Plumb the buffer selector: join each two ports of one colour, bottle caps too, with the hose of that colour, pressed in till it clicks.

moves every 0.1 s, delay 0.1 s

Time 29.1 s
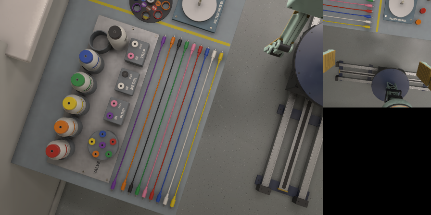C587 R577687318500600500531500595176e668528328

hold
B500502500
B500507500
B500514500
B500522500
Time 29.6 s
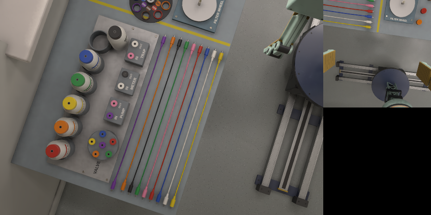C587 R576687316500600500531500595176e668528327

B500530500
B500536500
B500542500
B500548500
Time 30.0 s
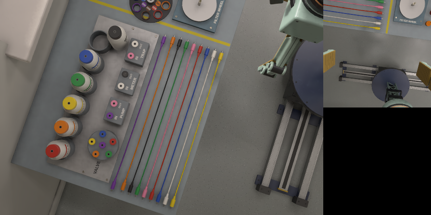C587 R572687304500600500531500595176e664528316

B500553500
B500558500
B500561500
B500565500
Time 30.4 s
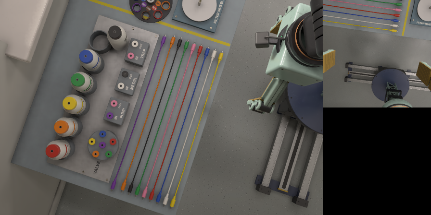C587 R565687282500600500531500595176e657528295

B500567500
B501569500
B501570500
B500570500
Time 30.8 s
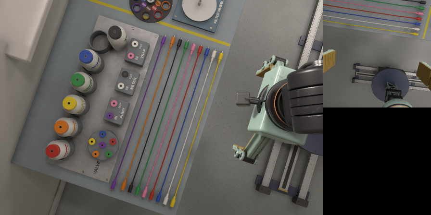C587 R556687255500600500531500595176e648528268

B499569500
B500567500
B501565500
B500563500
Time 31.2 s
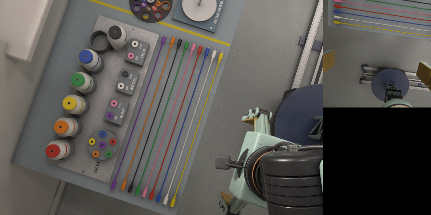C587 R547687227500600500531500595176e639528240

B500559500
B500554500
B500549500
B500544500
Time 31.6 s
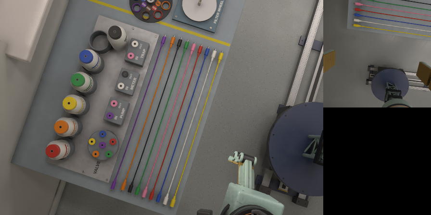C587 R539687204500600500531500595176e631528216

B500538500
B500531500
B500525500
B500518500
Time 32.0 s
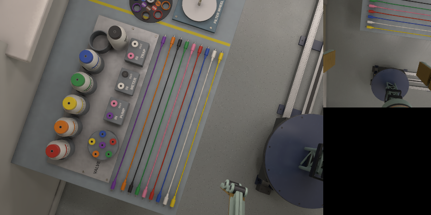C587 R534687189500600500531500595176e626528200

B500510500
hold
hold
hold
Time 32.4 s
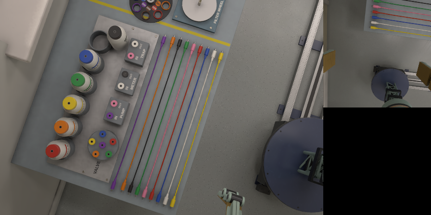C587 R533687186500600500531500595176e625528196

hold
R494502502499501500460
R487505504498503501460
R477507507496508501460
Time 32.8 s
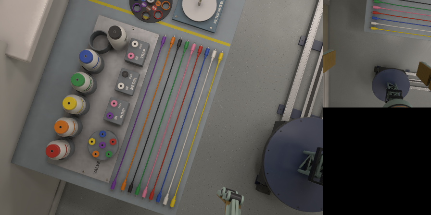C587 R532687187500600499532501595173e624528196

R471507510493514502460
R466507511489520502460
R465505512486524502460
R463506512485525502460
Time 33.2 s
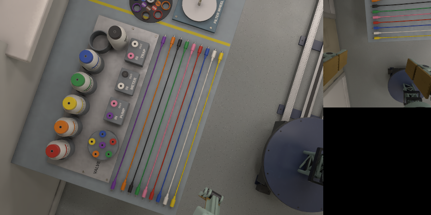C587 R519690190497599488553512584131e616532201

R461508512484525501460
R458512512483526500460
R455516512483526498460
R453521512482525497460
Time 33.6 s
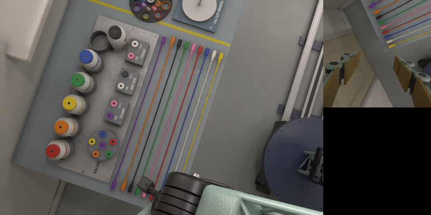C587 R502694195491594468580526554074e604539211

R451526512482524496460
R452532513481523496465
R455537511481523495500
R460543511480523493500
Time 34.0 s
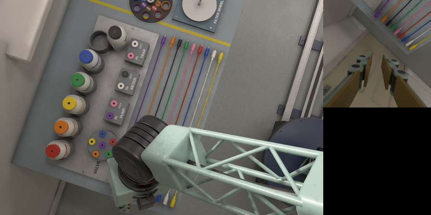C587 R480707200485584447596526513017e580559226

R465549509480522492500
R472555508481520492500
R479558506482518492500
R486556504485515494500
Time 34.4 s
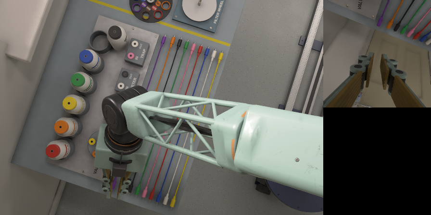C587 R469726203481572434598512484017e566577236

R491552503489511496500
R495542501493508497500
R498533500496505498500
R500523500
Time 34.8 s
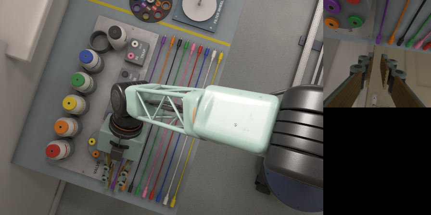C587 R465746205477564426595500470017e554598245

R500515500
R501508500500501500500
hold
hold
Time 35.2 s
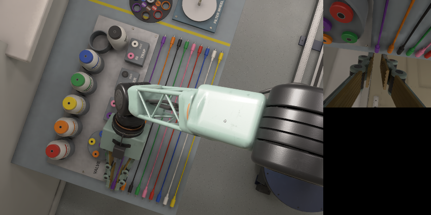C587 R465752205476563426595500469017e551603246

hold
R500502501500500500497
R500505502
R500508502
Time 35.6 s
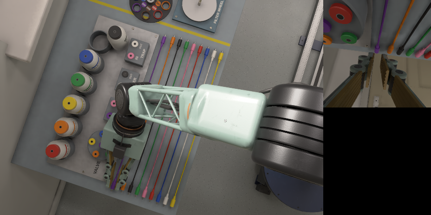C587 R465752205476563426595500469015e551603246

R501509501
R501509501
R500509501
R500507500
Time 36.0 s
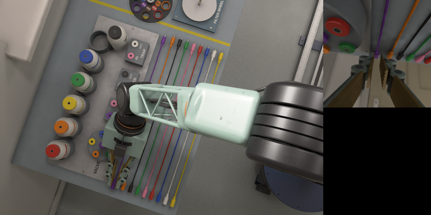C587 R465756205476563426595500469014e550606247

R500505499
hold
R500501500501500500500
hold
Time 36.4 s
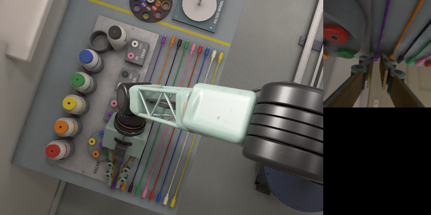C587 R465758205476563426595500469014e549608248

hold
R500500500500500500486
hold
hold
hold
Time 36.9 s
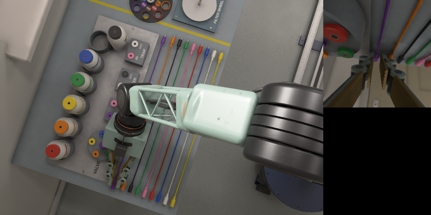C587 R465758205476563426595500469006e550607247

hold
hold
R500499500
R500493500501500500500
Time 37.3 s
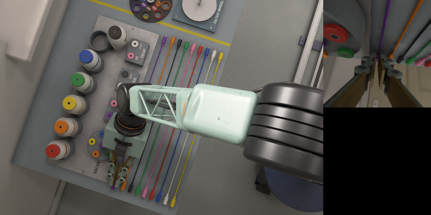C587 R465758205476563426595500469005e550607247

R500485501502500499500
R499473501505500497500
R498462502509500495500
R498455503515500491500
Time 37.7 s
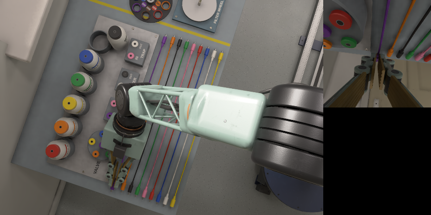C587 R465752206476565428595500468005e552601246

R496454506520501489500
R494459508523501488500
R492466511524501488500
R491474514524502488500
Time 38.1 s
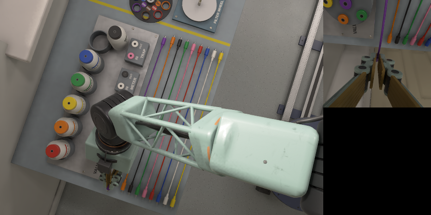C587 R464734208485583446594495466005e561583233

R490480517524502488500
R489485521526502488500
R489490524528502488500
R488495524530503488500
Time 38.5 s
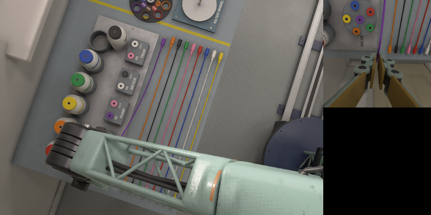C587 R460724215499597476592491461005e560580221

R488499524531503488500
R488503521531502487500
R489507517531502488500
R491513512530502489500
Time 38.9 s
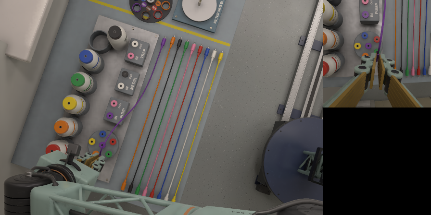C587 R455723225516598515589492454005e550594208

R493519507528501490500
R495525503523500492500
R497529501517500494500
R499526500511500497500
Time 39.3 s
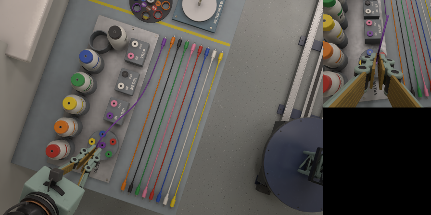C587 R452729228529584546587497450005e538618195

R499520500
R500510500
hold
R500500500500500500500
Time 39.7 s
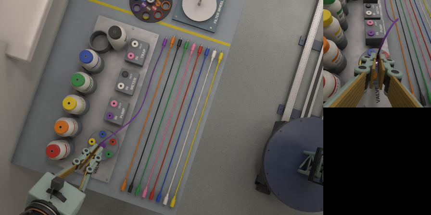C587 R452738229532578555587500450005e535629191

R500500500500500500500
hold
hold
R500502500499500499500
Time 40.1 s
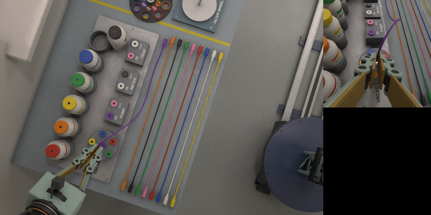C587 R452738229531578554587500450005e535629191

R500504500499500498500
R500506500499500498500
R500507500
R500508500
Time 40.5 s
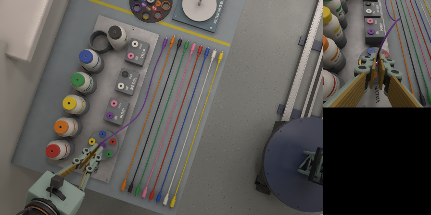C587 R452739229533578553587498450005e534631191

R500508500
R501510500
R501513500500500500500
R502516501
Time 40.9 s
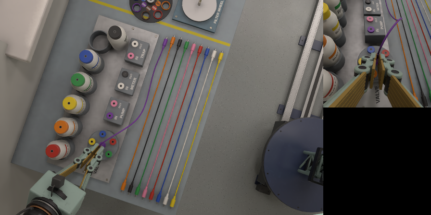C587 R452741229533577554587498450005e533634191

R502519502
R503518502
R503519502
R503520502
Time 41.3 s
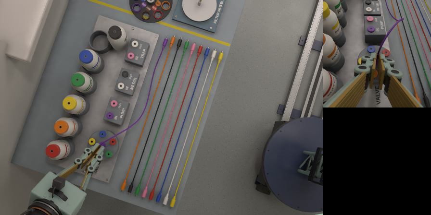C587 R452743229534576556587499450005e533636190

R503519502
R502514501
R501508501
R501503501
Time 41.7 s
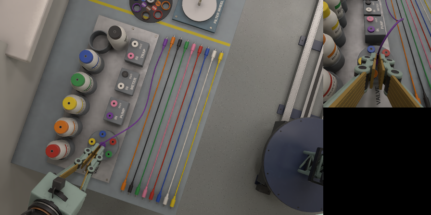C587 R452743228534575556587498450005e533637190

R500499500
R500498500
hold
hold
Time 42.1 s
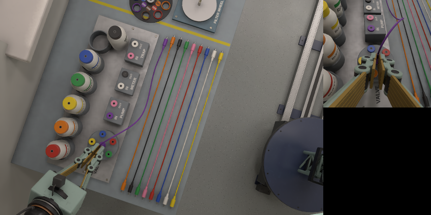C587 R452743229533578554587498450005e533634191

R500498500500500500511
hold
hold
R500499499
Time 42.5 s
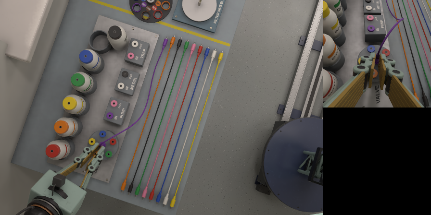C587 R452742229533578554587498450015e533634191

hold
hold
R499498498
R497492495499499499500
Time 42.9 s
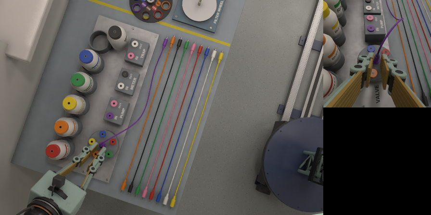C587 R452742228533578554587497450017e533634191

R495483492498495496500
R493473490497490493500
R495467492495484490500
R499466498493480487500
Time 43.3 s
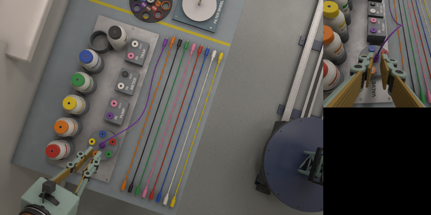C587 R449734225533577554591490460017e534633190

R504469506492477485500
R507475512492476484500
R511477517492476484500
R513481521492477484500
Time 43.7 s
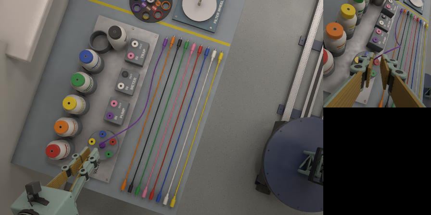C587 R451721228531577556594466494017e537623190

R516484525493477483500
R517486529493477483500
R519487532494477483500
R522489535494477482500
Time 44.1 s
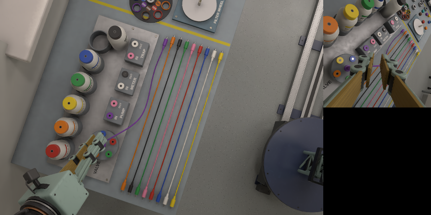C587 R458715239530575559579446530017e542609194

R524491538494477481500
R525494542494478481500
R526495543495479481500
R527497544495479481500
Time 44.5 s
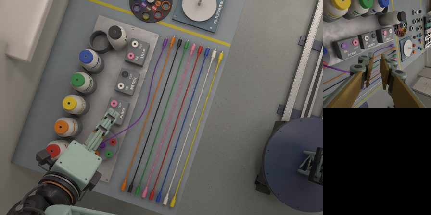C587 R468711256529572563547432557017e548597202

R527500544495479480500
R528502546496479480500
R527505545496479479500
R528506544496479479500
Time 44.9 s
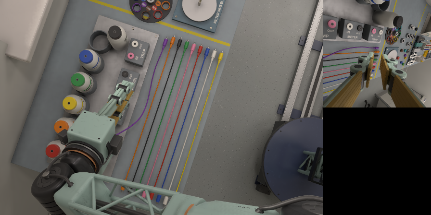C587 R479712275529568567506429570017e553589211

R526509543496479479500
R525511541496480478500
R522514538496481478500
R520518535496481478500
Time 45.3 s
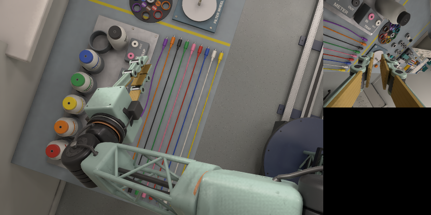C587 R490716293528564572462439569017e556586220

R519521531495481478500
R517524528495481477500
R515528524495481477500
R513532521496482477500
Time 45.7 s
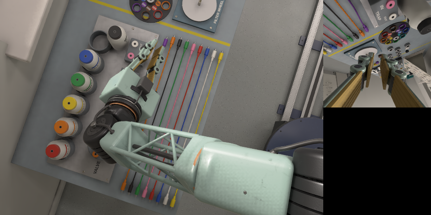C587 R498725306528560575427462557017e555589227

R511536518496483479500
R508540514496485481500
R506539509497488484500
R503536505498492489500
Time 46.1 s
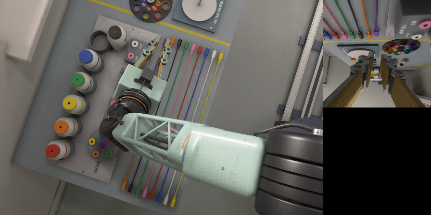C587 R502741314528555578408491539017e550599232

R502528503498495494500
R501519502499497498500
R501511500
hold
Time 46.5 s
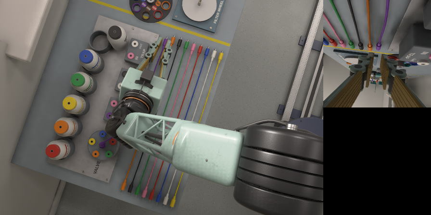C587 R503751315528554580406500533017e545608234

R500500500499500500500
hold
hold
hold
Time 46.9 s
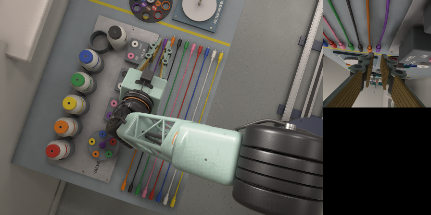C587 R503752315528554579406500533017e545609234

R499502499500500500497
R499505499
R500508500
R500510500
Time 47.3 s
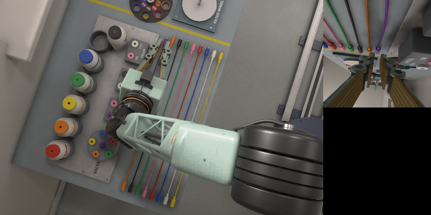C587 R503753314528555579406500533014e545610234

R500510500500499500500
R500509500
R500506500
R500504500
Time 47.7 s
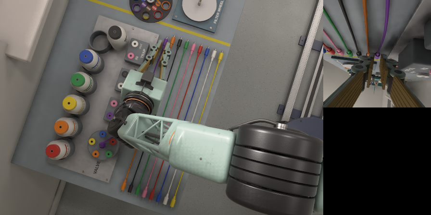C587 R503757315527554579405500532014e544612234

R500502500
hold
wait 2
R500499500500500500486
hold
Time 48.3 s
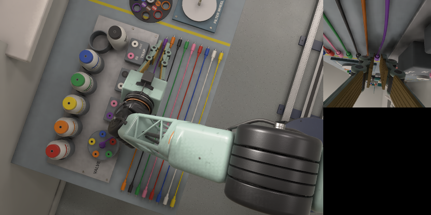C587 R503758315527554579405500532014e543613234

R500500500
hold
hold
hold
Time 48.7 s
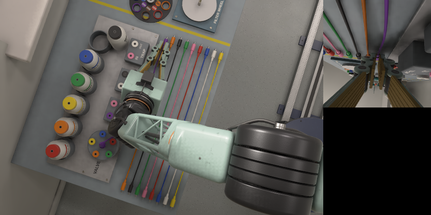C587 R503758315527554579405500532005e543613234

R500499500
R499494499497500501500
R499486499494500503500
R498475499488501505500
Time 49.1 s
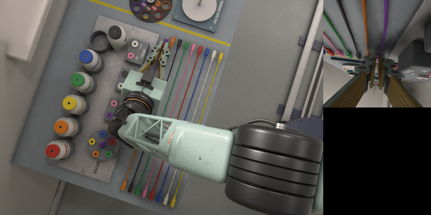C587 R503757314527555579405500532005e544612234

R498468499483501507500
R498464498477502509500
R498463498474502511500
R497464499473502512500
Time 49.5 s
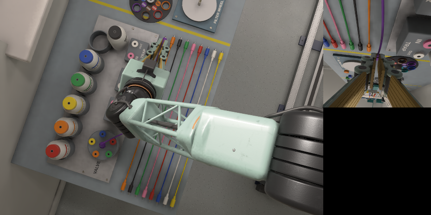C587 R502745314522572566406498533005e555593239

R497467499474502512500
R496470499475502511500
R496473498476502511500
R495475497476502511500
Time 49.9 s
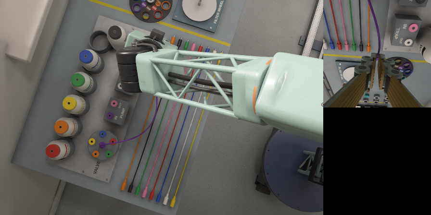C587 R501731313510592537407496536005e573574250

R494477497475502511500
R492478495475502511500
R491478492474503512500
R488479487473503513500
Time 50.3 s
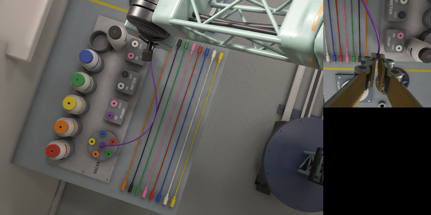C587 R498721311498600505409496541005e584568261

R481479478472504513500
R473481468471505513500
R467486457476506511500
R463492450482506509500
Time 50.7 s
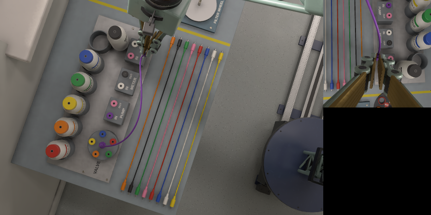C587 R491712302481594470412498548005e589569271

R462499445488507506500
R463506445493507504500
R465514447497508502500
R468522450499509501500
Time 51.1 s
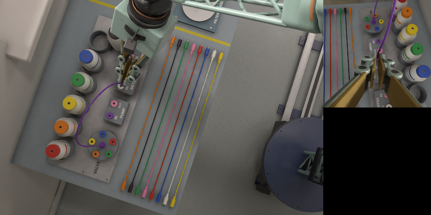C587 R476711281471585456417500556005e584572267

R474532460500508501500
R481538471500507502500
R489538483499505502500
R495533491499504501500
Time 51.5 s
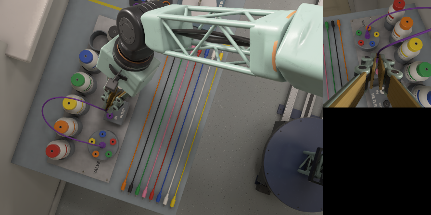C587 R465723264466585460423500564005e575575258

R499525497499502501500
R500516498
R501508500
hold
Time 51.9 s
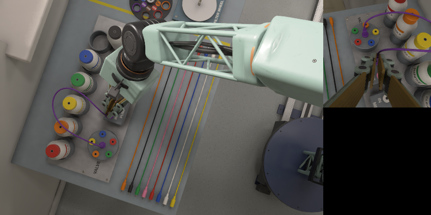C587 R464734261463584460426500567005e571581259

hold
hold
hold
hold
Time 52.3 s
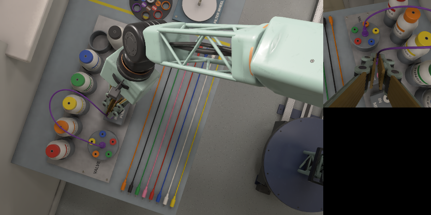C587 R464735261463584460426500567005e571581259

hold
R500502500501500501500
R500504500502500502500
R500506500
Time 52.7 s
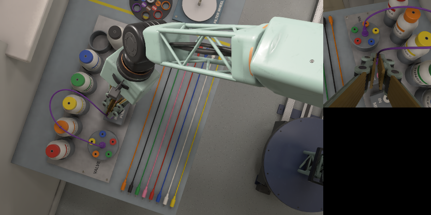C587 R464735261463584460426499567005e571581259

R500506500
R500507500
R500508500
R500510500
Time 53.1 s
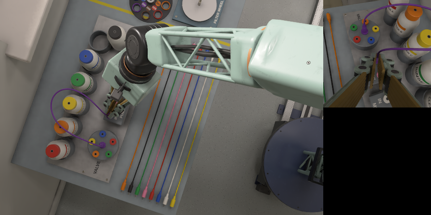C587 R464738261462584461426497567005e570582259

R500513499
R500516498
R500519498
R499520497
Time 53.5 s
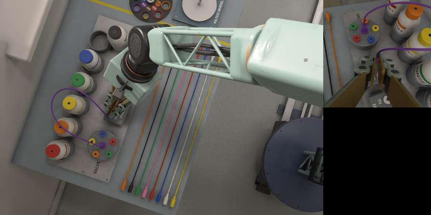C587 R464739262461583460426497567005e570583260

R499519497
R499519497
hold
R499513497
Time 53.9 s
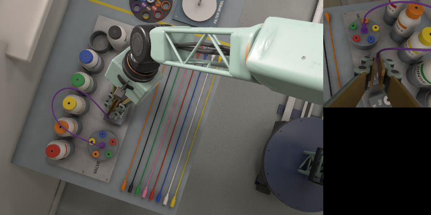C587 R464740262460582460426497567005e570584261

R499507498
R499502498
R499499499
R500498499
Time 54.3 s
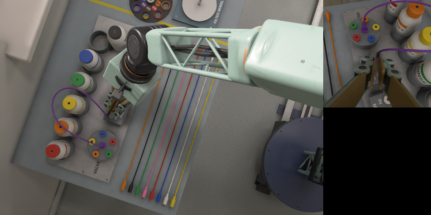C587 R464740262462584461426497567005e570583260

hold
hold
R500500500500500500500
hold
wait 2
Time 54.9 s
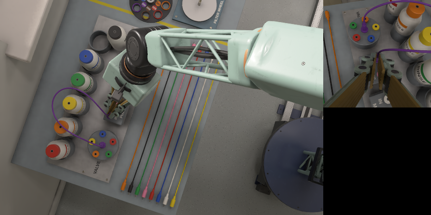C587 R464740261462584462426497567005e570583259

R500500500500500500511
hold
hold
hold
R501497501
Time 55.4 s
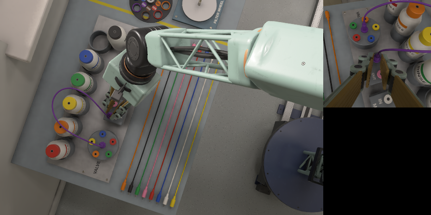C587 R464740261462584462426497567017e570583259

R503491503499501500500
R506481505498503499500
R509470507496505497500
R511461507494509493500
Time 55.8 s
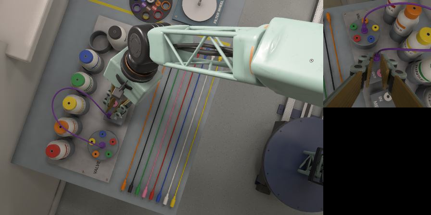C587 R465736263462584461427498569017e572580259

R511454504490515490500
R511452499487520487500
R508456494486522485500
R505464489486522485500
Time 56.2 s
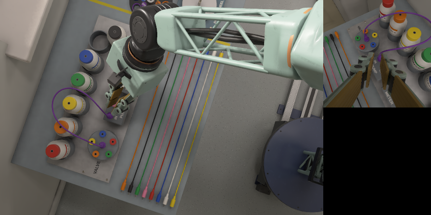C587 R470718264464583459444516581017e581570258

R503471484485522485500
R503475481485522485500
R502479478485521485500
R501483475484521485500
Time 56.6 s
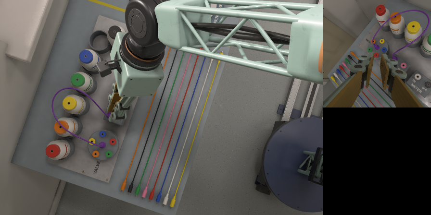C587 R472704258467582454479542589017e585564255

R501486473484521485500
R501489470484520485500
R501493467483520485500
R500497467483520485500
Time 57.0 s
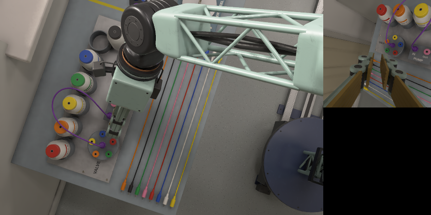C587 R473698247469579447518560578017e586562251

R500501467483519484500
R500504466483518484500
R500509466483518484500
R500512467483518483500
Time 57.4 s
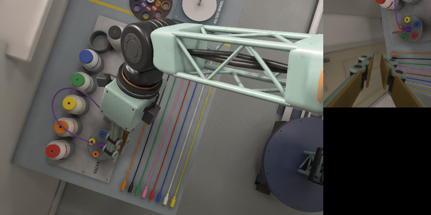C587 R473698232470572438553567552017e583563248

R500516469483518482500
R500522471483517482500
R500526474483516482500
R499532477484516481500
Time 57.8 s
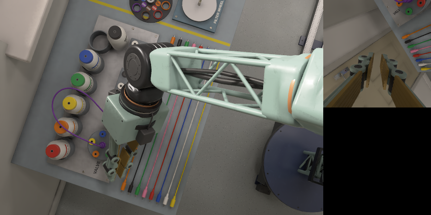C587 R473704219471565430580557520017e578568247

R499538480484515480500
R500544482484515479500
R500552486485514479500
R500555488487513481500
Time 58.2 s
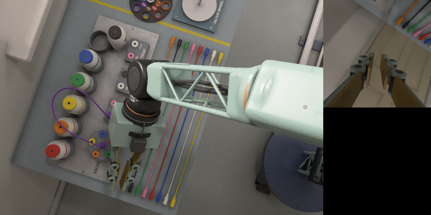C587 R473720210472557423594531489017e567580249

R500554491490510485500
R501548495493507489500
R500540498495505493500
R500530499498503496500
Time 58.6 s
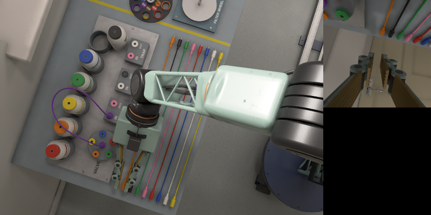C587 R473742206473551418596505472017e556600253

R500521500500502498500
R500513500
R501506500
hold
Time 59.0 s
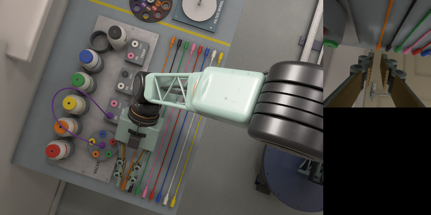C587 R473752206473550417595500469017e552608254

hold
hold
R500503500500500499497
R500505500
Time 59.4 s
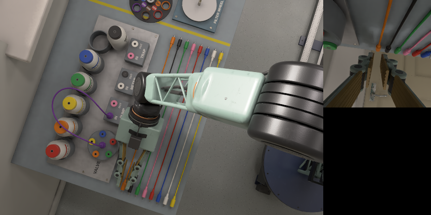C587 R473752206473550418595500469017e552608254

R500508500
R500509500
R500510500
R500509500
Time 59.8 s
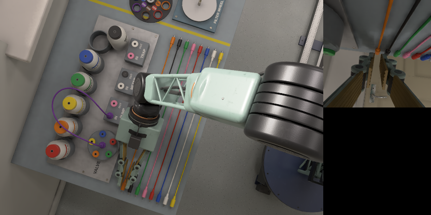C587 R473755206473550418595500469014e551610255

R500506500
R500504501
R500502500
R500501500
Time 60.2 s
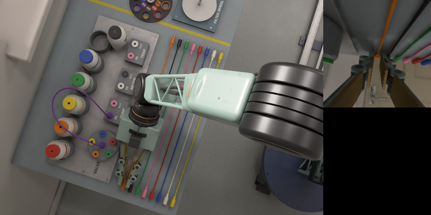C587 R473758206473550418595500469014e550612255

hold
hold
R500500500500500500486
hold
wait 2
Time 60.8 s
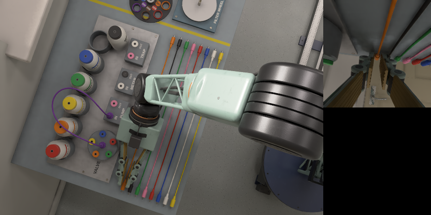C587 R473758206473550418595500469014e550613255

hold
hold
R500499500
R500493500
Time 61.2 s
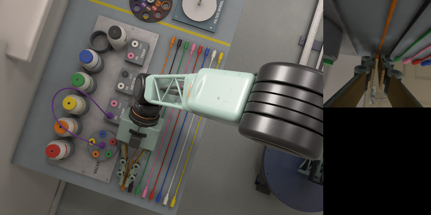C587 R473758206473550418595500469005e550613255

R500485500501500500500
R500473500503500500500
R499462500505500500500
R498449501509499499500
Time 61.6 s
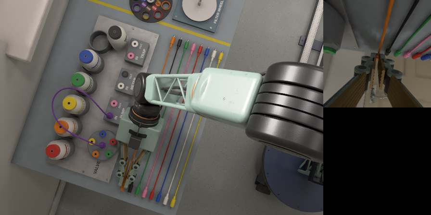C587 R473750206472552419595501468005e554602253

R497441501512498498500
R496437502515498498500
R494438503517498498500
R492438505519497498500
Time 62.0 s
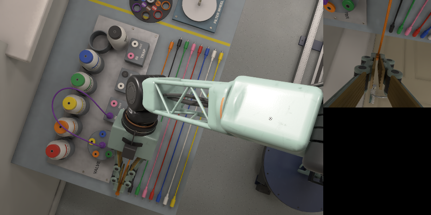C587 R472729206474563427595504470005e564583245

R489439507522497497500
R487445509525497496500
R484454511527497496500
R481467513527497496500
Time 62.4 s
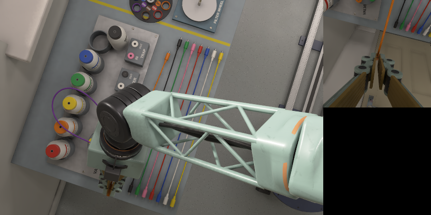C587 R468704209479583448597509476005e577563230

R480478515527497496500
R479491516527497496500
R479502517529496496500
R478516516530496495500
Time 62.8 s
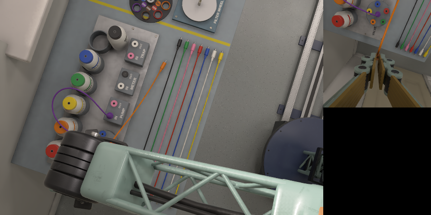C587 R461693215486597481598511485005e578560218

R480531513532496494500
R482544509532496494500
R485555505530496494500
R489560503526497495500
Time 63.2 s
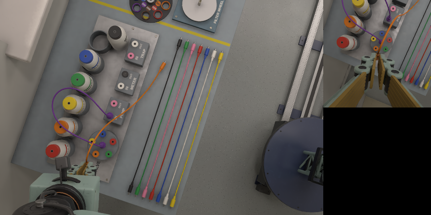C587 R453704221495598520600506495005e565573203

R493559501520497496500
R496550499514498498500
R498540499508498499500
R499531500504499500500
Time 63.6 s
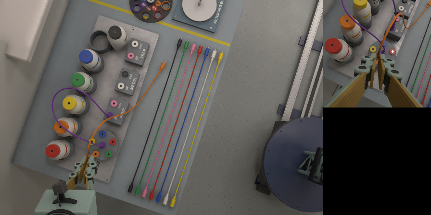C587 R449727221500589547600500499005e551593191

R500521500
R501513500500500500500
hold
R500501500
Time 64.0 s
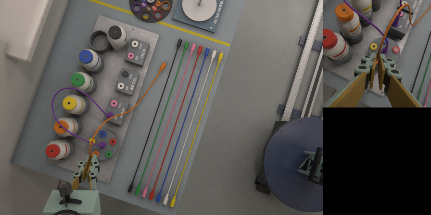C587 R449737221500587550600500500005e548599189

hold
hold
R500502500
R500504499
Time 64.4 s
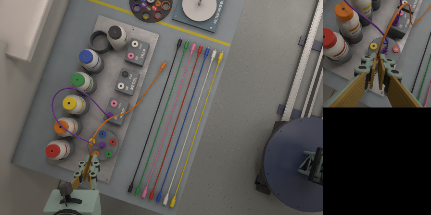C587 R449737221500587550600500500005e547599189

R500506499
R500506500
R500507500
R500508500
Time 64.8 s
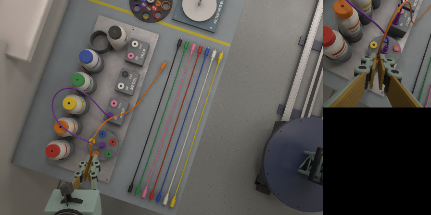C587 R449739221500587550600500500005e547601188

R500510500
R500513501
R501516501
R501518502
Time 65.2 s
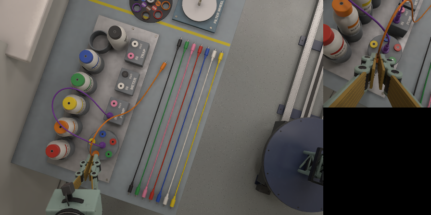C587 R449741221500586551600500499005e546602188

R501517502
R501519502
hold
R501518502
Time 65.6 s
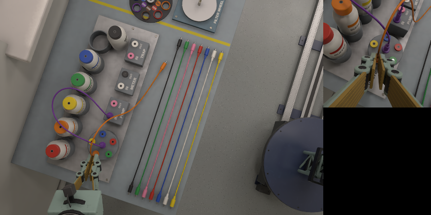C587 R449742221500585553600501500005e545603187

R501513502
R500507501
R500502501
R500498501498500499500
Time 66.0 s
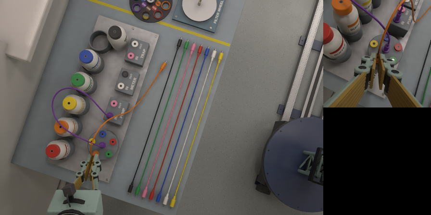C587 R449742221500586552600500500005e546603187

R500497500
hold
hold
R500500500500500500500
hold
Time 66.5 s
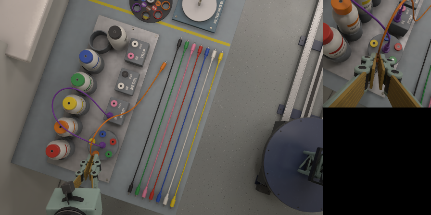C587 R449742221501587550600499500005e546602189

hold
hold
hold
hold
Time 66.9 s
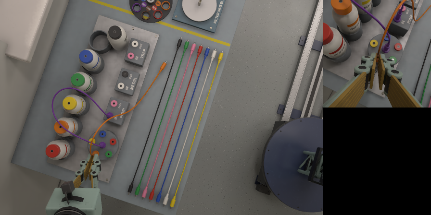C587 R449742221501587550600499500005e546603189

hold
hold
R500500500500500500511
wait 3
R500498499
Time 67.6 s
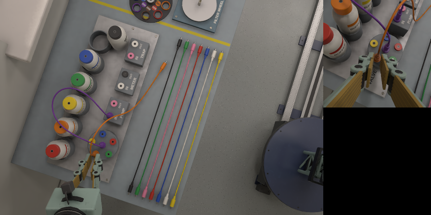C587 R449742221501587550600499500017e546603189

R500492497500499499500
R500483494500498498500
R501470491500495496500
R503460490500492493500
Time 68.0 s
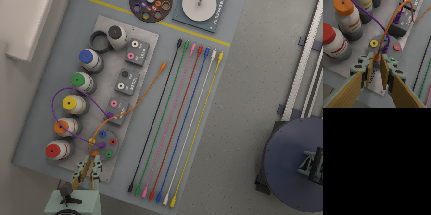C587 R449738220501587550600498501017e547601188

R506449494500486488500
R509447501499481483500
R512451510499478480500
R515460517498478479500
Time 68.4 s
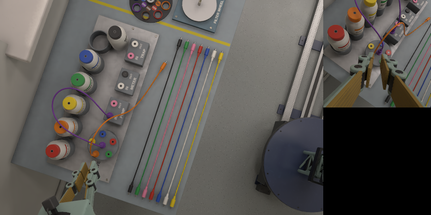C587 R451719217505586550596483521017e552592187

R517467524499478478500
R519472529499478478500
R522478533499478478500
R525482538499478478500
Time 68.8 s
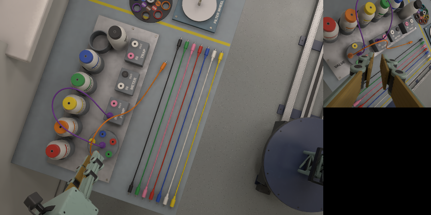C587 R458704226513585551575458551017e556585192

R527486542498479478500
R528490545498479477500
R529495548499480477500
R530500548499480476500
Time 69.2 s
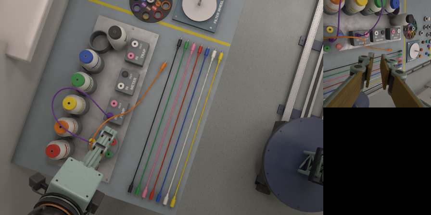C587 R469697244522581554538442572017e559581200

R531505549498480476500
R530508549497480476500
R529514547497481476500
R527520544497482475500
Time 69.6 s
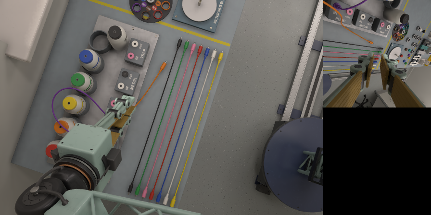C587 R482698264531575559495440580017e560579209

R525526541496482475500
R523532538495482475500
R520538533494483475500
R517546529493484475500
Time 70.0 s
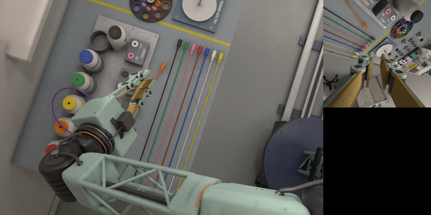C587 R492708282540567563454455577017e556586217

R514554524493484476500
R512558519493486478500
R508557513494488482500
R505552509495491487500
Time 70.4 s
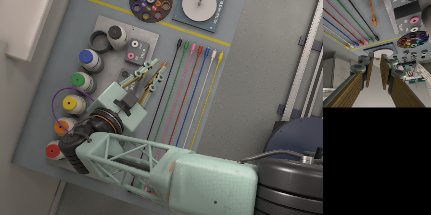C587 R498729292547558566427484567017e547603224

R503542505497494492500
R501534502498497496500
R501524501499498498500
R500515500
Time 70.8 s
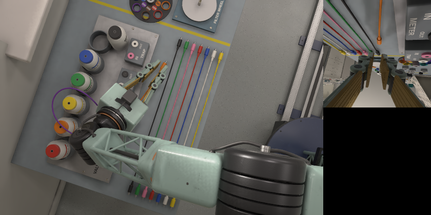C587 R500748295550554567420499560017e540619225

R500507500
hold
R500500500
hold
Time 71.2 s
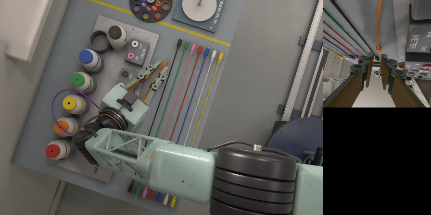C587 R500752295550554568420500560017e538621225

hold
hold
hold
hold
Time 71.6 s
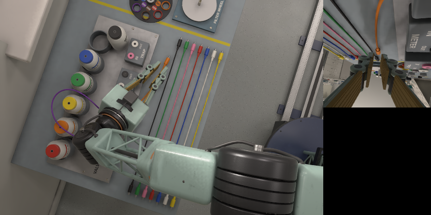C587 R500752295550554568420500559017e539621225

hold
hold
hold
hold
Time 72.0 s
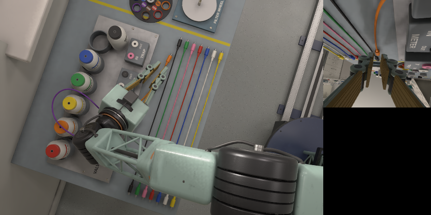C587 R500752295550554568420500559017e539621225

hold
R503500503500498499500
R506501506501495499500
R510500510502492499500
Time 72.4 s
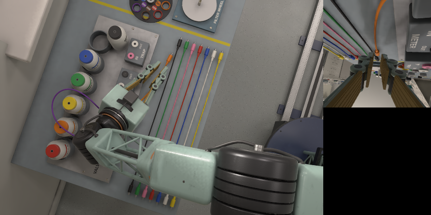C587 R500752295549554568419500559017e539621225

R512500512502490499500
R511499511502491499500
R508500508502493499500
R504500504
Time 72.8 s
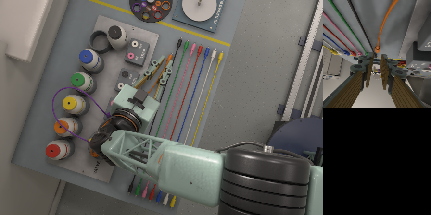C587 R505752300541551576412500548017e541615225

hold
hold
hold
hold
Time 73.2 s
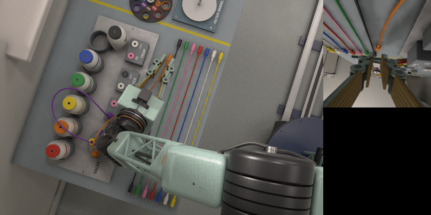C587 R506752301539550577411500545017e541614225

hold
hold
R500503500
R500506500
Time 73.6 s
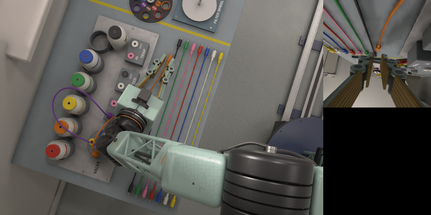C587 R506752301539550577411500545017e541614225

R500508500
R500509500
R500510500
R500509500
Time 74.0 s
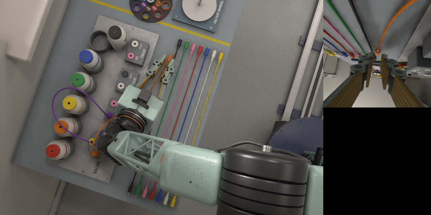C587 R506756301539550577411500545017e540617225

R500506500
R499504499
hold
R500501500
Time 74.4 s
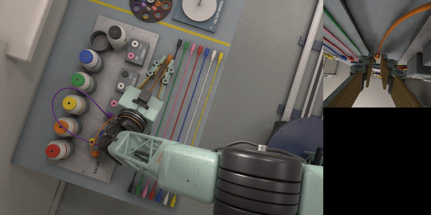C587 R506758301539550577411500545017e539619226

hold
hold
hold
hold
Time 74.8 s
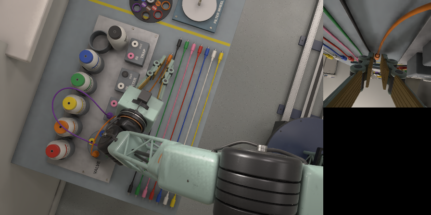C587 R506758301539550577411500545017e539619225

R500501500500500500483
hold
hold
hold
hold
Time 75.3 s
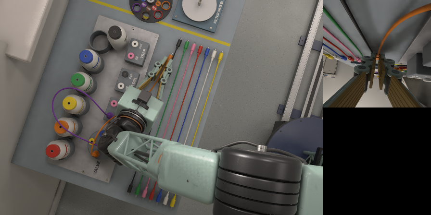C587 R506758301539550577411500545006e539619225

hold
R500499500
R499494500498500501500
R498486499495500502500
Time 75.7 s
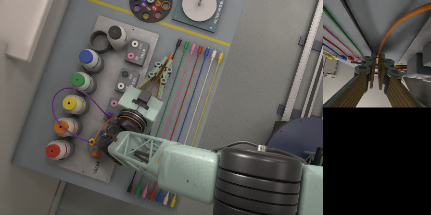C587 R506758301539550577411500545005e539619225

R497473499490500505500
R496462499486500507500
R496456499481501508500
R494456499479501509500
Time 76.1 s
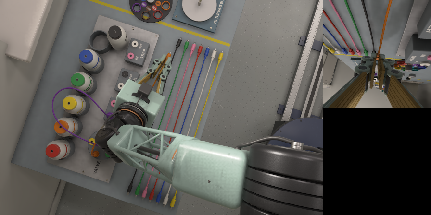C587 R504746300534563570410500544005e546604227

R494456500476501510500
R492454499474500511500
R490453499471499513500
R488455499470499513500
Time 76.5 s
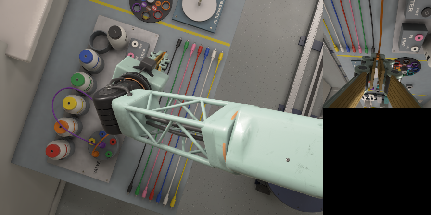C587 R501727300524586545410502544005e564579236

R487458498470499513500
R484461497470499514500
R480463494470499514500
R475465491470498514500
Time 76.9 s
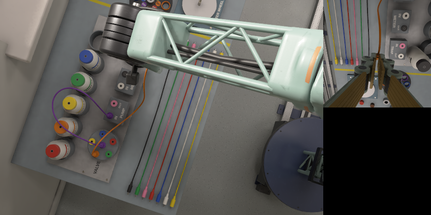C587 R496709298507599508409503541005e581565249

R467469485471497514500
R457473478473497513500
R450478471476497512500
R446485466481497509500
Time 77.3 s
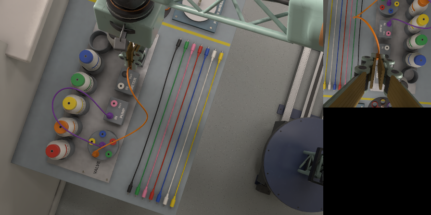C587 R478695289490594467406503535005e582571263

R445491463486497508500
R445497462490497506500
R446503462494497504500
R446507462496497503500
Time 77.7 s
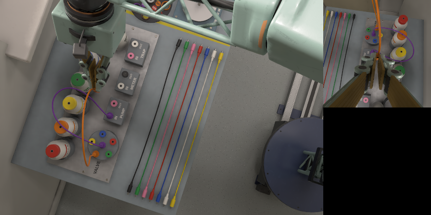C587 R459693276487588455405502531005e572582263

R447512462498497503500
R448518463498497502500
R454525466498497502500
R462534473499496502500
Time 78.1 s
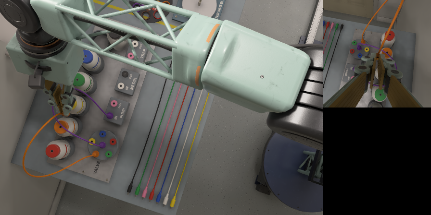C587 R437698260489588453403502525005e557601257

R474536481498497503500
R485536490
R493530495498500502500
R497521498
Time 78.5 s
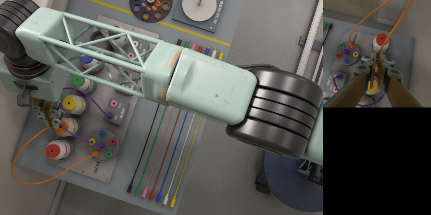C587 R428712253490587451402501521005e546620254

R499513500
hold
hold
R500500499
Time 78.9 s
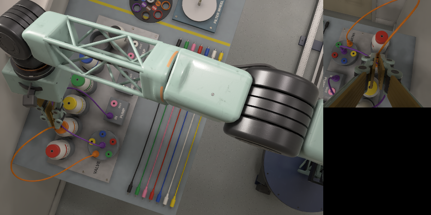C587 R428716253489586451402500521005e546622255

hold
R500501500500499500500
hold
hold
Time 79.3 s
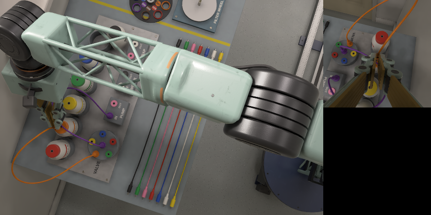C587 R428716253490587451402500521005e546622255

hold
R500501500502500501500
R500503500504500502500
R500504500
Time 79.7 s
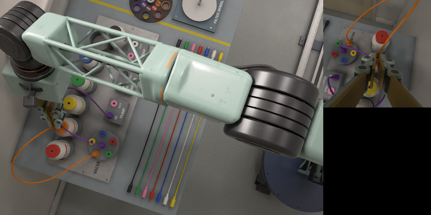C587 R428717253489587452402499520005e546621255

R500506500
R500507500
R500508500
R500510500
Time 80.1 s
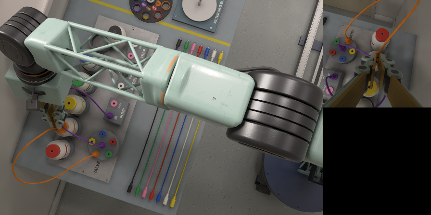C587 R428719253488588454402498520005e546619253

R500513500
R501516499
R501519498
R500520498
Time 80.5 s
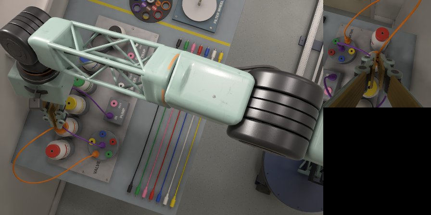C587 R428721253487587453402497521005e546620254

R500519498502500499500
R500520497
R500519497
R500513498
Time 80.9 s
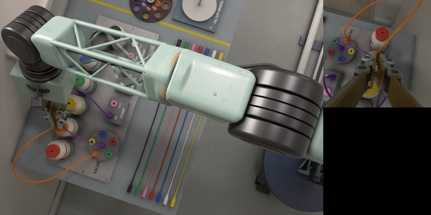C587 R428722253486587452402496521005e546620255

R500507498
R500502499
R500499499
R500498499
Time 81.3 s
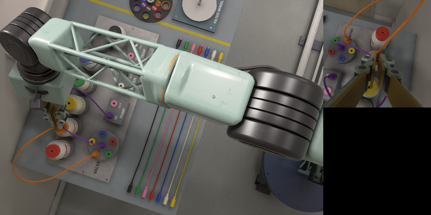C587 R428721253488588454402497521005e546619254

hold
R500498500
hold
hold
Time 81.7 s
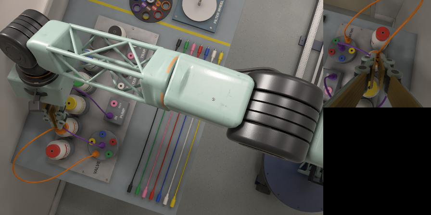C587 R428721253488588454402497521005e546619253

hold
R500499500500500500511
hold
hold
hold
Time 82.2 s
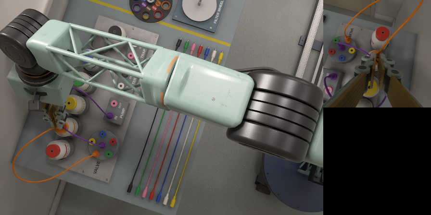C587 R428721253488588455402497521007e546619253

hold
hold
R500498502
R501493504
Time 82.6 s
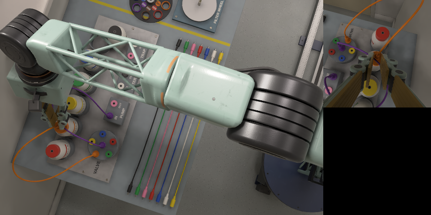C587 R428721253488588454402497521017e546619253

R503484508502500499500
R506473512504501498500
R511464517508501497500
R518457522513501495500
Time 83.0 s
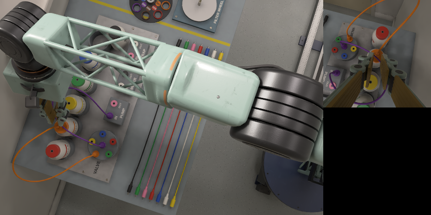C587 R429714256489589457402498521017e548616254

R526454526518501492500
R535457528522502490500
R542464530524502489500
R548471532524502489500
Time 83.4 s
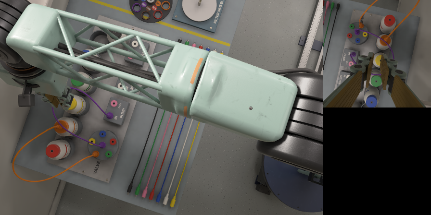C587 R439697267495597478403501524017e554599248

R551480533524502490500
R554487534523502490500
R555492534522502490500
R555499534521502491500
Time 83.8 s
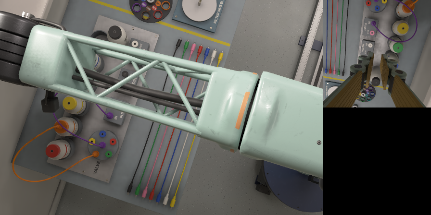C587 R460687281506599509404503528017e565579240

R555505533521502491500
R555510532521501491500
R552518531521501491500
R550526529521502491500
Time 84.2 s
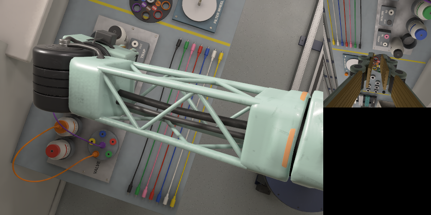C587 R483689295516592535405504532017e575567236

R546534527520502492500
R540543524520502492500
R535549520520502493500
R526556515518501493500
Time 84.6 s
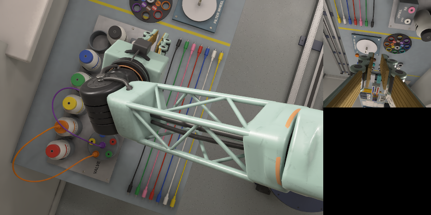C587 R502702307525577558406503535017e574567234

R521560511516501494500
R516562509514501495500
R512561506512501496500
R508556504509500497500
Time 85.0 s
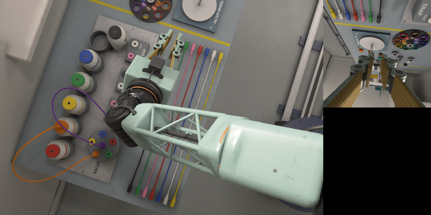C587 R511725313531560574407501538017e560584233

R505549501507500498500
R503540500504500499500
R501531500502499499500
R502520500
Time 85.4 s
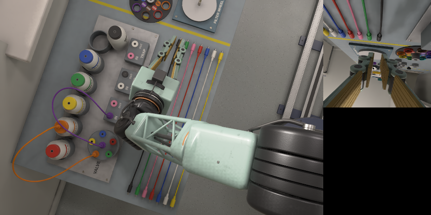C587 R514746314533551580408500539017e548604234

R501512500
R500506500
hold
R500500500
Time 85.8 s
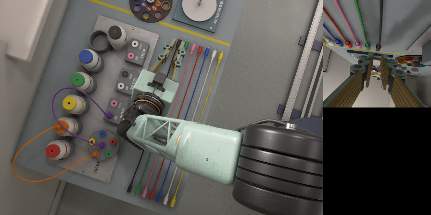C587 R514752314533550580407501538017e545609234

hold
R500501500
R500503500
R500506500
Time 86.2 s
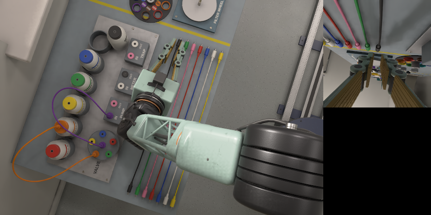C587 R514752314533550580407500538017e545609234

R500508500
R500509500
R500509500
R500508500
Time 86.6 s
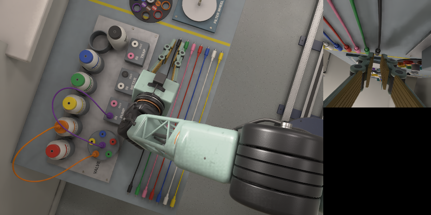C587 R514755314533550580407500538017e544611234

R500506500
R500503499
hold
R500500500
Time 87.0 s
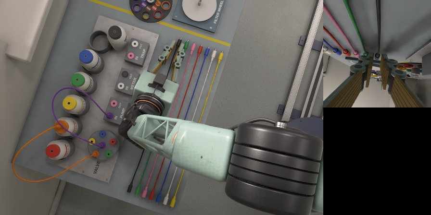C587 R514758314533550580407501538017e543613234

hold
hold
R500500500500500501483
hold
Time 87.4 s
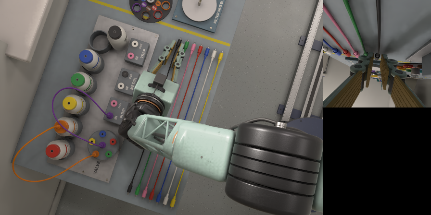C587 R514758314533550580407500538017e543613234

hold
hold
hold
hold
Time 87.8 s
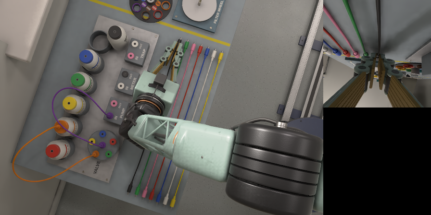C587 R514758314532550580407500538006e544613234

R500497500
R500491500
R500481500498500501500
R499467501496500502500
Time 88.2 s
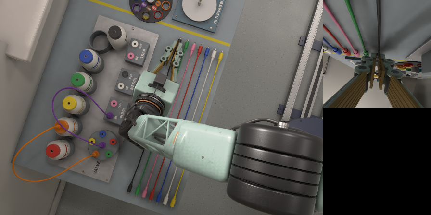C587 R514757314532550580407500537005e544611234

R497455501492500504500
R494448502489501505500
R492444503486502507500
R488443504483502509500
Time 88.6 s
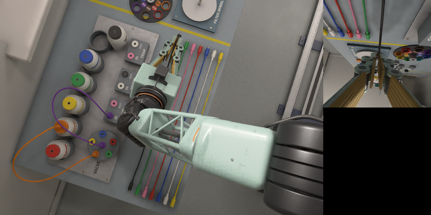C587 R513739315529559575407498537005e554593235

R484442505481501510500
R477447506478501511500
R471453507476502512500
R466462508475502513500
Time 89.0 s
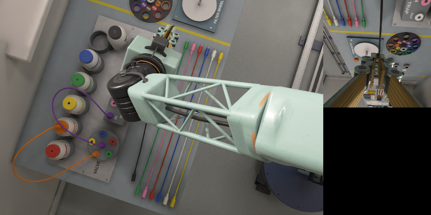C587 R506716316521580557408496539005e573571241

R461471509475501514500
R458481509475501515500
R457489510474502515500
R457496510473502515500
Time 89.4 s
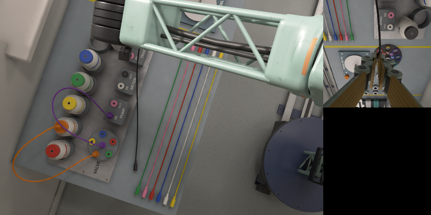C587 R491703319508597525410496544005e580568254

R460503511471501516500
R465508511470502516500
R473514511471502516500
R480520509474502514500
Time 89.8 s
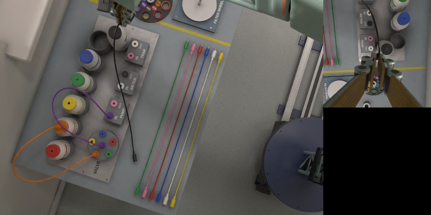C587 R475702323491599487412498548005e578583274

R488526507480502512500
R493530505485501509500
R497525503491501506500
R499518502
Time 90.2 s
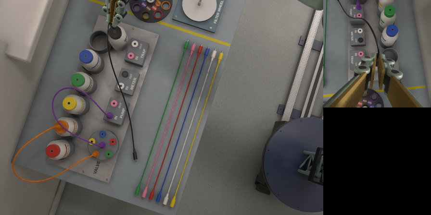C587 R469712325477588459413500549005e577600291

R501509499
hold
R500501500
hold
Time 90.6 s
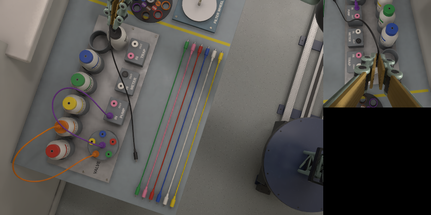C587 R469716326474586456413500550005e577602293

hold
hold
hold
R500502500500500502500
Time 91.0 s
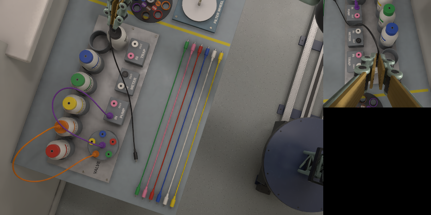C587 R469717326475587457413500550005e577603293

R501505501500500503500
R501506501
R500506500500500501500
R500507500
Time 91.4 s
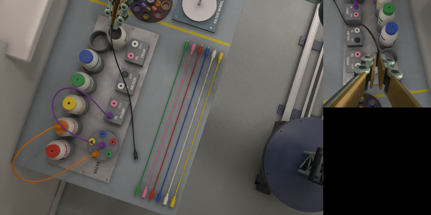C587 R469718326472586457414497550005e578602294

R500508500
R500510500
R500514499
R500517498
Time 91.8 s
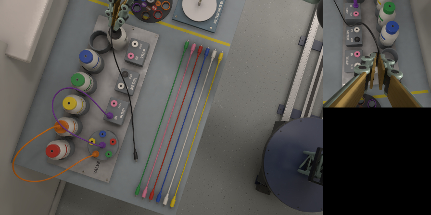C587 R469721326471585456413497550005e577603294

R500520498
R499522497
R499522497
R499519497
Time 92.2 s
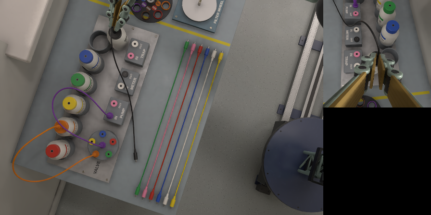C587 R469722326470584455413496550005e578604295

R499518497
R499513498
R500507499
R500502499
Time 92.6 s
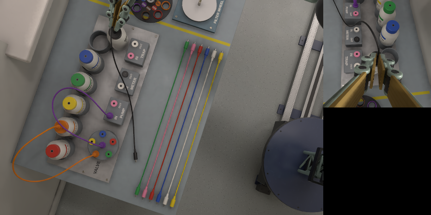C587 R469722326471584455413497550005e577604295

R500498499
hold
R500498500
hold
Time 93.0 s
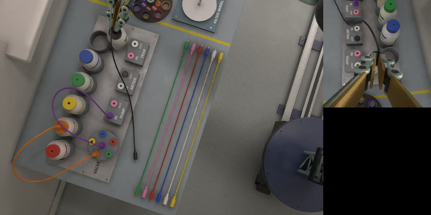C587 R469722326472586457413497550005e577603294

hold
hold
R500499500500500500511
hold
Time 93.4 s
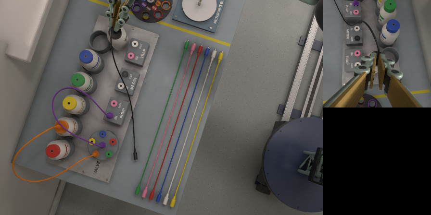C587 R469722326472586457413497550005e577603294

hold
hold
R500500500
R501495502500501500500
R503489505499502499500
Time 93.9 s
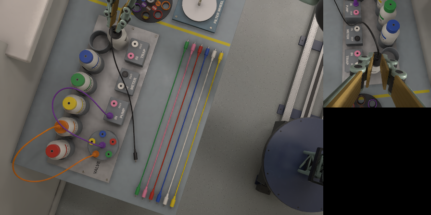C587 R469721326472586457413497550017e577603294

R507478507497505496500
R509468507495509493500
R510462501493515489500
R509463492491519485500
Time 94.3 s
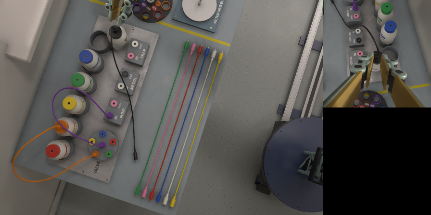C587 R472713328474586456418504557017e579600294

R506469483490521482500
R505474476490522481500
R504479468490522481500
R503482463489522481500
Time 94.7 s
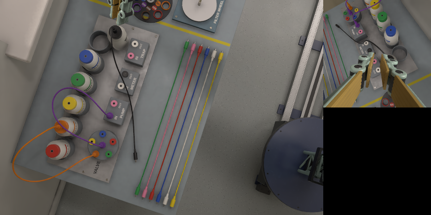C587 R475699323480586453442529577017e581595291

R503487457489522481500
R502490453489521480500
R503491448489521480500
R502495445490521480500
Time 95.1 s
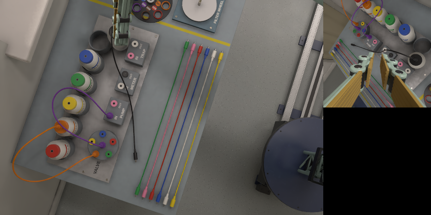C587 R477692305486583446481551584017e580589284

R503499441490520480500
R502501439490519479500
R502508440489519478500
R502511440490520478500
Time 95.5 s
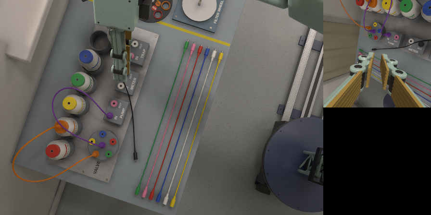C587 R478691281492579439523561576017e578582274

R502516442491519478500
R502520444491518477500
R501528449491518477500
R501533454491518477500
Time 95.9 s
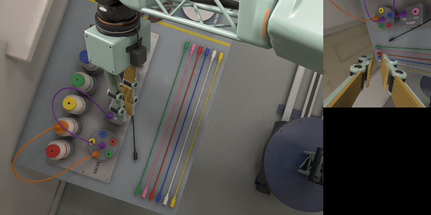C587 R479697257498573432562555556017e573582265

R501541460492518476500
R501549465493517475500
R500556471494516476500
R501560476495514478500
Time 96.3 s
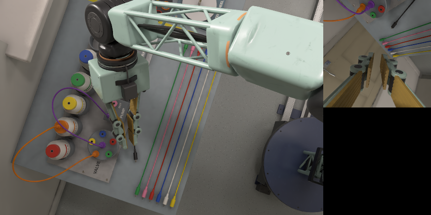C587 R480714240504565424589532532017e565591262

R500560484496512482500
R500555490498509486500
R500546494499506491500
R500538497500504495500
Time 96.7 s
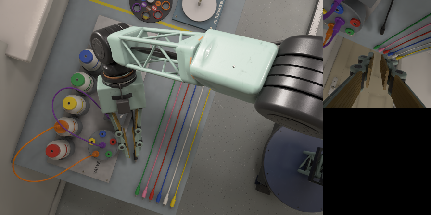C587 R480738232508559420599505514017e554610263

R501527499500503498500
R501518500
R500509500
R500504500
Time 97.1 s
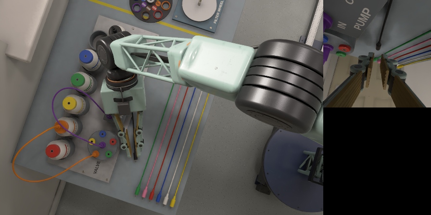C587 R480751231508558419599500510017e551620265

R500501500501500500500
R500500500
hold
R500502500
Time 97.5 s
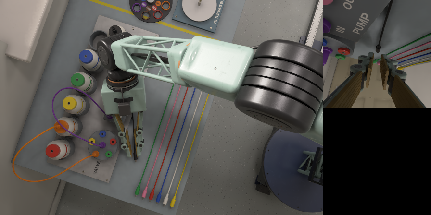C587 R480752231508558419599500510017e550620265

R500504500
R500507500
R500509500
R500510500
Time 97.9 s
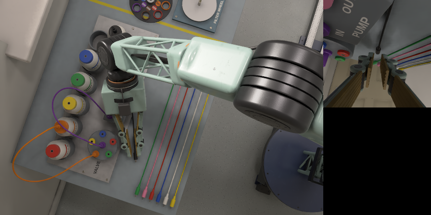C587 R480753231508559419599500510017e550621265

R500509500
R500507500
R500505500501499500500
hold
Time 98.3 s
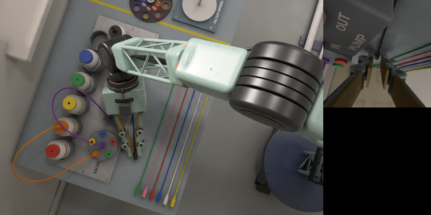C587 R480757231508558419599500510017e549624265

hold
R500500500
hold
R500500500500501500483
hold
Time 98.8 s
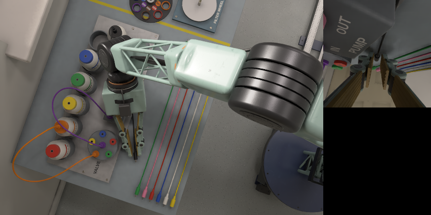C587 R480758231509559420599500511017e549624265

R500500500500500500500
hold
hold
hold
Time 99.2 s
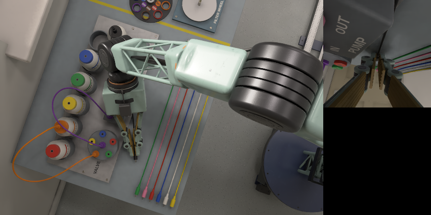C587 R480758231509559420599500511005e549624265

hold
R500495500501500500500
R500488501503500501500
R500476501508500501500
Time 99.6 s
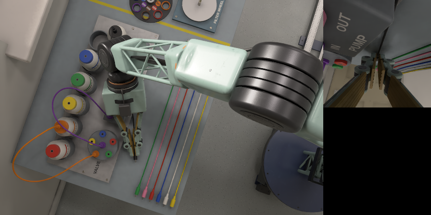C587 R480756231508560420599500511005e550622264

R500464502513500501500
R500457501518499501500
R500456501521499502500
R499458501522499502500
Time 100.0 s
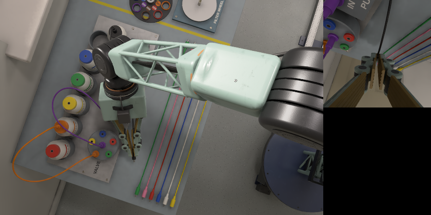C587 R480742232506573432600501510005e555604258

R499457502523498501500
R500456502525498501500
R500456502528499502500
R500455502530499503500
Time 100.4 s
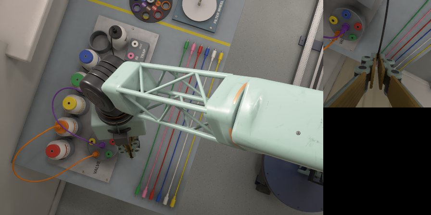C587 R480724232504591459599501511005e566579242

R499455503532499503500
R498457505532499502500
R498460508532499502500
R498464512532499502500
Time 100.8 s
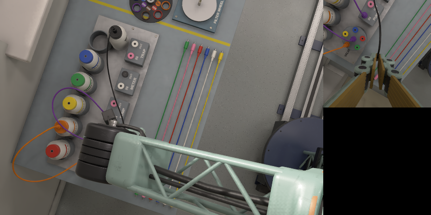C587 R480706234498600500599502513005e579560222

R497466519532499503500
R495467531532499503500
R494473544530499503500
R492484556523499502500
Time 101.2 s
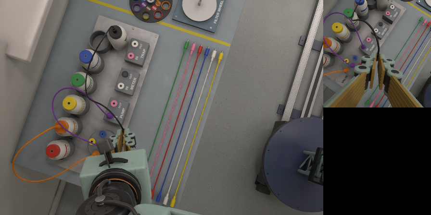C587 R479692244493591540599501515005e585553207

R491498562516498502500
R491514563510498501500
R493527558505498501500
R494541550503498501500
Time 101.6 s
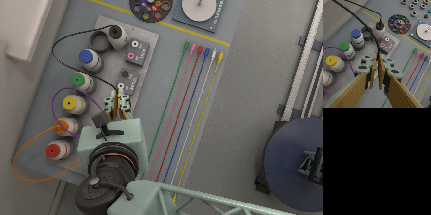C587 R475692269491582556599499517005e581556211

R496551540501498501500
R497559529501498501500
R498560520501498501500
R499558513501498501500
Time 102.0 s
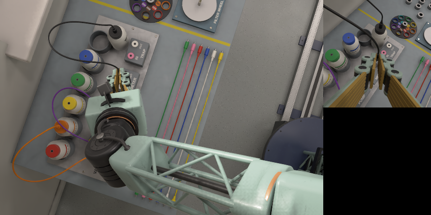C587 R473714284490582557598499519005e572566221

R500552507
R500543504
R500534502500499501500
R500523501
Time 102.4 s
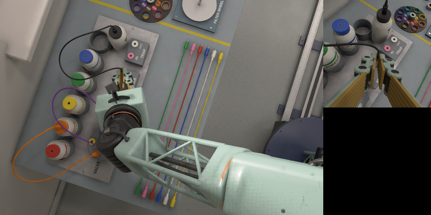C587 R473734287489581557598499520005e563578225

R501514500
R501507500500500500500
hold
hold
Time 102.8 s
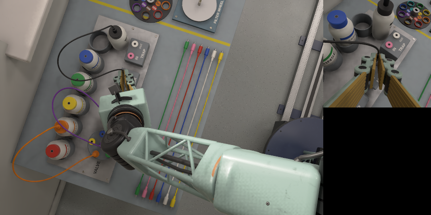C587 R473739287488581557598500521005e560582225

hold
hold
hold
hold
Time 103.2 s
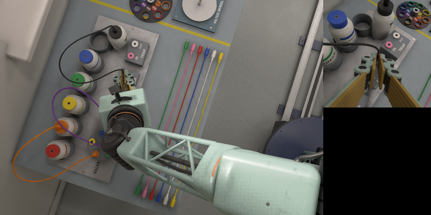C587 R473739287488581557598500521005e560582225

hold
hold
hold
hold
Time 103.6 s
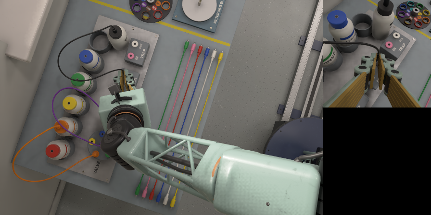C587 R473739287488581557598500521005e560582225

R500502500500500499500
R499504499500500497500
R499506499
R500506500
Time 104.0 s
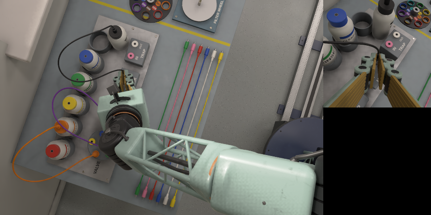C587 R473740287490581557598498521005e559583225

R500506501
R500508500
R500510500
R501513500
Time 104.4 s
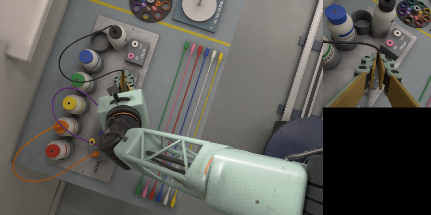C587 R473743287490581558598497521005e558585225

R501516501
R501518502
R501517502
R501519502
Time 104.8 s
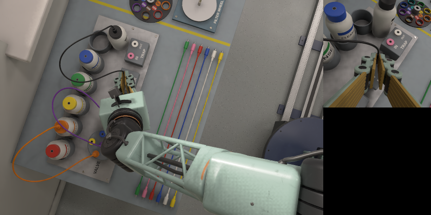C587 R473744287489579560598498521005e556587225

hold
hold
R501513502
R501507501
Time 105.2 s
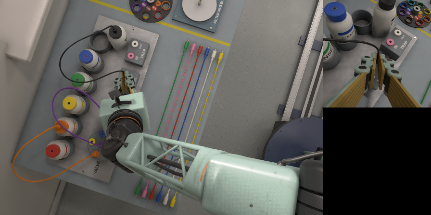C587 R473744287489579561598498520005e556587224

R500502501
R500499501
R500498501
hold
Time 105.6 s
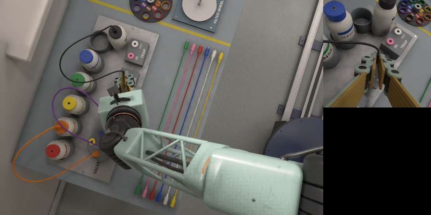C587 R473744287490581557598497521005e557586225

R500498500500500500500
hold
R500500500
hold
hold
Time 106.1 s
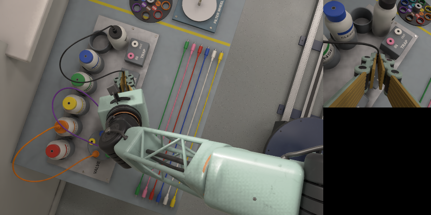C587 R473744287490582557598498521005e557586226

hold
R500500500500500500511
hold
hold
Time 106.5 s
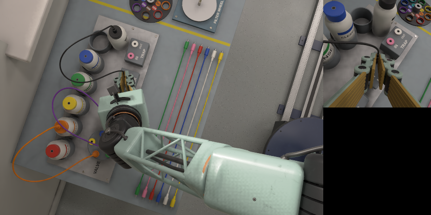C587 R473744287490582557598497521011e557586226

hold
hold
R501495498
R501487495499500500500
R502476490498500501500
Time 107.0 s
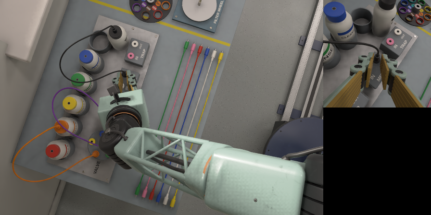C587 R473743287490582557598498521017e557585226

R502468486496501501500
R503457481493502502500
R504448478490502502500
R505443475486503503500
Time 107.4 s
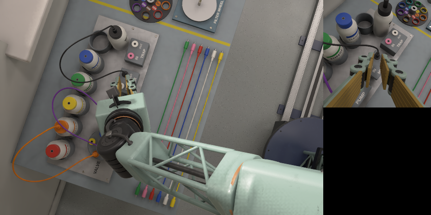C587 R474728280488585552598502519017e565575223

R504443473483503503500
R504448471480504504500
R504452469478504504500
R504458465477505504500
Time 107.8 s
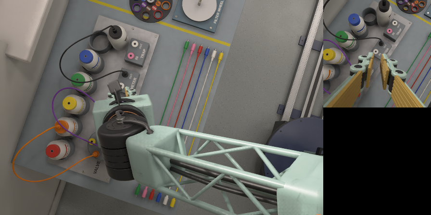C587 R476705268485594532598511513017e581558223

R504464459475505503500
R505470453473505503500
R506478448472505503500
R506486442470505503500
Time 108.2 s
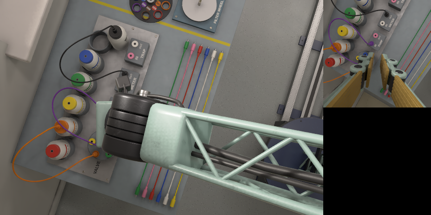C587 R479690251481598501598519501017e593548225

R506498438469505503500
R506510439468505502500
R506522442468505501500
R505533449469505501500
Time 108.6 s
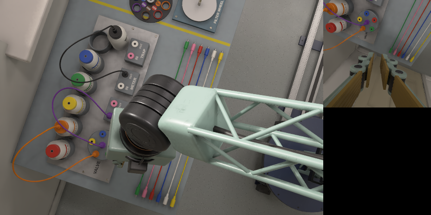C587 R482691225477591465597519485017e596547228

R505544457470504500500
R504552465473503500500
R502557475476502500500
R502558482479502500500
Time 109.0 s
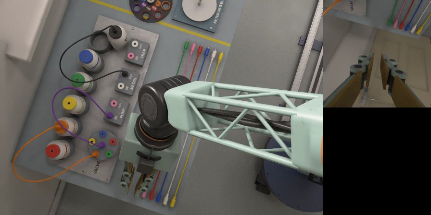C587 R484710208474572436596511474017e584558236

R501559487482502500500
R501559490485502499500
R501555494488502499500
R501549497491501500500
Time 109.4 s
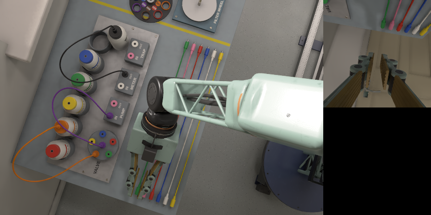C587 R485734202474556422595502470017e566582247

R501541498
R501533499498501500500
R501522499499501500500
R500515500
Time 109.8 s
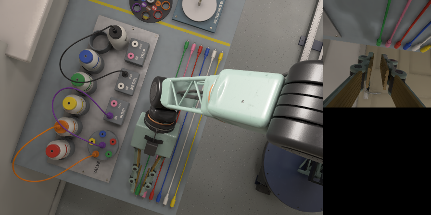C587 R485749202474550418595500469017e556599253

hold
R500502500
hold
R500500500500500500500
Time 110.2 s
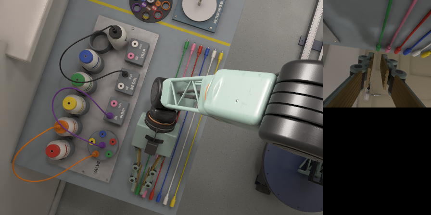C587 R485752202473550418595500469017e554603254

hold
hold
R500502500500500500497
R500505500
R500509500
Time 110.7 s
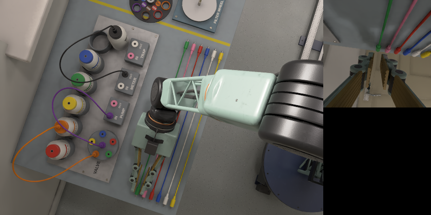C587 R485753202473550418595500469014e554603254

R500510500
R500509501
R500508501
R500506500
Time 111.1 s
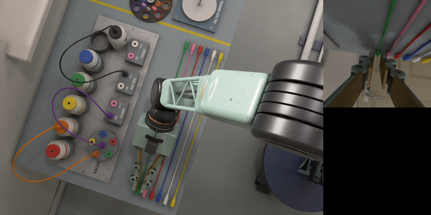C587 R485756202473550418595500469014e553606254

R500505499
hold
hold
hold
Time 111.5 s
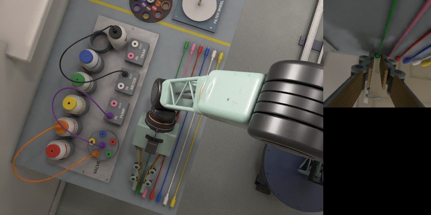C587 R485758202473550418595500469014e552608255

R500500501500500500486
hold
R500500500
hold
hold
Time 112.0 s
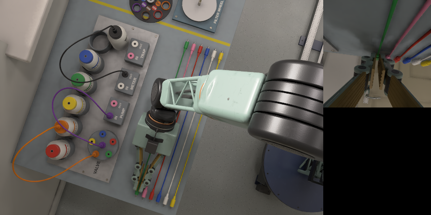C587 R485758202473550418595500469005e552608255

hold
R500499500
R500493500
R500485500501500500500
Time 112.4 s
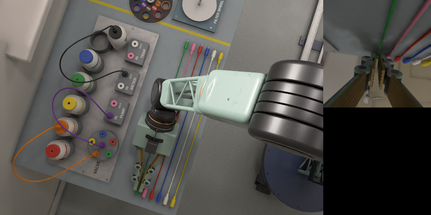C587 R485758202473550418595500469005e552608255

R500473500503500500500
R499461500505499499500
R499448501507499499500
R498441501509498499500
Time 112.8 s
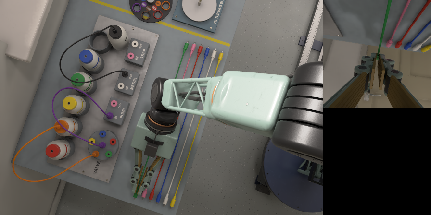C587 R485745202473554420595501469005e557597252

R497438502511498498500
R495438503513498498500
R494437504516498498500
R492437505518498498500
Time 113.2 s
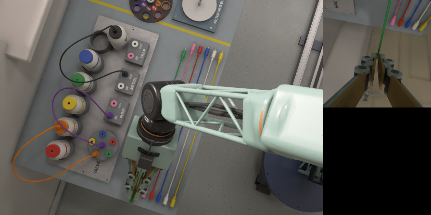C587 R484719203475567430596505471005e572572242

R489439508521498498500
R486442511523497497500
R484452513524497497500
R482463515525497496500
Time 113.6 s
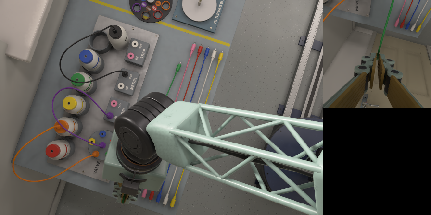C587 R479693207480585452597510477005e588553228

R480476517526497496500
R478488519528497496500
R478502520529496496500
R478517519530496495500
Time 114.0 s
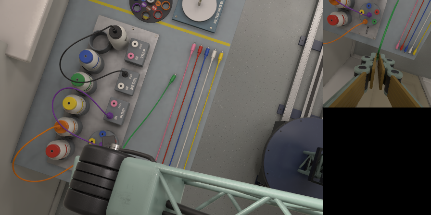C587 R471684214487598484598511486005e589550216

R479533516530496494500
R481549512530496494500
R485560508529496495500
R488565504525497496500
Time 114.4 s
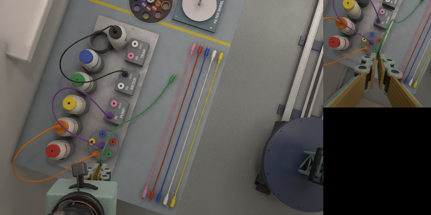C587 R463699221496597522600505495005e575562204

R493564502520497496500
R496560501515498497500
R498552500510498499500
R499543499506498499500
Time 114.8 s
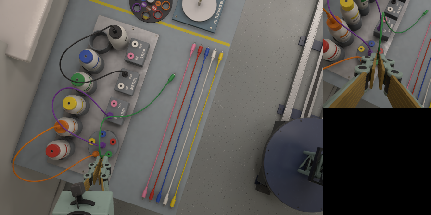C587 R460724221500589546600501499005e559581192

R500533499
R500523500501500500500
R501514500
R501507500
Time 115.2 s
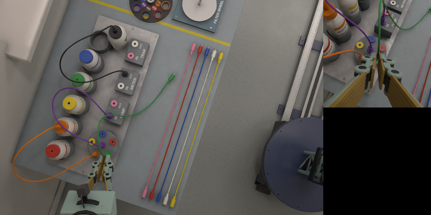C587 R460736221500586550600500499005e553590188

hold
R500500500
hold
hold
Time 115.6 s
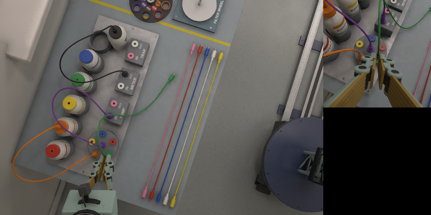C587 R460737221500587550600500500005e552591188

R500502500499500501500
R500504500499500502500
R501505500
R500506500
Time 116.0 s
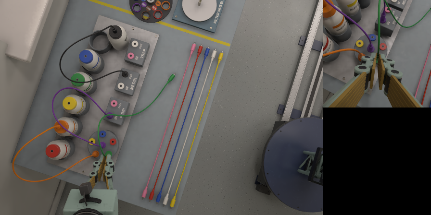C587 R460738221499587549600502499005e552591189

R500507500
R500509500
R500511500
R501514501
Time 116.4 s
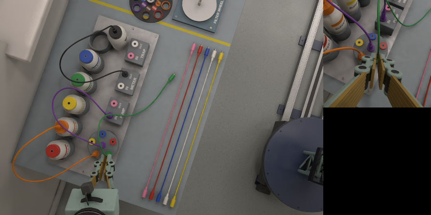C587 R460740221498587550600502500005e552592189

R501517502
R501520502
R501518502
R502519502
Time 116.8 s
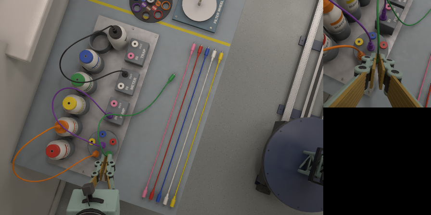C587 R460742221498586551600503500005e551593188

hold
R501517503
R501511502
R501505501
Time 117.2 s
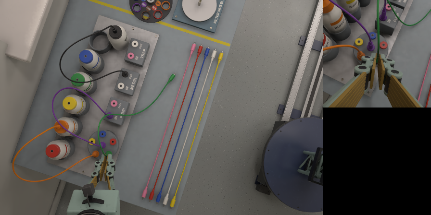C587 R460742221498586552600503500005e551594187

R500501501
R500498501
hold
R500498500
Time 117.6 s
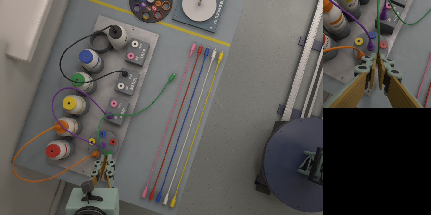C587 R460742221499587549600502500005e551593189

R500498500
hold
R500500500500500500500
hold
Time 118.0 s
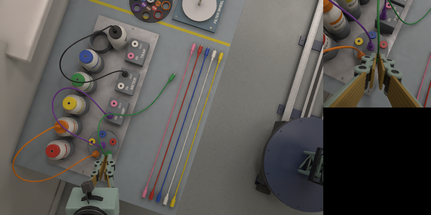C587 R460742221499587549600502500005e551592189

hold
hold
R500500500500500500511
hold
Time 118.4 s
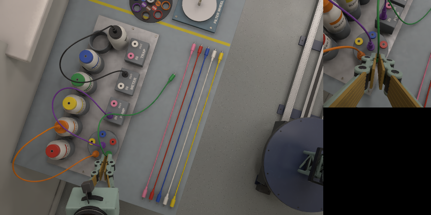C587 R460742221499587549600502500005e551592189

hold
hold
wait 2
R500498499
R500492497501499500500
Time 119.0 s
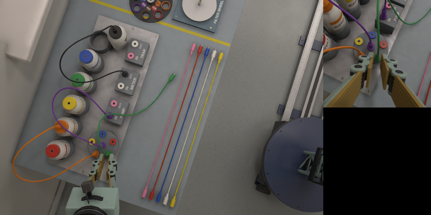C587 R460742221499587549600502500017e551592189

R501483495501498499500
R501471492500496497500
R502460491500494494500
R504448492500489490500
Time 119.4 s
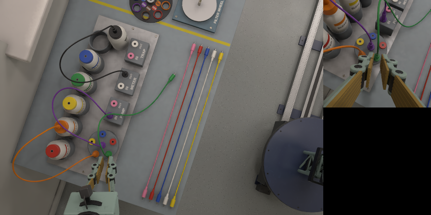C587 R460735219498587549600500503017e554589188

R506442496500485486500
R510442503500481482500
R512448510499479479500
R514457516499478478500
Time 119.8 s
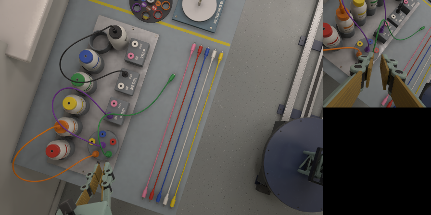C587 R463712217503587549595483524017e561578188

R516462521499478478500
R519470526500478478500
R520474530500479478500
R522480533500479478500
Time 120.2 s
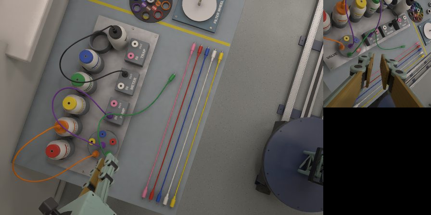C587 R469695226513585550573458554017e565573192

R524485537500480477500
R526490540500480477500
R526494540499480477500
R527499542499481476500
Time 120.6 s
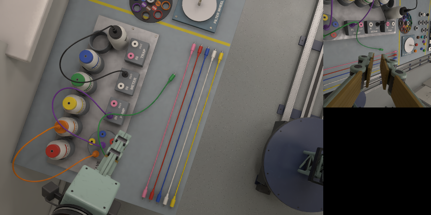C587 R479688241522581555537441572017e567570198

R528505542499481475500
R526512542498482475500
R527516540498482475500
R524522539497482475500
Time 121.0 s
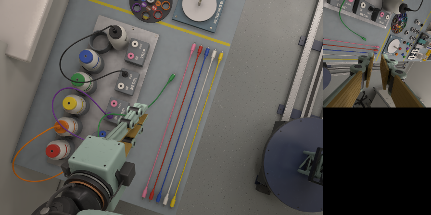C587 R490689258532574560495438579017e566571205

R523528536496483475500
R520536532495484475500
R518543528495484475500
R515550524494484475500
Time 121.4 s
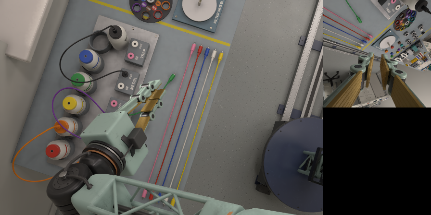C587 R499701273541565564455453576017e561578212

R513556521493486475500
R511562517493488478500
R508562512494489481500
R506557507495491486500
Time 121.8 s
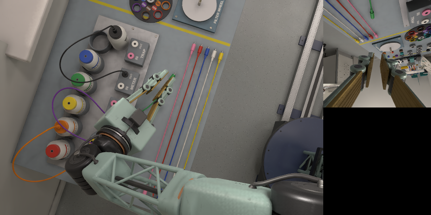C587 R505723283549555568428482567017e549596217

R503551504496494490500
R502542503497496494500
R500533501498497497500
R500522500
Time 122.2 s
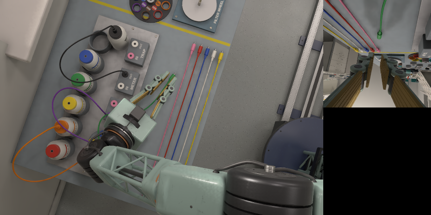C587 R507745285553550569421499561017e540615218

R500515500
R500507500
hold
hold
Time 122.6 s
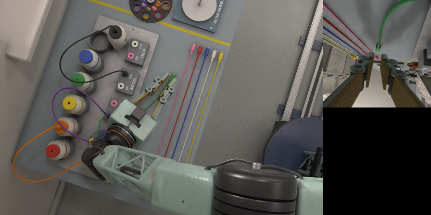C587 R507752285552549570420500560017e538620218

hold
R500503500
R500505500
R500508500
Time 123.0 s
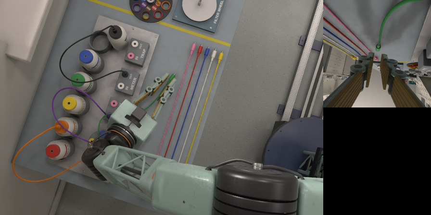C587 R507752285552550570420500560017e538619218

R500509500
R500510500
R500509500
R500506500
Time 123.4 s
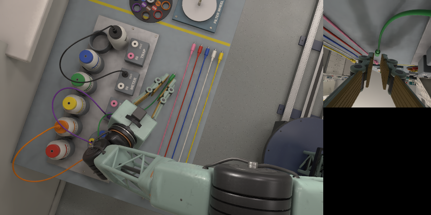C587 R507757285552550569420500560017e537623219

R500504500
hold
hold
hold
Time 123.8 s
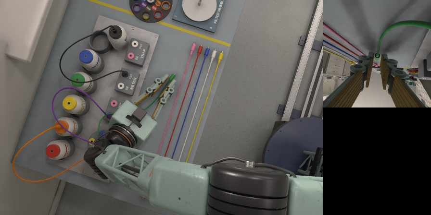C587 R507758285552550570420500560017e537624219

R500500500500500500483
hold
hold
hold
hold
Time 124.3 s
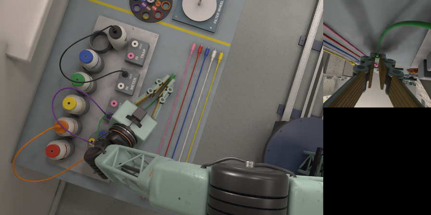C587 R507758285552550570420500560006e537624219

hold
R500499500499500500500
R499493500498500501500
R499485500496500502500
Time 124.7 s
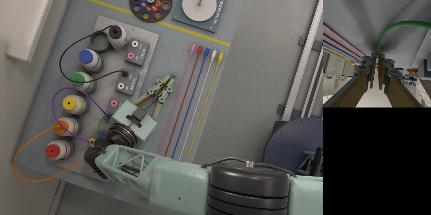C587 R507758285552550569420500560005e537624219

R498472501492500505500
R497462502488500508500
R497455503485500510500
R496455503483500511500
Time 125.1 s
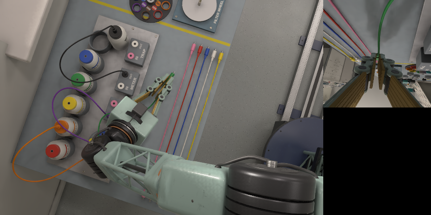C587 R506745285546562563419501559005e547602222

R496456504481500511500
R496456505479500512500
R495454506478500513500
R493453507475499514500
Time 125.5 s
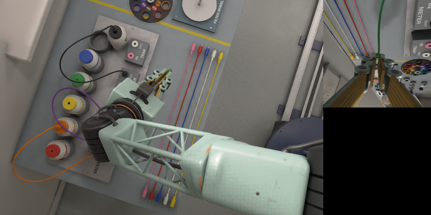C587 R504729287536580548418502557005e560582229

R491452508473499516500
R489454509472498517500
R488456508472498517500
R483459509472497517500
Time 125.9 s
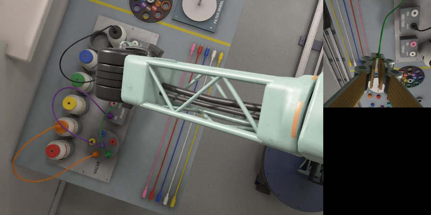C587 R501709290516597517416505554005e580563242

R478461509472497518500
R467464507472496518500
R456468505473494517500
R444477502478493514500
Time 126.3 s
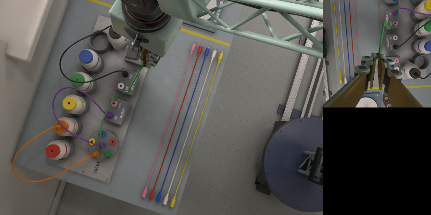C587 R492692292493598480412504547005e591560258

R437488499483493511500
R437500496489494508500
R442509495494494506500
R449515494496494504500
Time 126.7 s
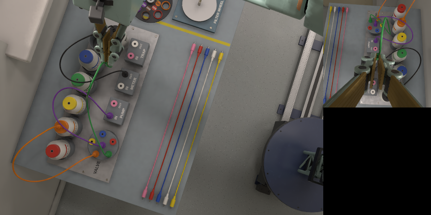C587 R468685292485589457407503537005e578580270

R456523495498495503500
R461530496499495502500
R467535496499495502500
R472543496499495502500
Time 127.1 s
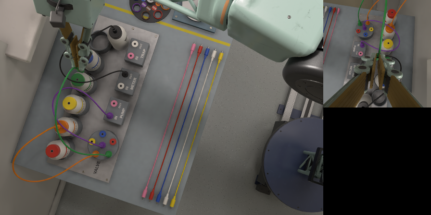C587 R449693290488588453404502528005e562605273

R480547497499496502500
R488543499498497501500
R494533500499498501500
R498524500
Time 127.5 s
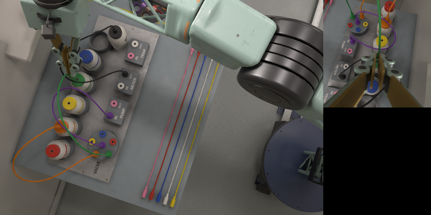C587 R440710289490587452402501521005e553627275

R500514500500500501500
hold
R500502500
hold
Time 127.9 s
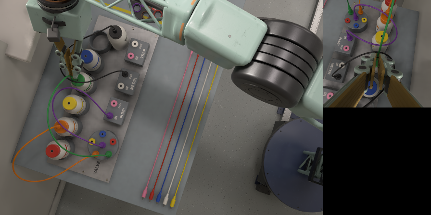C587 R439717289490586451402500521005e552631276

hold
hold
hold
hold
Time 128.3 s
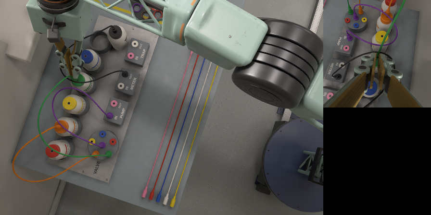C587 R439717289490587451402500521005e552630276

hold
hold
hold
hold
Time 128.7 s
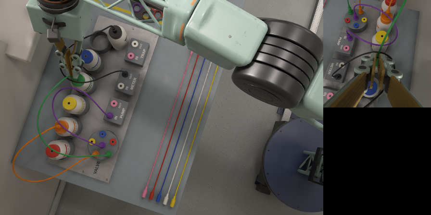C587 R439717289490587451402500521005e552630276

hold
hold
hold
hold
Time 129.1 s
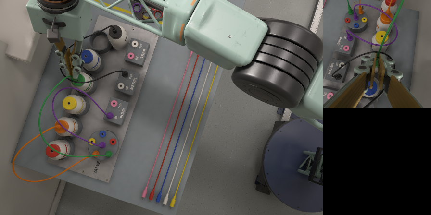C587 R439717289490587451402500521005e552630276

R500501500502500501500
R500503501504500502500
R501504501
R500505501502501501500
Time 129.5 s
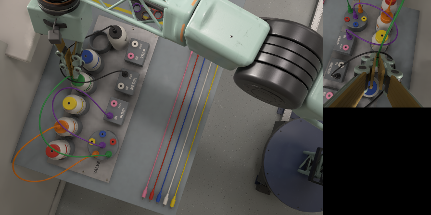C587 R439718289488588453402498520005e553625274

R500507500
R500508499
R500510499
R500514499
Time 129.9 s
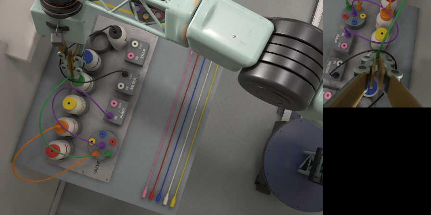C587 R440719289487588454402497521005e553625274

R500518499
R500519499
R500521499502500499500
R500519498
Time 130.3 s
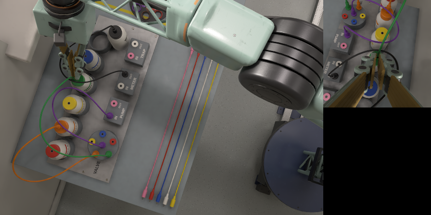C587 R440722289486587453402496521005e553625275

R500520498
R500519498
R500513499
R500507499
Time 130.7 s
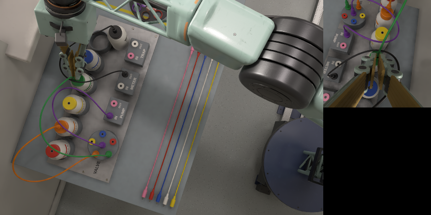C587 R440722289486587452402496521005e553625275

R500502500
R500499500
R500498500
hold
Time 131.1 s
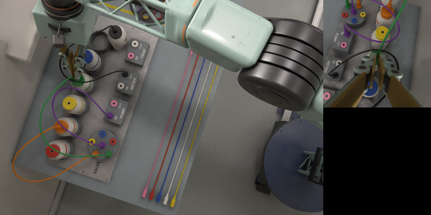C587 R440722289487588454402497521005e553625274

hold
hold
R500498500500500500511
hold
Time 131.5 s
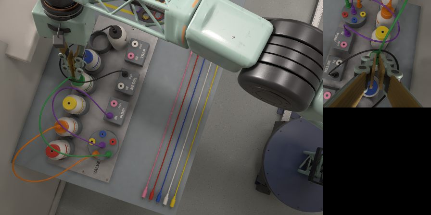C587 R440721289487588455402497521005e553624274

R500499500
hold
R500498502
R501491504
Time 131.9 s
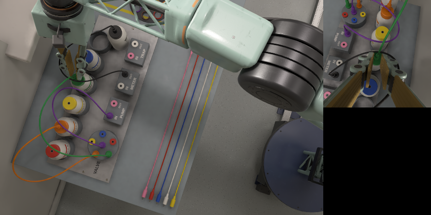C587 R440721289487588455402497521017e553624274

R504481508502500499500
R507471512505500498500
R513460515509500497500
R521454516515501494500
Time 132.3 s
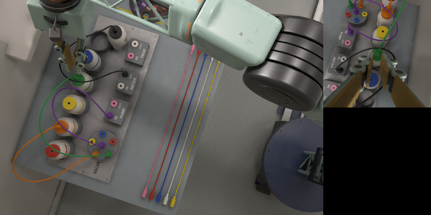C587 R442712293489590459402497521017e555621274

R528454514519501493500
R532462510521501492500
R535470509521501492500
R539476508521501492500
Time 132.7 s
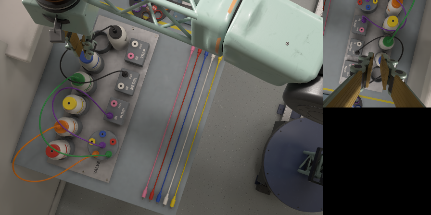C587 R453695299495598483403499523017e562598265

R546480507521501492500
R551485508522501491500
R557491508523501491500
R562497508524502491500
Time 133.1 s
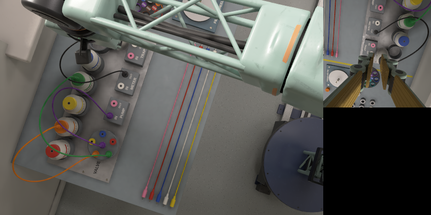C587 R473687303504599511403501525017e573575252

R565504508524502491500
R563512508523501491500
R560522507523501490500
R556530506523502491500
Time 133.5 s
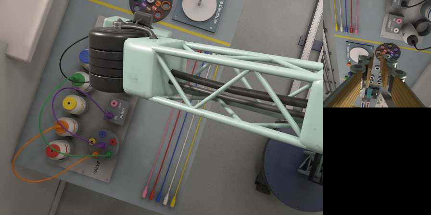C587 R499690307513590542404501527017e586558239

R547542505522502491500
R540549504521502492500
R531556502519502492500
R525560501517502493500
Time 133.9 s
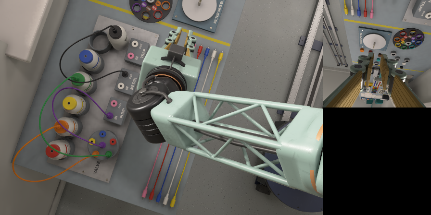C587 R518708310521572566404500530017e581559233

R519563501515502494500
R514563501513501496500
R509559500509500497500
R506552499506500497500
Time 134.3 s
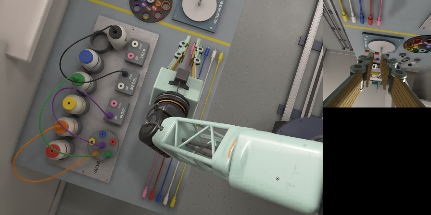C587 R526733310526555579405500532017e562580231

R504542500504500498500
R502533500
R502522500501500500500
R501515499
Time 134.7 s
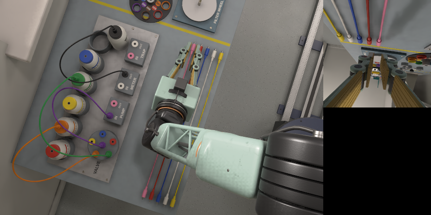C587 R527749310528550582405501532017e550598231

hold
hold
R500500500
hold
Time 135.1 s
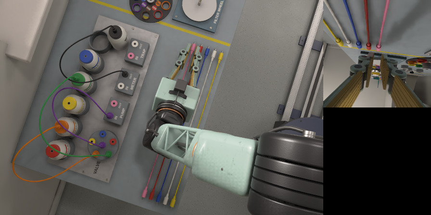C587 R527752310528549582405500532017e548601231

R500501500500500501497
R500503500
R500506500499499500500
R500508500
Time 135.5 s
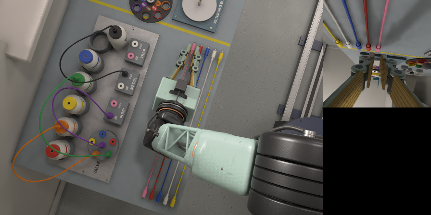C587 R527753310527550582405500532014e548601232

R500509500
R500510500
R500508500
R500505500
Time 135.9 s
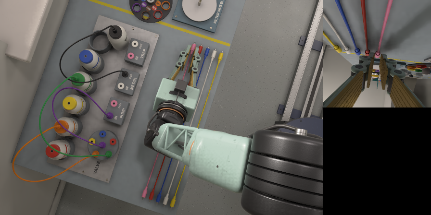C587 R527757310527550582405500531014e547604232

R499504500
hold
hold
hold
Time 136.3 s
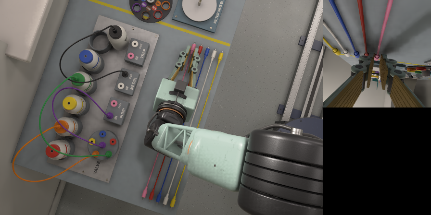C587 R527758310527550582405500531014e546606232

R500500500500500500486
hold
hold
hold
hold
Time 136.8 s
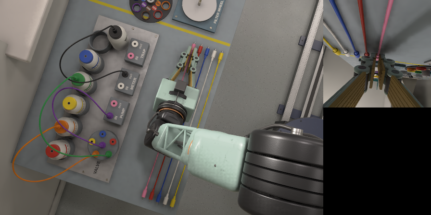C587 R527758310527550582405500531005e546606232

hold
R500498500
R500492500
R500484500499500501500
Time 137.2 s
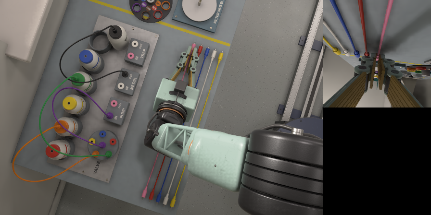C587 R527758310527550582405500531005e546606232

R500472500498500502500
R499460501497501503500
R498449501495502505500
R496443501492502506500
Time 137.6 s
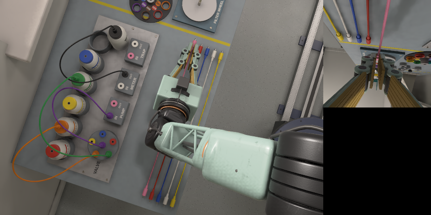C587 R526741310524555580405497531005e556589232

R495441501491502507500
R492442501490502508500
R489441501489503509500
R487441501487503511500
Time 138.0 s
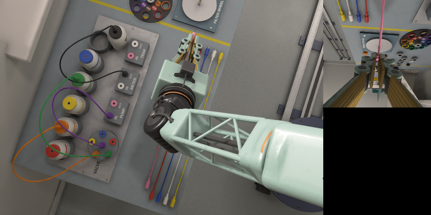C587 R524720310520566572406492534005e571570232

R482441500484503513500
R476442500481504515500
R470450500479505515500
R465461500478505516500
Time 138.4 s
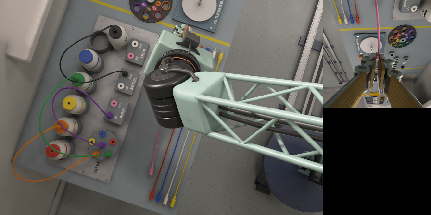C587 R516695310510584553411484542005e592551235

R461475500478505516500
R460487499478506516500
R459501500477506516500
R460515500476506516500
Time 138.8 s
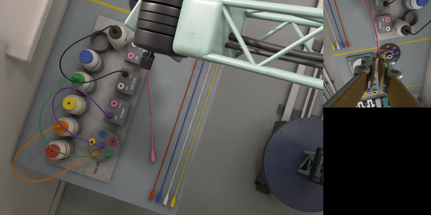C587 R500685309495597524419482556005e599548243

R463526501476506516500
R469540502475506516500
R475552503475506515500
R481561505477505513500
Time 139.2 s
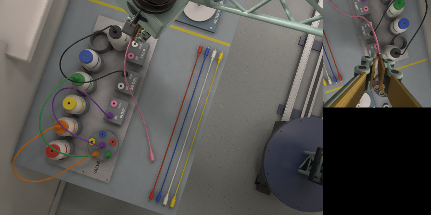C587 R486697309478597493427489568005e594558259

R487563504481504511500
R493560503485504508500
R497555501489503506500
R499546500493502504500
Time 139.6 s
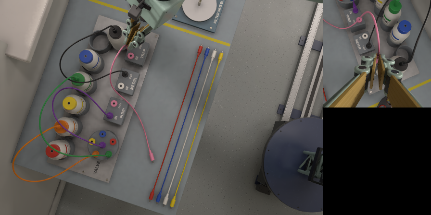C587 R481721311466589471432498573005e587575277

R500537500
R501526500499501501500
R501517500
R501509499
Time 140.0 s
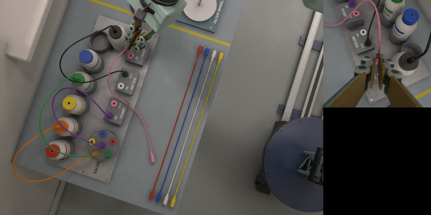C587 R480735311463587466433500574005e584585284

hold
hold
hold
hold
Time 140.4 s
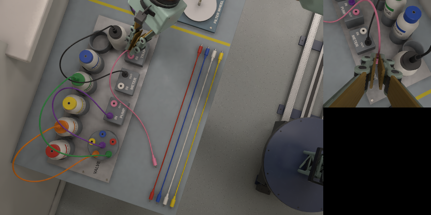C587 R481736311463587467433500574005e583586285

hold
R500503500500500501500
R501505500500500503500
R501506500
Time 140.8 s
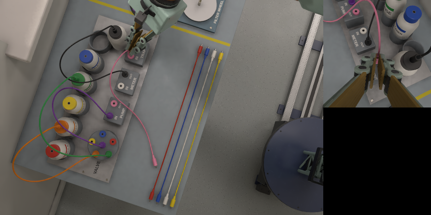C587 R481737311462586467433499574005e583586285

R501506501
R500507500
R499508500
R500510499
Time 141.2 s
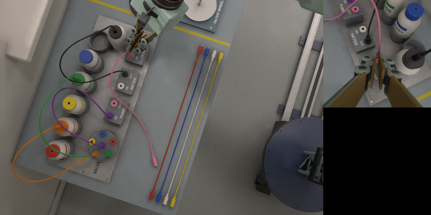C587 R481740311460585467433498574005e583587286

R500514499
R500516498
R499519498
R499519497
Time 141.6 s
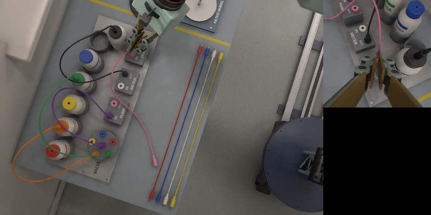C587 R481742311459584466433498574005e582588287

R499520498
hold
R499519498
R499514498
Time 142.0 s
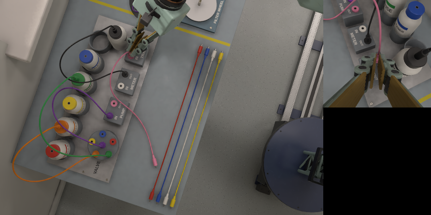C587 R481742311458584465433497574005e582589288

R499508499
R499503499
R500499500
R500498500
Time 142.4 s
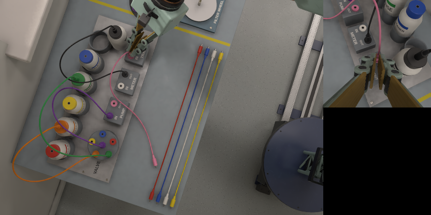C587 R481741311460585466433498574005e582588287

hold
hold
R500500500
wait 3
R500500500500500500511
hold
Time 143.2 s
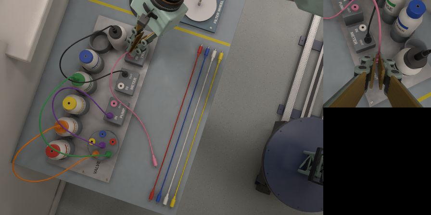C587 R481741311461586467433498574005e582588286

hold
hold
R501498501
R503491502
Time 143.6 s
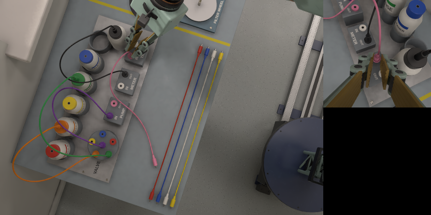C587 R481741311461586467433498574017e582588286

R505481504499502499500
R508469505497503497500
R510458504495505495500
R512448501492509491500
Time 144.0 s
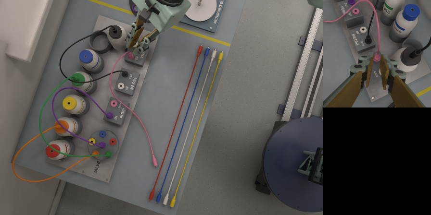C587 R483734312461586466435500576017e585584285

R512441495489513487500
R510443487486516484500
R508448479485517481500
R506456472485518480500
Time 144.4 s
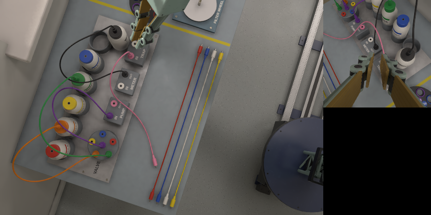C587 R488711310468586461452521585017e592574281

R505463466485518480500
R505470460485518480500
R504476455485517479500
R504482449485517478500
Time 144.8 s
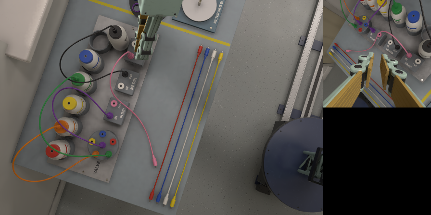C587 R490694297480585452486546588017e592569275

R503489445486517477500
R504495443487517477500
R503501441487516477500
R503508441487516476500
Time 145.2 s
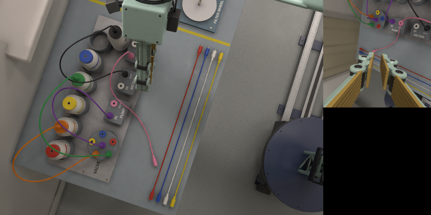C587 R492688275492581441525559577017e588568268

R503514442488516476500
R503522445489515475500
R502529449490515475500
R501538454490514474500
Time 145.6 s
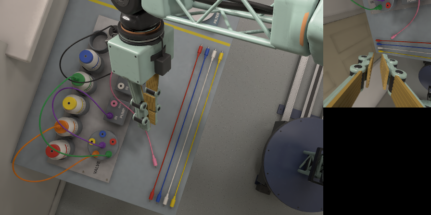C587 R494693251504572431561553559017e580572262

R502545459491513474500
R501554467493512474500
R501559473494511476500
R501562479495510479500
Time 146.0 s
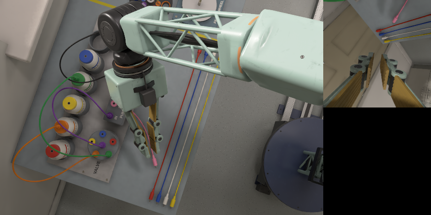C587 R495712234515561422587530540017e567587260

R501561485496508482500
R500556491497506486500
R500549494499505491500
R501540497500503495500
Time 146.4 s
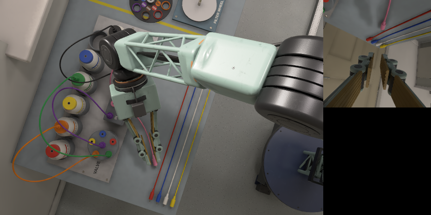C587 R495737227522551417596506528017e554611263

R501531498501502498500
R499522499501502499500
R500512500
hold
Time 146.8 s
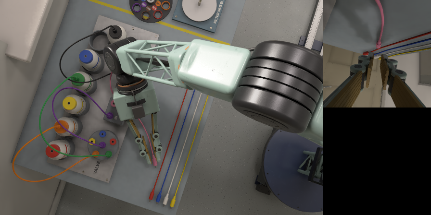C587 R495751226522549416597500525017e550622265

R500500500
hold
hold
R500503500
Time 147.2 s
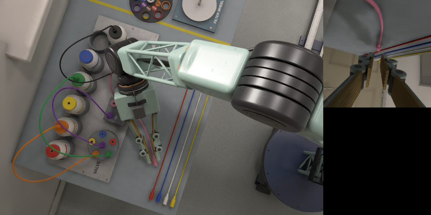C587 R495752226521550416597500525017e550622265

R500506500
R500508500500499500500
R499509500
R499510500
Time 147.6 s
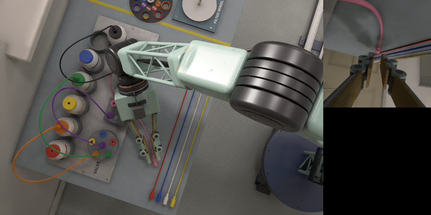C587 R495754226522550416597500525017e549624265

R500509500
R501507500
R501504500
R500502500
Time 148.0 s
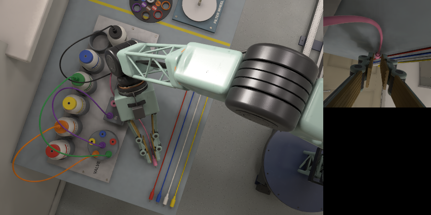C587 R495758226522550416597500526017e548627265

hold
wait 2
R500500500500500500483
hold
hold
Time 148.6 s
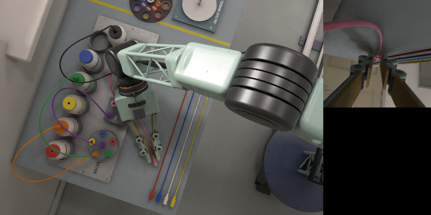C587 R495758226522550416597500526017e548628265

hold
hold
hold
R500499500
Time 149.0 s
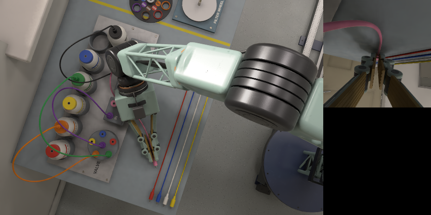C587 R495758226522550416597500526005e548628265

R500493500502500500500
R500485500504500501500
R499473500509500502500
R499464501513500502500
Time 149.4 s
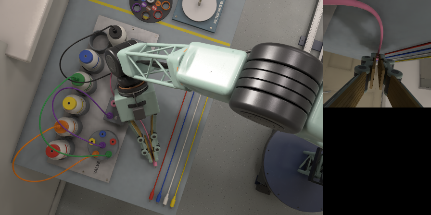C587 R495754226521553418597500525005e549624265

R499458501517500502500
R498457500518500503500
R498458499519500503500
R498458499521500503500
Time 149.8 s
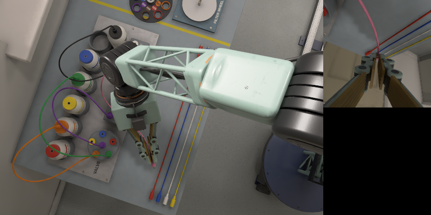C587 R494737226517571431597499523005e557598255

R497458500522500503500
R497457499524500503500
R496457499526500503500
R496455499529501503500
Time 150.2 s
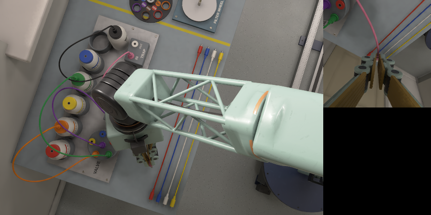C587 R493719226512589457598498521005e570573239

R495455501531502504500
R494457501532502504500
R491459504532502504500
R488461508531503504500
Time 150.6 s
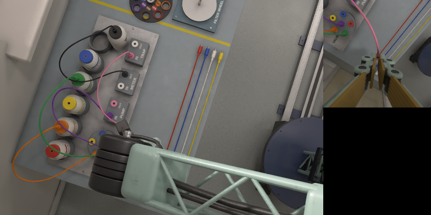C587 R491701227504600496598496517005e585554219

R483464515531504505500
R478469524530505505500
R470479537526506504500
R465493547520507503500
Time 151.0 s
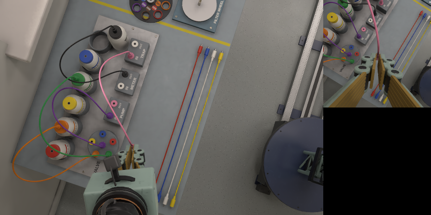C587 R484686234498593535600498509005e589549204

R464512551513507502500
R468529547507507502500
R474544539504506501500
R480554530502505501500
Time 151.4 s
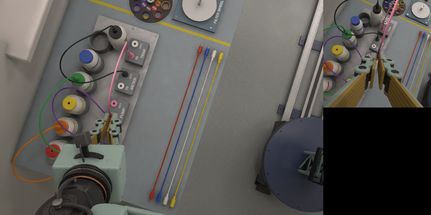C587 R470692253502588548600498498005e575562207

R485560522502504502500
R490562516501504502500
R494558509
R497552505501501501500
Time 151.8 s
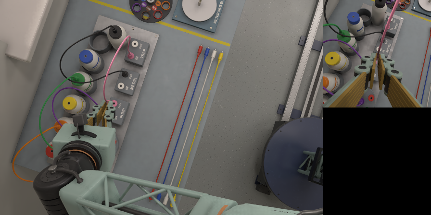C587 R464716261506587549600499491005e561578212

R500542503501501501500
R500534501
R500523501
R500514500
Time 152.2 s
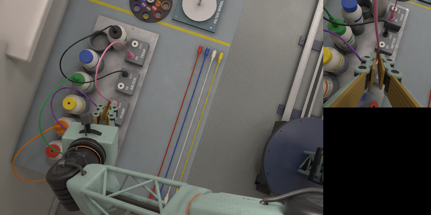C587 R463732262506587550599500489005e554588213

hold
hold
R500500500
hold
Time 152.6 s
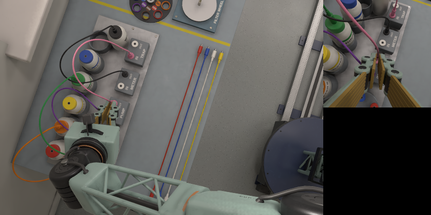C587 R463735262505587549599500490005e553590213

hold
hold
hold
hold
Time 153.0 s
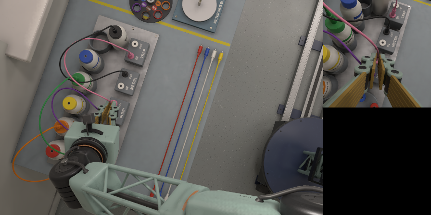C587 R463735262505587549599500490005e553590213

hold
hold
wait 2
R500502500500500501500
R501504500500500502500
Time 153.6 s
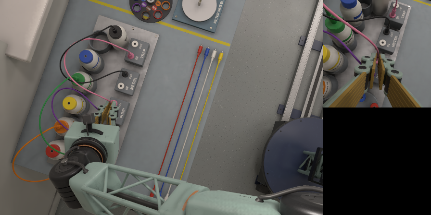C587 R463735262505587549599500490005e553590213

R501506500
R501507500
R500508500
R499508500
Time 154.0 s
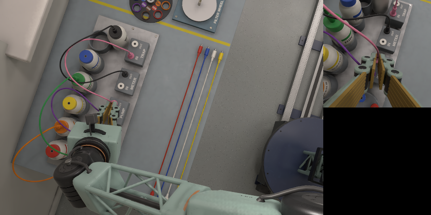C587 R463737262504587549599502490005e553590213

R500510500
R500514500
R501516501
R501519502
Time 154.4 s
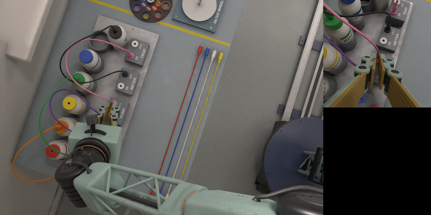C587 R463739262504586550599502490005e552592213

R502518502
R502520502
hold
hold
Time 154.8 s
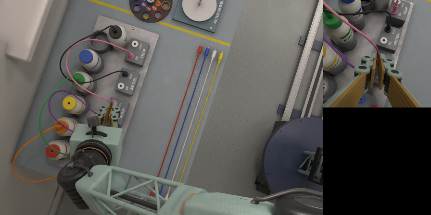C587 R463740262503586552599503490005e551593212

R501514502
R501508502
R500503501
R500499501
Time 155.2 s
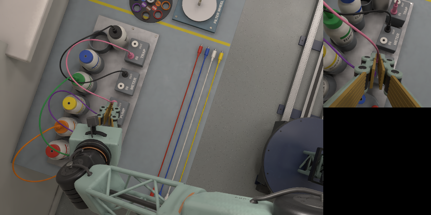C587 R463740262504586551599502490005e551592213

hold
R500499501
hold
R500499500
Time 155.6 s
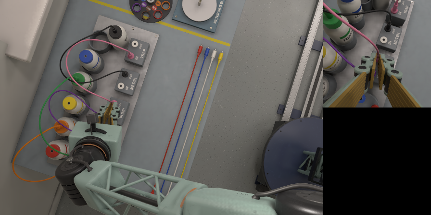C587 R463740262504587549599502490005e552592214

R500499500501500500511
hold
hold
hold
R500499499
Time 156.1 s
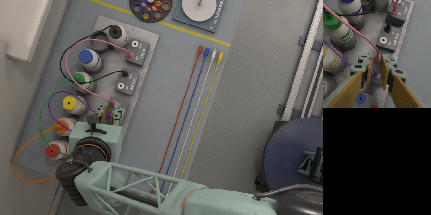C587 R463739262504587549599502490017e552591214

R500493497
R499485494499500500500
R499472490497501501500
R500461486495501501500
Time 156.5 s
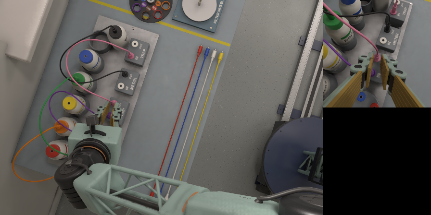C587 R463736261503587549599502490017e553590213

R502449481491501501500
R504442478487501502500
R507439476483502502500
R511440472480503502500
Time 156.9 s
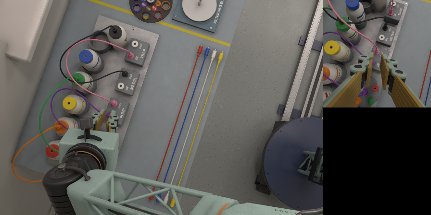C587 R464717254501592539599503488017e563576213

R515445466479504502500
R520451460478504502500
R525464452479504502500
R529476447481504502500
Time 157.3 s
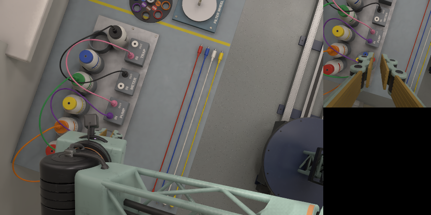C587 R470693240498599514599504483017e578559216

R532492442481504502500
R532506443480504503500
R529522452478503503500
R526530460476503504500
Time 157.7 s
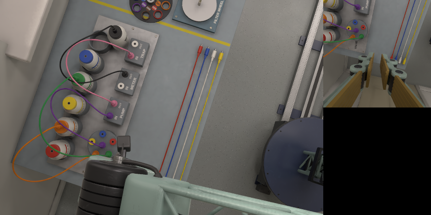C587 R483688217493599489597504477017e592548214

R519537471475503505500
R515539479475502505500
R512543486475501506500
R510546490475501506500
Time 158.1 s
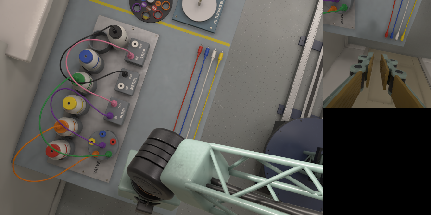C587 R492702203485590460596503472017e592548221

R508547492476502506500
R505549494478502505500
R505550496480501505500
R504551497482501505500
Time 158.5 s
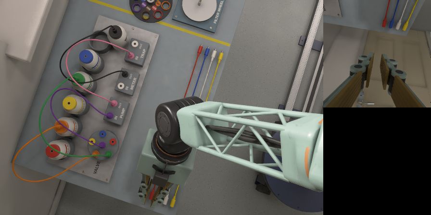C587 R495721199478572434595502470017e578563235

R504552498484501505500
R503549498487501503500
R502542500491501502500
R502531500495500501500
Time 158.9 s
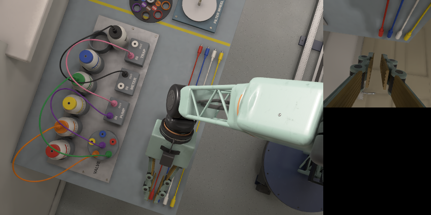C587 R496742198474554420595500469017e562587249

R501522500498500501500
R500512500
R500505500
hold
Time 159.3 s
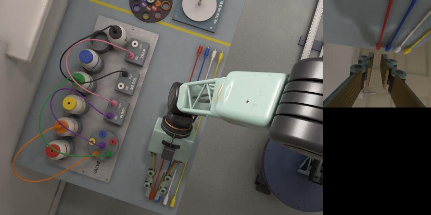C587 R497752198473549417595500469017e556599254

hold
R501503500501500500497
R501506501
R501508501
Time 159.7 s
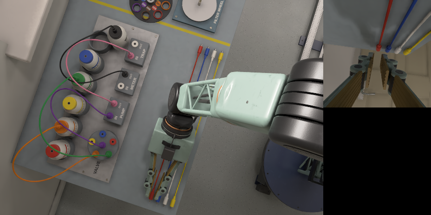C587 R497752198473550418595500469017e556599253

R500509501
R500509500
R500509500
R501507500
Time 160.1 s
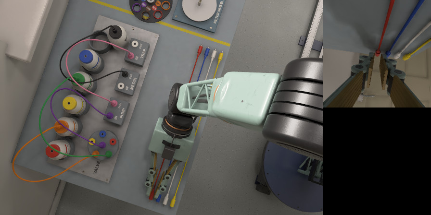C587 R497756198473550418595500469014e555602254

R500505500
hold
hold
hold
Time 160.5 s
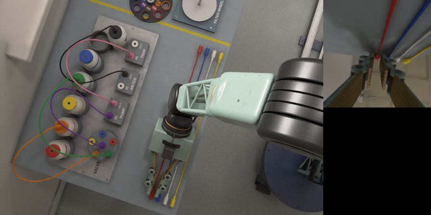C587 R497758198473550418595500469014e554604254

R500500500500500500486
hold
hold
hold
hold
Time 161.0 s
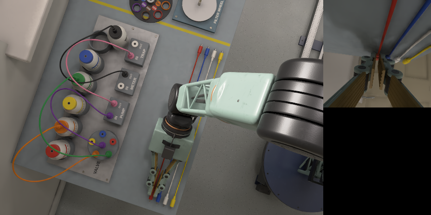C587 R497758198473550418595500469006e554604254

hold
R500499500
R500493500
R500485500501500500500
R500473500503500499500
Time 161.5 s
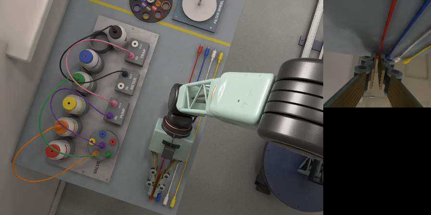C587 R497757198473550418595500469005e554603254

R498462500504499499500
R496451501506499499500
R493445502508499499500
R491441502510498499500
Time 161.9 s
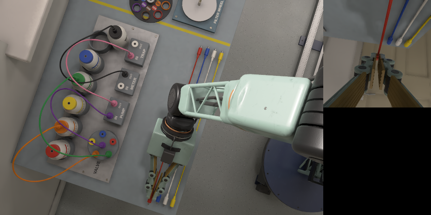C587 R496742198473555421595502469005e562587249

R487441504512498499500
R483441506514498498500
R480441507516498498500
R474443509518498498500
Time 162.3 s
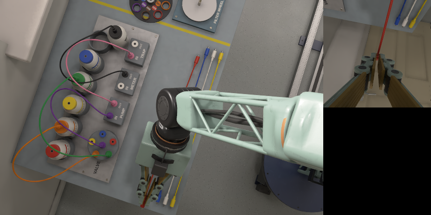C587 R491717200476568431596505471005e578564238

R468446511520498499500
R461453515521498498500
R455459517522498498500
R448469520523498498500
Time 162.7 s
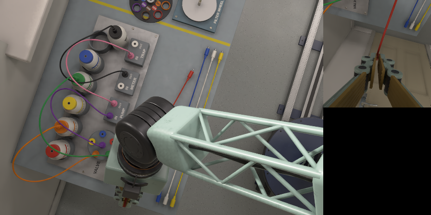C587 R479694205481585451597509477005e588552226

R444478522524498498500
R441489524525497498500
R440498524526497498500
R444508521525497498500
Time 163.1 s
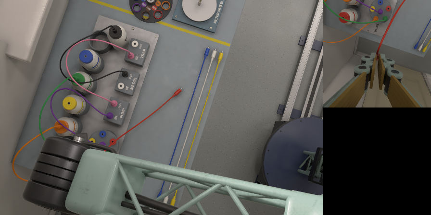C587 R457683214487597480598510485005e577560217

R450515518524498498500
R457520516523497497500
R464526512522497497500
R469532509521497497500
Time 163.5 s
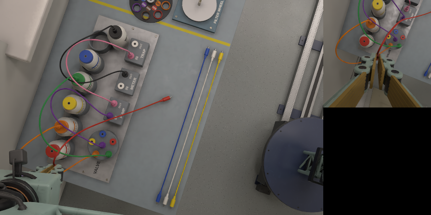C587 R436687222493599511599508492005e557583208

R473536507521497497500
R478542504520497496500
R483547503519497496500
R489544501514498497500
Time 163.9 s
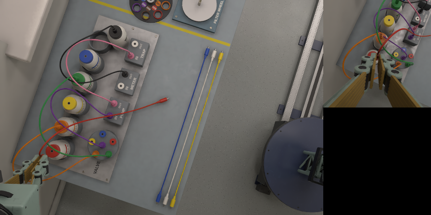C587 R424700225498593536600503497005e543607198

R495536500509498498500
R498526500505499499500
R500517500
R500509500
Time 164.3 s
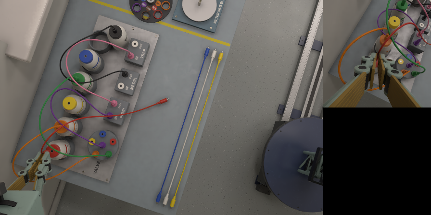C587 R421714225500587550600500499005e537622191

hold
hold
hold
hold
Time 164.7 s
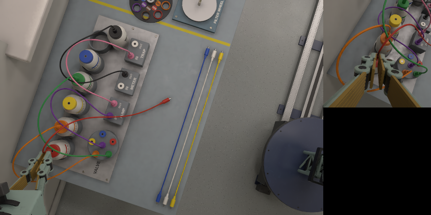C587 R421717225500586550600500500005e537623191

hold
hold
R500502500
R500504499501500500500
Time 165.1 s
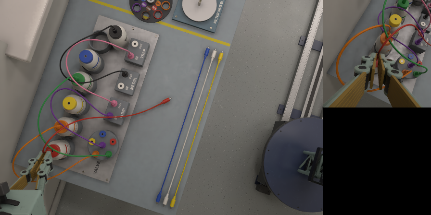C587 R421717225500587550600500500005e537623191

R500506500
R500506500
R500507500
R500508500
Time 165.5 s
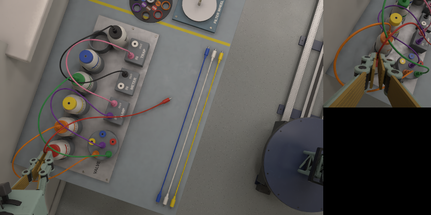C587 R421719225500586551600500499005e536624191

R500510500
R500514501
R501517501
R501519502
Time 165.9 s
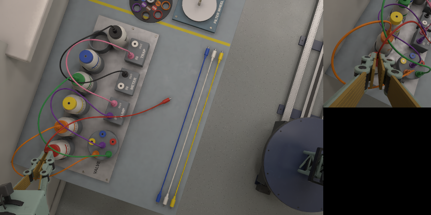C587 R421721225500586552600500499005e536625190

R501520502
R501519502
R501520502
R501519502
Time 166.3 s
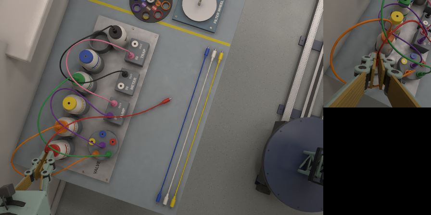C587 R421722225499585553600501500005e536625190

R501513502
R501507501
R501502501
R500499501
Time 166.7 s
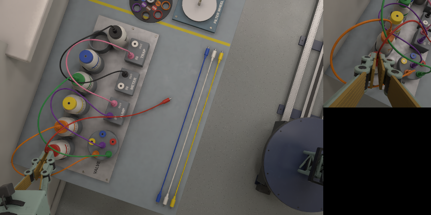C587 R421722225500585552600500500005e536625190

R500498500499500499500
R500498500
hold
hold
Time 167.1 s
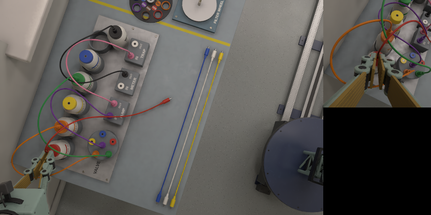C587 R421721225501586551600499500005e536626191

R500499500500500500511
hold
hold
hold
hold
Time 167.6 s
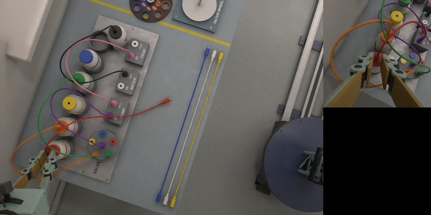C587 R421721225501586551600500500017e536625191

R500496498
R500490494500499499500
R502479490500496496500
R504468487499493493500
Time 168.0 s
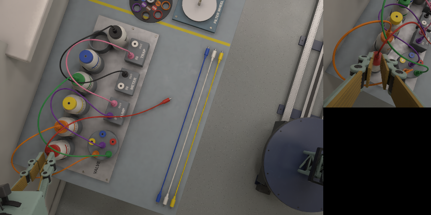C587 R421718223501586551600498501017e536625190

R509459489498489488500
R516455495497484482500
R523460503496481478500
R528466509495480477500
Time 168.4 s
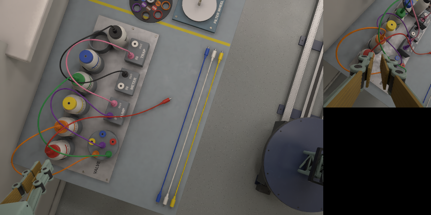C587 R425701220508587549596480521017e537623189

R533473515495480477500
R538478521494480476500
R543483526493481476500
R547487529492481477500
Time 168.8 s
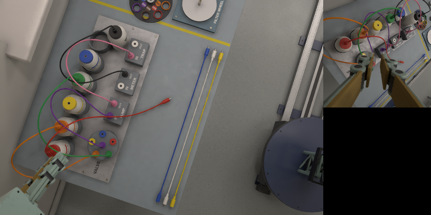C587 R439690227521586546574455550017e539616193

R551491531491481478500
R554496534490481478500
R554503536489481477500
R555508536488482477500
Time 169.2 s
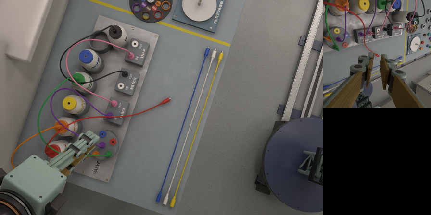C587 R461688240534583544540445574017e547598202

R553515535487482478500
R551522534486482479500
R546531531485482479500
R542541528485483479500
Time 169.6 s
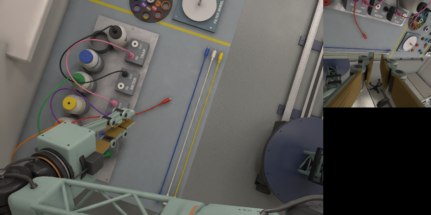C587 R482695255546579540501454589017e553589212

R535550524485484479500
R529556520486485481500
R521560515486486484500
R517563511487488486500
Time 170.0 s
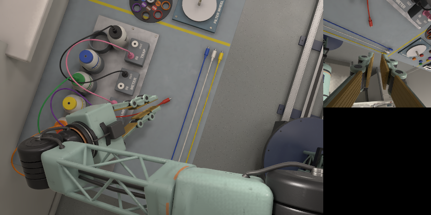C587 R497719265560571536466481592017e548600221

R511561508490491489500
R507556505493493492500
R505546503495495495500
R503538501496497498500
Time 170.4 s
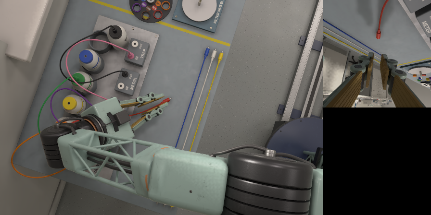C587 R500740267566567535456497590017e541614224

R501528501498498500500
R500518501
R500510500499499501500
hold
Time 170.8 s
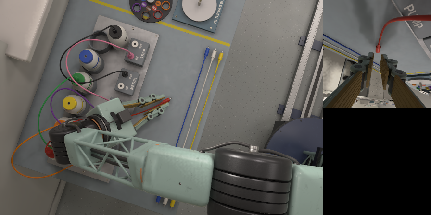C587 R501751268566566535454500589017e538623225

hold
hold
hold
R500503500
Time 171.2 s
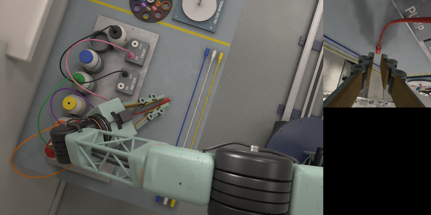C587 R501752268566567535453500588017e538623225

R499506500
R499509500
R499509500500499500500
R500509500
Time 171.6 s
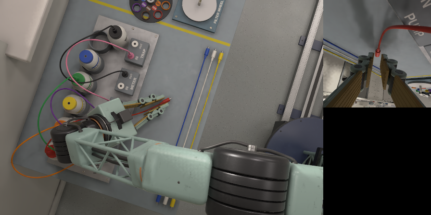C587 R500754268566567535453500588017e537625225

R500509500
R500507500
R500504500
hold
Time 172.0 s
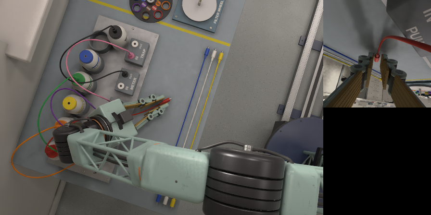C587 R500757268566567535453500588017e536627225

R500501500
hold
hold
R500499500500500500483
hold
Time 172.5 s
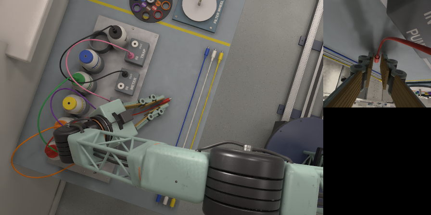C587 R500758268566567535452500588017e536627225

R500500500
hold
hold
hold
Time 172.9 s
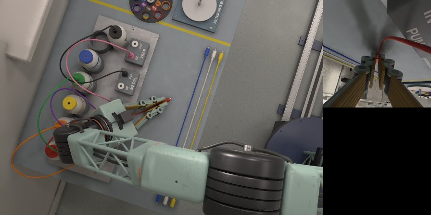C587 R500758268566567535452500588005e536627225

R500499500500500501500
R500493500499500502500
R500484499498500504500
R500473499496500508500
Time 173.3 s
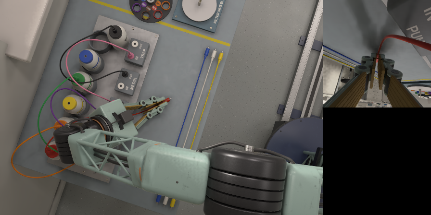C587 R500757268565568535452500588005e537626225

R500463499494501512500
R500458499492501514500
R500459499491501515500
R500462499490501515500
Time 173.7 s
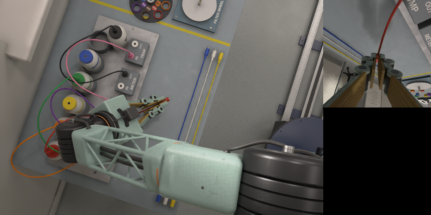C587 R500743267554579531452499588005e546604226

R500462500490500516500
R501462500490500518500
R501461499489501519500
R501461499488501519500
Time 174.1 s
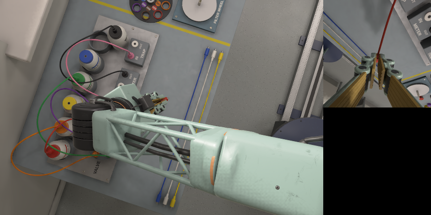C587 R501727267534592519452499588005e564578230

R500462499487500520500
R500462498487500522500
R499462498487500523500
R499463497486500523500
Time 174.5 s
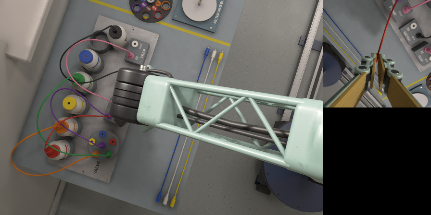C587 R501711266505600504452499588005e586556235

R497467496486500522500
R496471495488500520500
R493475494489499519500
R490477492489499518500
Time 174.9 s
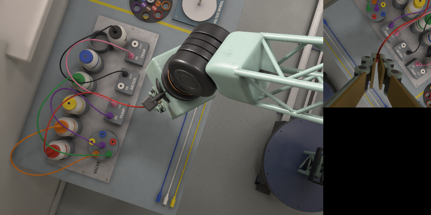C587 R500697265475596487452499588005e606542239

R487478490489499518500
R478481483490499517500
R468485475490499517500
R458499468492499514500
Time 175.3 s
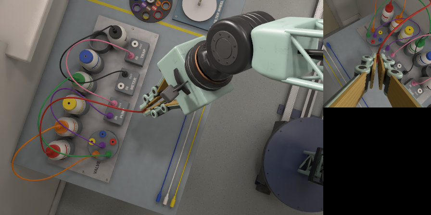C587 R495687260453584474451500587005e614539241

R453515465495499509500
R456534468497500505500
R464549473
R475559480499500502500
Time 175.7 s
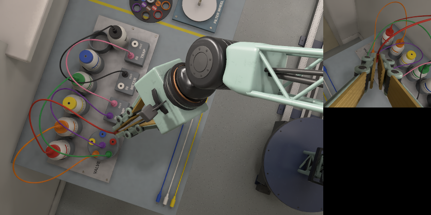C587 R477692246444576468451500587005e602545240

R482564486
R488563491
R493559494500500501500
R497551496
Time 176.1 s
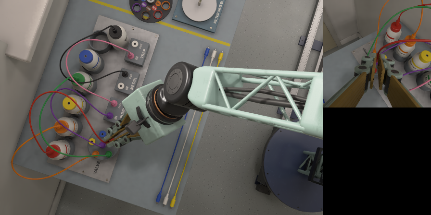C587 R469717240443575467450501587005e584560243

R498542498500500501500
R499530499
R500520499
R500510499
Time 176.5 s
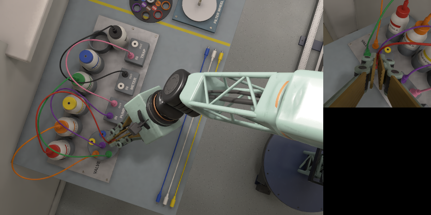C587 R468735239442574466450500587005e574571246

hold
hold
hold
hold
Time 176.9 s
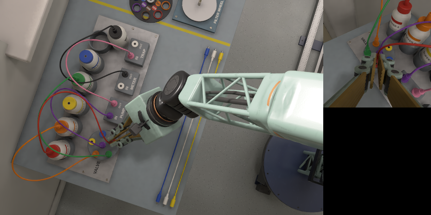C587 R468738239442574467450500587005e573573246

R501502500501500501500
R501504500502500502500
R500506500
R500507500
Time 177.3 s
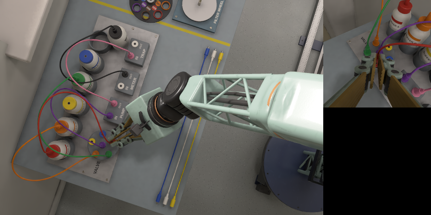C587 R468738239441574468450498587005e572573246

R500507500
R500508500
R500510500501500500500
R500513499
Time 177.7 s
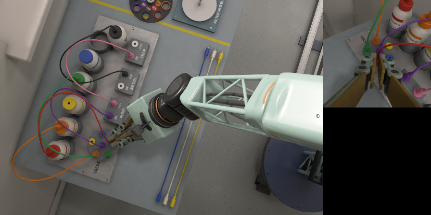C587 R468741239440574468450498587005e571575247

R500516499
R500520499
R500521499
R500519499
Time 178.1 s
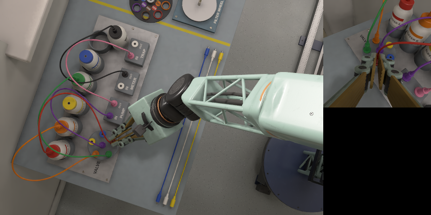C587 R468743239438571467450496587005e569578248

R499519498
R499518498
R499513499
R500507499
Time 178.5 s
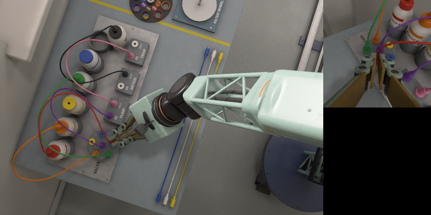C587 R468743239438571467450497587005e569578248

R500502500
R500499500
R500498500
hold
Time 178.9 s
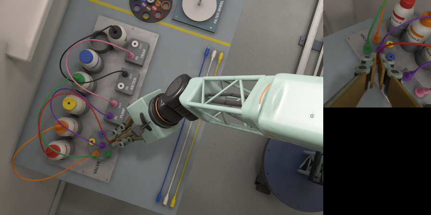C587 R468743239441574468450497587005e570576247

hold
R500500500
hold
hold
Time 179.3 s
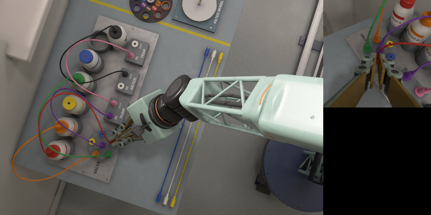C587 R468743239441574469450497587005e570576246

hold
R500500500500500500511
hold
hold
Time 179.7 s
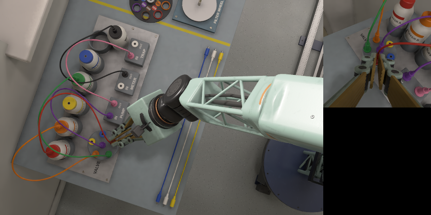C587 R468743239441574468450497587009e570576247

hold
R501498501
R504491502499501500500
R509481504498502499500
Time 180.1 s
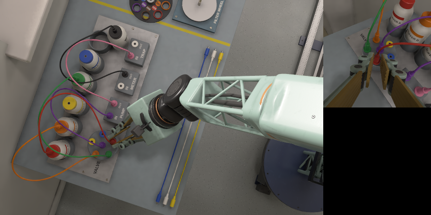C587 R468742239441574468450497587017e570576247

R514468506496503497500
R516459506493505495500
R518452505489508493500
R518451502486510492500
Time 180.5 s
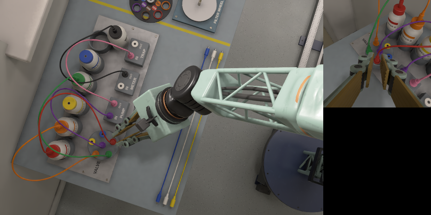C587 R474728242442574467457506590017e579566247

R516453498484511490500
R514458495483512489500
R512461492483513488500
R512463490482514487500
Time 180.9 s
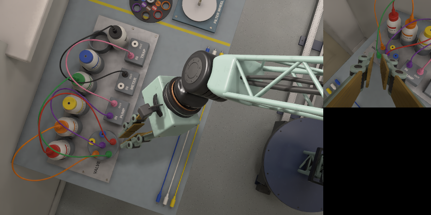C587 R481709241445574461476531592017e592554245

R511466486480515485500
R511470483479515484500
R512473479479516484500
R513478475479516483500
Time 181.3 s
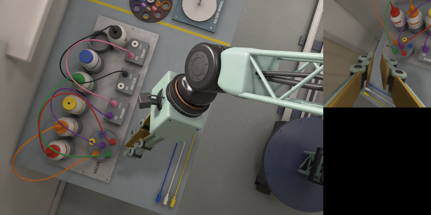C587 R486695235451573453506557582017e600547242

R513483473479516483500
R513490472479516482500
R512496470479516482500
R512501470479515482500
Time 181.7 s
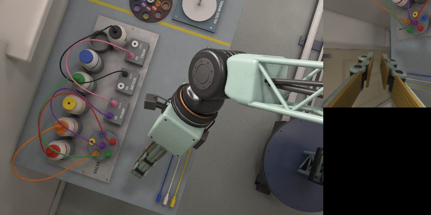C587 R491688223456570444541571557017e604544239

R512506470479515481500
R512513471480514480500
R511520471480514479500
R510526474481514479500
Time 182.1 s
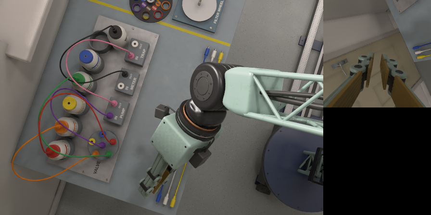C587 R497692211462565434571567525017e601546238

R509532477482513479500
R508540479482513478500
R507549482482513477500
R506556485483512478500
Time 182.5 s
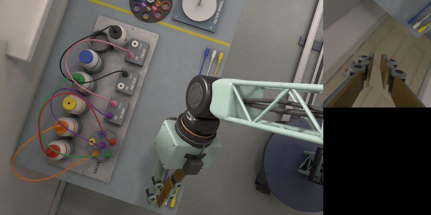C587 R500707201467558426590542493017e589555241

R505561489485510480500
R504563492488509482500
R503560495491507485500
R502553497494505489500
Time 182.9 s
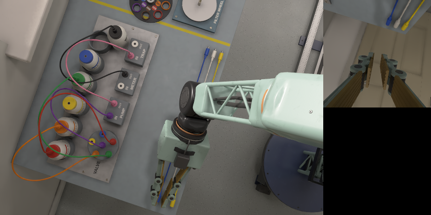C587 R502732197472551419596511473017e570577248

R501544499497503493500
R501533499499502496500
R500522500
R500515500
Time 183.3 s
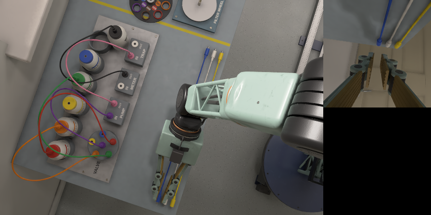C587 R503750196474549417595500470017e559594253

R501507500501501500500
hold
hold
hold
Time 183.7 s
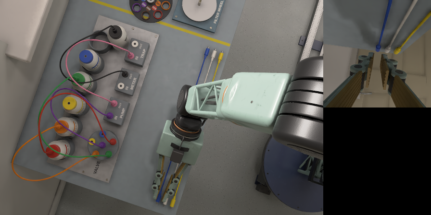C587 R503752196473550417595500469017e557597254

R499502500501500500497
R500505500
R500508500
R500509500
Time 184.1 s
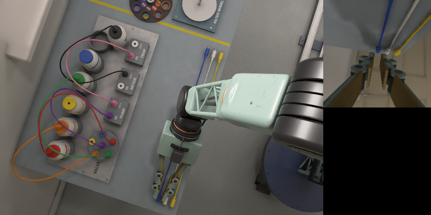C587 R503754196473550418595500469014e557597253

R500509500
R500508500
R500506500
R500504500
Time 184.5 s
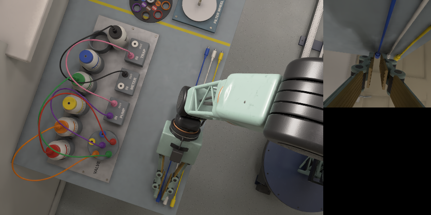C587 R503757196473550418595500469014e555601254

hold
R500501500
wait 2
R500500500500500500486
hold
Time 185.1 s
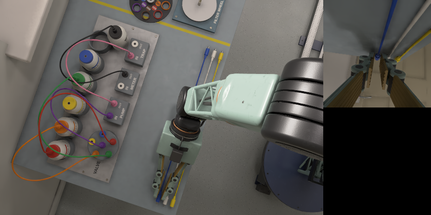C587 R503758196473550418595500469014e555602254

hold
hold
hold
hold
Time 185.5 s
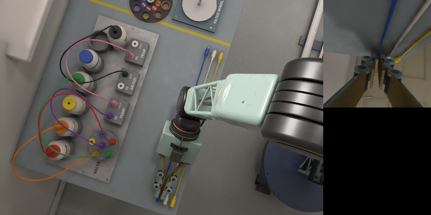C587 R503758196473550418595500469005e555602254

R500496500
R500489500
R500477501501499502500
R499465501503497505500
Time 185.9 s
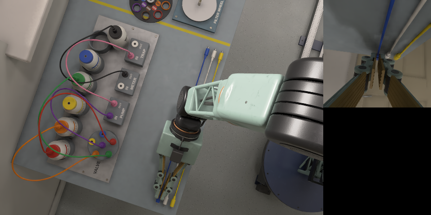C587 R503755196473550418595501469005e556600254

R498452502505494508500
R495442504508492511500
R493437507510490515500
R492435509511487518500
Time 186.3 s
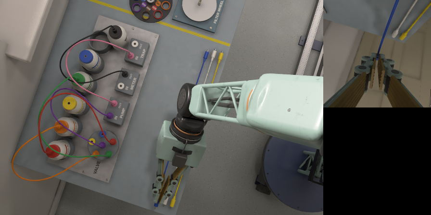C587 R501734197472554421596517478005e566582249

R489438511512485520500
R487443514513484521500
R484449517514484522500
R483455519514483522500
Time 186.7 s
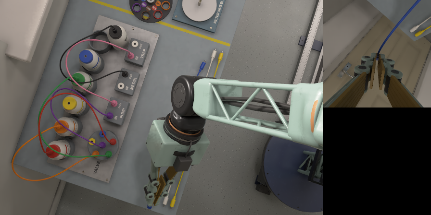C587 R497708203472561426588546505005e582562243

R482461520514483521500
R479467522514483520500
R478473525514483520500
R477479527515482520500
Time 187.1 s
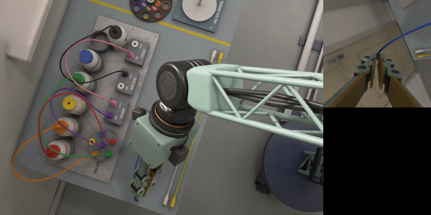C587 R489692212471567432565566537005e591553240

R476485528515482520500
R475490528515482519500
R475496528515482518500
R476501528516481518500
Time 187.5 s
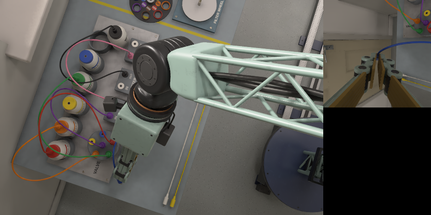C587 R479686223471573438531568566005e592553241

R476507528516480518500
R477512526516480517500
R479518524516480516500
R481523521516480516500
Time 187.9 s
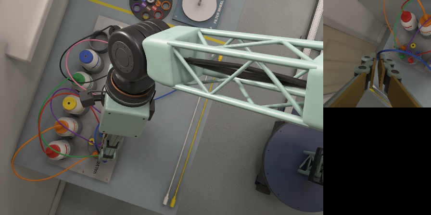C587 R469689235470578446492555583005e587558244

R482529519516479516500
R485535516517479515500
R487543513517479514500
R490551511517479514500
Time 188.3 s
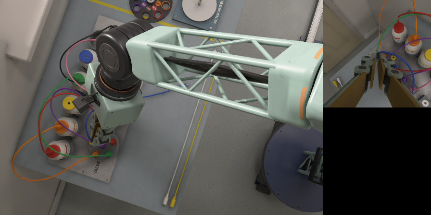C587 R461702243468583453454530584005e580565246

R492556509515480512500
R495556506513484509500
R497550503510489506500
R499542501507493504500
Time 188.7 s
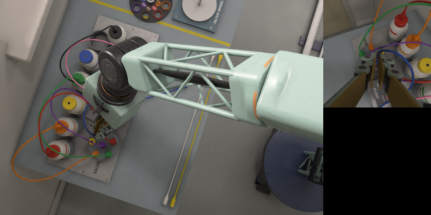C587 R458724246467586460429506571005e571575248

R501532500504497502500
R501523499502499501500
R501513499
hold
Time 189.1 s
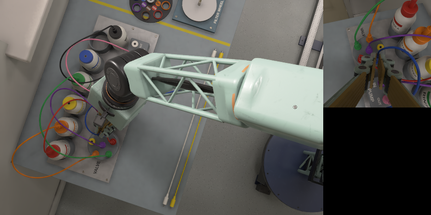C587 R458736246466587463426500567005e567581248

R500501500
hold
hold
hold
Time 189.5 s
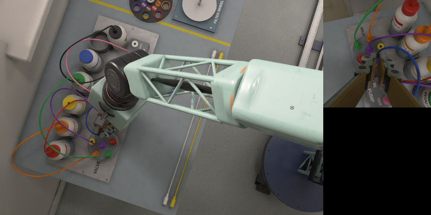C587 R458737246467587463426500567005e566582248

hold
hold
hold
hold
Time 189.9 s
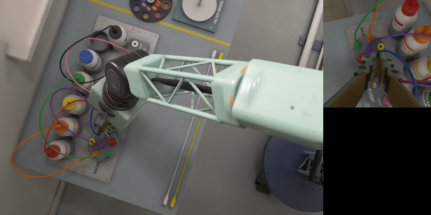C587 R458737246467587463426500567005e566582248

hold
R501502500499500500500
R501505500
R500506500
R500506499
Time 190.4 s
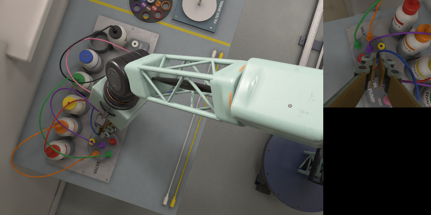C587 R458738246467586462426501567005e566582249

R500507500
R500509500
R500510500499500500500
R500513499
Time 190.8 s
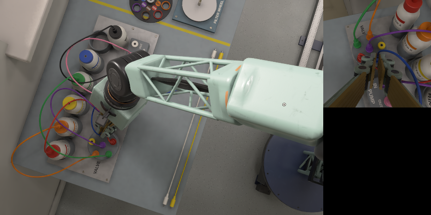C587 R458740246466586462426501567005e565584249

R500516499
R500518498501500499500
R501517498
R500519498
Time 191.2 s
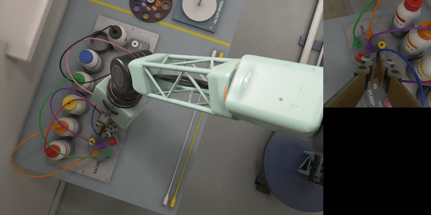C587 R458742246464585460426500567005e564586251

R500519498
hold
R500513498
R500507499
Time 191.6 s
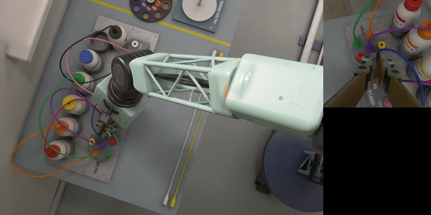C587 R458742246464584460426500567005e564586251

R500502499
R500499499
R500498499
hold
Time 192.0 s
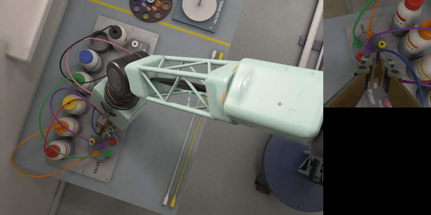C587 R458742246467586462426501567005e564585249

hold
R500500500500500500500
hold
hold
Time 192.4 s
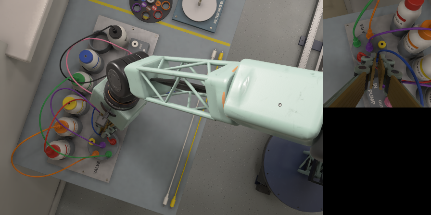C587 R458742246467587463426501567005e564585249

hold
R500500500500500500511
hold
hold
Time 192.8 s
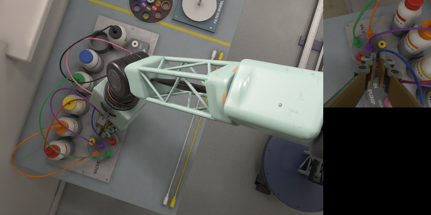C587 R458742246467587463426501567005e564585249

hold
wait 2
R501498501
R502491502499500500500
R504482505499500499500
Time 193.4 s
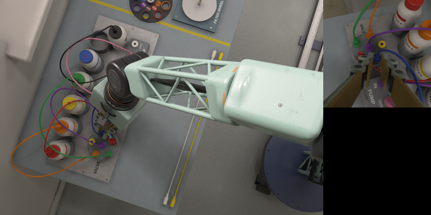C587 R458742246467587463426501567017e564585249

R507471508501500497500
R510461510502501495500
R513450512503502493500
R515445513504502490500
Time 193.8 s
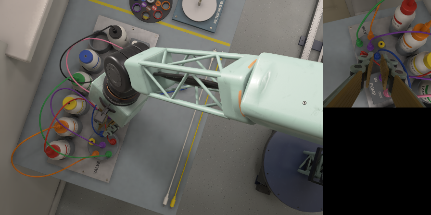C587 R461730249469588464427502568017e569578249

R518441514505502486500
R521442515507504482500
R525445517509505479500
R531449518511505477500
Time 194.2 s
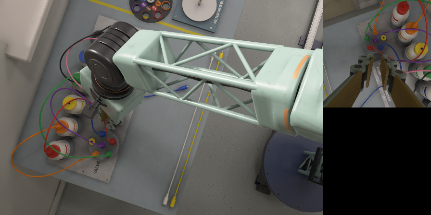C587 R468706255483594471431510572017e578567244

R538458521513506474500
R545470524515507473500
R549486525516507473500
R551502525516507473500
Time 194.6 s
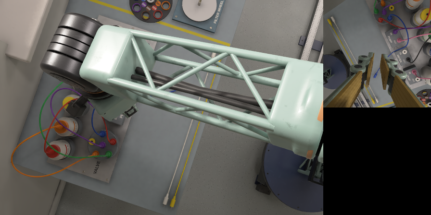C587 R486687265516598491445517582017e578565238

R548521524517507473500
R543536522517506473500
R535548517516505476500
R527556513515504479500
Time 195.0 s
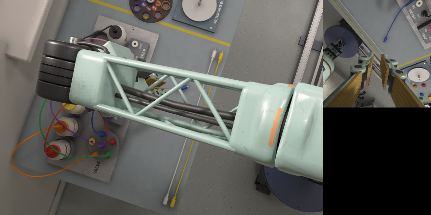C587 R503694274544590507458514590017e570572238

R520561509514503482500
R514563507512502485500
R510563504510501488500
R507561503508501491500
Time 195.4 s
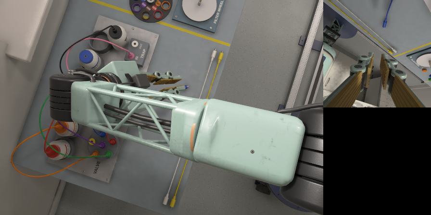C587 R512718279565574519466507594017e554594238

R504556502507500494500
R503548502505500496500
R502538500503500498500
R501529500
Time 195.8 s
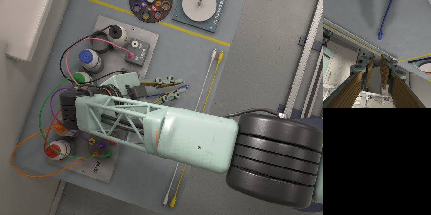C587 R514742280573564524468501595017e543616238

R500520500
R500512500500499501500
R500505500
hold
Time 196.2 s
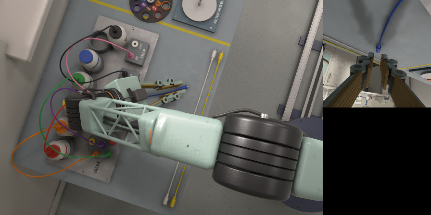C587 R514751280574562525468500595017e540623238

hold
hold
R500503500
R499506501
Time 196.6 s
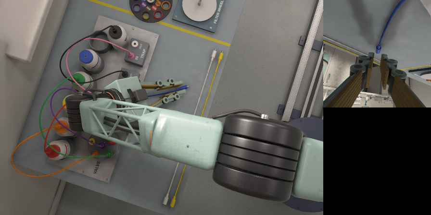C587 R515752280573563525467500594017e540622238

R499509501
R500509500
R501509500
R500509500
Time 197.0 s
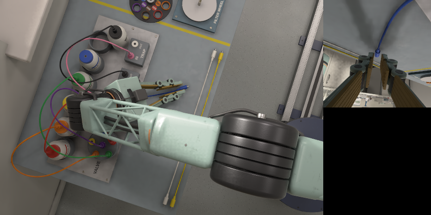C587 R514755280573563525467500595017e540625238

R500507500
R500504500
R500502500
R500501500
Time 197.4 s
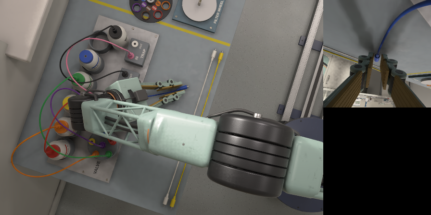C587 R514758280574563525467500594017e539627238

hold
hold
R500500500500500500483
hold
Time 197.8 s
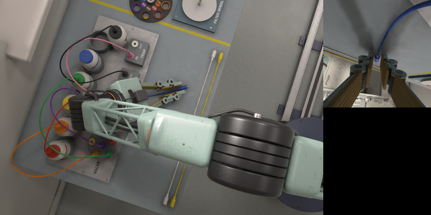C587 R514758280573563525467500594017e539627238

hold
hold
hold
hold
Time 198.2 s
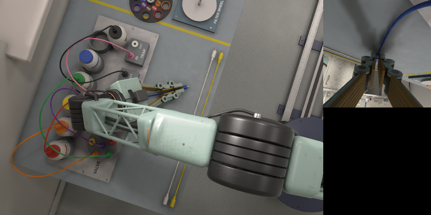C587 R514758280573563525467500594005e539627238

R500498500
R500493500500500502500
R499486500499500504500
R498474501496499508500
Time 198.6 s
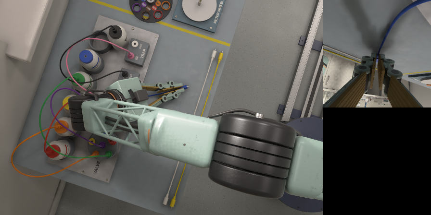C587 R515756280573564526467499594005e539625238

R497463503494499512500
R498458503492500515500
R498459503491500517500
R498460504490499517500
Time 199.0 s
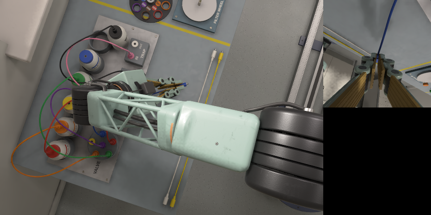C587 R514741281560577521465502594005e549604239

R497459504489498517500
R497459505489498518500
R497459506488498520500
R496458507487498522500
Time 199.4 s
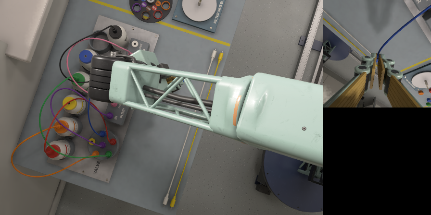C587 R512722283534594509460506591005e572572244

R495458508486497524500
R493459509485496525500
R491460510485495526500
R488462511485494526500
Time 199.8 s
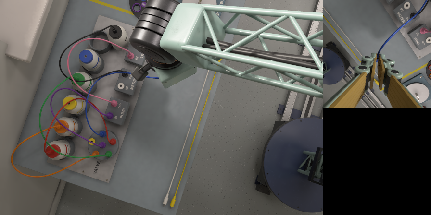C587 R510707286505600493453508588005e590557249

R484464512485494525500
R475467515486493525500
R465471517487491525500
R454476519488490522500
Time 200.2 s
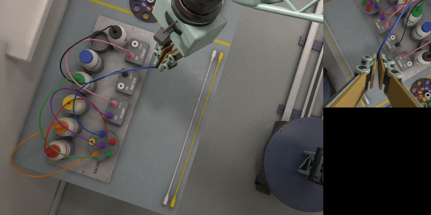C587 R502692291473593473442506581005e606549257

R444482520490489519500
R438493520492488514500
R438501517495488510500
R444510515497489507500
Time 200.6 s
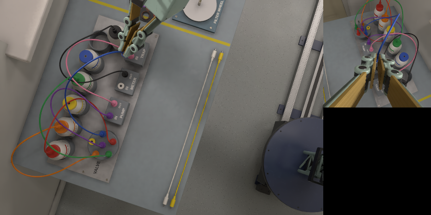C587 R476685300462581455426502567005e594566274

R450515512498490505500
R457520510498491504500
R463525508499491503500
R468528507499491503500
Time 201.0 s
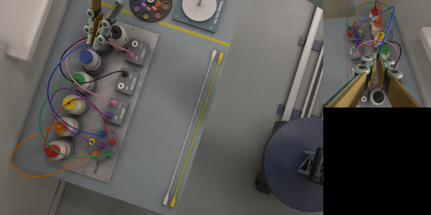C587 R460691304467580449417502556005e581585281

R472533507499492502500
R476541506498492502500
R482544503498492502500
R489540502498495502500
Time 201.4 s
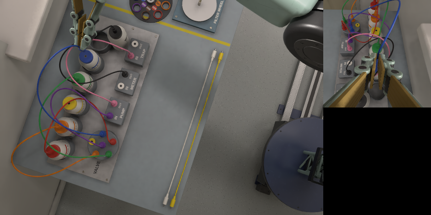C587 R449704307473579445410501544005e568610287

R495531500499497502500
R498521500
R499513500
R501506500
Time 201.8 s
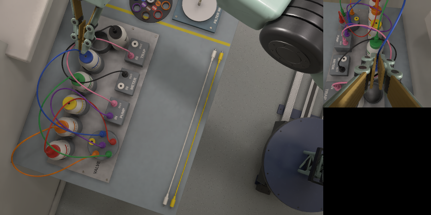C587 R446716307474577442409500541005e563624290

hold
hold
hold
R500503500500500502500
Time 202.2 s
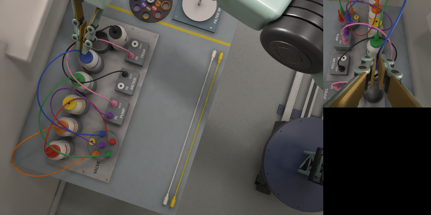C587 R447717307474578443409500541005e563624290

R500505500499500504500
R500506500
R500506500
R500507500
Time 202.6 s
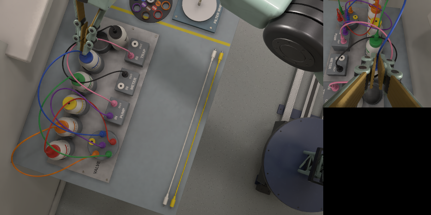C587 R447719307471576442409497541005e564623291

R500508500
R500510500
R500514499501500500500
R500517499
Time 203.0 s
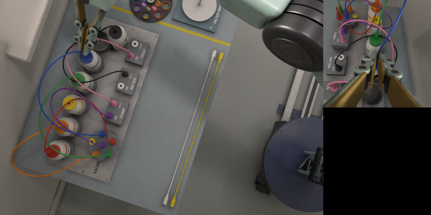C587 R447721307471576442409496541005e564624291

R500520498
R500522498
R499523497
hold
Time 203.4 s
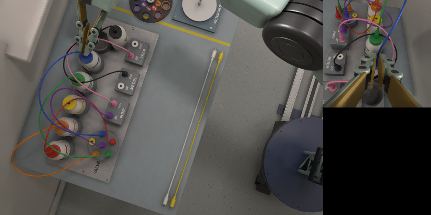C587 R447722307470575441409495541005e564625292

hold
R500513498
R500507499
R500502499
R500499499
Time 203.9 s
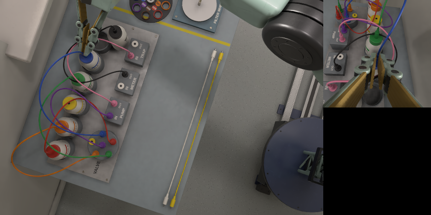C587 R447722307470575441409496541005e564625292

R500498499
R500498500
hold
hold
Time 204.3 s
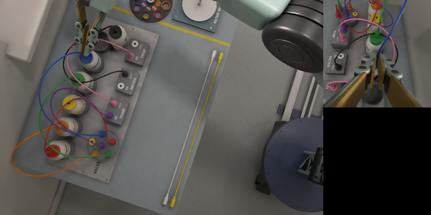C587 R447722307471577443409496541005e564623291

hold
R500499500499500500511
hold
hold
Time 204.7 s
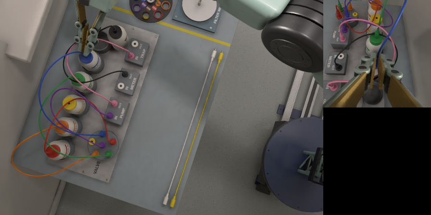C587 R447722307471577442409497541006e564624291

hold
R500500501
R502495504501500500500
R505487508502500500500
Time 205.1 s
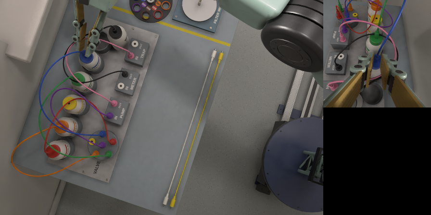C587 R447722308471576442409497541017e564624291

R511475513505500499500
R516466516508500497500
R522460514512500495500
R526459512516500493500
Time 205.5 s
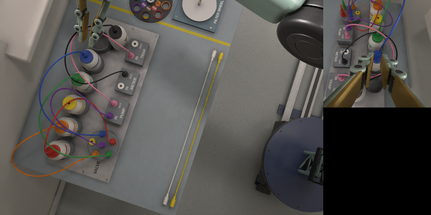C587 R453708314473583451409495541017e569610289

R530461507519499492500
R533467503520499491500
R534472499520499491500
R537475497521499490500
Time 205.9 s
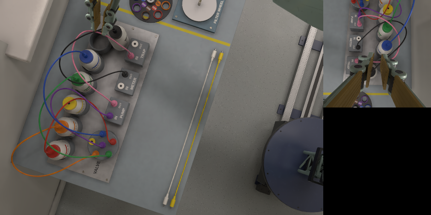C587 R465696316480593470408493539017e575590280

R542479496521499490500
R547483494522499489500
R555488492523499489500
R561492489524499488500
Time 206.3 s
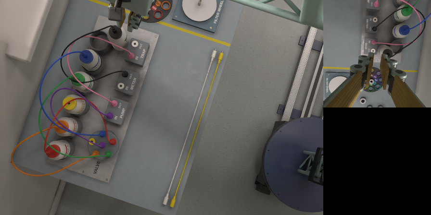C587 R486687314492600502407492536017e590562258

R566498488524500487500
R566505489524500487500
R563515489524500487500
R559522488523500487500
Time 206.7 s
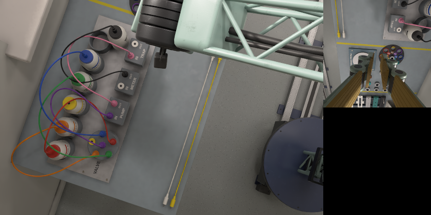C587 R511688311503595531406492534017e599549245

R553533489523500487500
R549542490523500487500
R541550492522501488500
R532555493520501489500
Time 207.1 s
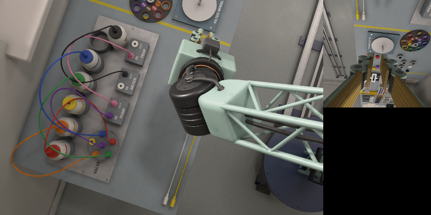C587 R533703307515579560405495531017e597547233

R524557495517501490500
R517557496514501491500
R513556497512501493500
R510556497510500495500
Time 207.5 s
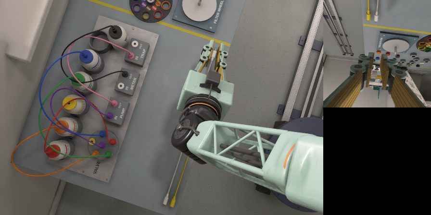C587 R542726305524560576405498531017e575565230

R507552497508500496500
R504545498505500497500
R502536499502500499500
R501524500501500500500
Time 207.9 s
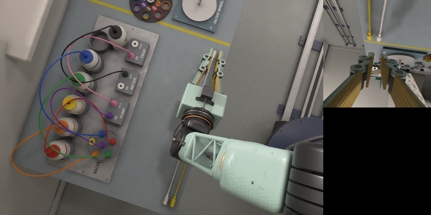C587 R545747304527550582405500531017e556589229

R500515500
R500507499
hold
R500500500
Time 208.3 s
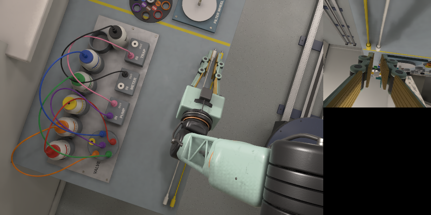C587 R545752304527549583405500532017e551596229

hold
R500501500499500500497
R500503500
R500505500500499500500
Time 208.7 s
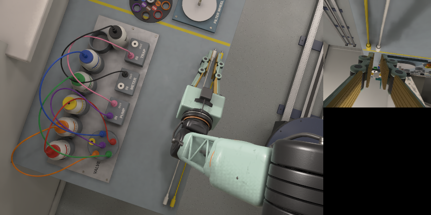C587 R545752304527550582405500531014e551596229

R500508500
R500509499
R500510500
R500509500
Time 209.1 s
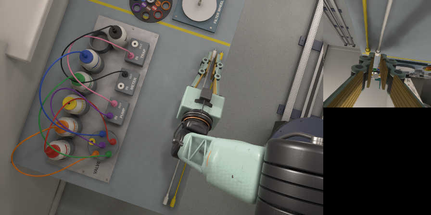C587 R545756304527550582405500531014e550598229

R500506500
R500504500
hold
hold
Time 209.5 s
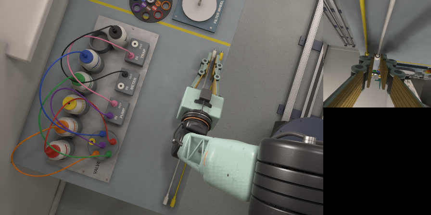C587 R545758304526550583405500531014e548601230

hold
R500500500500500500486
hold
hold
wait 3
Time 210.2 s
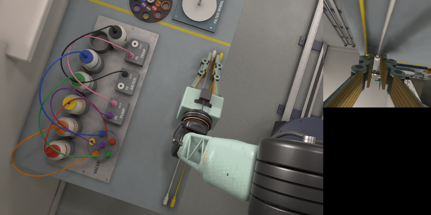C587 R545758304526550583405500531014e548601230

hold
hold
hold
hold
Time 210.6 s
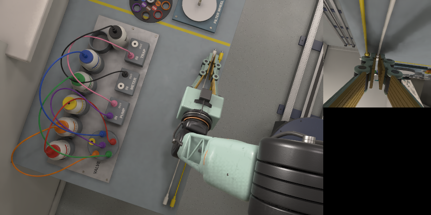C587 R545758304526550583405500531005e548601230

R500498500
R500492500
R500483500499500501500
R499470500497501502500
R498459501496501503500
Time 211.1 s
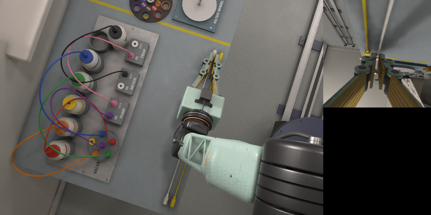C587 R545755304526550583405499530005e550598229

R496451502495501504500
R495447502494502505500
R494446502492502506500
R492446503491502508500
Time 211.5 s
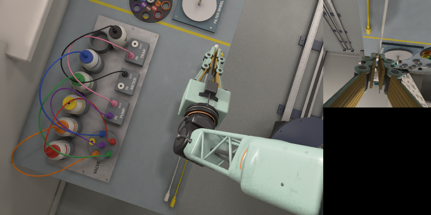C587 R543735305524558578405496531005e565576230

R488446504490502509500
R484445505488503510500
R480445506486503511500
R474445508484504513500
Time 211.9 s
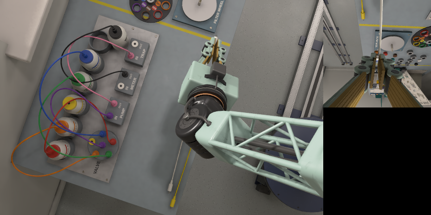C587 R539712306518571568407490536005e587554231

R467448509482504515500
R460458510481504515500
R457469511481504515500
R453482512480505515500
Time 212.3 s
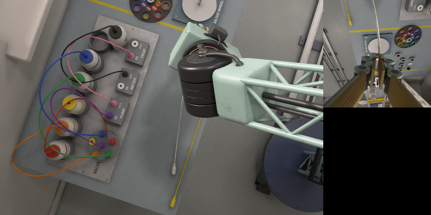C587 R526691309507588547412483545005e605542236

R452491512479505515500
R451504513479505515500
R452516513478506516500
R455528513477506516500
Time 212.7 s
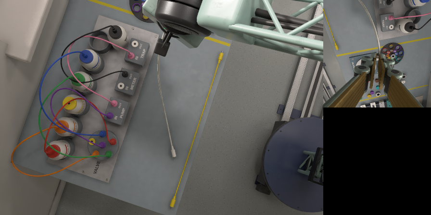C587 R506685313493598519420483557005e604547248

R461541512476506515500
R468553511476506515500
R475562510478505514500
R484564508481505512500
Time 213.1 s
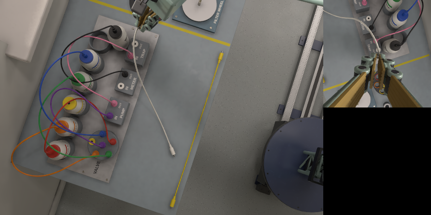C587 R489700318477597489428491569005e595563268

R490561505485504509500
R495556503490503506500
R499547501494502503500
R501537500496502502500
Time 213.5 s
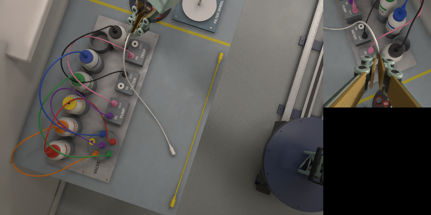C587 R484724321465588469432498573005e588581286

R501527500
R500517499
R500507499
hold
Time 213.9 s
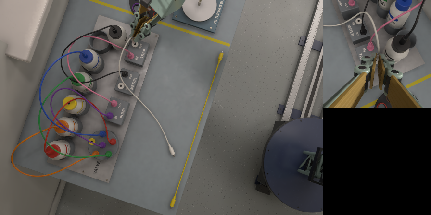C587 R484736321462586466433500574005e586588290

hold
R501503500
R501505500499500501500
R500507500
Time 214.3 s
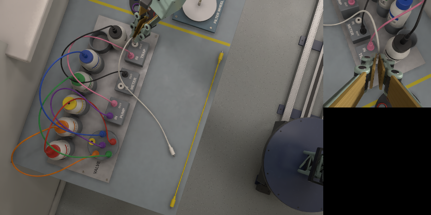C587 R484737321463587467433500575005e585588290

R500507500
R500508500
R500508500
R500510500
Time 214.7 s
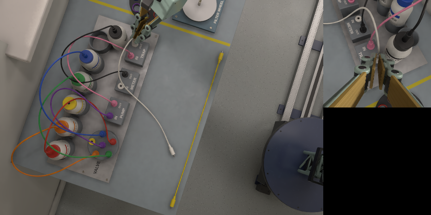C587 R484739321462586466433500574005e585590292

R500514499
R500517498
R500520498
R500523498
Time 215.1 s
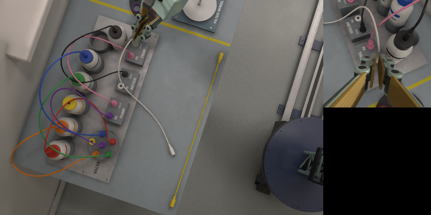C587 R484740321460585465433499575005e585591293

R500524497
hold
R500519498
R500513498
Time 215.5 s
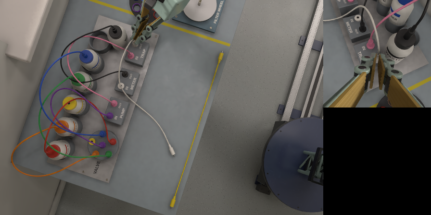C587 R484742321459584465433499575005e585592293

R500507499
R500502499
R500499500
R500498500
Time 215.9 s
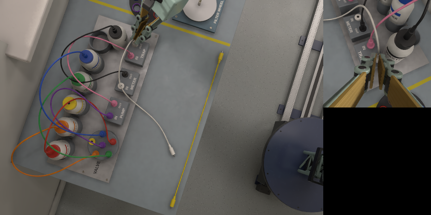C587 R484742321461586466433500575005e584591292

hold
hold
R500498500500500500511
hold
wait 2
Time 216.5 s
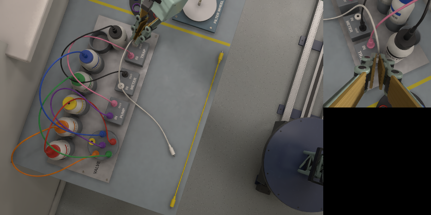C587 R484742321462586466433500575006e584591292

hold
hold
R502497501
R503490503
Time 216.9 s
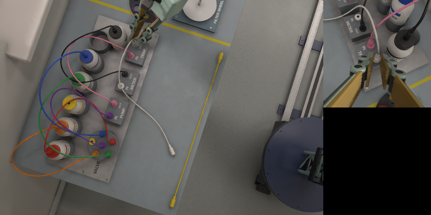C587 R484741321462586466433500575017e584591292

R506478504498501498500
R509466505497503496500
R512454504494506493500
R514442499491510489500
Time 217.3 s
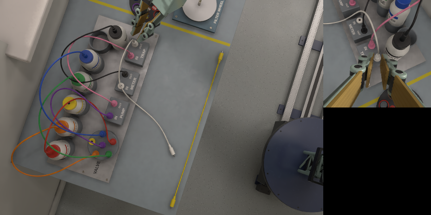C587 R486733322463586465435503576017e588586291

R514439491488513484500
R512441481486516480500
R511449472486517478500
R510457465486518477500
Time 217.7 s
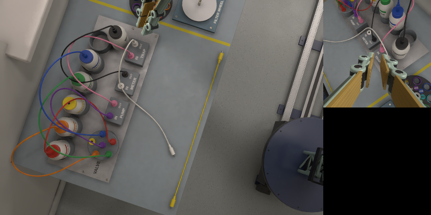C587 R492708319473587459454526585017e593577286

R510465457486518476500
R510473450486517476500
R511481443487516475500
R511488439488516475500
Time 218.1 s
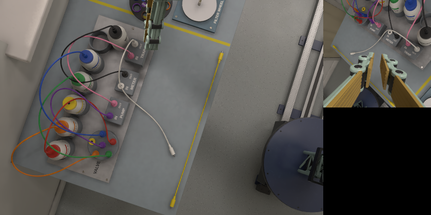C587 R497692302489586450491550586017e592572279

R510496436488516474500
R511502434489516473500
R510510435490516473500
R511518436491515472500
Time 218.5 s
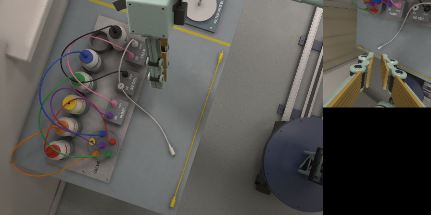C587 R501689276504579439531557576017e587571270

R510528441492514472500
R508538446493514471500
R507548453494513472500
R506556461495512472500
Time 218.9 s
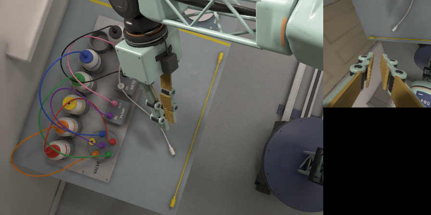C587 R506700252519569430567543561017e577577264

R504561470496511474500
R503564477498509477500
R503563484499507482500
R502560489499506487500
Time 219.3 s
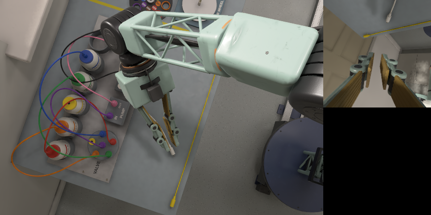C587 R508724238532556424587515547017e561599265

R501551494500504491500
R501541497501503495500
R500531498501502498500
R500521499
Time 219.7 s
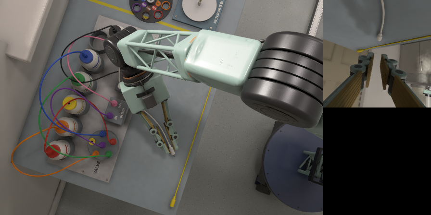C587 R509746235536549421591501542017e552619267

R500512500501501500500
R500504500
hold
hold
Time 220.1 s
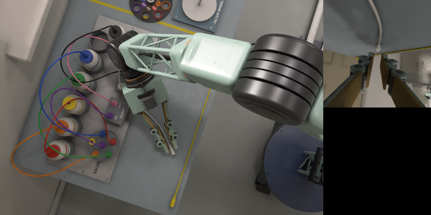C587 R509752235536549421591500541017e550624268

hold
R500502500
R500505500500499500500
R500508500
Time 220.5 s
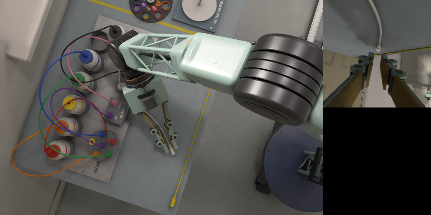C587 R509753235536550421591500541017e551623268

R499510499500499500500
R500509500
R500509500
R500506500
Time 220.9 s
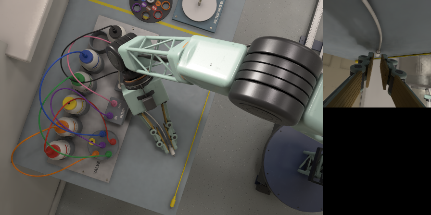C587 R508756235537550421591500542017e549627268

R500504500
R500502500
hold
hold
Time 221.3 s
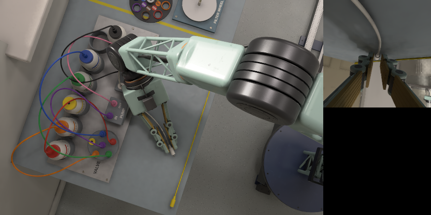C587 R509758235537550421591500542017e549628268

hold
R500500500500500500483
hold
hold
hold
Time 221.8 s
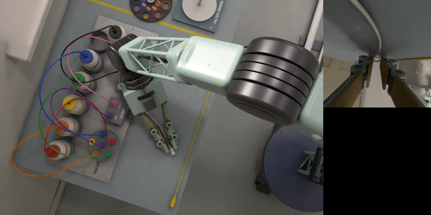C587 R508758235537550421591500542011e549628268

hold
hold
R500498500501500500500
R500492500502500501500
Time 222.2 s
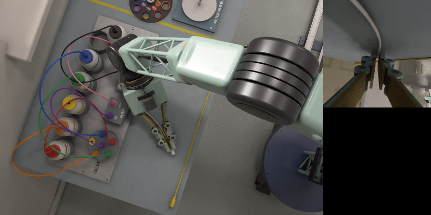C587 R508758235537550421591500542005e549628268

R499484501504501502500
R499472501509501502500
R499462501514502502500
R498456501518502502500
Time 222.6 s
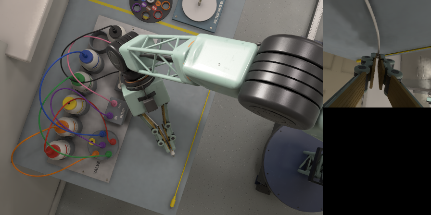C587 R508750235534557425592499540005e552619266

R497456501520502502500
R497458501521502501500
R497458500522503501500
R497458500523503501500
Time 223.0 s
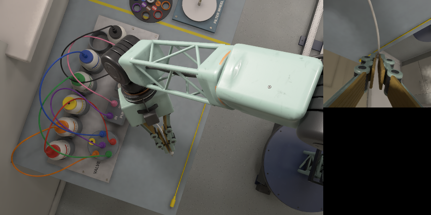C587 R507732236528577442594491534005e562590254

R496457500525505501500
R494456500527507501500
R493455501530508501500
R492457502531509501500
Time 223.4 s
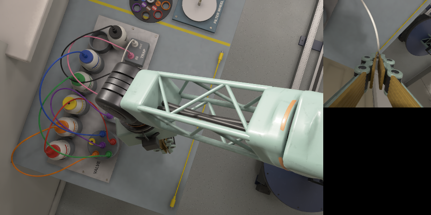C587 R505713236522593471597484520005e576566237

R490459504530510501500
R488462507529512502500
R485465510529514502500
R481468515528516503500
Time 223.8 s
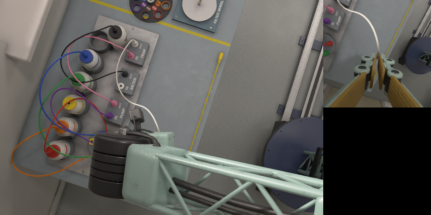C587 R501696238517598507599483496005e586553219

R476472523526518502500
R470479532522521502500
R465488539518524502500
R464499543513525501500
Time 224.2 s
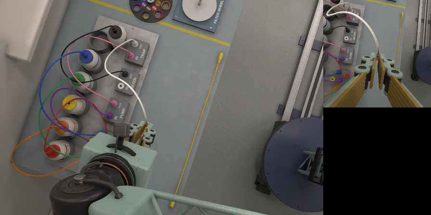C587 R490685248519592533593493464005e583555211

R465509544509525500500
R469519540506523500500
R473525535504521500500
R477530530503519500500
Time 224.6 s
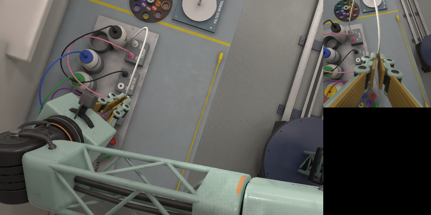C587 R476688265532589532574498433005e564576220

R480537526502518499500
R483542523502518499500
R486547520502517499500
R489552517501516499500
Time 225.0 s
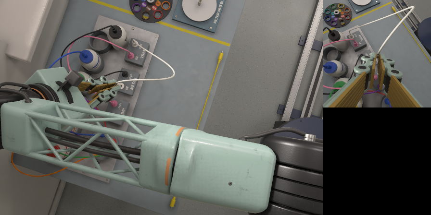C587 R468702275541588524553499415005e549601230

R491557514501515499500
R493558510501512499500
R495554506501509499500
R498545503501506500500
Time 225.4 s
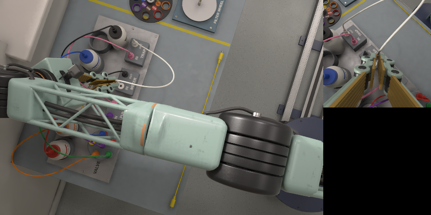C587 R464725280547587517535499406005e539628238

R499535502501503500500
R500523501
R499514501
R500506500500501501500
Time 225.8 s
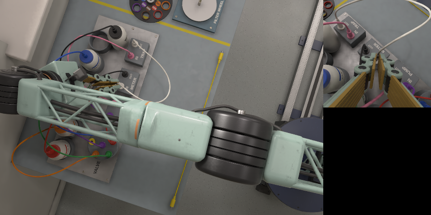C587 R464738281548586516531500405005e536640240

R500502500
hold
hold
hold
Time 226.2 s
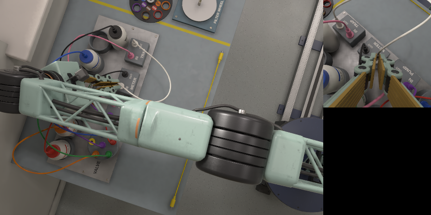C587 R464739281547587515530500405005e536640240

hold
hold
hold
hold
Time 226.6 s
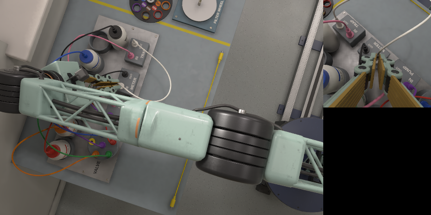C587 R464739281547587515530500405005e536640241

hold
hold
R500502500501499500500
R500505500
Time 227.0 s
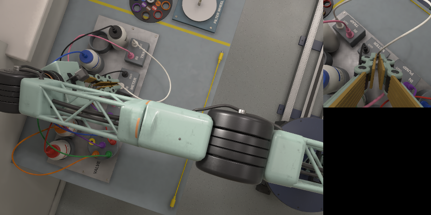C587 R464739281547587515531500405005e536640241

R500506500502500499500
R500507500
R500507499500500500500
R500508500
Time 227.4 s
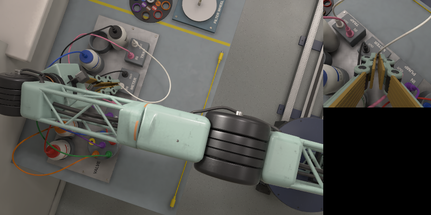C587 R464742281548586517531501405005e535642240

R500510500
R501514500
R502518500
R503521500
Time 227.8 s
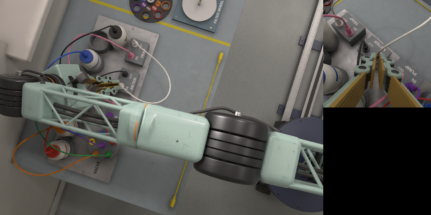C587 R464743281548586517531502405005e535643240

R502523500
R502524501
hold
R502519501
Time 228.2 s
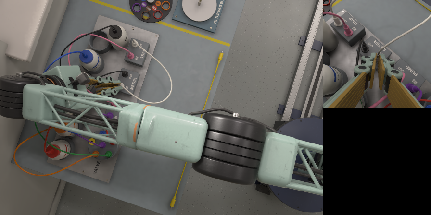C587 R464744281549585518531502405005e534646239

R501514501
R500508501
R499503501
R498499500
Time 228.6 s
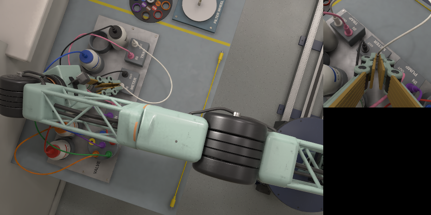C587 R464744281549585517531501405005e534645240

hold
R499499500
hold
hold
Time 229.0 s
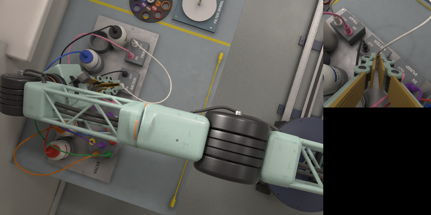C587 R464744281548586517531501405005e535643240

hold
R499499500500500500511
hold
hold
hold
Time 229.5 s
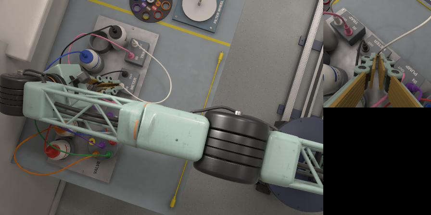C587 R464744281548586517531501405010e535643240

R499498500
R497492499
R495483497499500501500
R492470495497499502500
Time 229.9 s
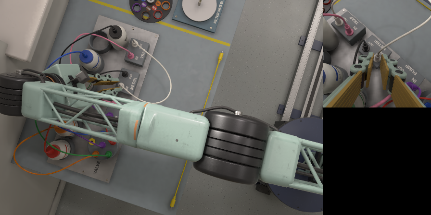C587 R463742281548586517531501405017e535643240

R491457493494498503500
R492446489490497504500
R496443485487496505500
R499444482485495508500
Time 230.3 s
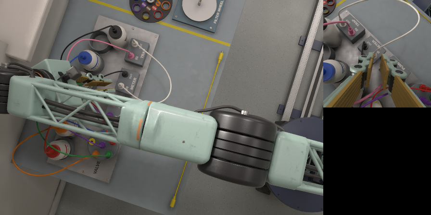C587 R460727277544589511534495406017e537636240

R497439479483497512500
R501499500501500500500 B500500500
R495506504503500503500
R492500500
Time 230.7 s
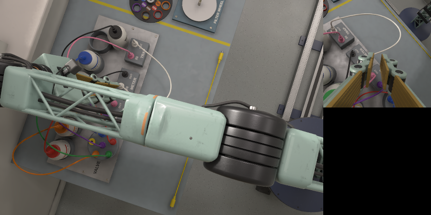C587 R467719275552585507537485408017e536637240

hold
hold
hold
hold
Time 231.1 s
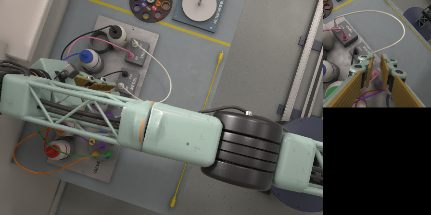C587 R465720274549587508539486409017e538633240

hold
hold
hold
hold
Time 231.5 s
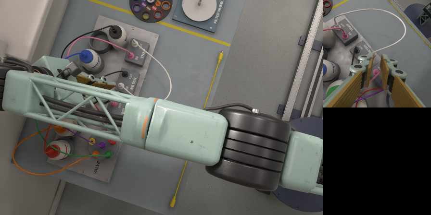C587 R465719274547588507539487409017e539629240

hold
hold
hold
hold
R502495496
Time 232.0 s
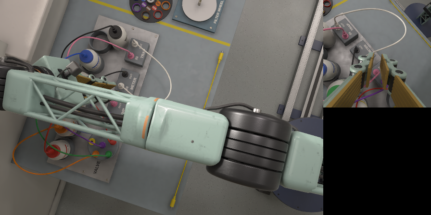C587 R465719274547588507539487409017e539629240

R506488491498500501500
R511477483496499502500
R515469478493498504500
R516466473490497506500
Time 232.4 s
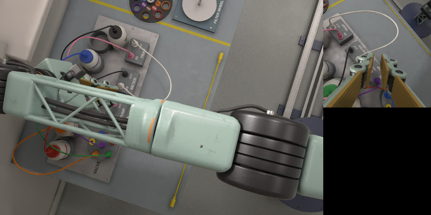C587 R468713270545589504540484410017e542620239

R517465473487496508500
R517467473485496509500
R519468471483495511500
R520470469481495513500
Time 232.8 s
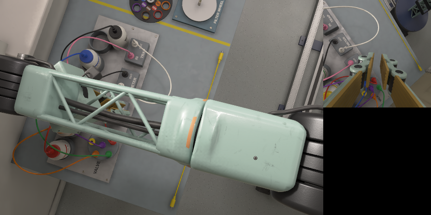C587 R476700258535593491549474417017e554594237

R522473465479494514500
R524477460478493515500
R526482454478493516500
R529487448478493518500
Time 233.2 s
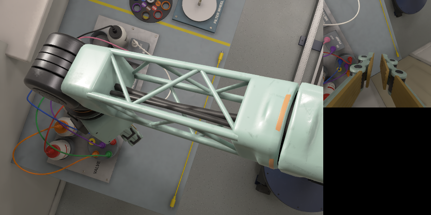C587 R486690242518593468563464432017e573570238

R531495444477493519500
R532505444478494520500
R530513447479494520500
R527521453481494518500
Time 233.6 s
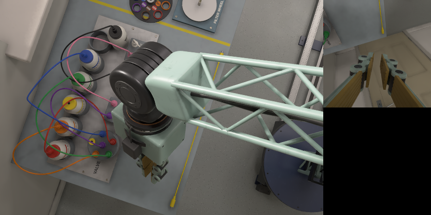C587 R499689219498582443579466449017e590553236

R523529460482495517500
R519537466484496517500
R516543472485497516500
R514550476486497516500
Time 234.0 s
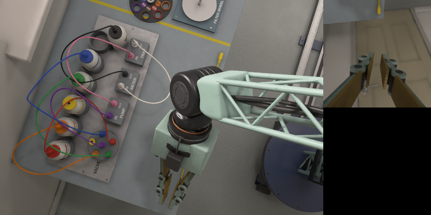C587 R509702203483564425590479462017e591553240

R511556481487497515500
R509557486490498513500
R506556489492498511500
R505555492493499509500
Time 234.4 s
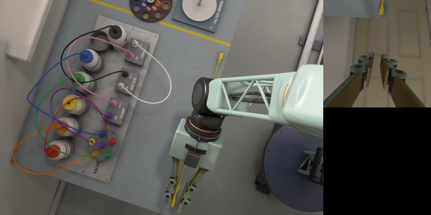C587 R513724195475546415594492467017e575572250

R503555495495500507500
R503548497496500505500
R502539498498500504500
R501528500
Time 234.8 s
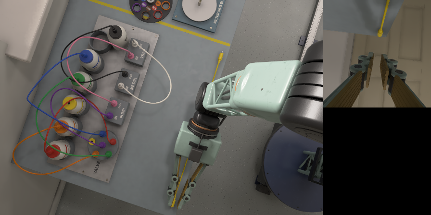C587 R515746193472536411595499469017e560597259

R501518500
R500510500
hold
hold
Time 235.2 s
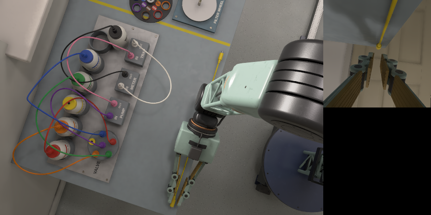C587 R515753193471536411595500469017e555606261

R501502500
R501505500
R500508500
R500509500
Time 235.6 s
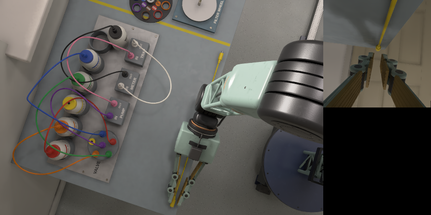C587 R515754193471536411595500469017e555606261

R500510500
R500508500
R500506500
R500504500
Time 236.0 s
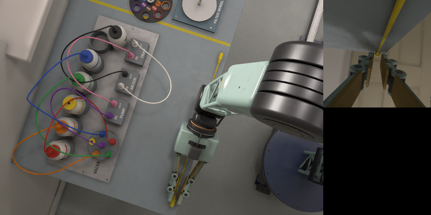C587 R515758193471536411595499469017e554610261

hold
hold
hold
R500500500500500500483
hold
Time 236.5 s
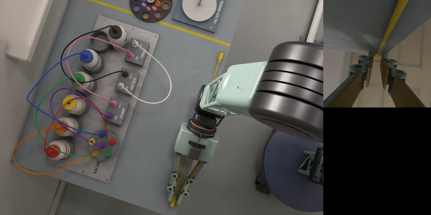C587 R515759193471536411595500469017e553611262

hold
hold
hold
hold
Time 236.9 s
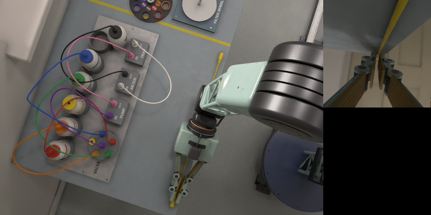C587 R515759193471536411595500469005e553611262

R500496500
R500490500
R499478501501500499500
R498465501503500498500
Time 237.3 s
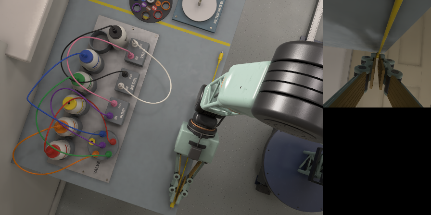C587 R515756193471536412595500469005e554609261

R497454501504500496500
R495448502506500494500
R492446504506500493500
R490446505507500492500
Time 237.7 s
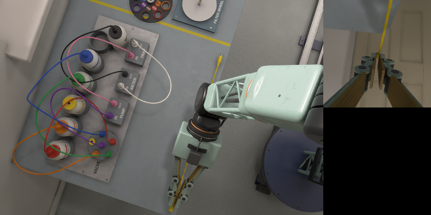C587 R513736194473545415594496467005e564588255

R488447506508501492500
R485445508510501491500
R480443511512502489500
R475445514513503488500
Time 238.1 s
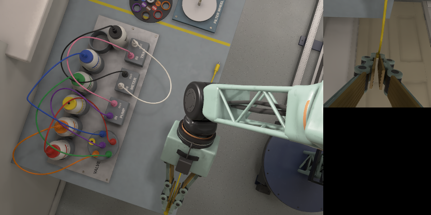C587 R508713197478559422593488465005e580564244

R472450516514504488500
R467457519514504488500
R463463522515504488500
R456472526517505488500
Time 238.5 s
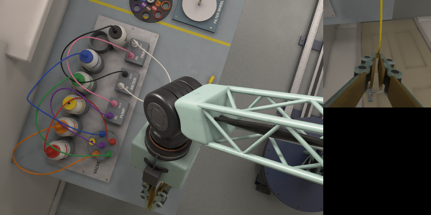C587 R495692204488577437588479457005e592551233

R451478530518506487500
R448489531519507487500
R448499531519507488500
R452508528519506490500
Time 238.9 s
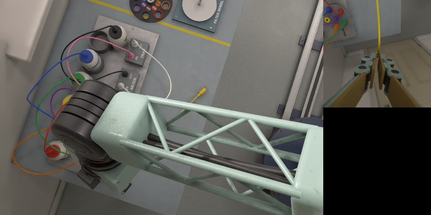C587 R475683217501592460579475444005e583557227

R457516526518506491500
R461523522518506492500
R466529519517506493500
R471535514517505493500
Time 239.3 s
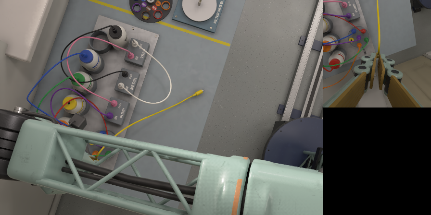C587 R457689227512598484570480432005e563577224

R475539512516504493500
R478545510516504493500
R482551507516504493500
R485555505515504494500
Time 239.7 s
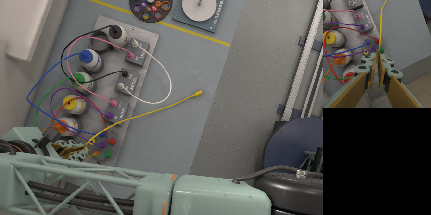C587 R447704232522598504563489423005e547601218

R489557503513503495500
R493556502510502496500
R496549500507501498500
R498540500505500499500
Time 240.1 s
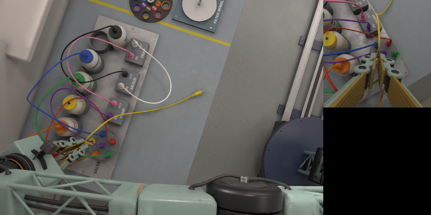C587 R442726234529594518559498419005e536626212

R500527500
R500517500
R500507500
hold
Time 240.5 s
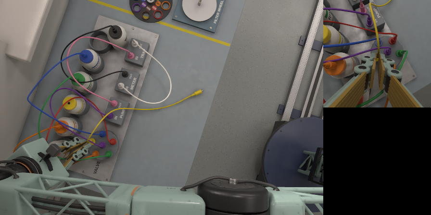C587 R442736234529593522559500419005e533634210

hold
hold
hold
R500502499
R500504499499500500500
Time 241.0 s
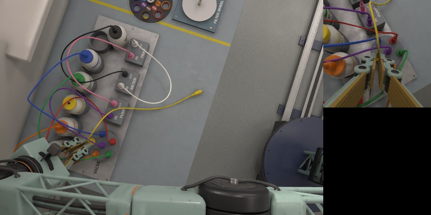C587 R442736234529593521559500419005e533633210

R500506499
R500506500
R500507500
R500509500
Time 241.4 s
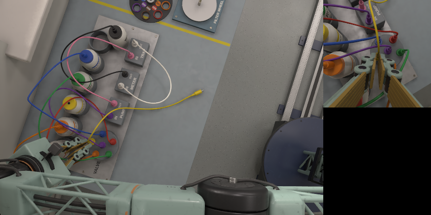C587 R442738233529593520559499419005e533634211

R500511500
R501514500
R502518501499500500500
R502520501
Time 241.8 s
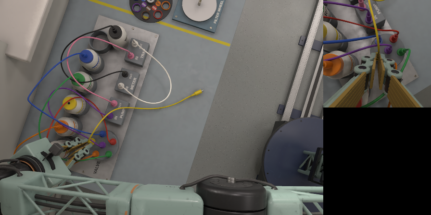C587 R442740233529593521559500419005e532636210

R502522501
R502524501
hold
R502519501
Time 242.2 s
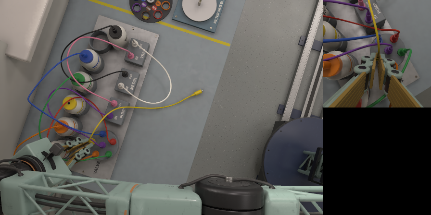C587 R442741233530593521559500419005e532638210

R501514500
R501507500
R500503500
R500499500
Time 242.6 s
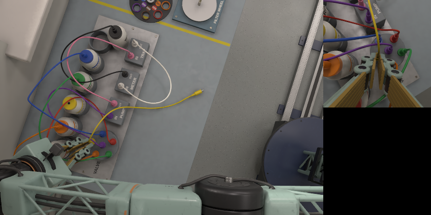C587 R442741233530593521559499419005e532638210

R499498500
hold
hold
R500500500
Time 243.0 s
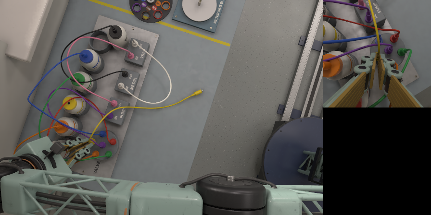C587 R442741234530593520559499419005e532636211

hold
hold
hold
R500500500500500500511
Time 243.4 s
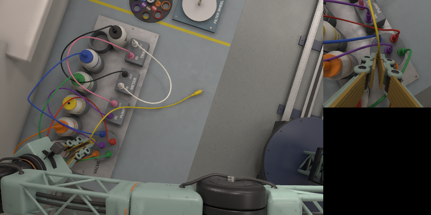C587 R442741234529593520559499419005e533636211

hold
hold
hold
R500500500
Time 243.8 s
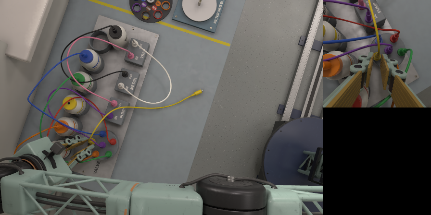C587 R442741234529593520559499419017e533636211

R499494499
R497485498500499500500
R496472497499496499500
R496463497498492497500
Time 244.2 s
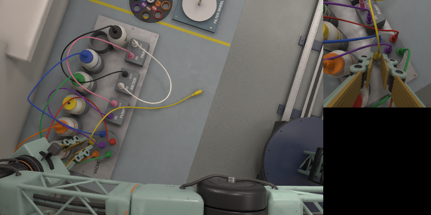C587 R441737233529594520560499420017e533635211

R498451498495487496500
R503443499493481494500
R510442503492476492500
R515449506491473491500
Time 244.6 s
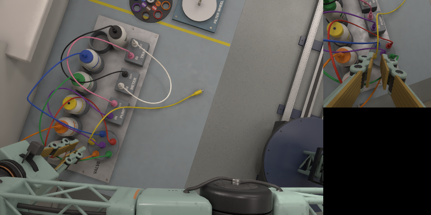C587 R441715232530593520576489436017e534632210

R521458510491473490500
R526462512491473489500
R529469513491473489500
R532474515491473488500
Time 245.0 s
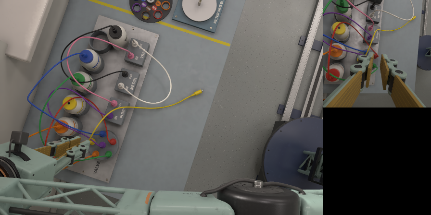C587 R450698237534592520592472473017e539618212

R536478517491474487500
R538483518491475486500
R541486519490475485500
R543489521490475485500
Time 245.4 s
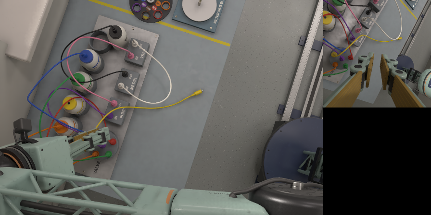C587 R466689244542588523588455514017e546601214

R545494522490476484500
R547498522490477483500
R546503522489477482500
R546507523488478482500
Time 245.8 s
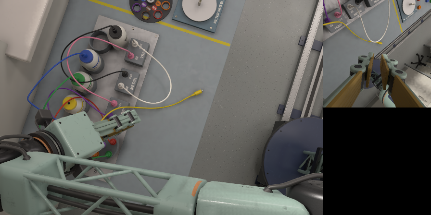C587 R485687253551582527565443550017e554589218

R544512522488479482500
R543515521488479481500
R541521519487479481500
R538526519486480481500
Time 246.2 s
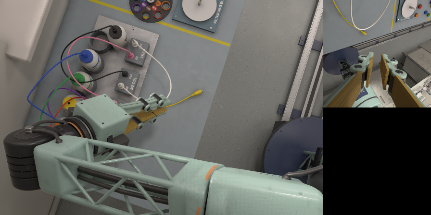C587 R503692263562572531529442576017e558584221

R535532518484481481500
R531538516484482482500
R528545513483483482500
R524550511483483482500
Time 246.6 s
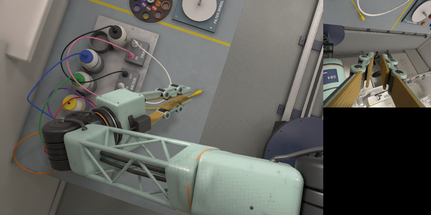C587 R517706270571562534492459591017e556588225

R519558510483484483500
R516561508484486485500
R512559505486489489500
R508554503489492492500
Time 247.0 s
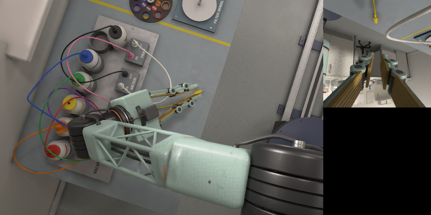C587 R525731274577552536465488593017e547604228

R505545502493494495500
R502537502496496498500
R501525501498498500500
R500517500498499501500
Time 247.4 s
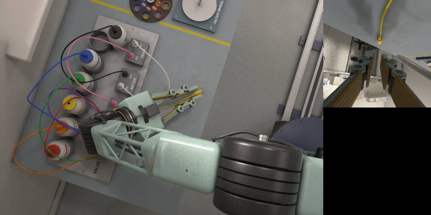C587 R527748275579549537458499591017e540620229

R500510500
hold
hold
hold
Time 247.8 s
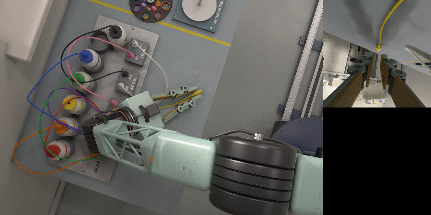C587 R527752275579549537457500590017e539623230

hold
hold
R500503500
R500506499500499500500
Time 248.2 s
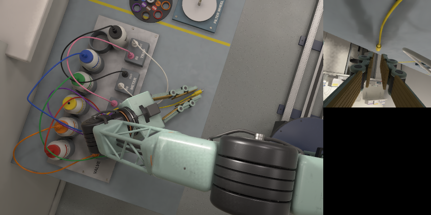C587 R527752275578550537457500590017e539622230

R500508499
R499509500
R499510501
R500509500
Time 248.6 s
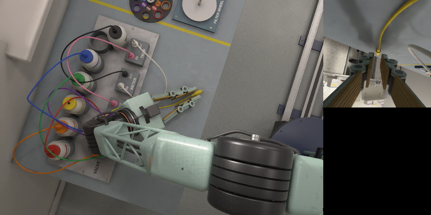C587 R527755275578550538456500590017e538624229

R501506499
R500505500
hold
hold
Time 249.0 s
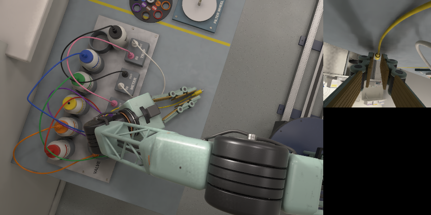C587 R527758275578550538456500590017e537627230

hold
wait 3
R500500500500500500483
hold
hold
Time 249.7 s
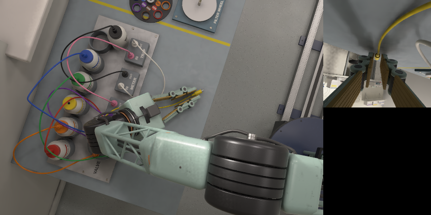C587 R527758275578550538456500590017e537627230

hold
hold
hold
R500499500
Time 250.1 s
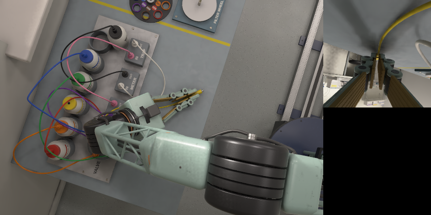C587 R527758275578550538456500590005e537627230

R499493500499500502500
R498484500498500504500
R498471500495499508500
R497461500493499512500
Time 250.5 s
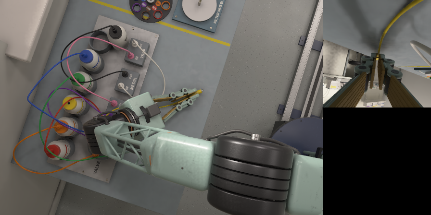C587 R527755275577552537456500590005e539623230

R496456500490499514500
R494458501489499515500
R495460501488500515500
R495460501487499516500
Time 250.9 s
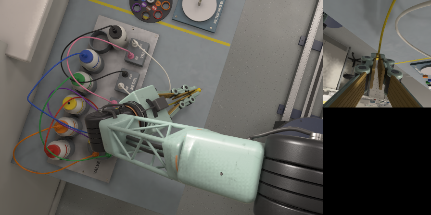C587 R525738275564569532453503588005e552596231

R494459502486498517500
R493459502486498518500
R492459503485498519500
R491459503483497521500
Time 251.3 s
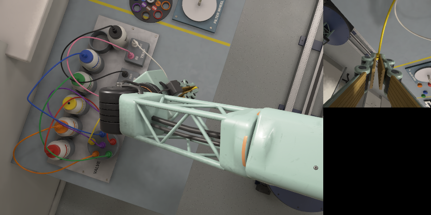C587 R522721276545587519449507586005e571571235

R488458503482495523500
R484457503481494525500
R478458503481494525500
R472461503481493525500
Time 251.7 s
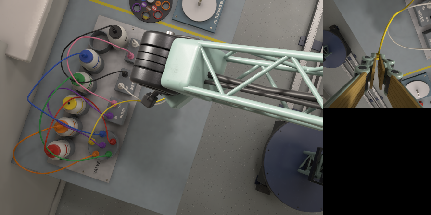C587 R517704276514599499440510579005e594551241

R460465501482491525500
R448469499483489524500
R439477497486488520500
R433486496489488515500
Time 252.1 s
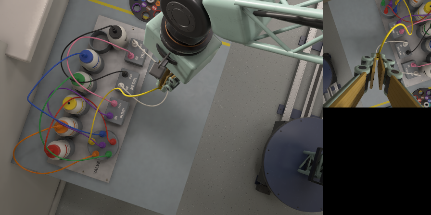C587 R502688276484595475427506569005e604547249

R431495494492489511500
R431502493495489508500
R434508492496489506500
R439514492497489504500
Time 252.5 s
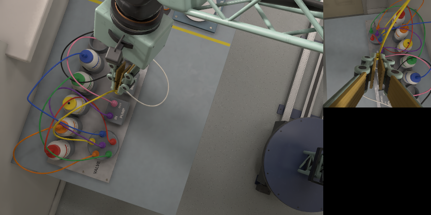C587 R474684274478589461416503554005e589561256

R446519492498490503500
R454523493499490503500
R460527495499490503500
R463531495498491502500
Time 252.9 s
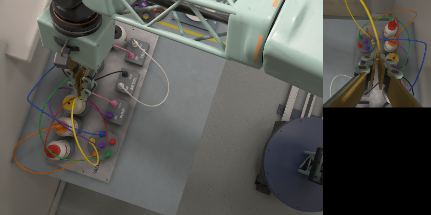C587 R452690271483588456408502539005e569584260

R468538496498491502500
R474543497498491502500
R483543498498493502500
R490538498499495502500
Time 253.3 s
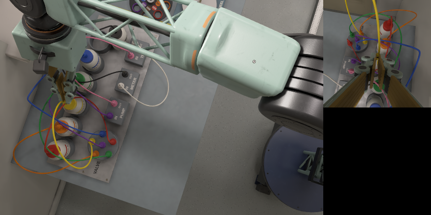C587 R439703270489588453403502526005e554609263

R496527498
R498518499
R499510501
R497506502500500500500
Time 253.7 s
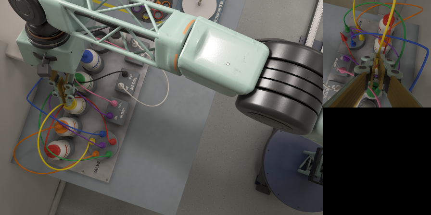C587 R436715270490587451402500521005e551619264

R495503503
R494502504
hold
hold
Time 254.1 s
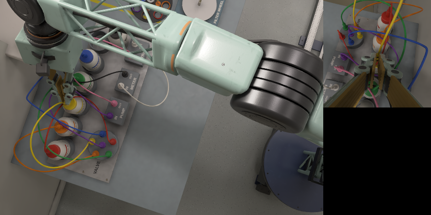C587 R434717271490587451402500521005e549624265

hold
hold
R500500500
R500501500501500501500
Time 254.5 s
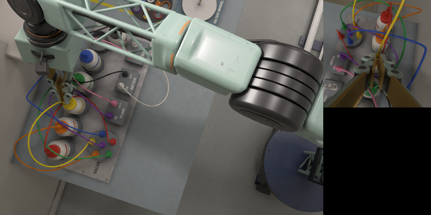C587 R434717271490587451402500521005e549624265

R500502501501500502500
R500503501502500503500
R500504501
R500506500
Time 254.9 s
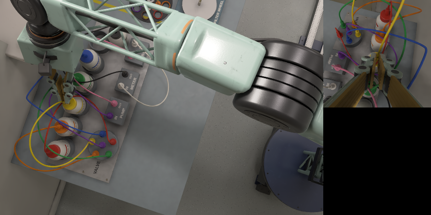C587 R434718271487587452402497521005e550621265

R500508500
R500509500
R500512500
R500516499
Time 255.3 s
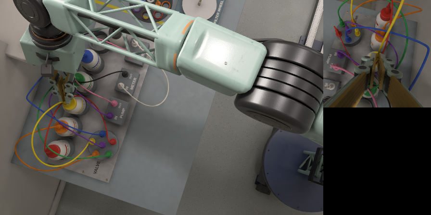C587 R434720271486587452402496521005e550621265

R500519499
R500522498
R500524498
R500524497
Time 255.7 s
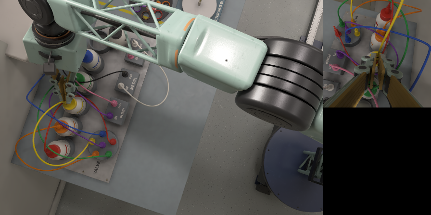C587 R434721271485586451402496521005e550621266

hold
R500516498
R500510499
R500505499
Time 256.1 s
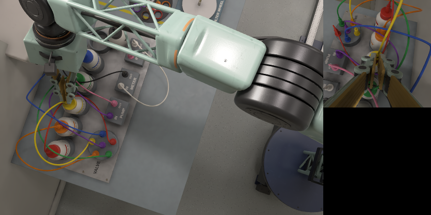C587 R434722271486586451402496521005e550622266

R500500499
R499498499
hold
hold
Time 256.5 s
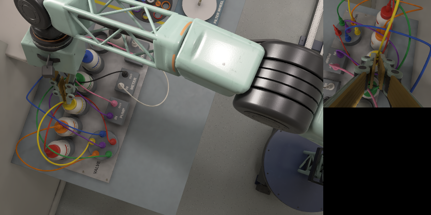C587 R434722271487587453402497521005e550621265

R500499501499500500500
hold
hold
hold
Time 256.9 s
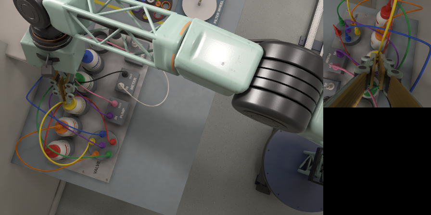C587 R434722271487587453402497521005e550622265

hold
hold
R500499500500500500511
hold
hold
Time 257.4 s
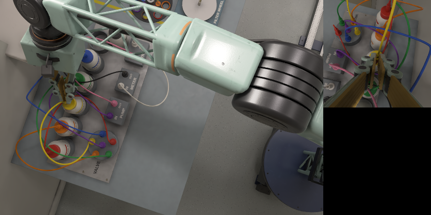C587 R434722271487587453402497521005e550622265

hold
R501498501
R502492504
R503482510
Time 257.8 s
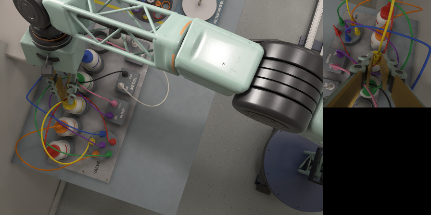C587 R434721271487587453402497521017e550622265

R505472515501500500500
R507460519502500499500
R510449521504500499500
R512446518506500498500
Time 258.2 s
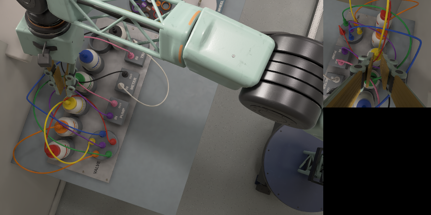C587 R436710277487588454402497521017e552618267

R514447510508499497500
R513456503509499496500
R512465498509500496500
R510475497507500497500
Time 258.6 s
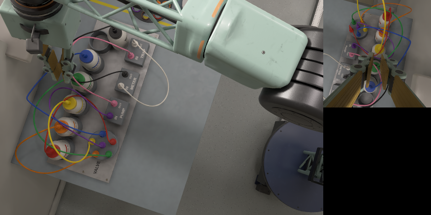C587 R441688282489592463402497521017e557606264

R507483496505499498500
R504492497
R502496498501500499500
hold
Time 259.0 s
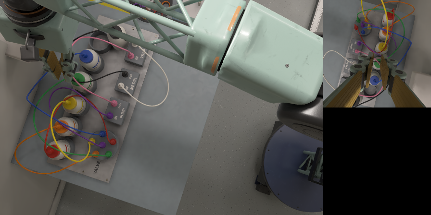C587 R444680281491595470402498520017e560598259

hold
R500501500
hold
hold
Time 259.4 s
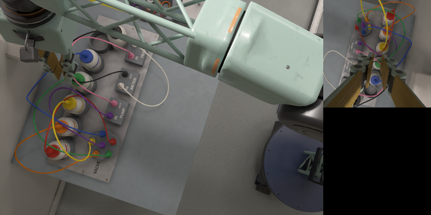C587 R444680281492595471402498521017e559598259

hold
hold
hold
hold
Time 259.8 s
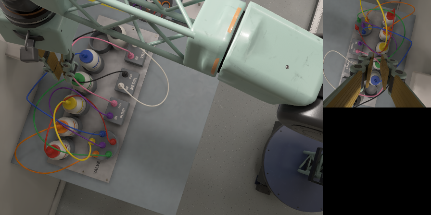C587 R444680281492595470402498521017e559598259

hold
hold
hold
hold
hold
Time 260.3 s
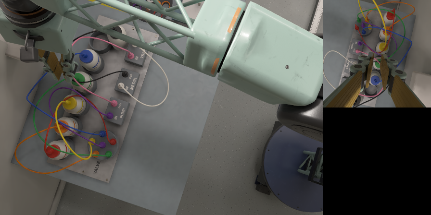C587 R444680281492595470402498521017e559598259

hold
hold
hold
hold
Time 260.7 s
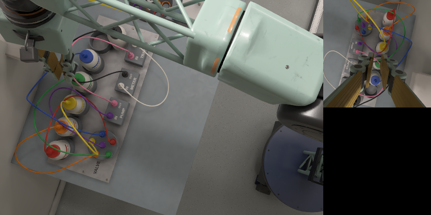C587 R444680281492595470402498521017e559598259

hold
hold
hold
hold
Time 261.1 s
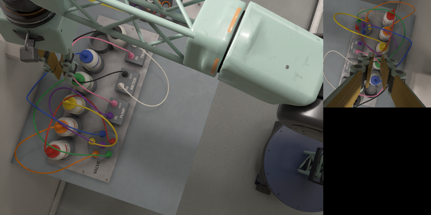C587 R444680281492595470402498521017e559598259

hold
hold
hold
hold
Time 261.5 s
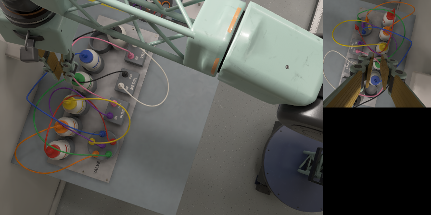C587 R444680281492595470402498521017e559598259

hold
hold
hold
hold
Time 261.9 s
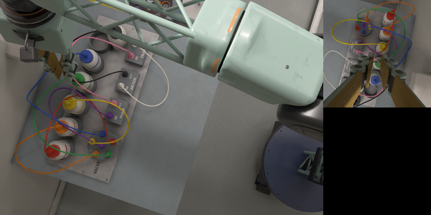C587 R444680281492595470402498521017e559598259

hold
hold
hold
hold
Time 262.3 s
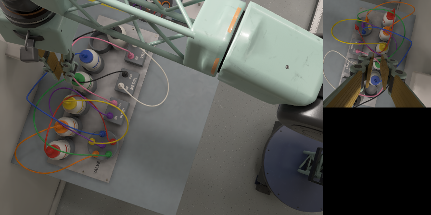C587 R444680281492595470402498521017e559598259

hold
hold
R501502505
R503503511500502500500
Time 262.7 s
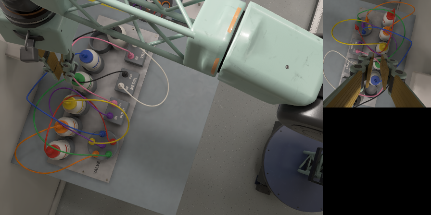C587 R444680281492595470402498521017e559598259

R506503521499508501500
R509503529498514502500
R511509539496518503500
R511519545493521504500
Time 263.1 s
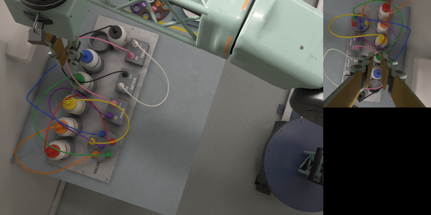C587 R447682291487594470406497534017e563595263

R511531544491522505500
R510539537490520506500
R507543524492516505500
R504542514495511503500
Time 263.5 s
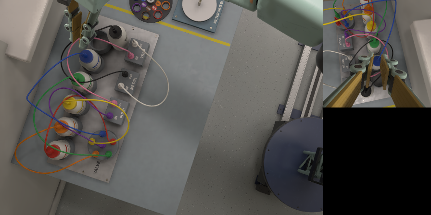C587 R451696308472589463420499560017e571593276

R502535505498506501500
R500529502500503500500
R500521500501502500500
R498516499
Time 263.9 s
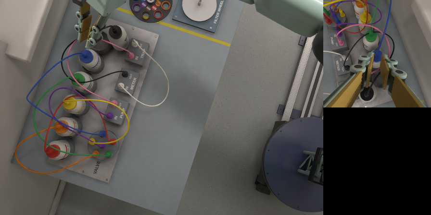C587 R451710310467587462425501566017e572596281

R497515496
R495515494
R494515493500500500500
R494514494
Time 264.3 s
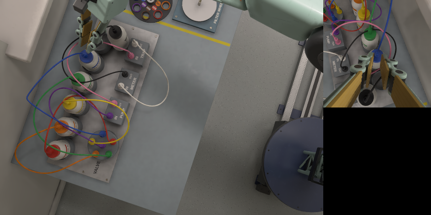C587 R450716308467587463426500567017e570598280

R495512495
R496509496
R498506497
R499504498
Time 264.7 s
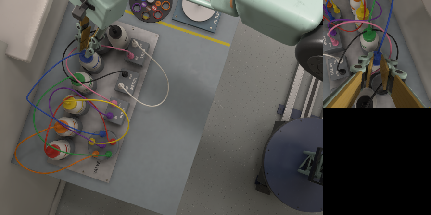C587 R448721306467587463426500567017e568601280

hold
R499501500
hold
R500500500
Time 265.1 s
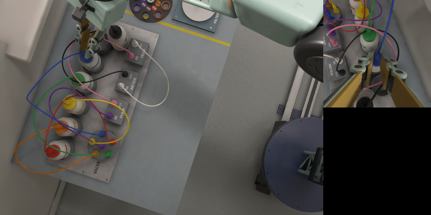C587 R448722306467587463426500567017e568601280

R501499500500500500483
hold
hold
hold
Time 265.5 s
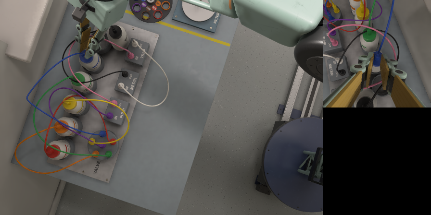C587 R448721306467587463426500567013e568601280

hold
hold
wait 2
R500503500
R500506500
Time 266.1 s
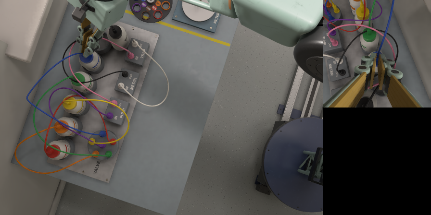C587 R448721306467587463426500567005e568601280

R499511499
R499515499
R499518499
R499520498
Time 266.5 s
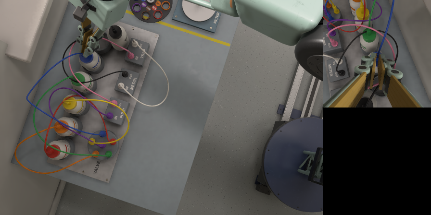C587 R448722306465586462426500567005e568602280

R499520498
R499519498
R500514498
R500508499
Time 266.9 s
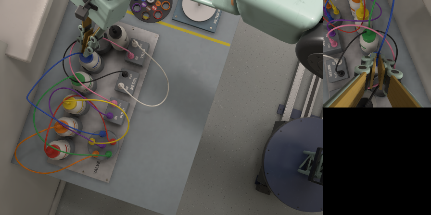C587 R448722306464585461426499567005e568602281

R500503499
R500499499
R500498499
hold
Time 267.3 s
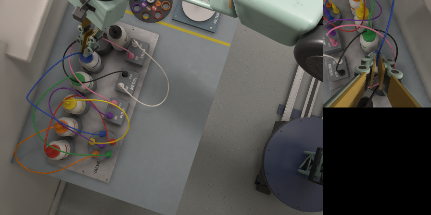C587 R448722306466587463426500567005e568602280

hold
hold
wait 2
R500499501
R500498501
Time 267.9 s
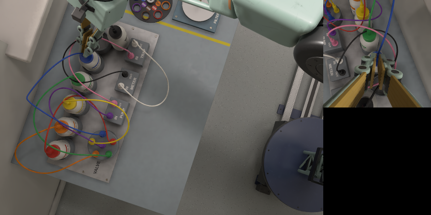C587 R448721306467587463426500567005e568601279

hold
hold
hold
R501498500
R501496500
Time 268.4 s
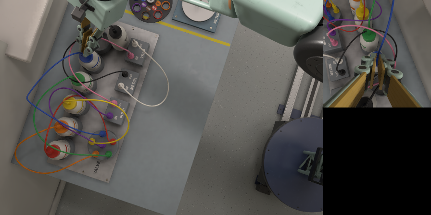C587 R448721306467587463426500567005e568601280

R500494500
R500493500
R500491500
R501491500
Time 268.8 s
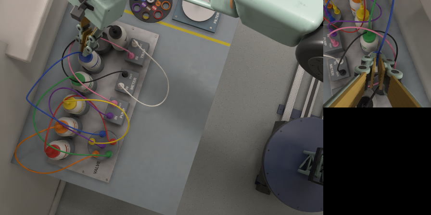C587 R448719306467587463426500567005e568601279

R500492501
R500494501
hold
hold
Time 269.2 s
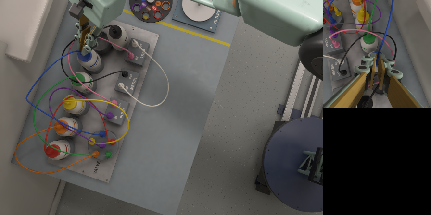C587 R448716306467587463426500567005e569599279

hold
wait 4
R500500500
hold
hold
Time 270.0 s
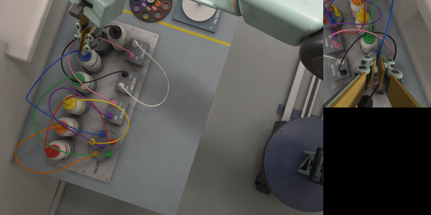C587 R448716306467587463426500567005e569599279

hold
R500501499
R500503499
R500505500
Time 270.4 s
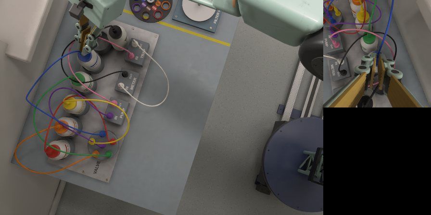C587 R448717306467587463426500567005e569599279

R501506500
R501507500
R500507500
R500505501
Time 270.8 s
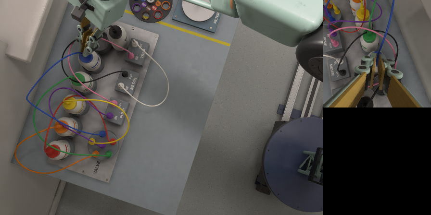C587 R448720306467587463426500567005e568601279

R500504500
hold
hold
hold
R500501500500500500511
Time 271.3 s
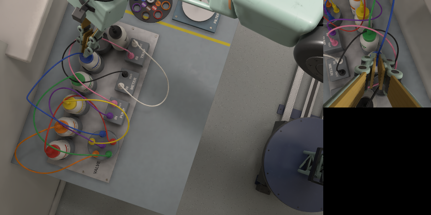C587 R448722306467587463426500567005e568601280

hold
hold
hold
hold
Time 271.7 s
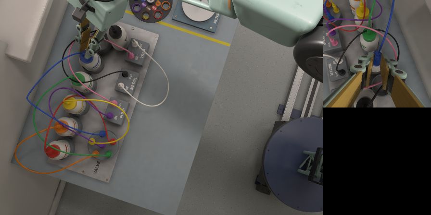C587 R448722306467587463426500567017e568602280

hold
R501496501
R503491504
R507480506
R511469508
R513456503
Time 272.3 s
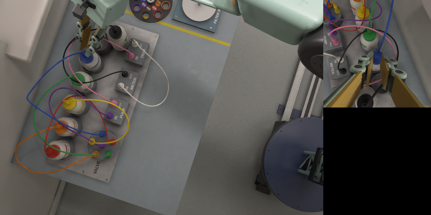C587 R449718307467587463426500567017e569599280

R514447495
R514446479
R512451463
R509465449
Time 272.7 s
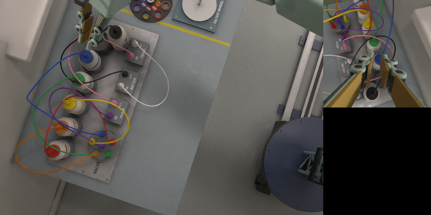C587 R455697305466586463426499567017e577585276

R507480439
R506494436
R506506435
R505520439
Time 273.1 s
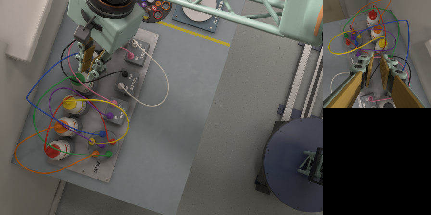C587 R459687282466587464426499567017e583568260

R504532445
R503545456
R503554467
R502557477
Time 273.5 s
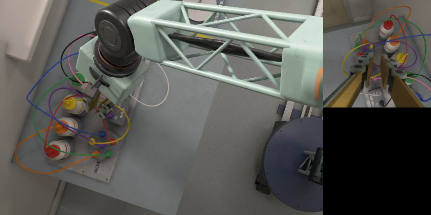C587 R461703257466587464426499567017e580566249

R501555485
R501547491
R501539496
R501530498
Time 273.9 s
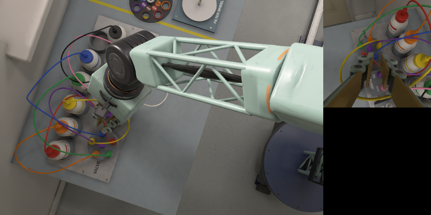C587 R461723251467587463426500567017e574573249

R499522498
R498517497
R496515496
R495514494
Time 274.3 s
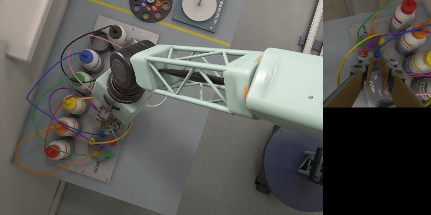C587 R461733250467587463426500567017e569579250

R495514494
R495513494
R495511495
R496508496
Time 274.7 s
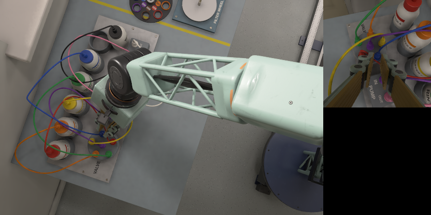C587 R459739247467587463426500567017e566583249

R498505498
R499503499
hold
hold
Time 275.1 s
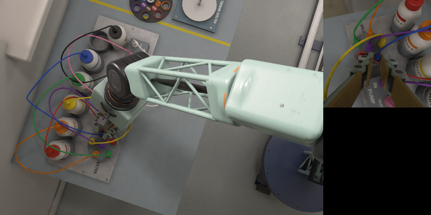C587 R458742246467587463426500567017e564584249

hold
R500500500500500500483
hold
hold
hold
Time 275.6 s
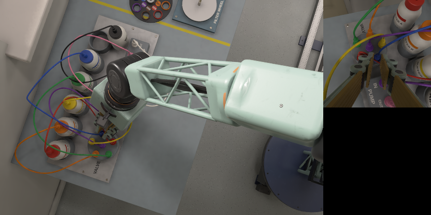C587 R458742246467587463426500567013e564585249

hold
hold
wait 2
R500503500
R500506499
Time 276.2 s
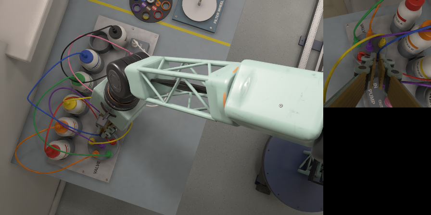C587 R458742246467587463426500567005e564585249

R500510499
R500515499
R500517498
R500519498
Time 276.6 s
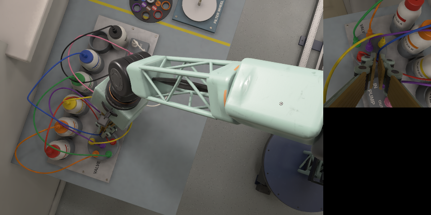C587 R458742246465586462426500567005e564585250

R500519498
hold
R500513498
R500507498
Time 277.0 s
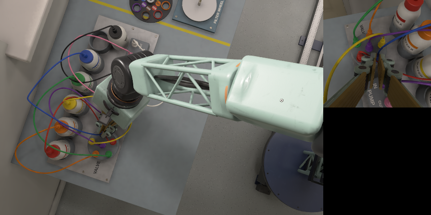C587 R458742246464585461426500567005e564585250

R500502499
R500499499
R500498499
hold
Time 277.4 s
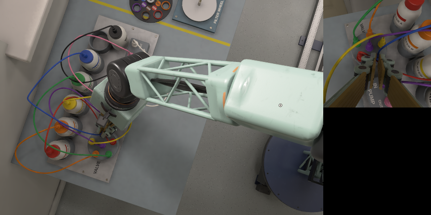C587 R458742246467587463426500567005e564585249

R500498500
hold
hold
hold
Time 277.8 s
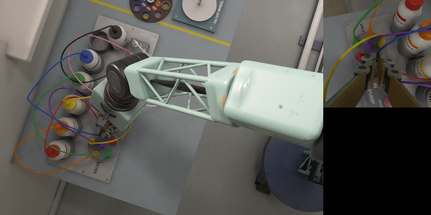C587 R458742246467587463426500567005e564585249

R500497500
R500496500
hold
hold
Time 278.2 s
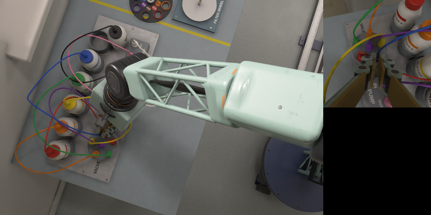C587 R458742246467587464426500567005e564585249

hold
R500500500500500500500
hold
hold
hold
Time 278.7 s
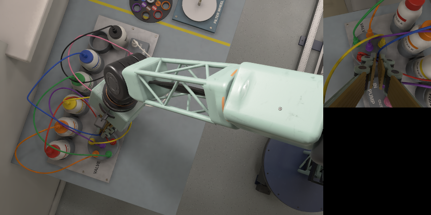C587 R458742246468588464426500567005e564584248

R500500500499500500511
hold
hold
hold
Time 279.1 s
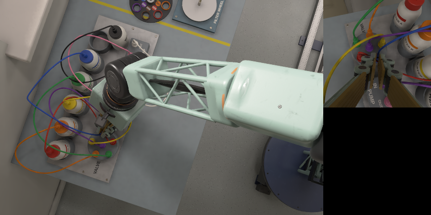C587 R458742246468587463426501567007e564585249

R501500500
R503494502500500501500
R505486505
R509474510
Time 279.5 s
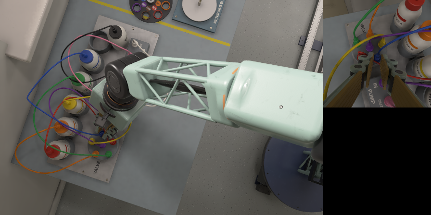C587 R458740247467587463426500567017e566583249

R513463513
R517451515502500498500
R519442515503500496500
R518435510505500494500
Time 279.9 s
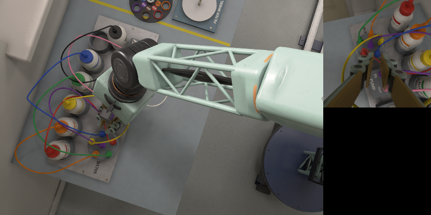C587 R463726252467587464426499567017e573573249

R516433506506500493500
R513436501506499493500
R512443499505499494500
R509452498504499494500
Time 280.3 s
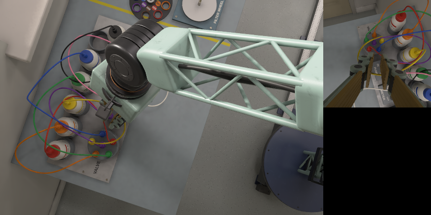C587 R470699255473592471426499567017e586558243

R507461497504500495500
R503473497503500496500
R503482497
R501492499
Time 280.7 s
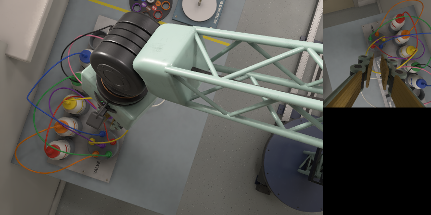C587 R474681253478595477426499567017e593551237

R501498500
R500500500500500499500
hold
hold
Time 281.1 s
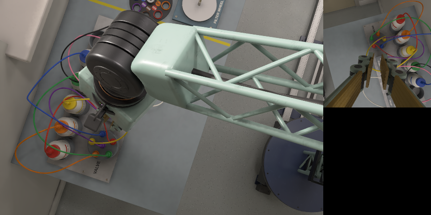C587 R474679253479595477426500567017e593551237

hold
hold
R500501500
R500502500
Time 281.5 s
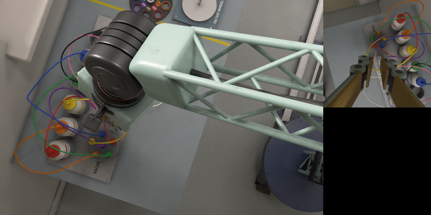C587 R474679253479595477426500567017e593551237

hold
hold
hold
hold
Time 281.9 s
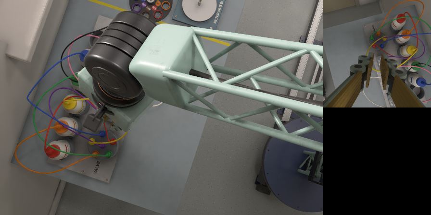C587 R474680253479595477426500567017e593551237

hold
hold
hold
hold
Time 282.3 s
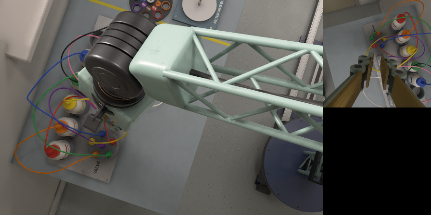C587 R474680253479595477426500567017e593551237

hold
hold
hold
hold
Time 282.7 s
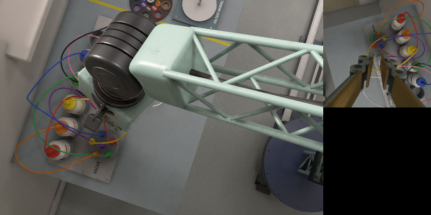C587 R474680253479595477426500567017e593551237

done
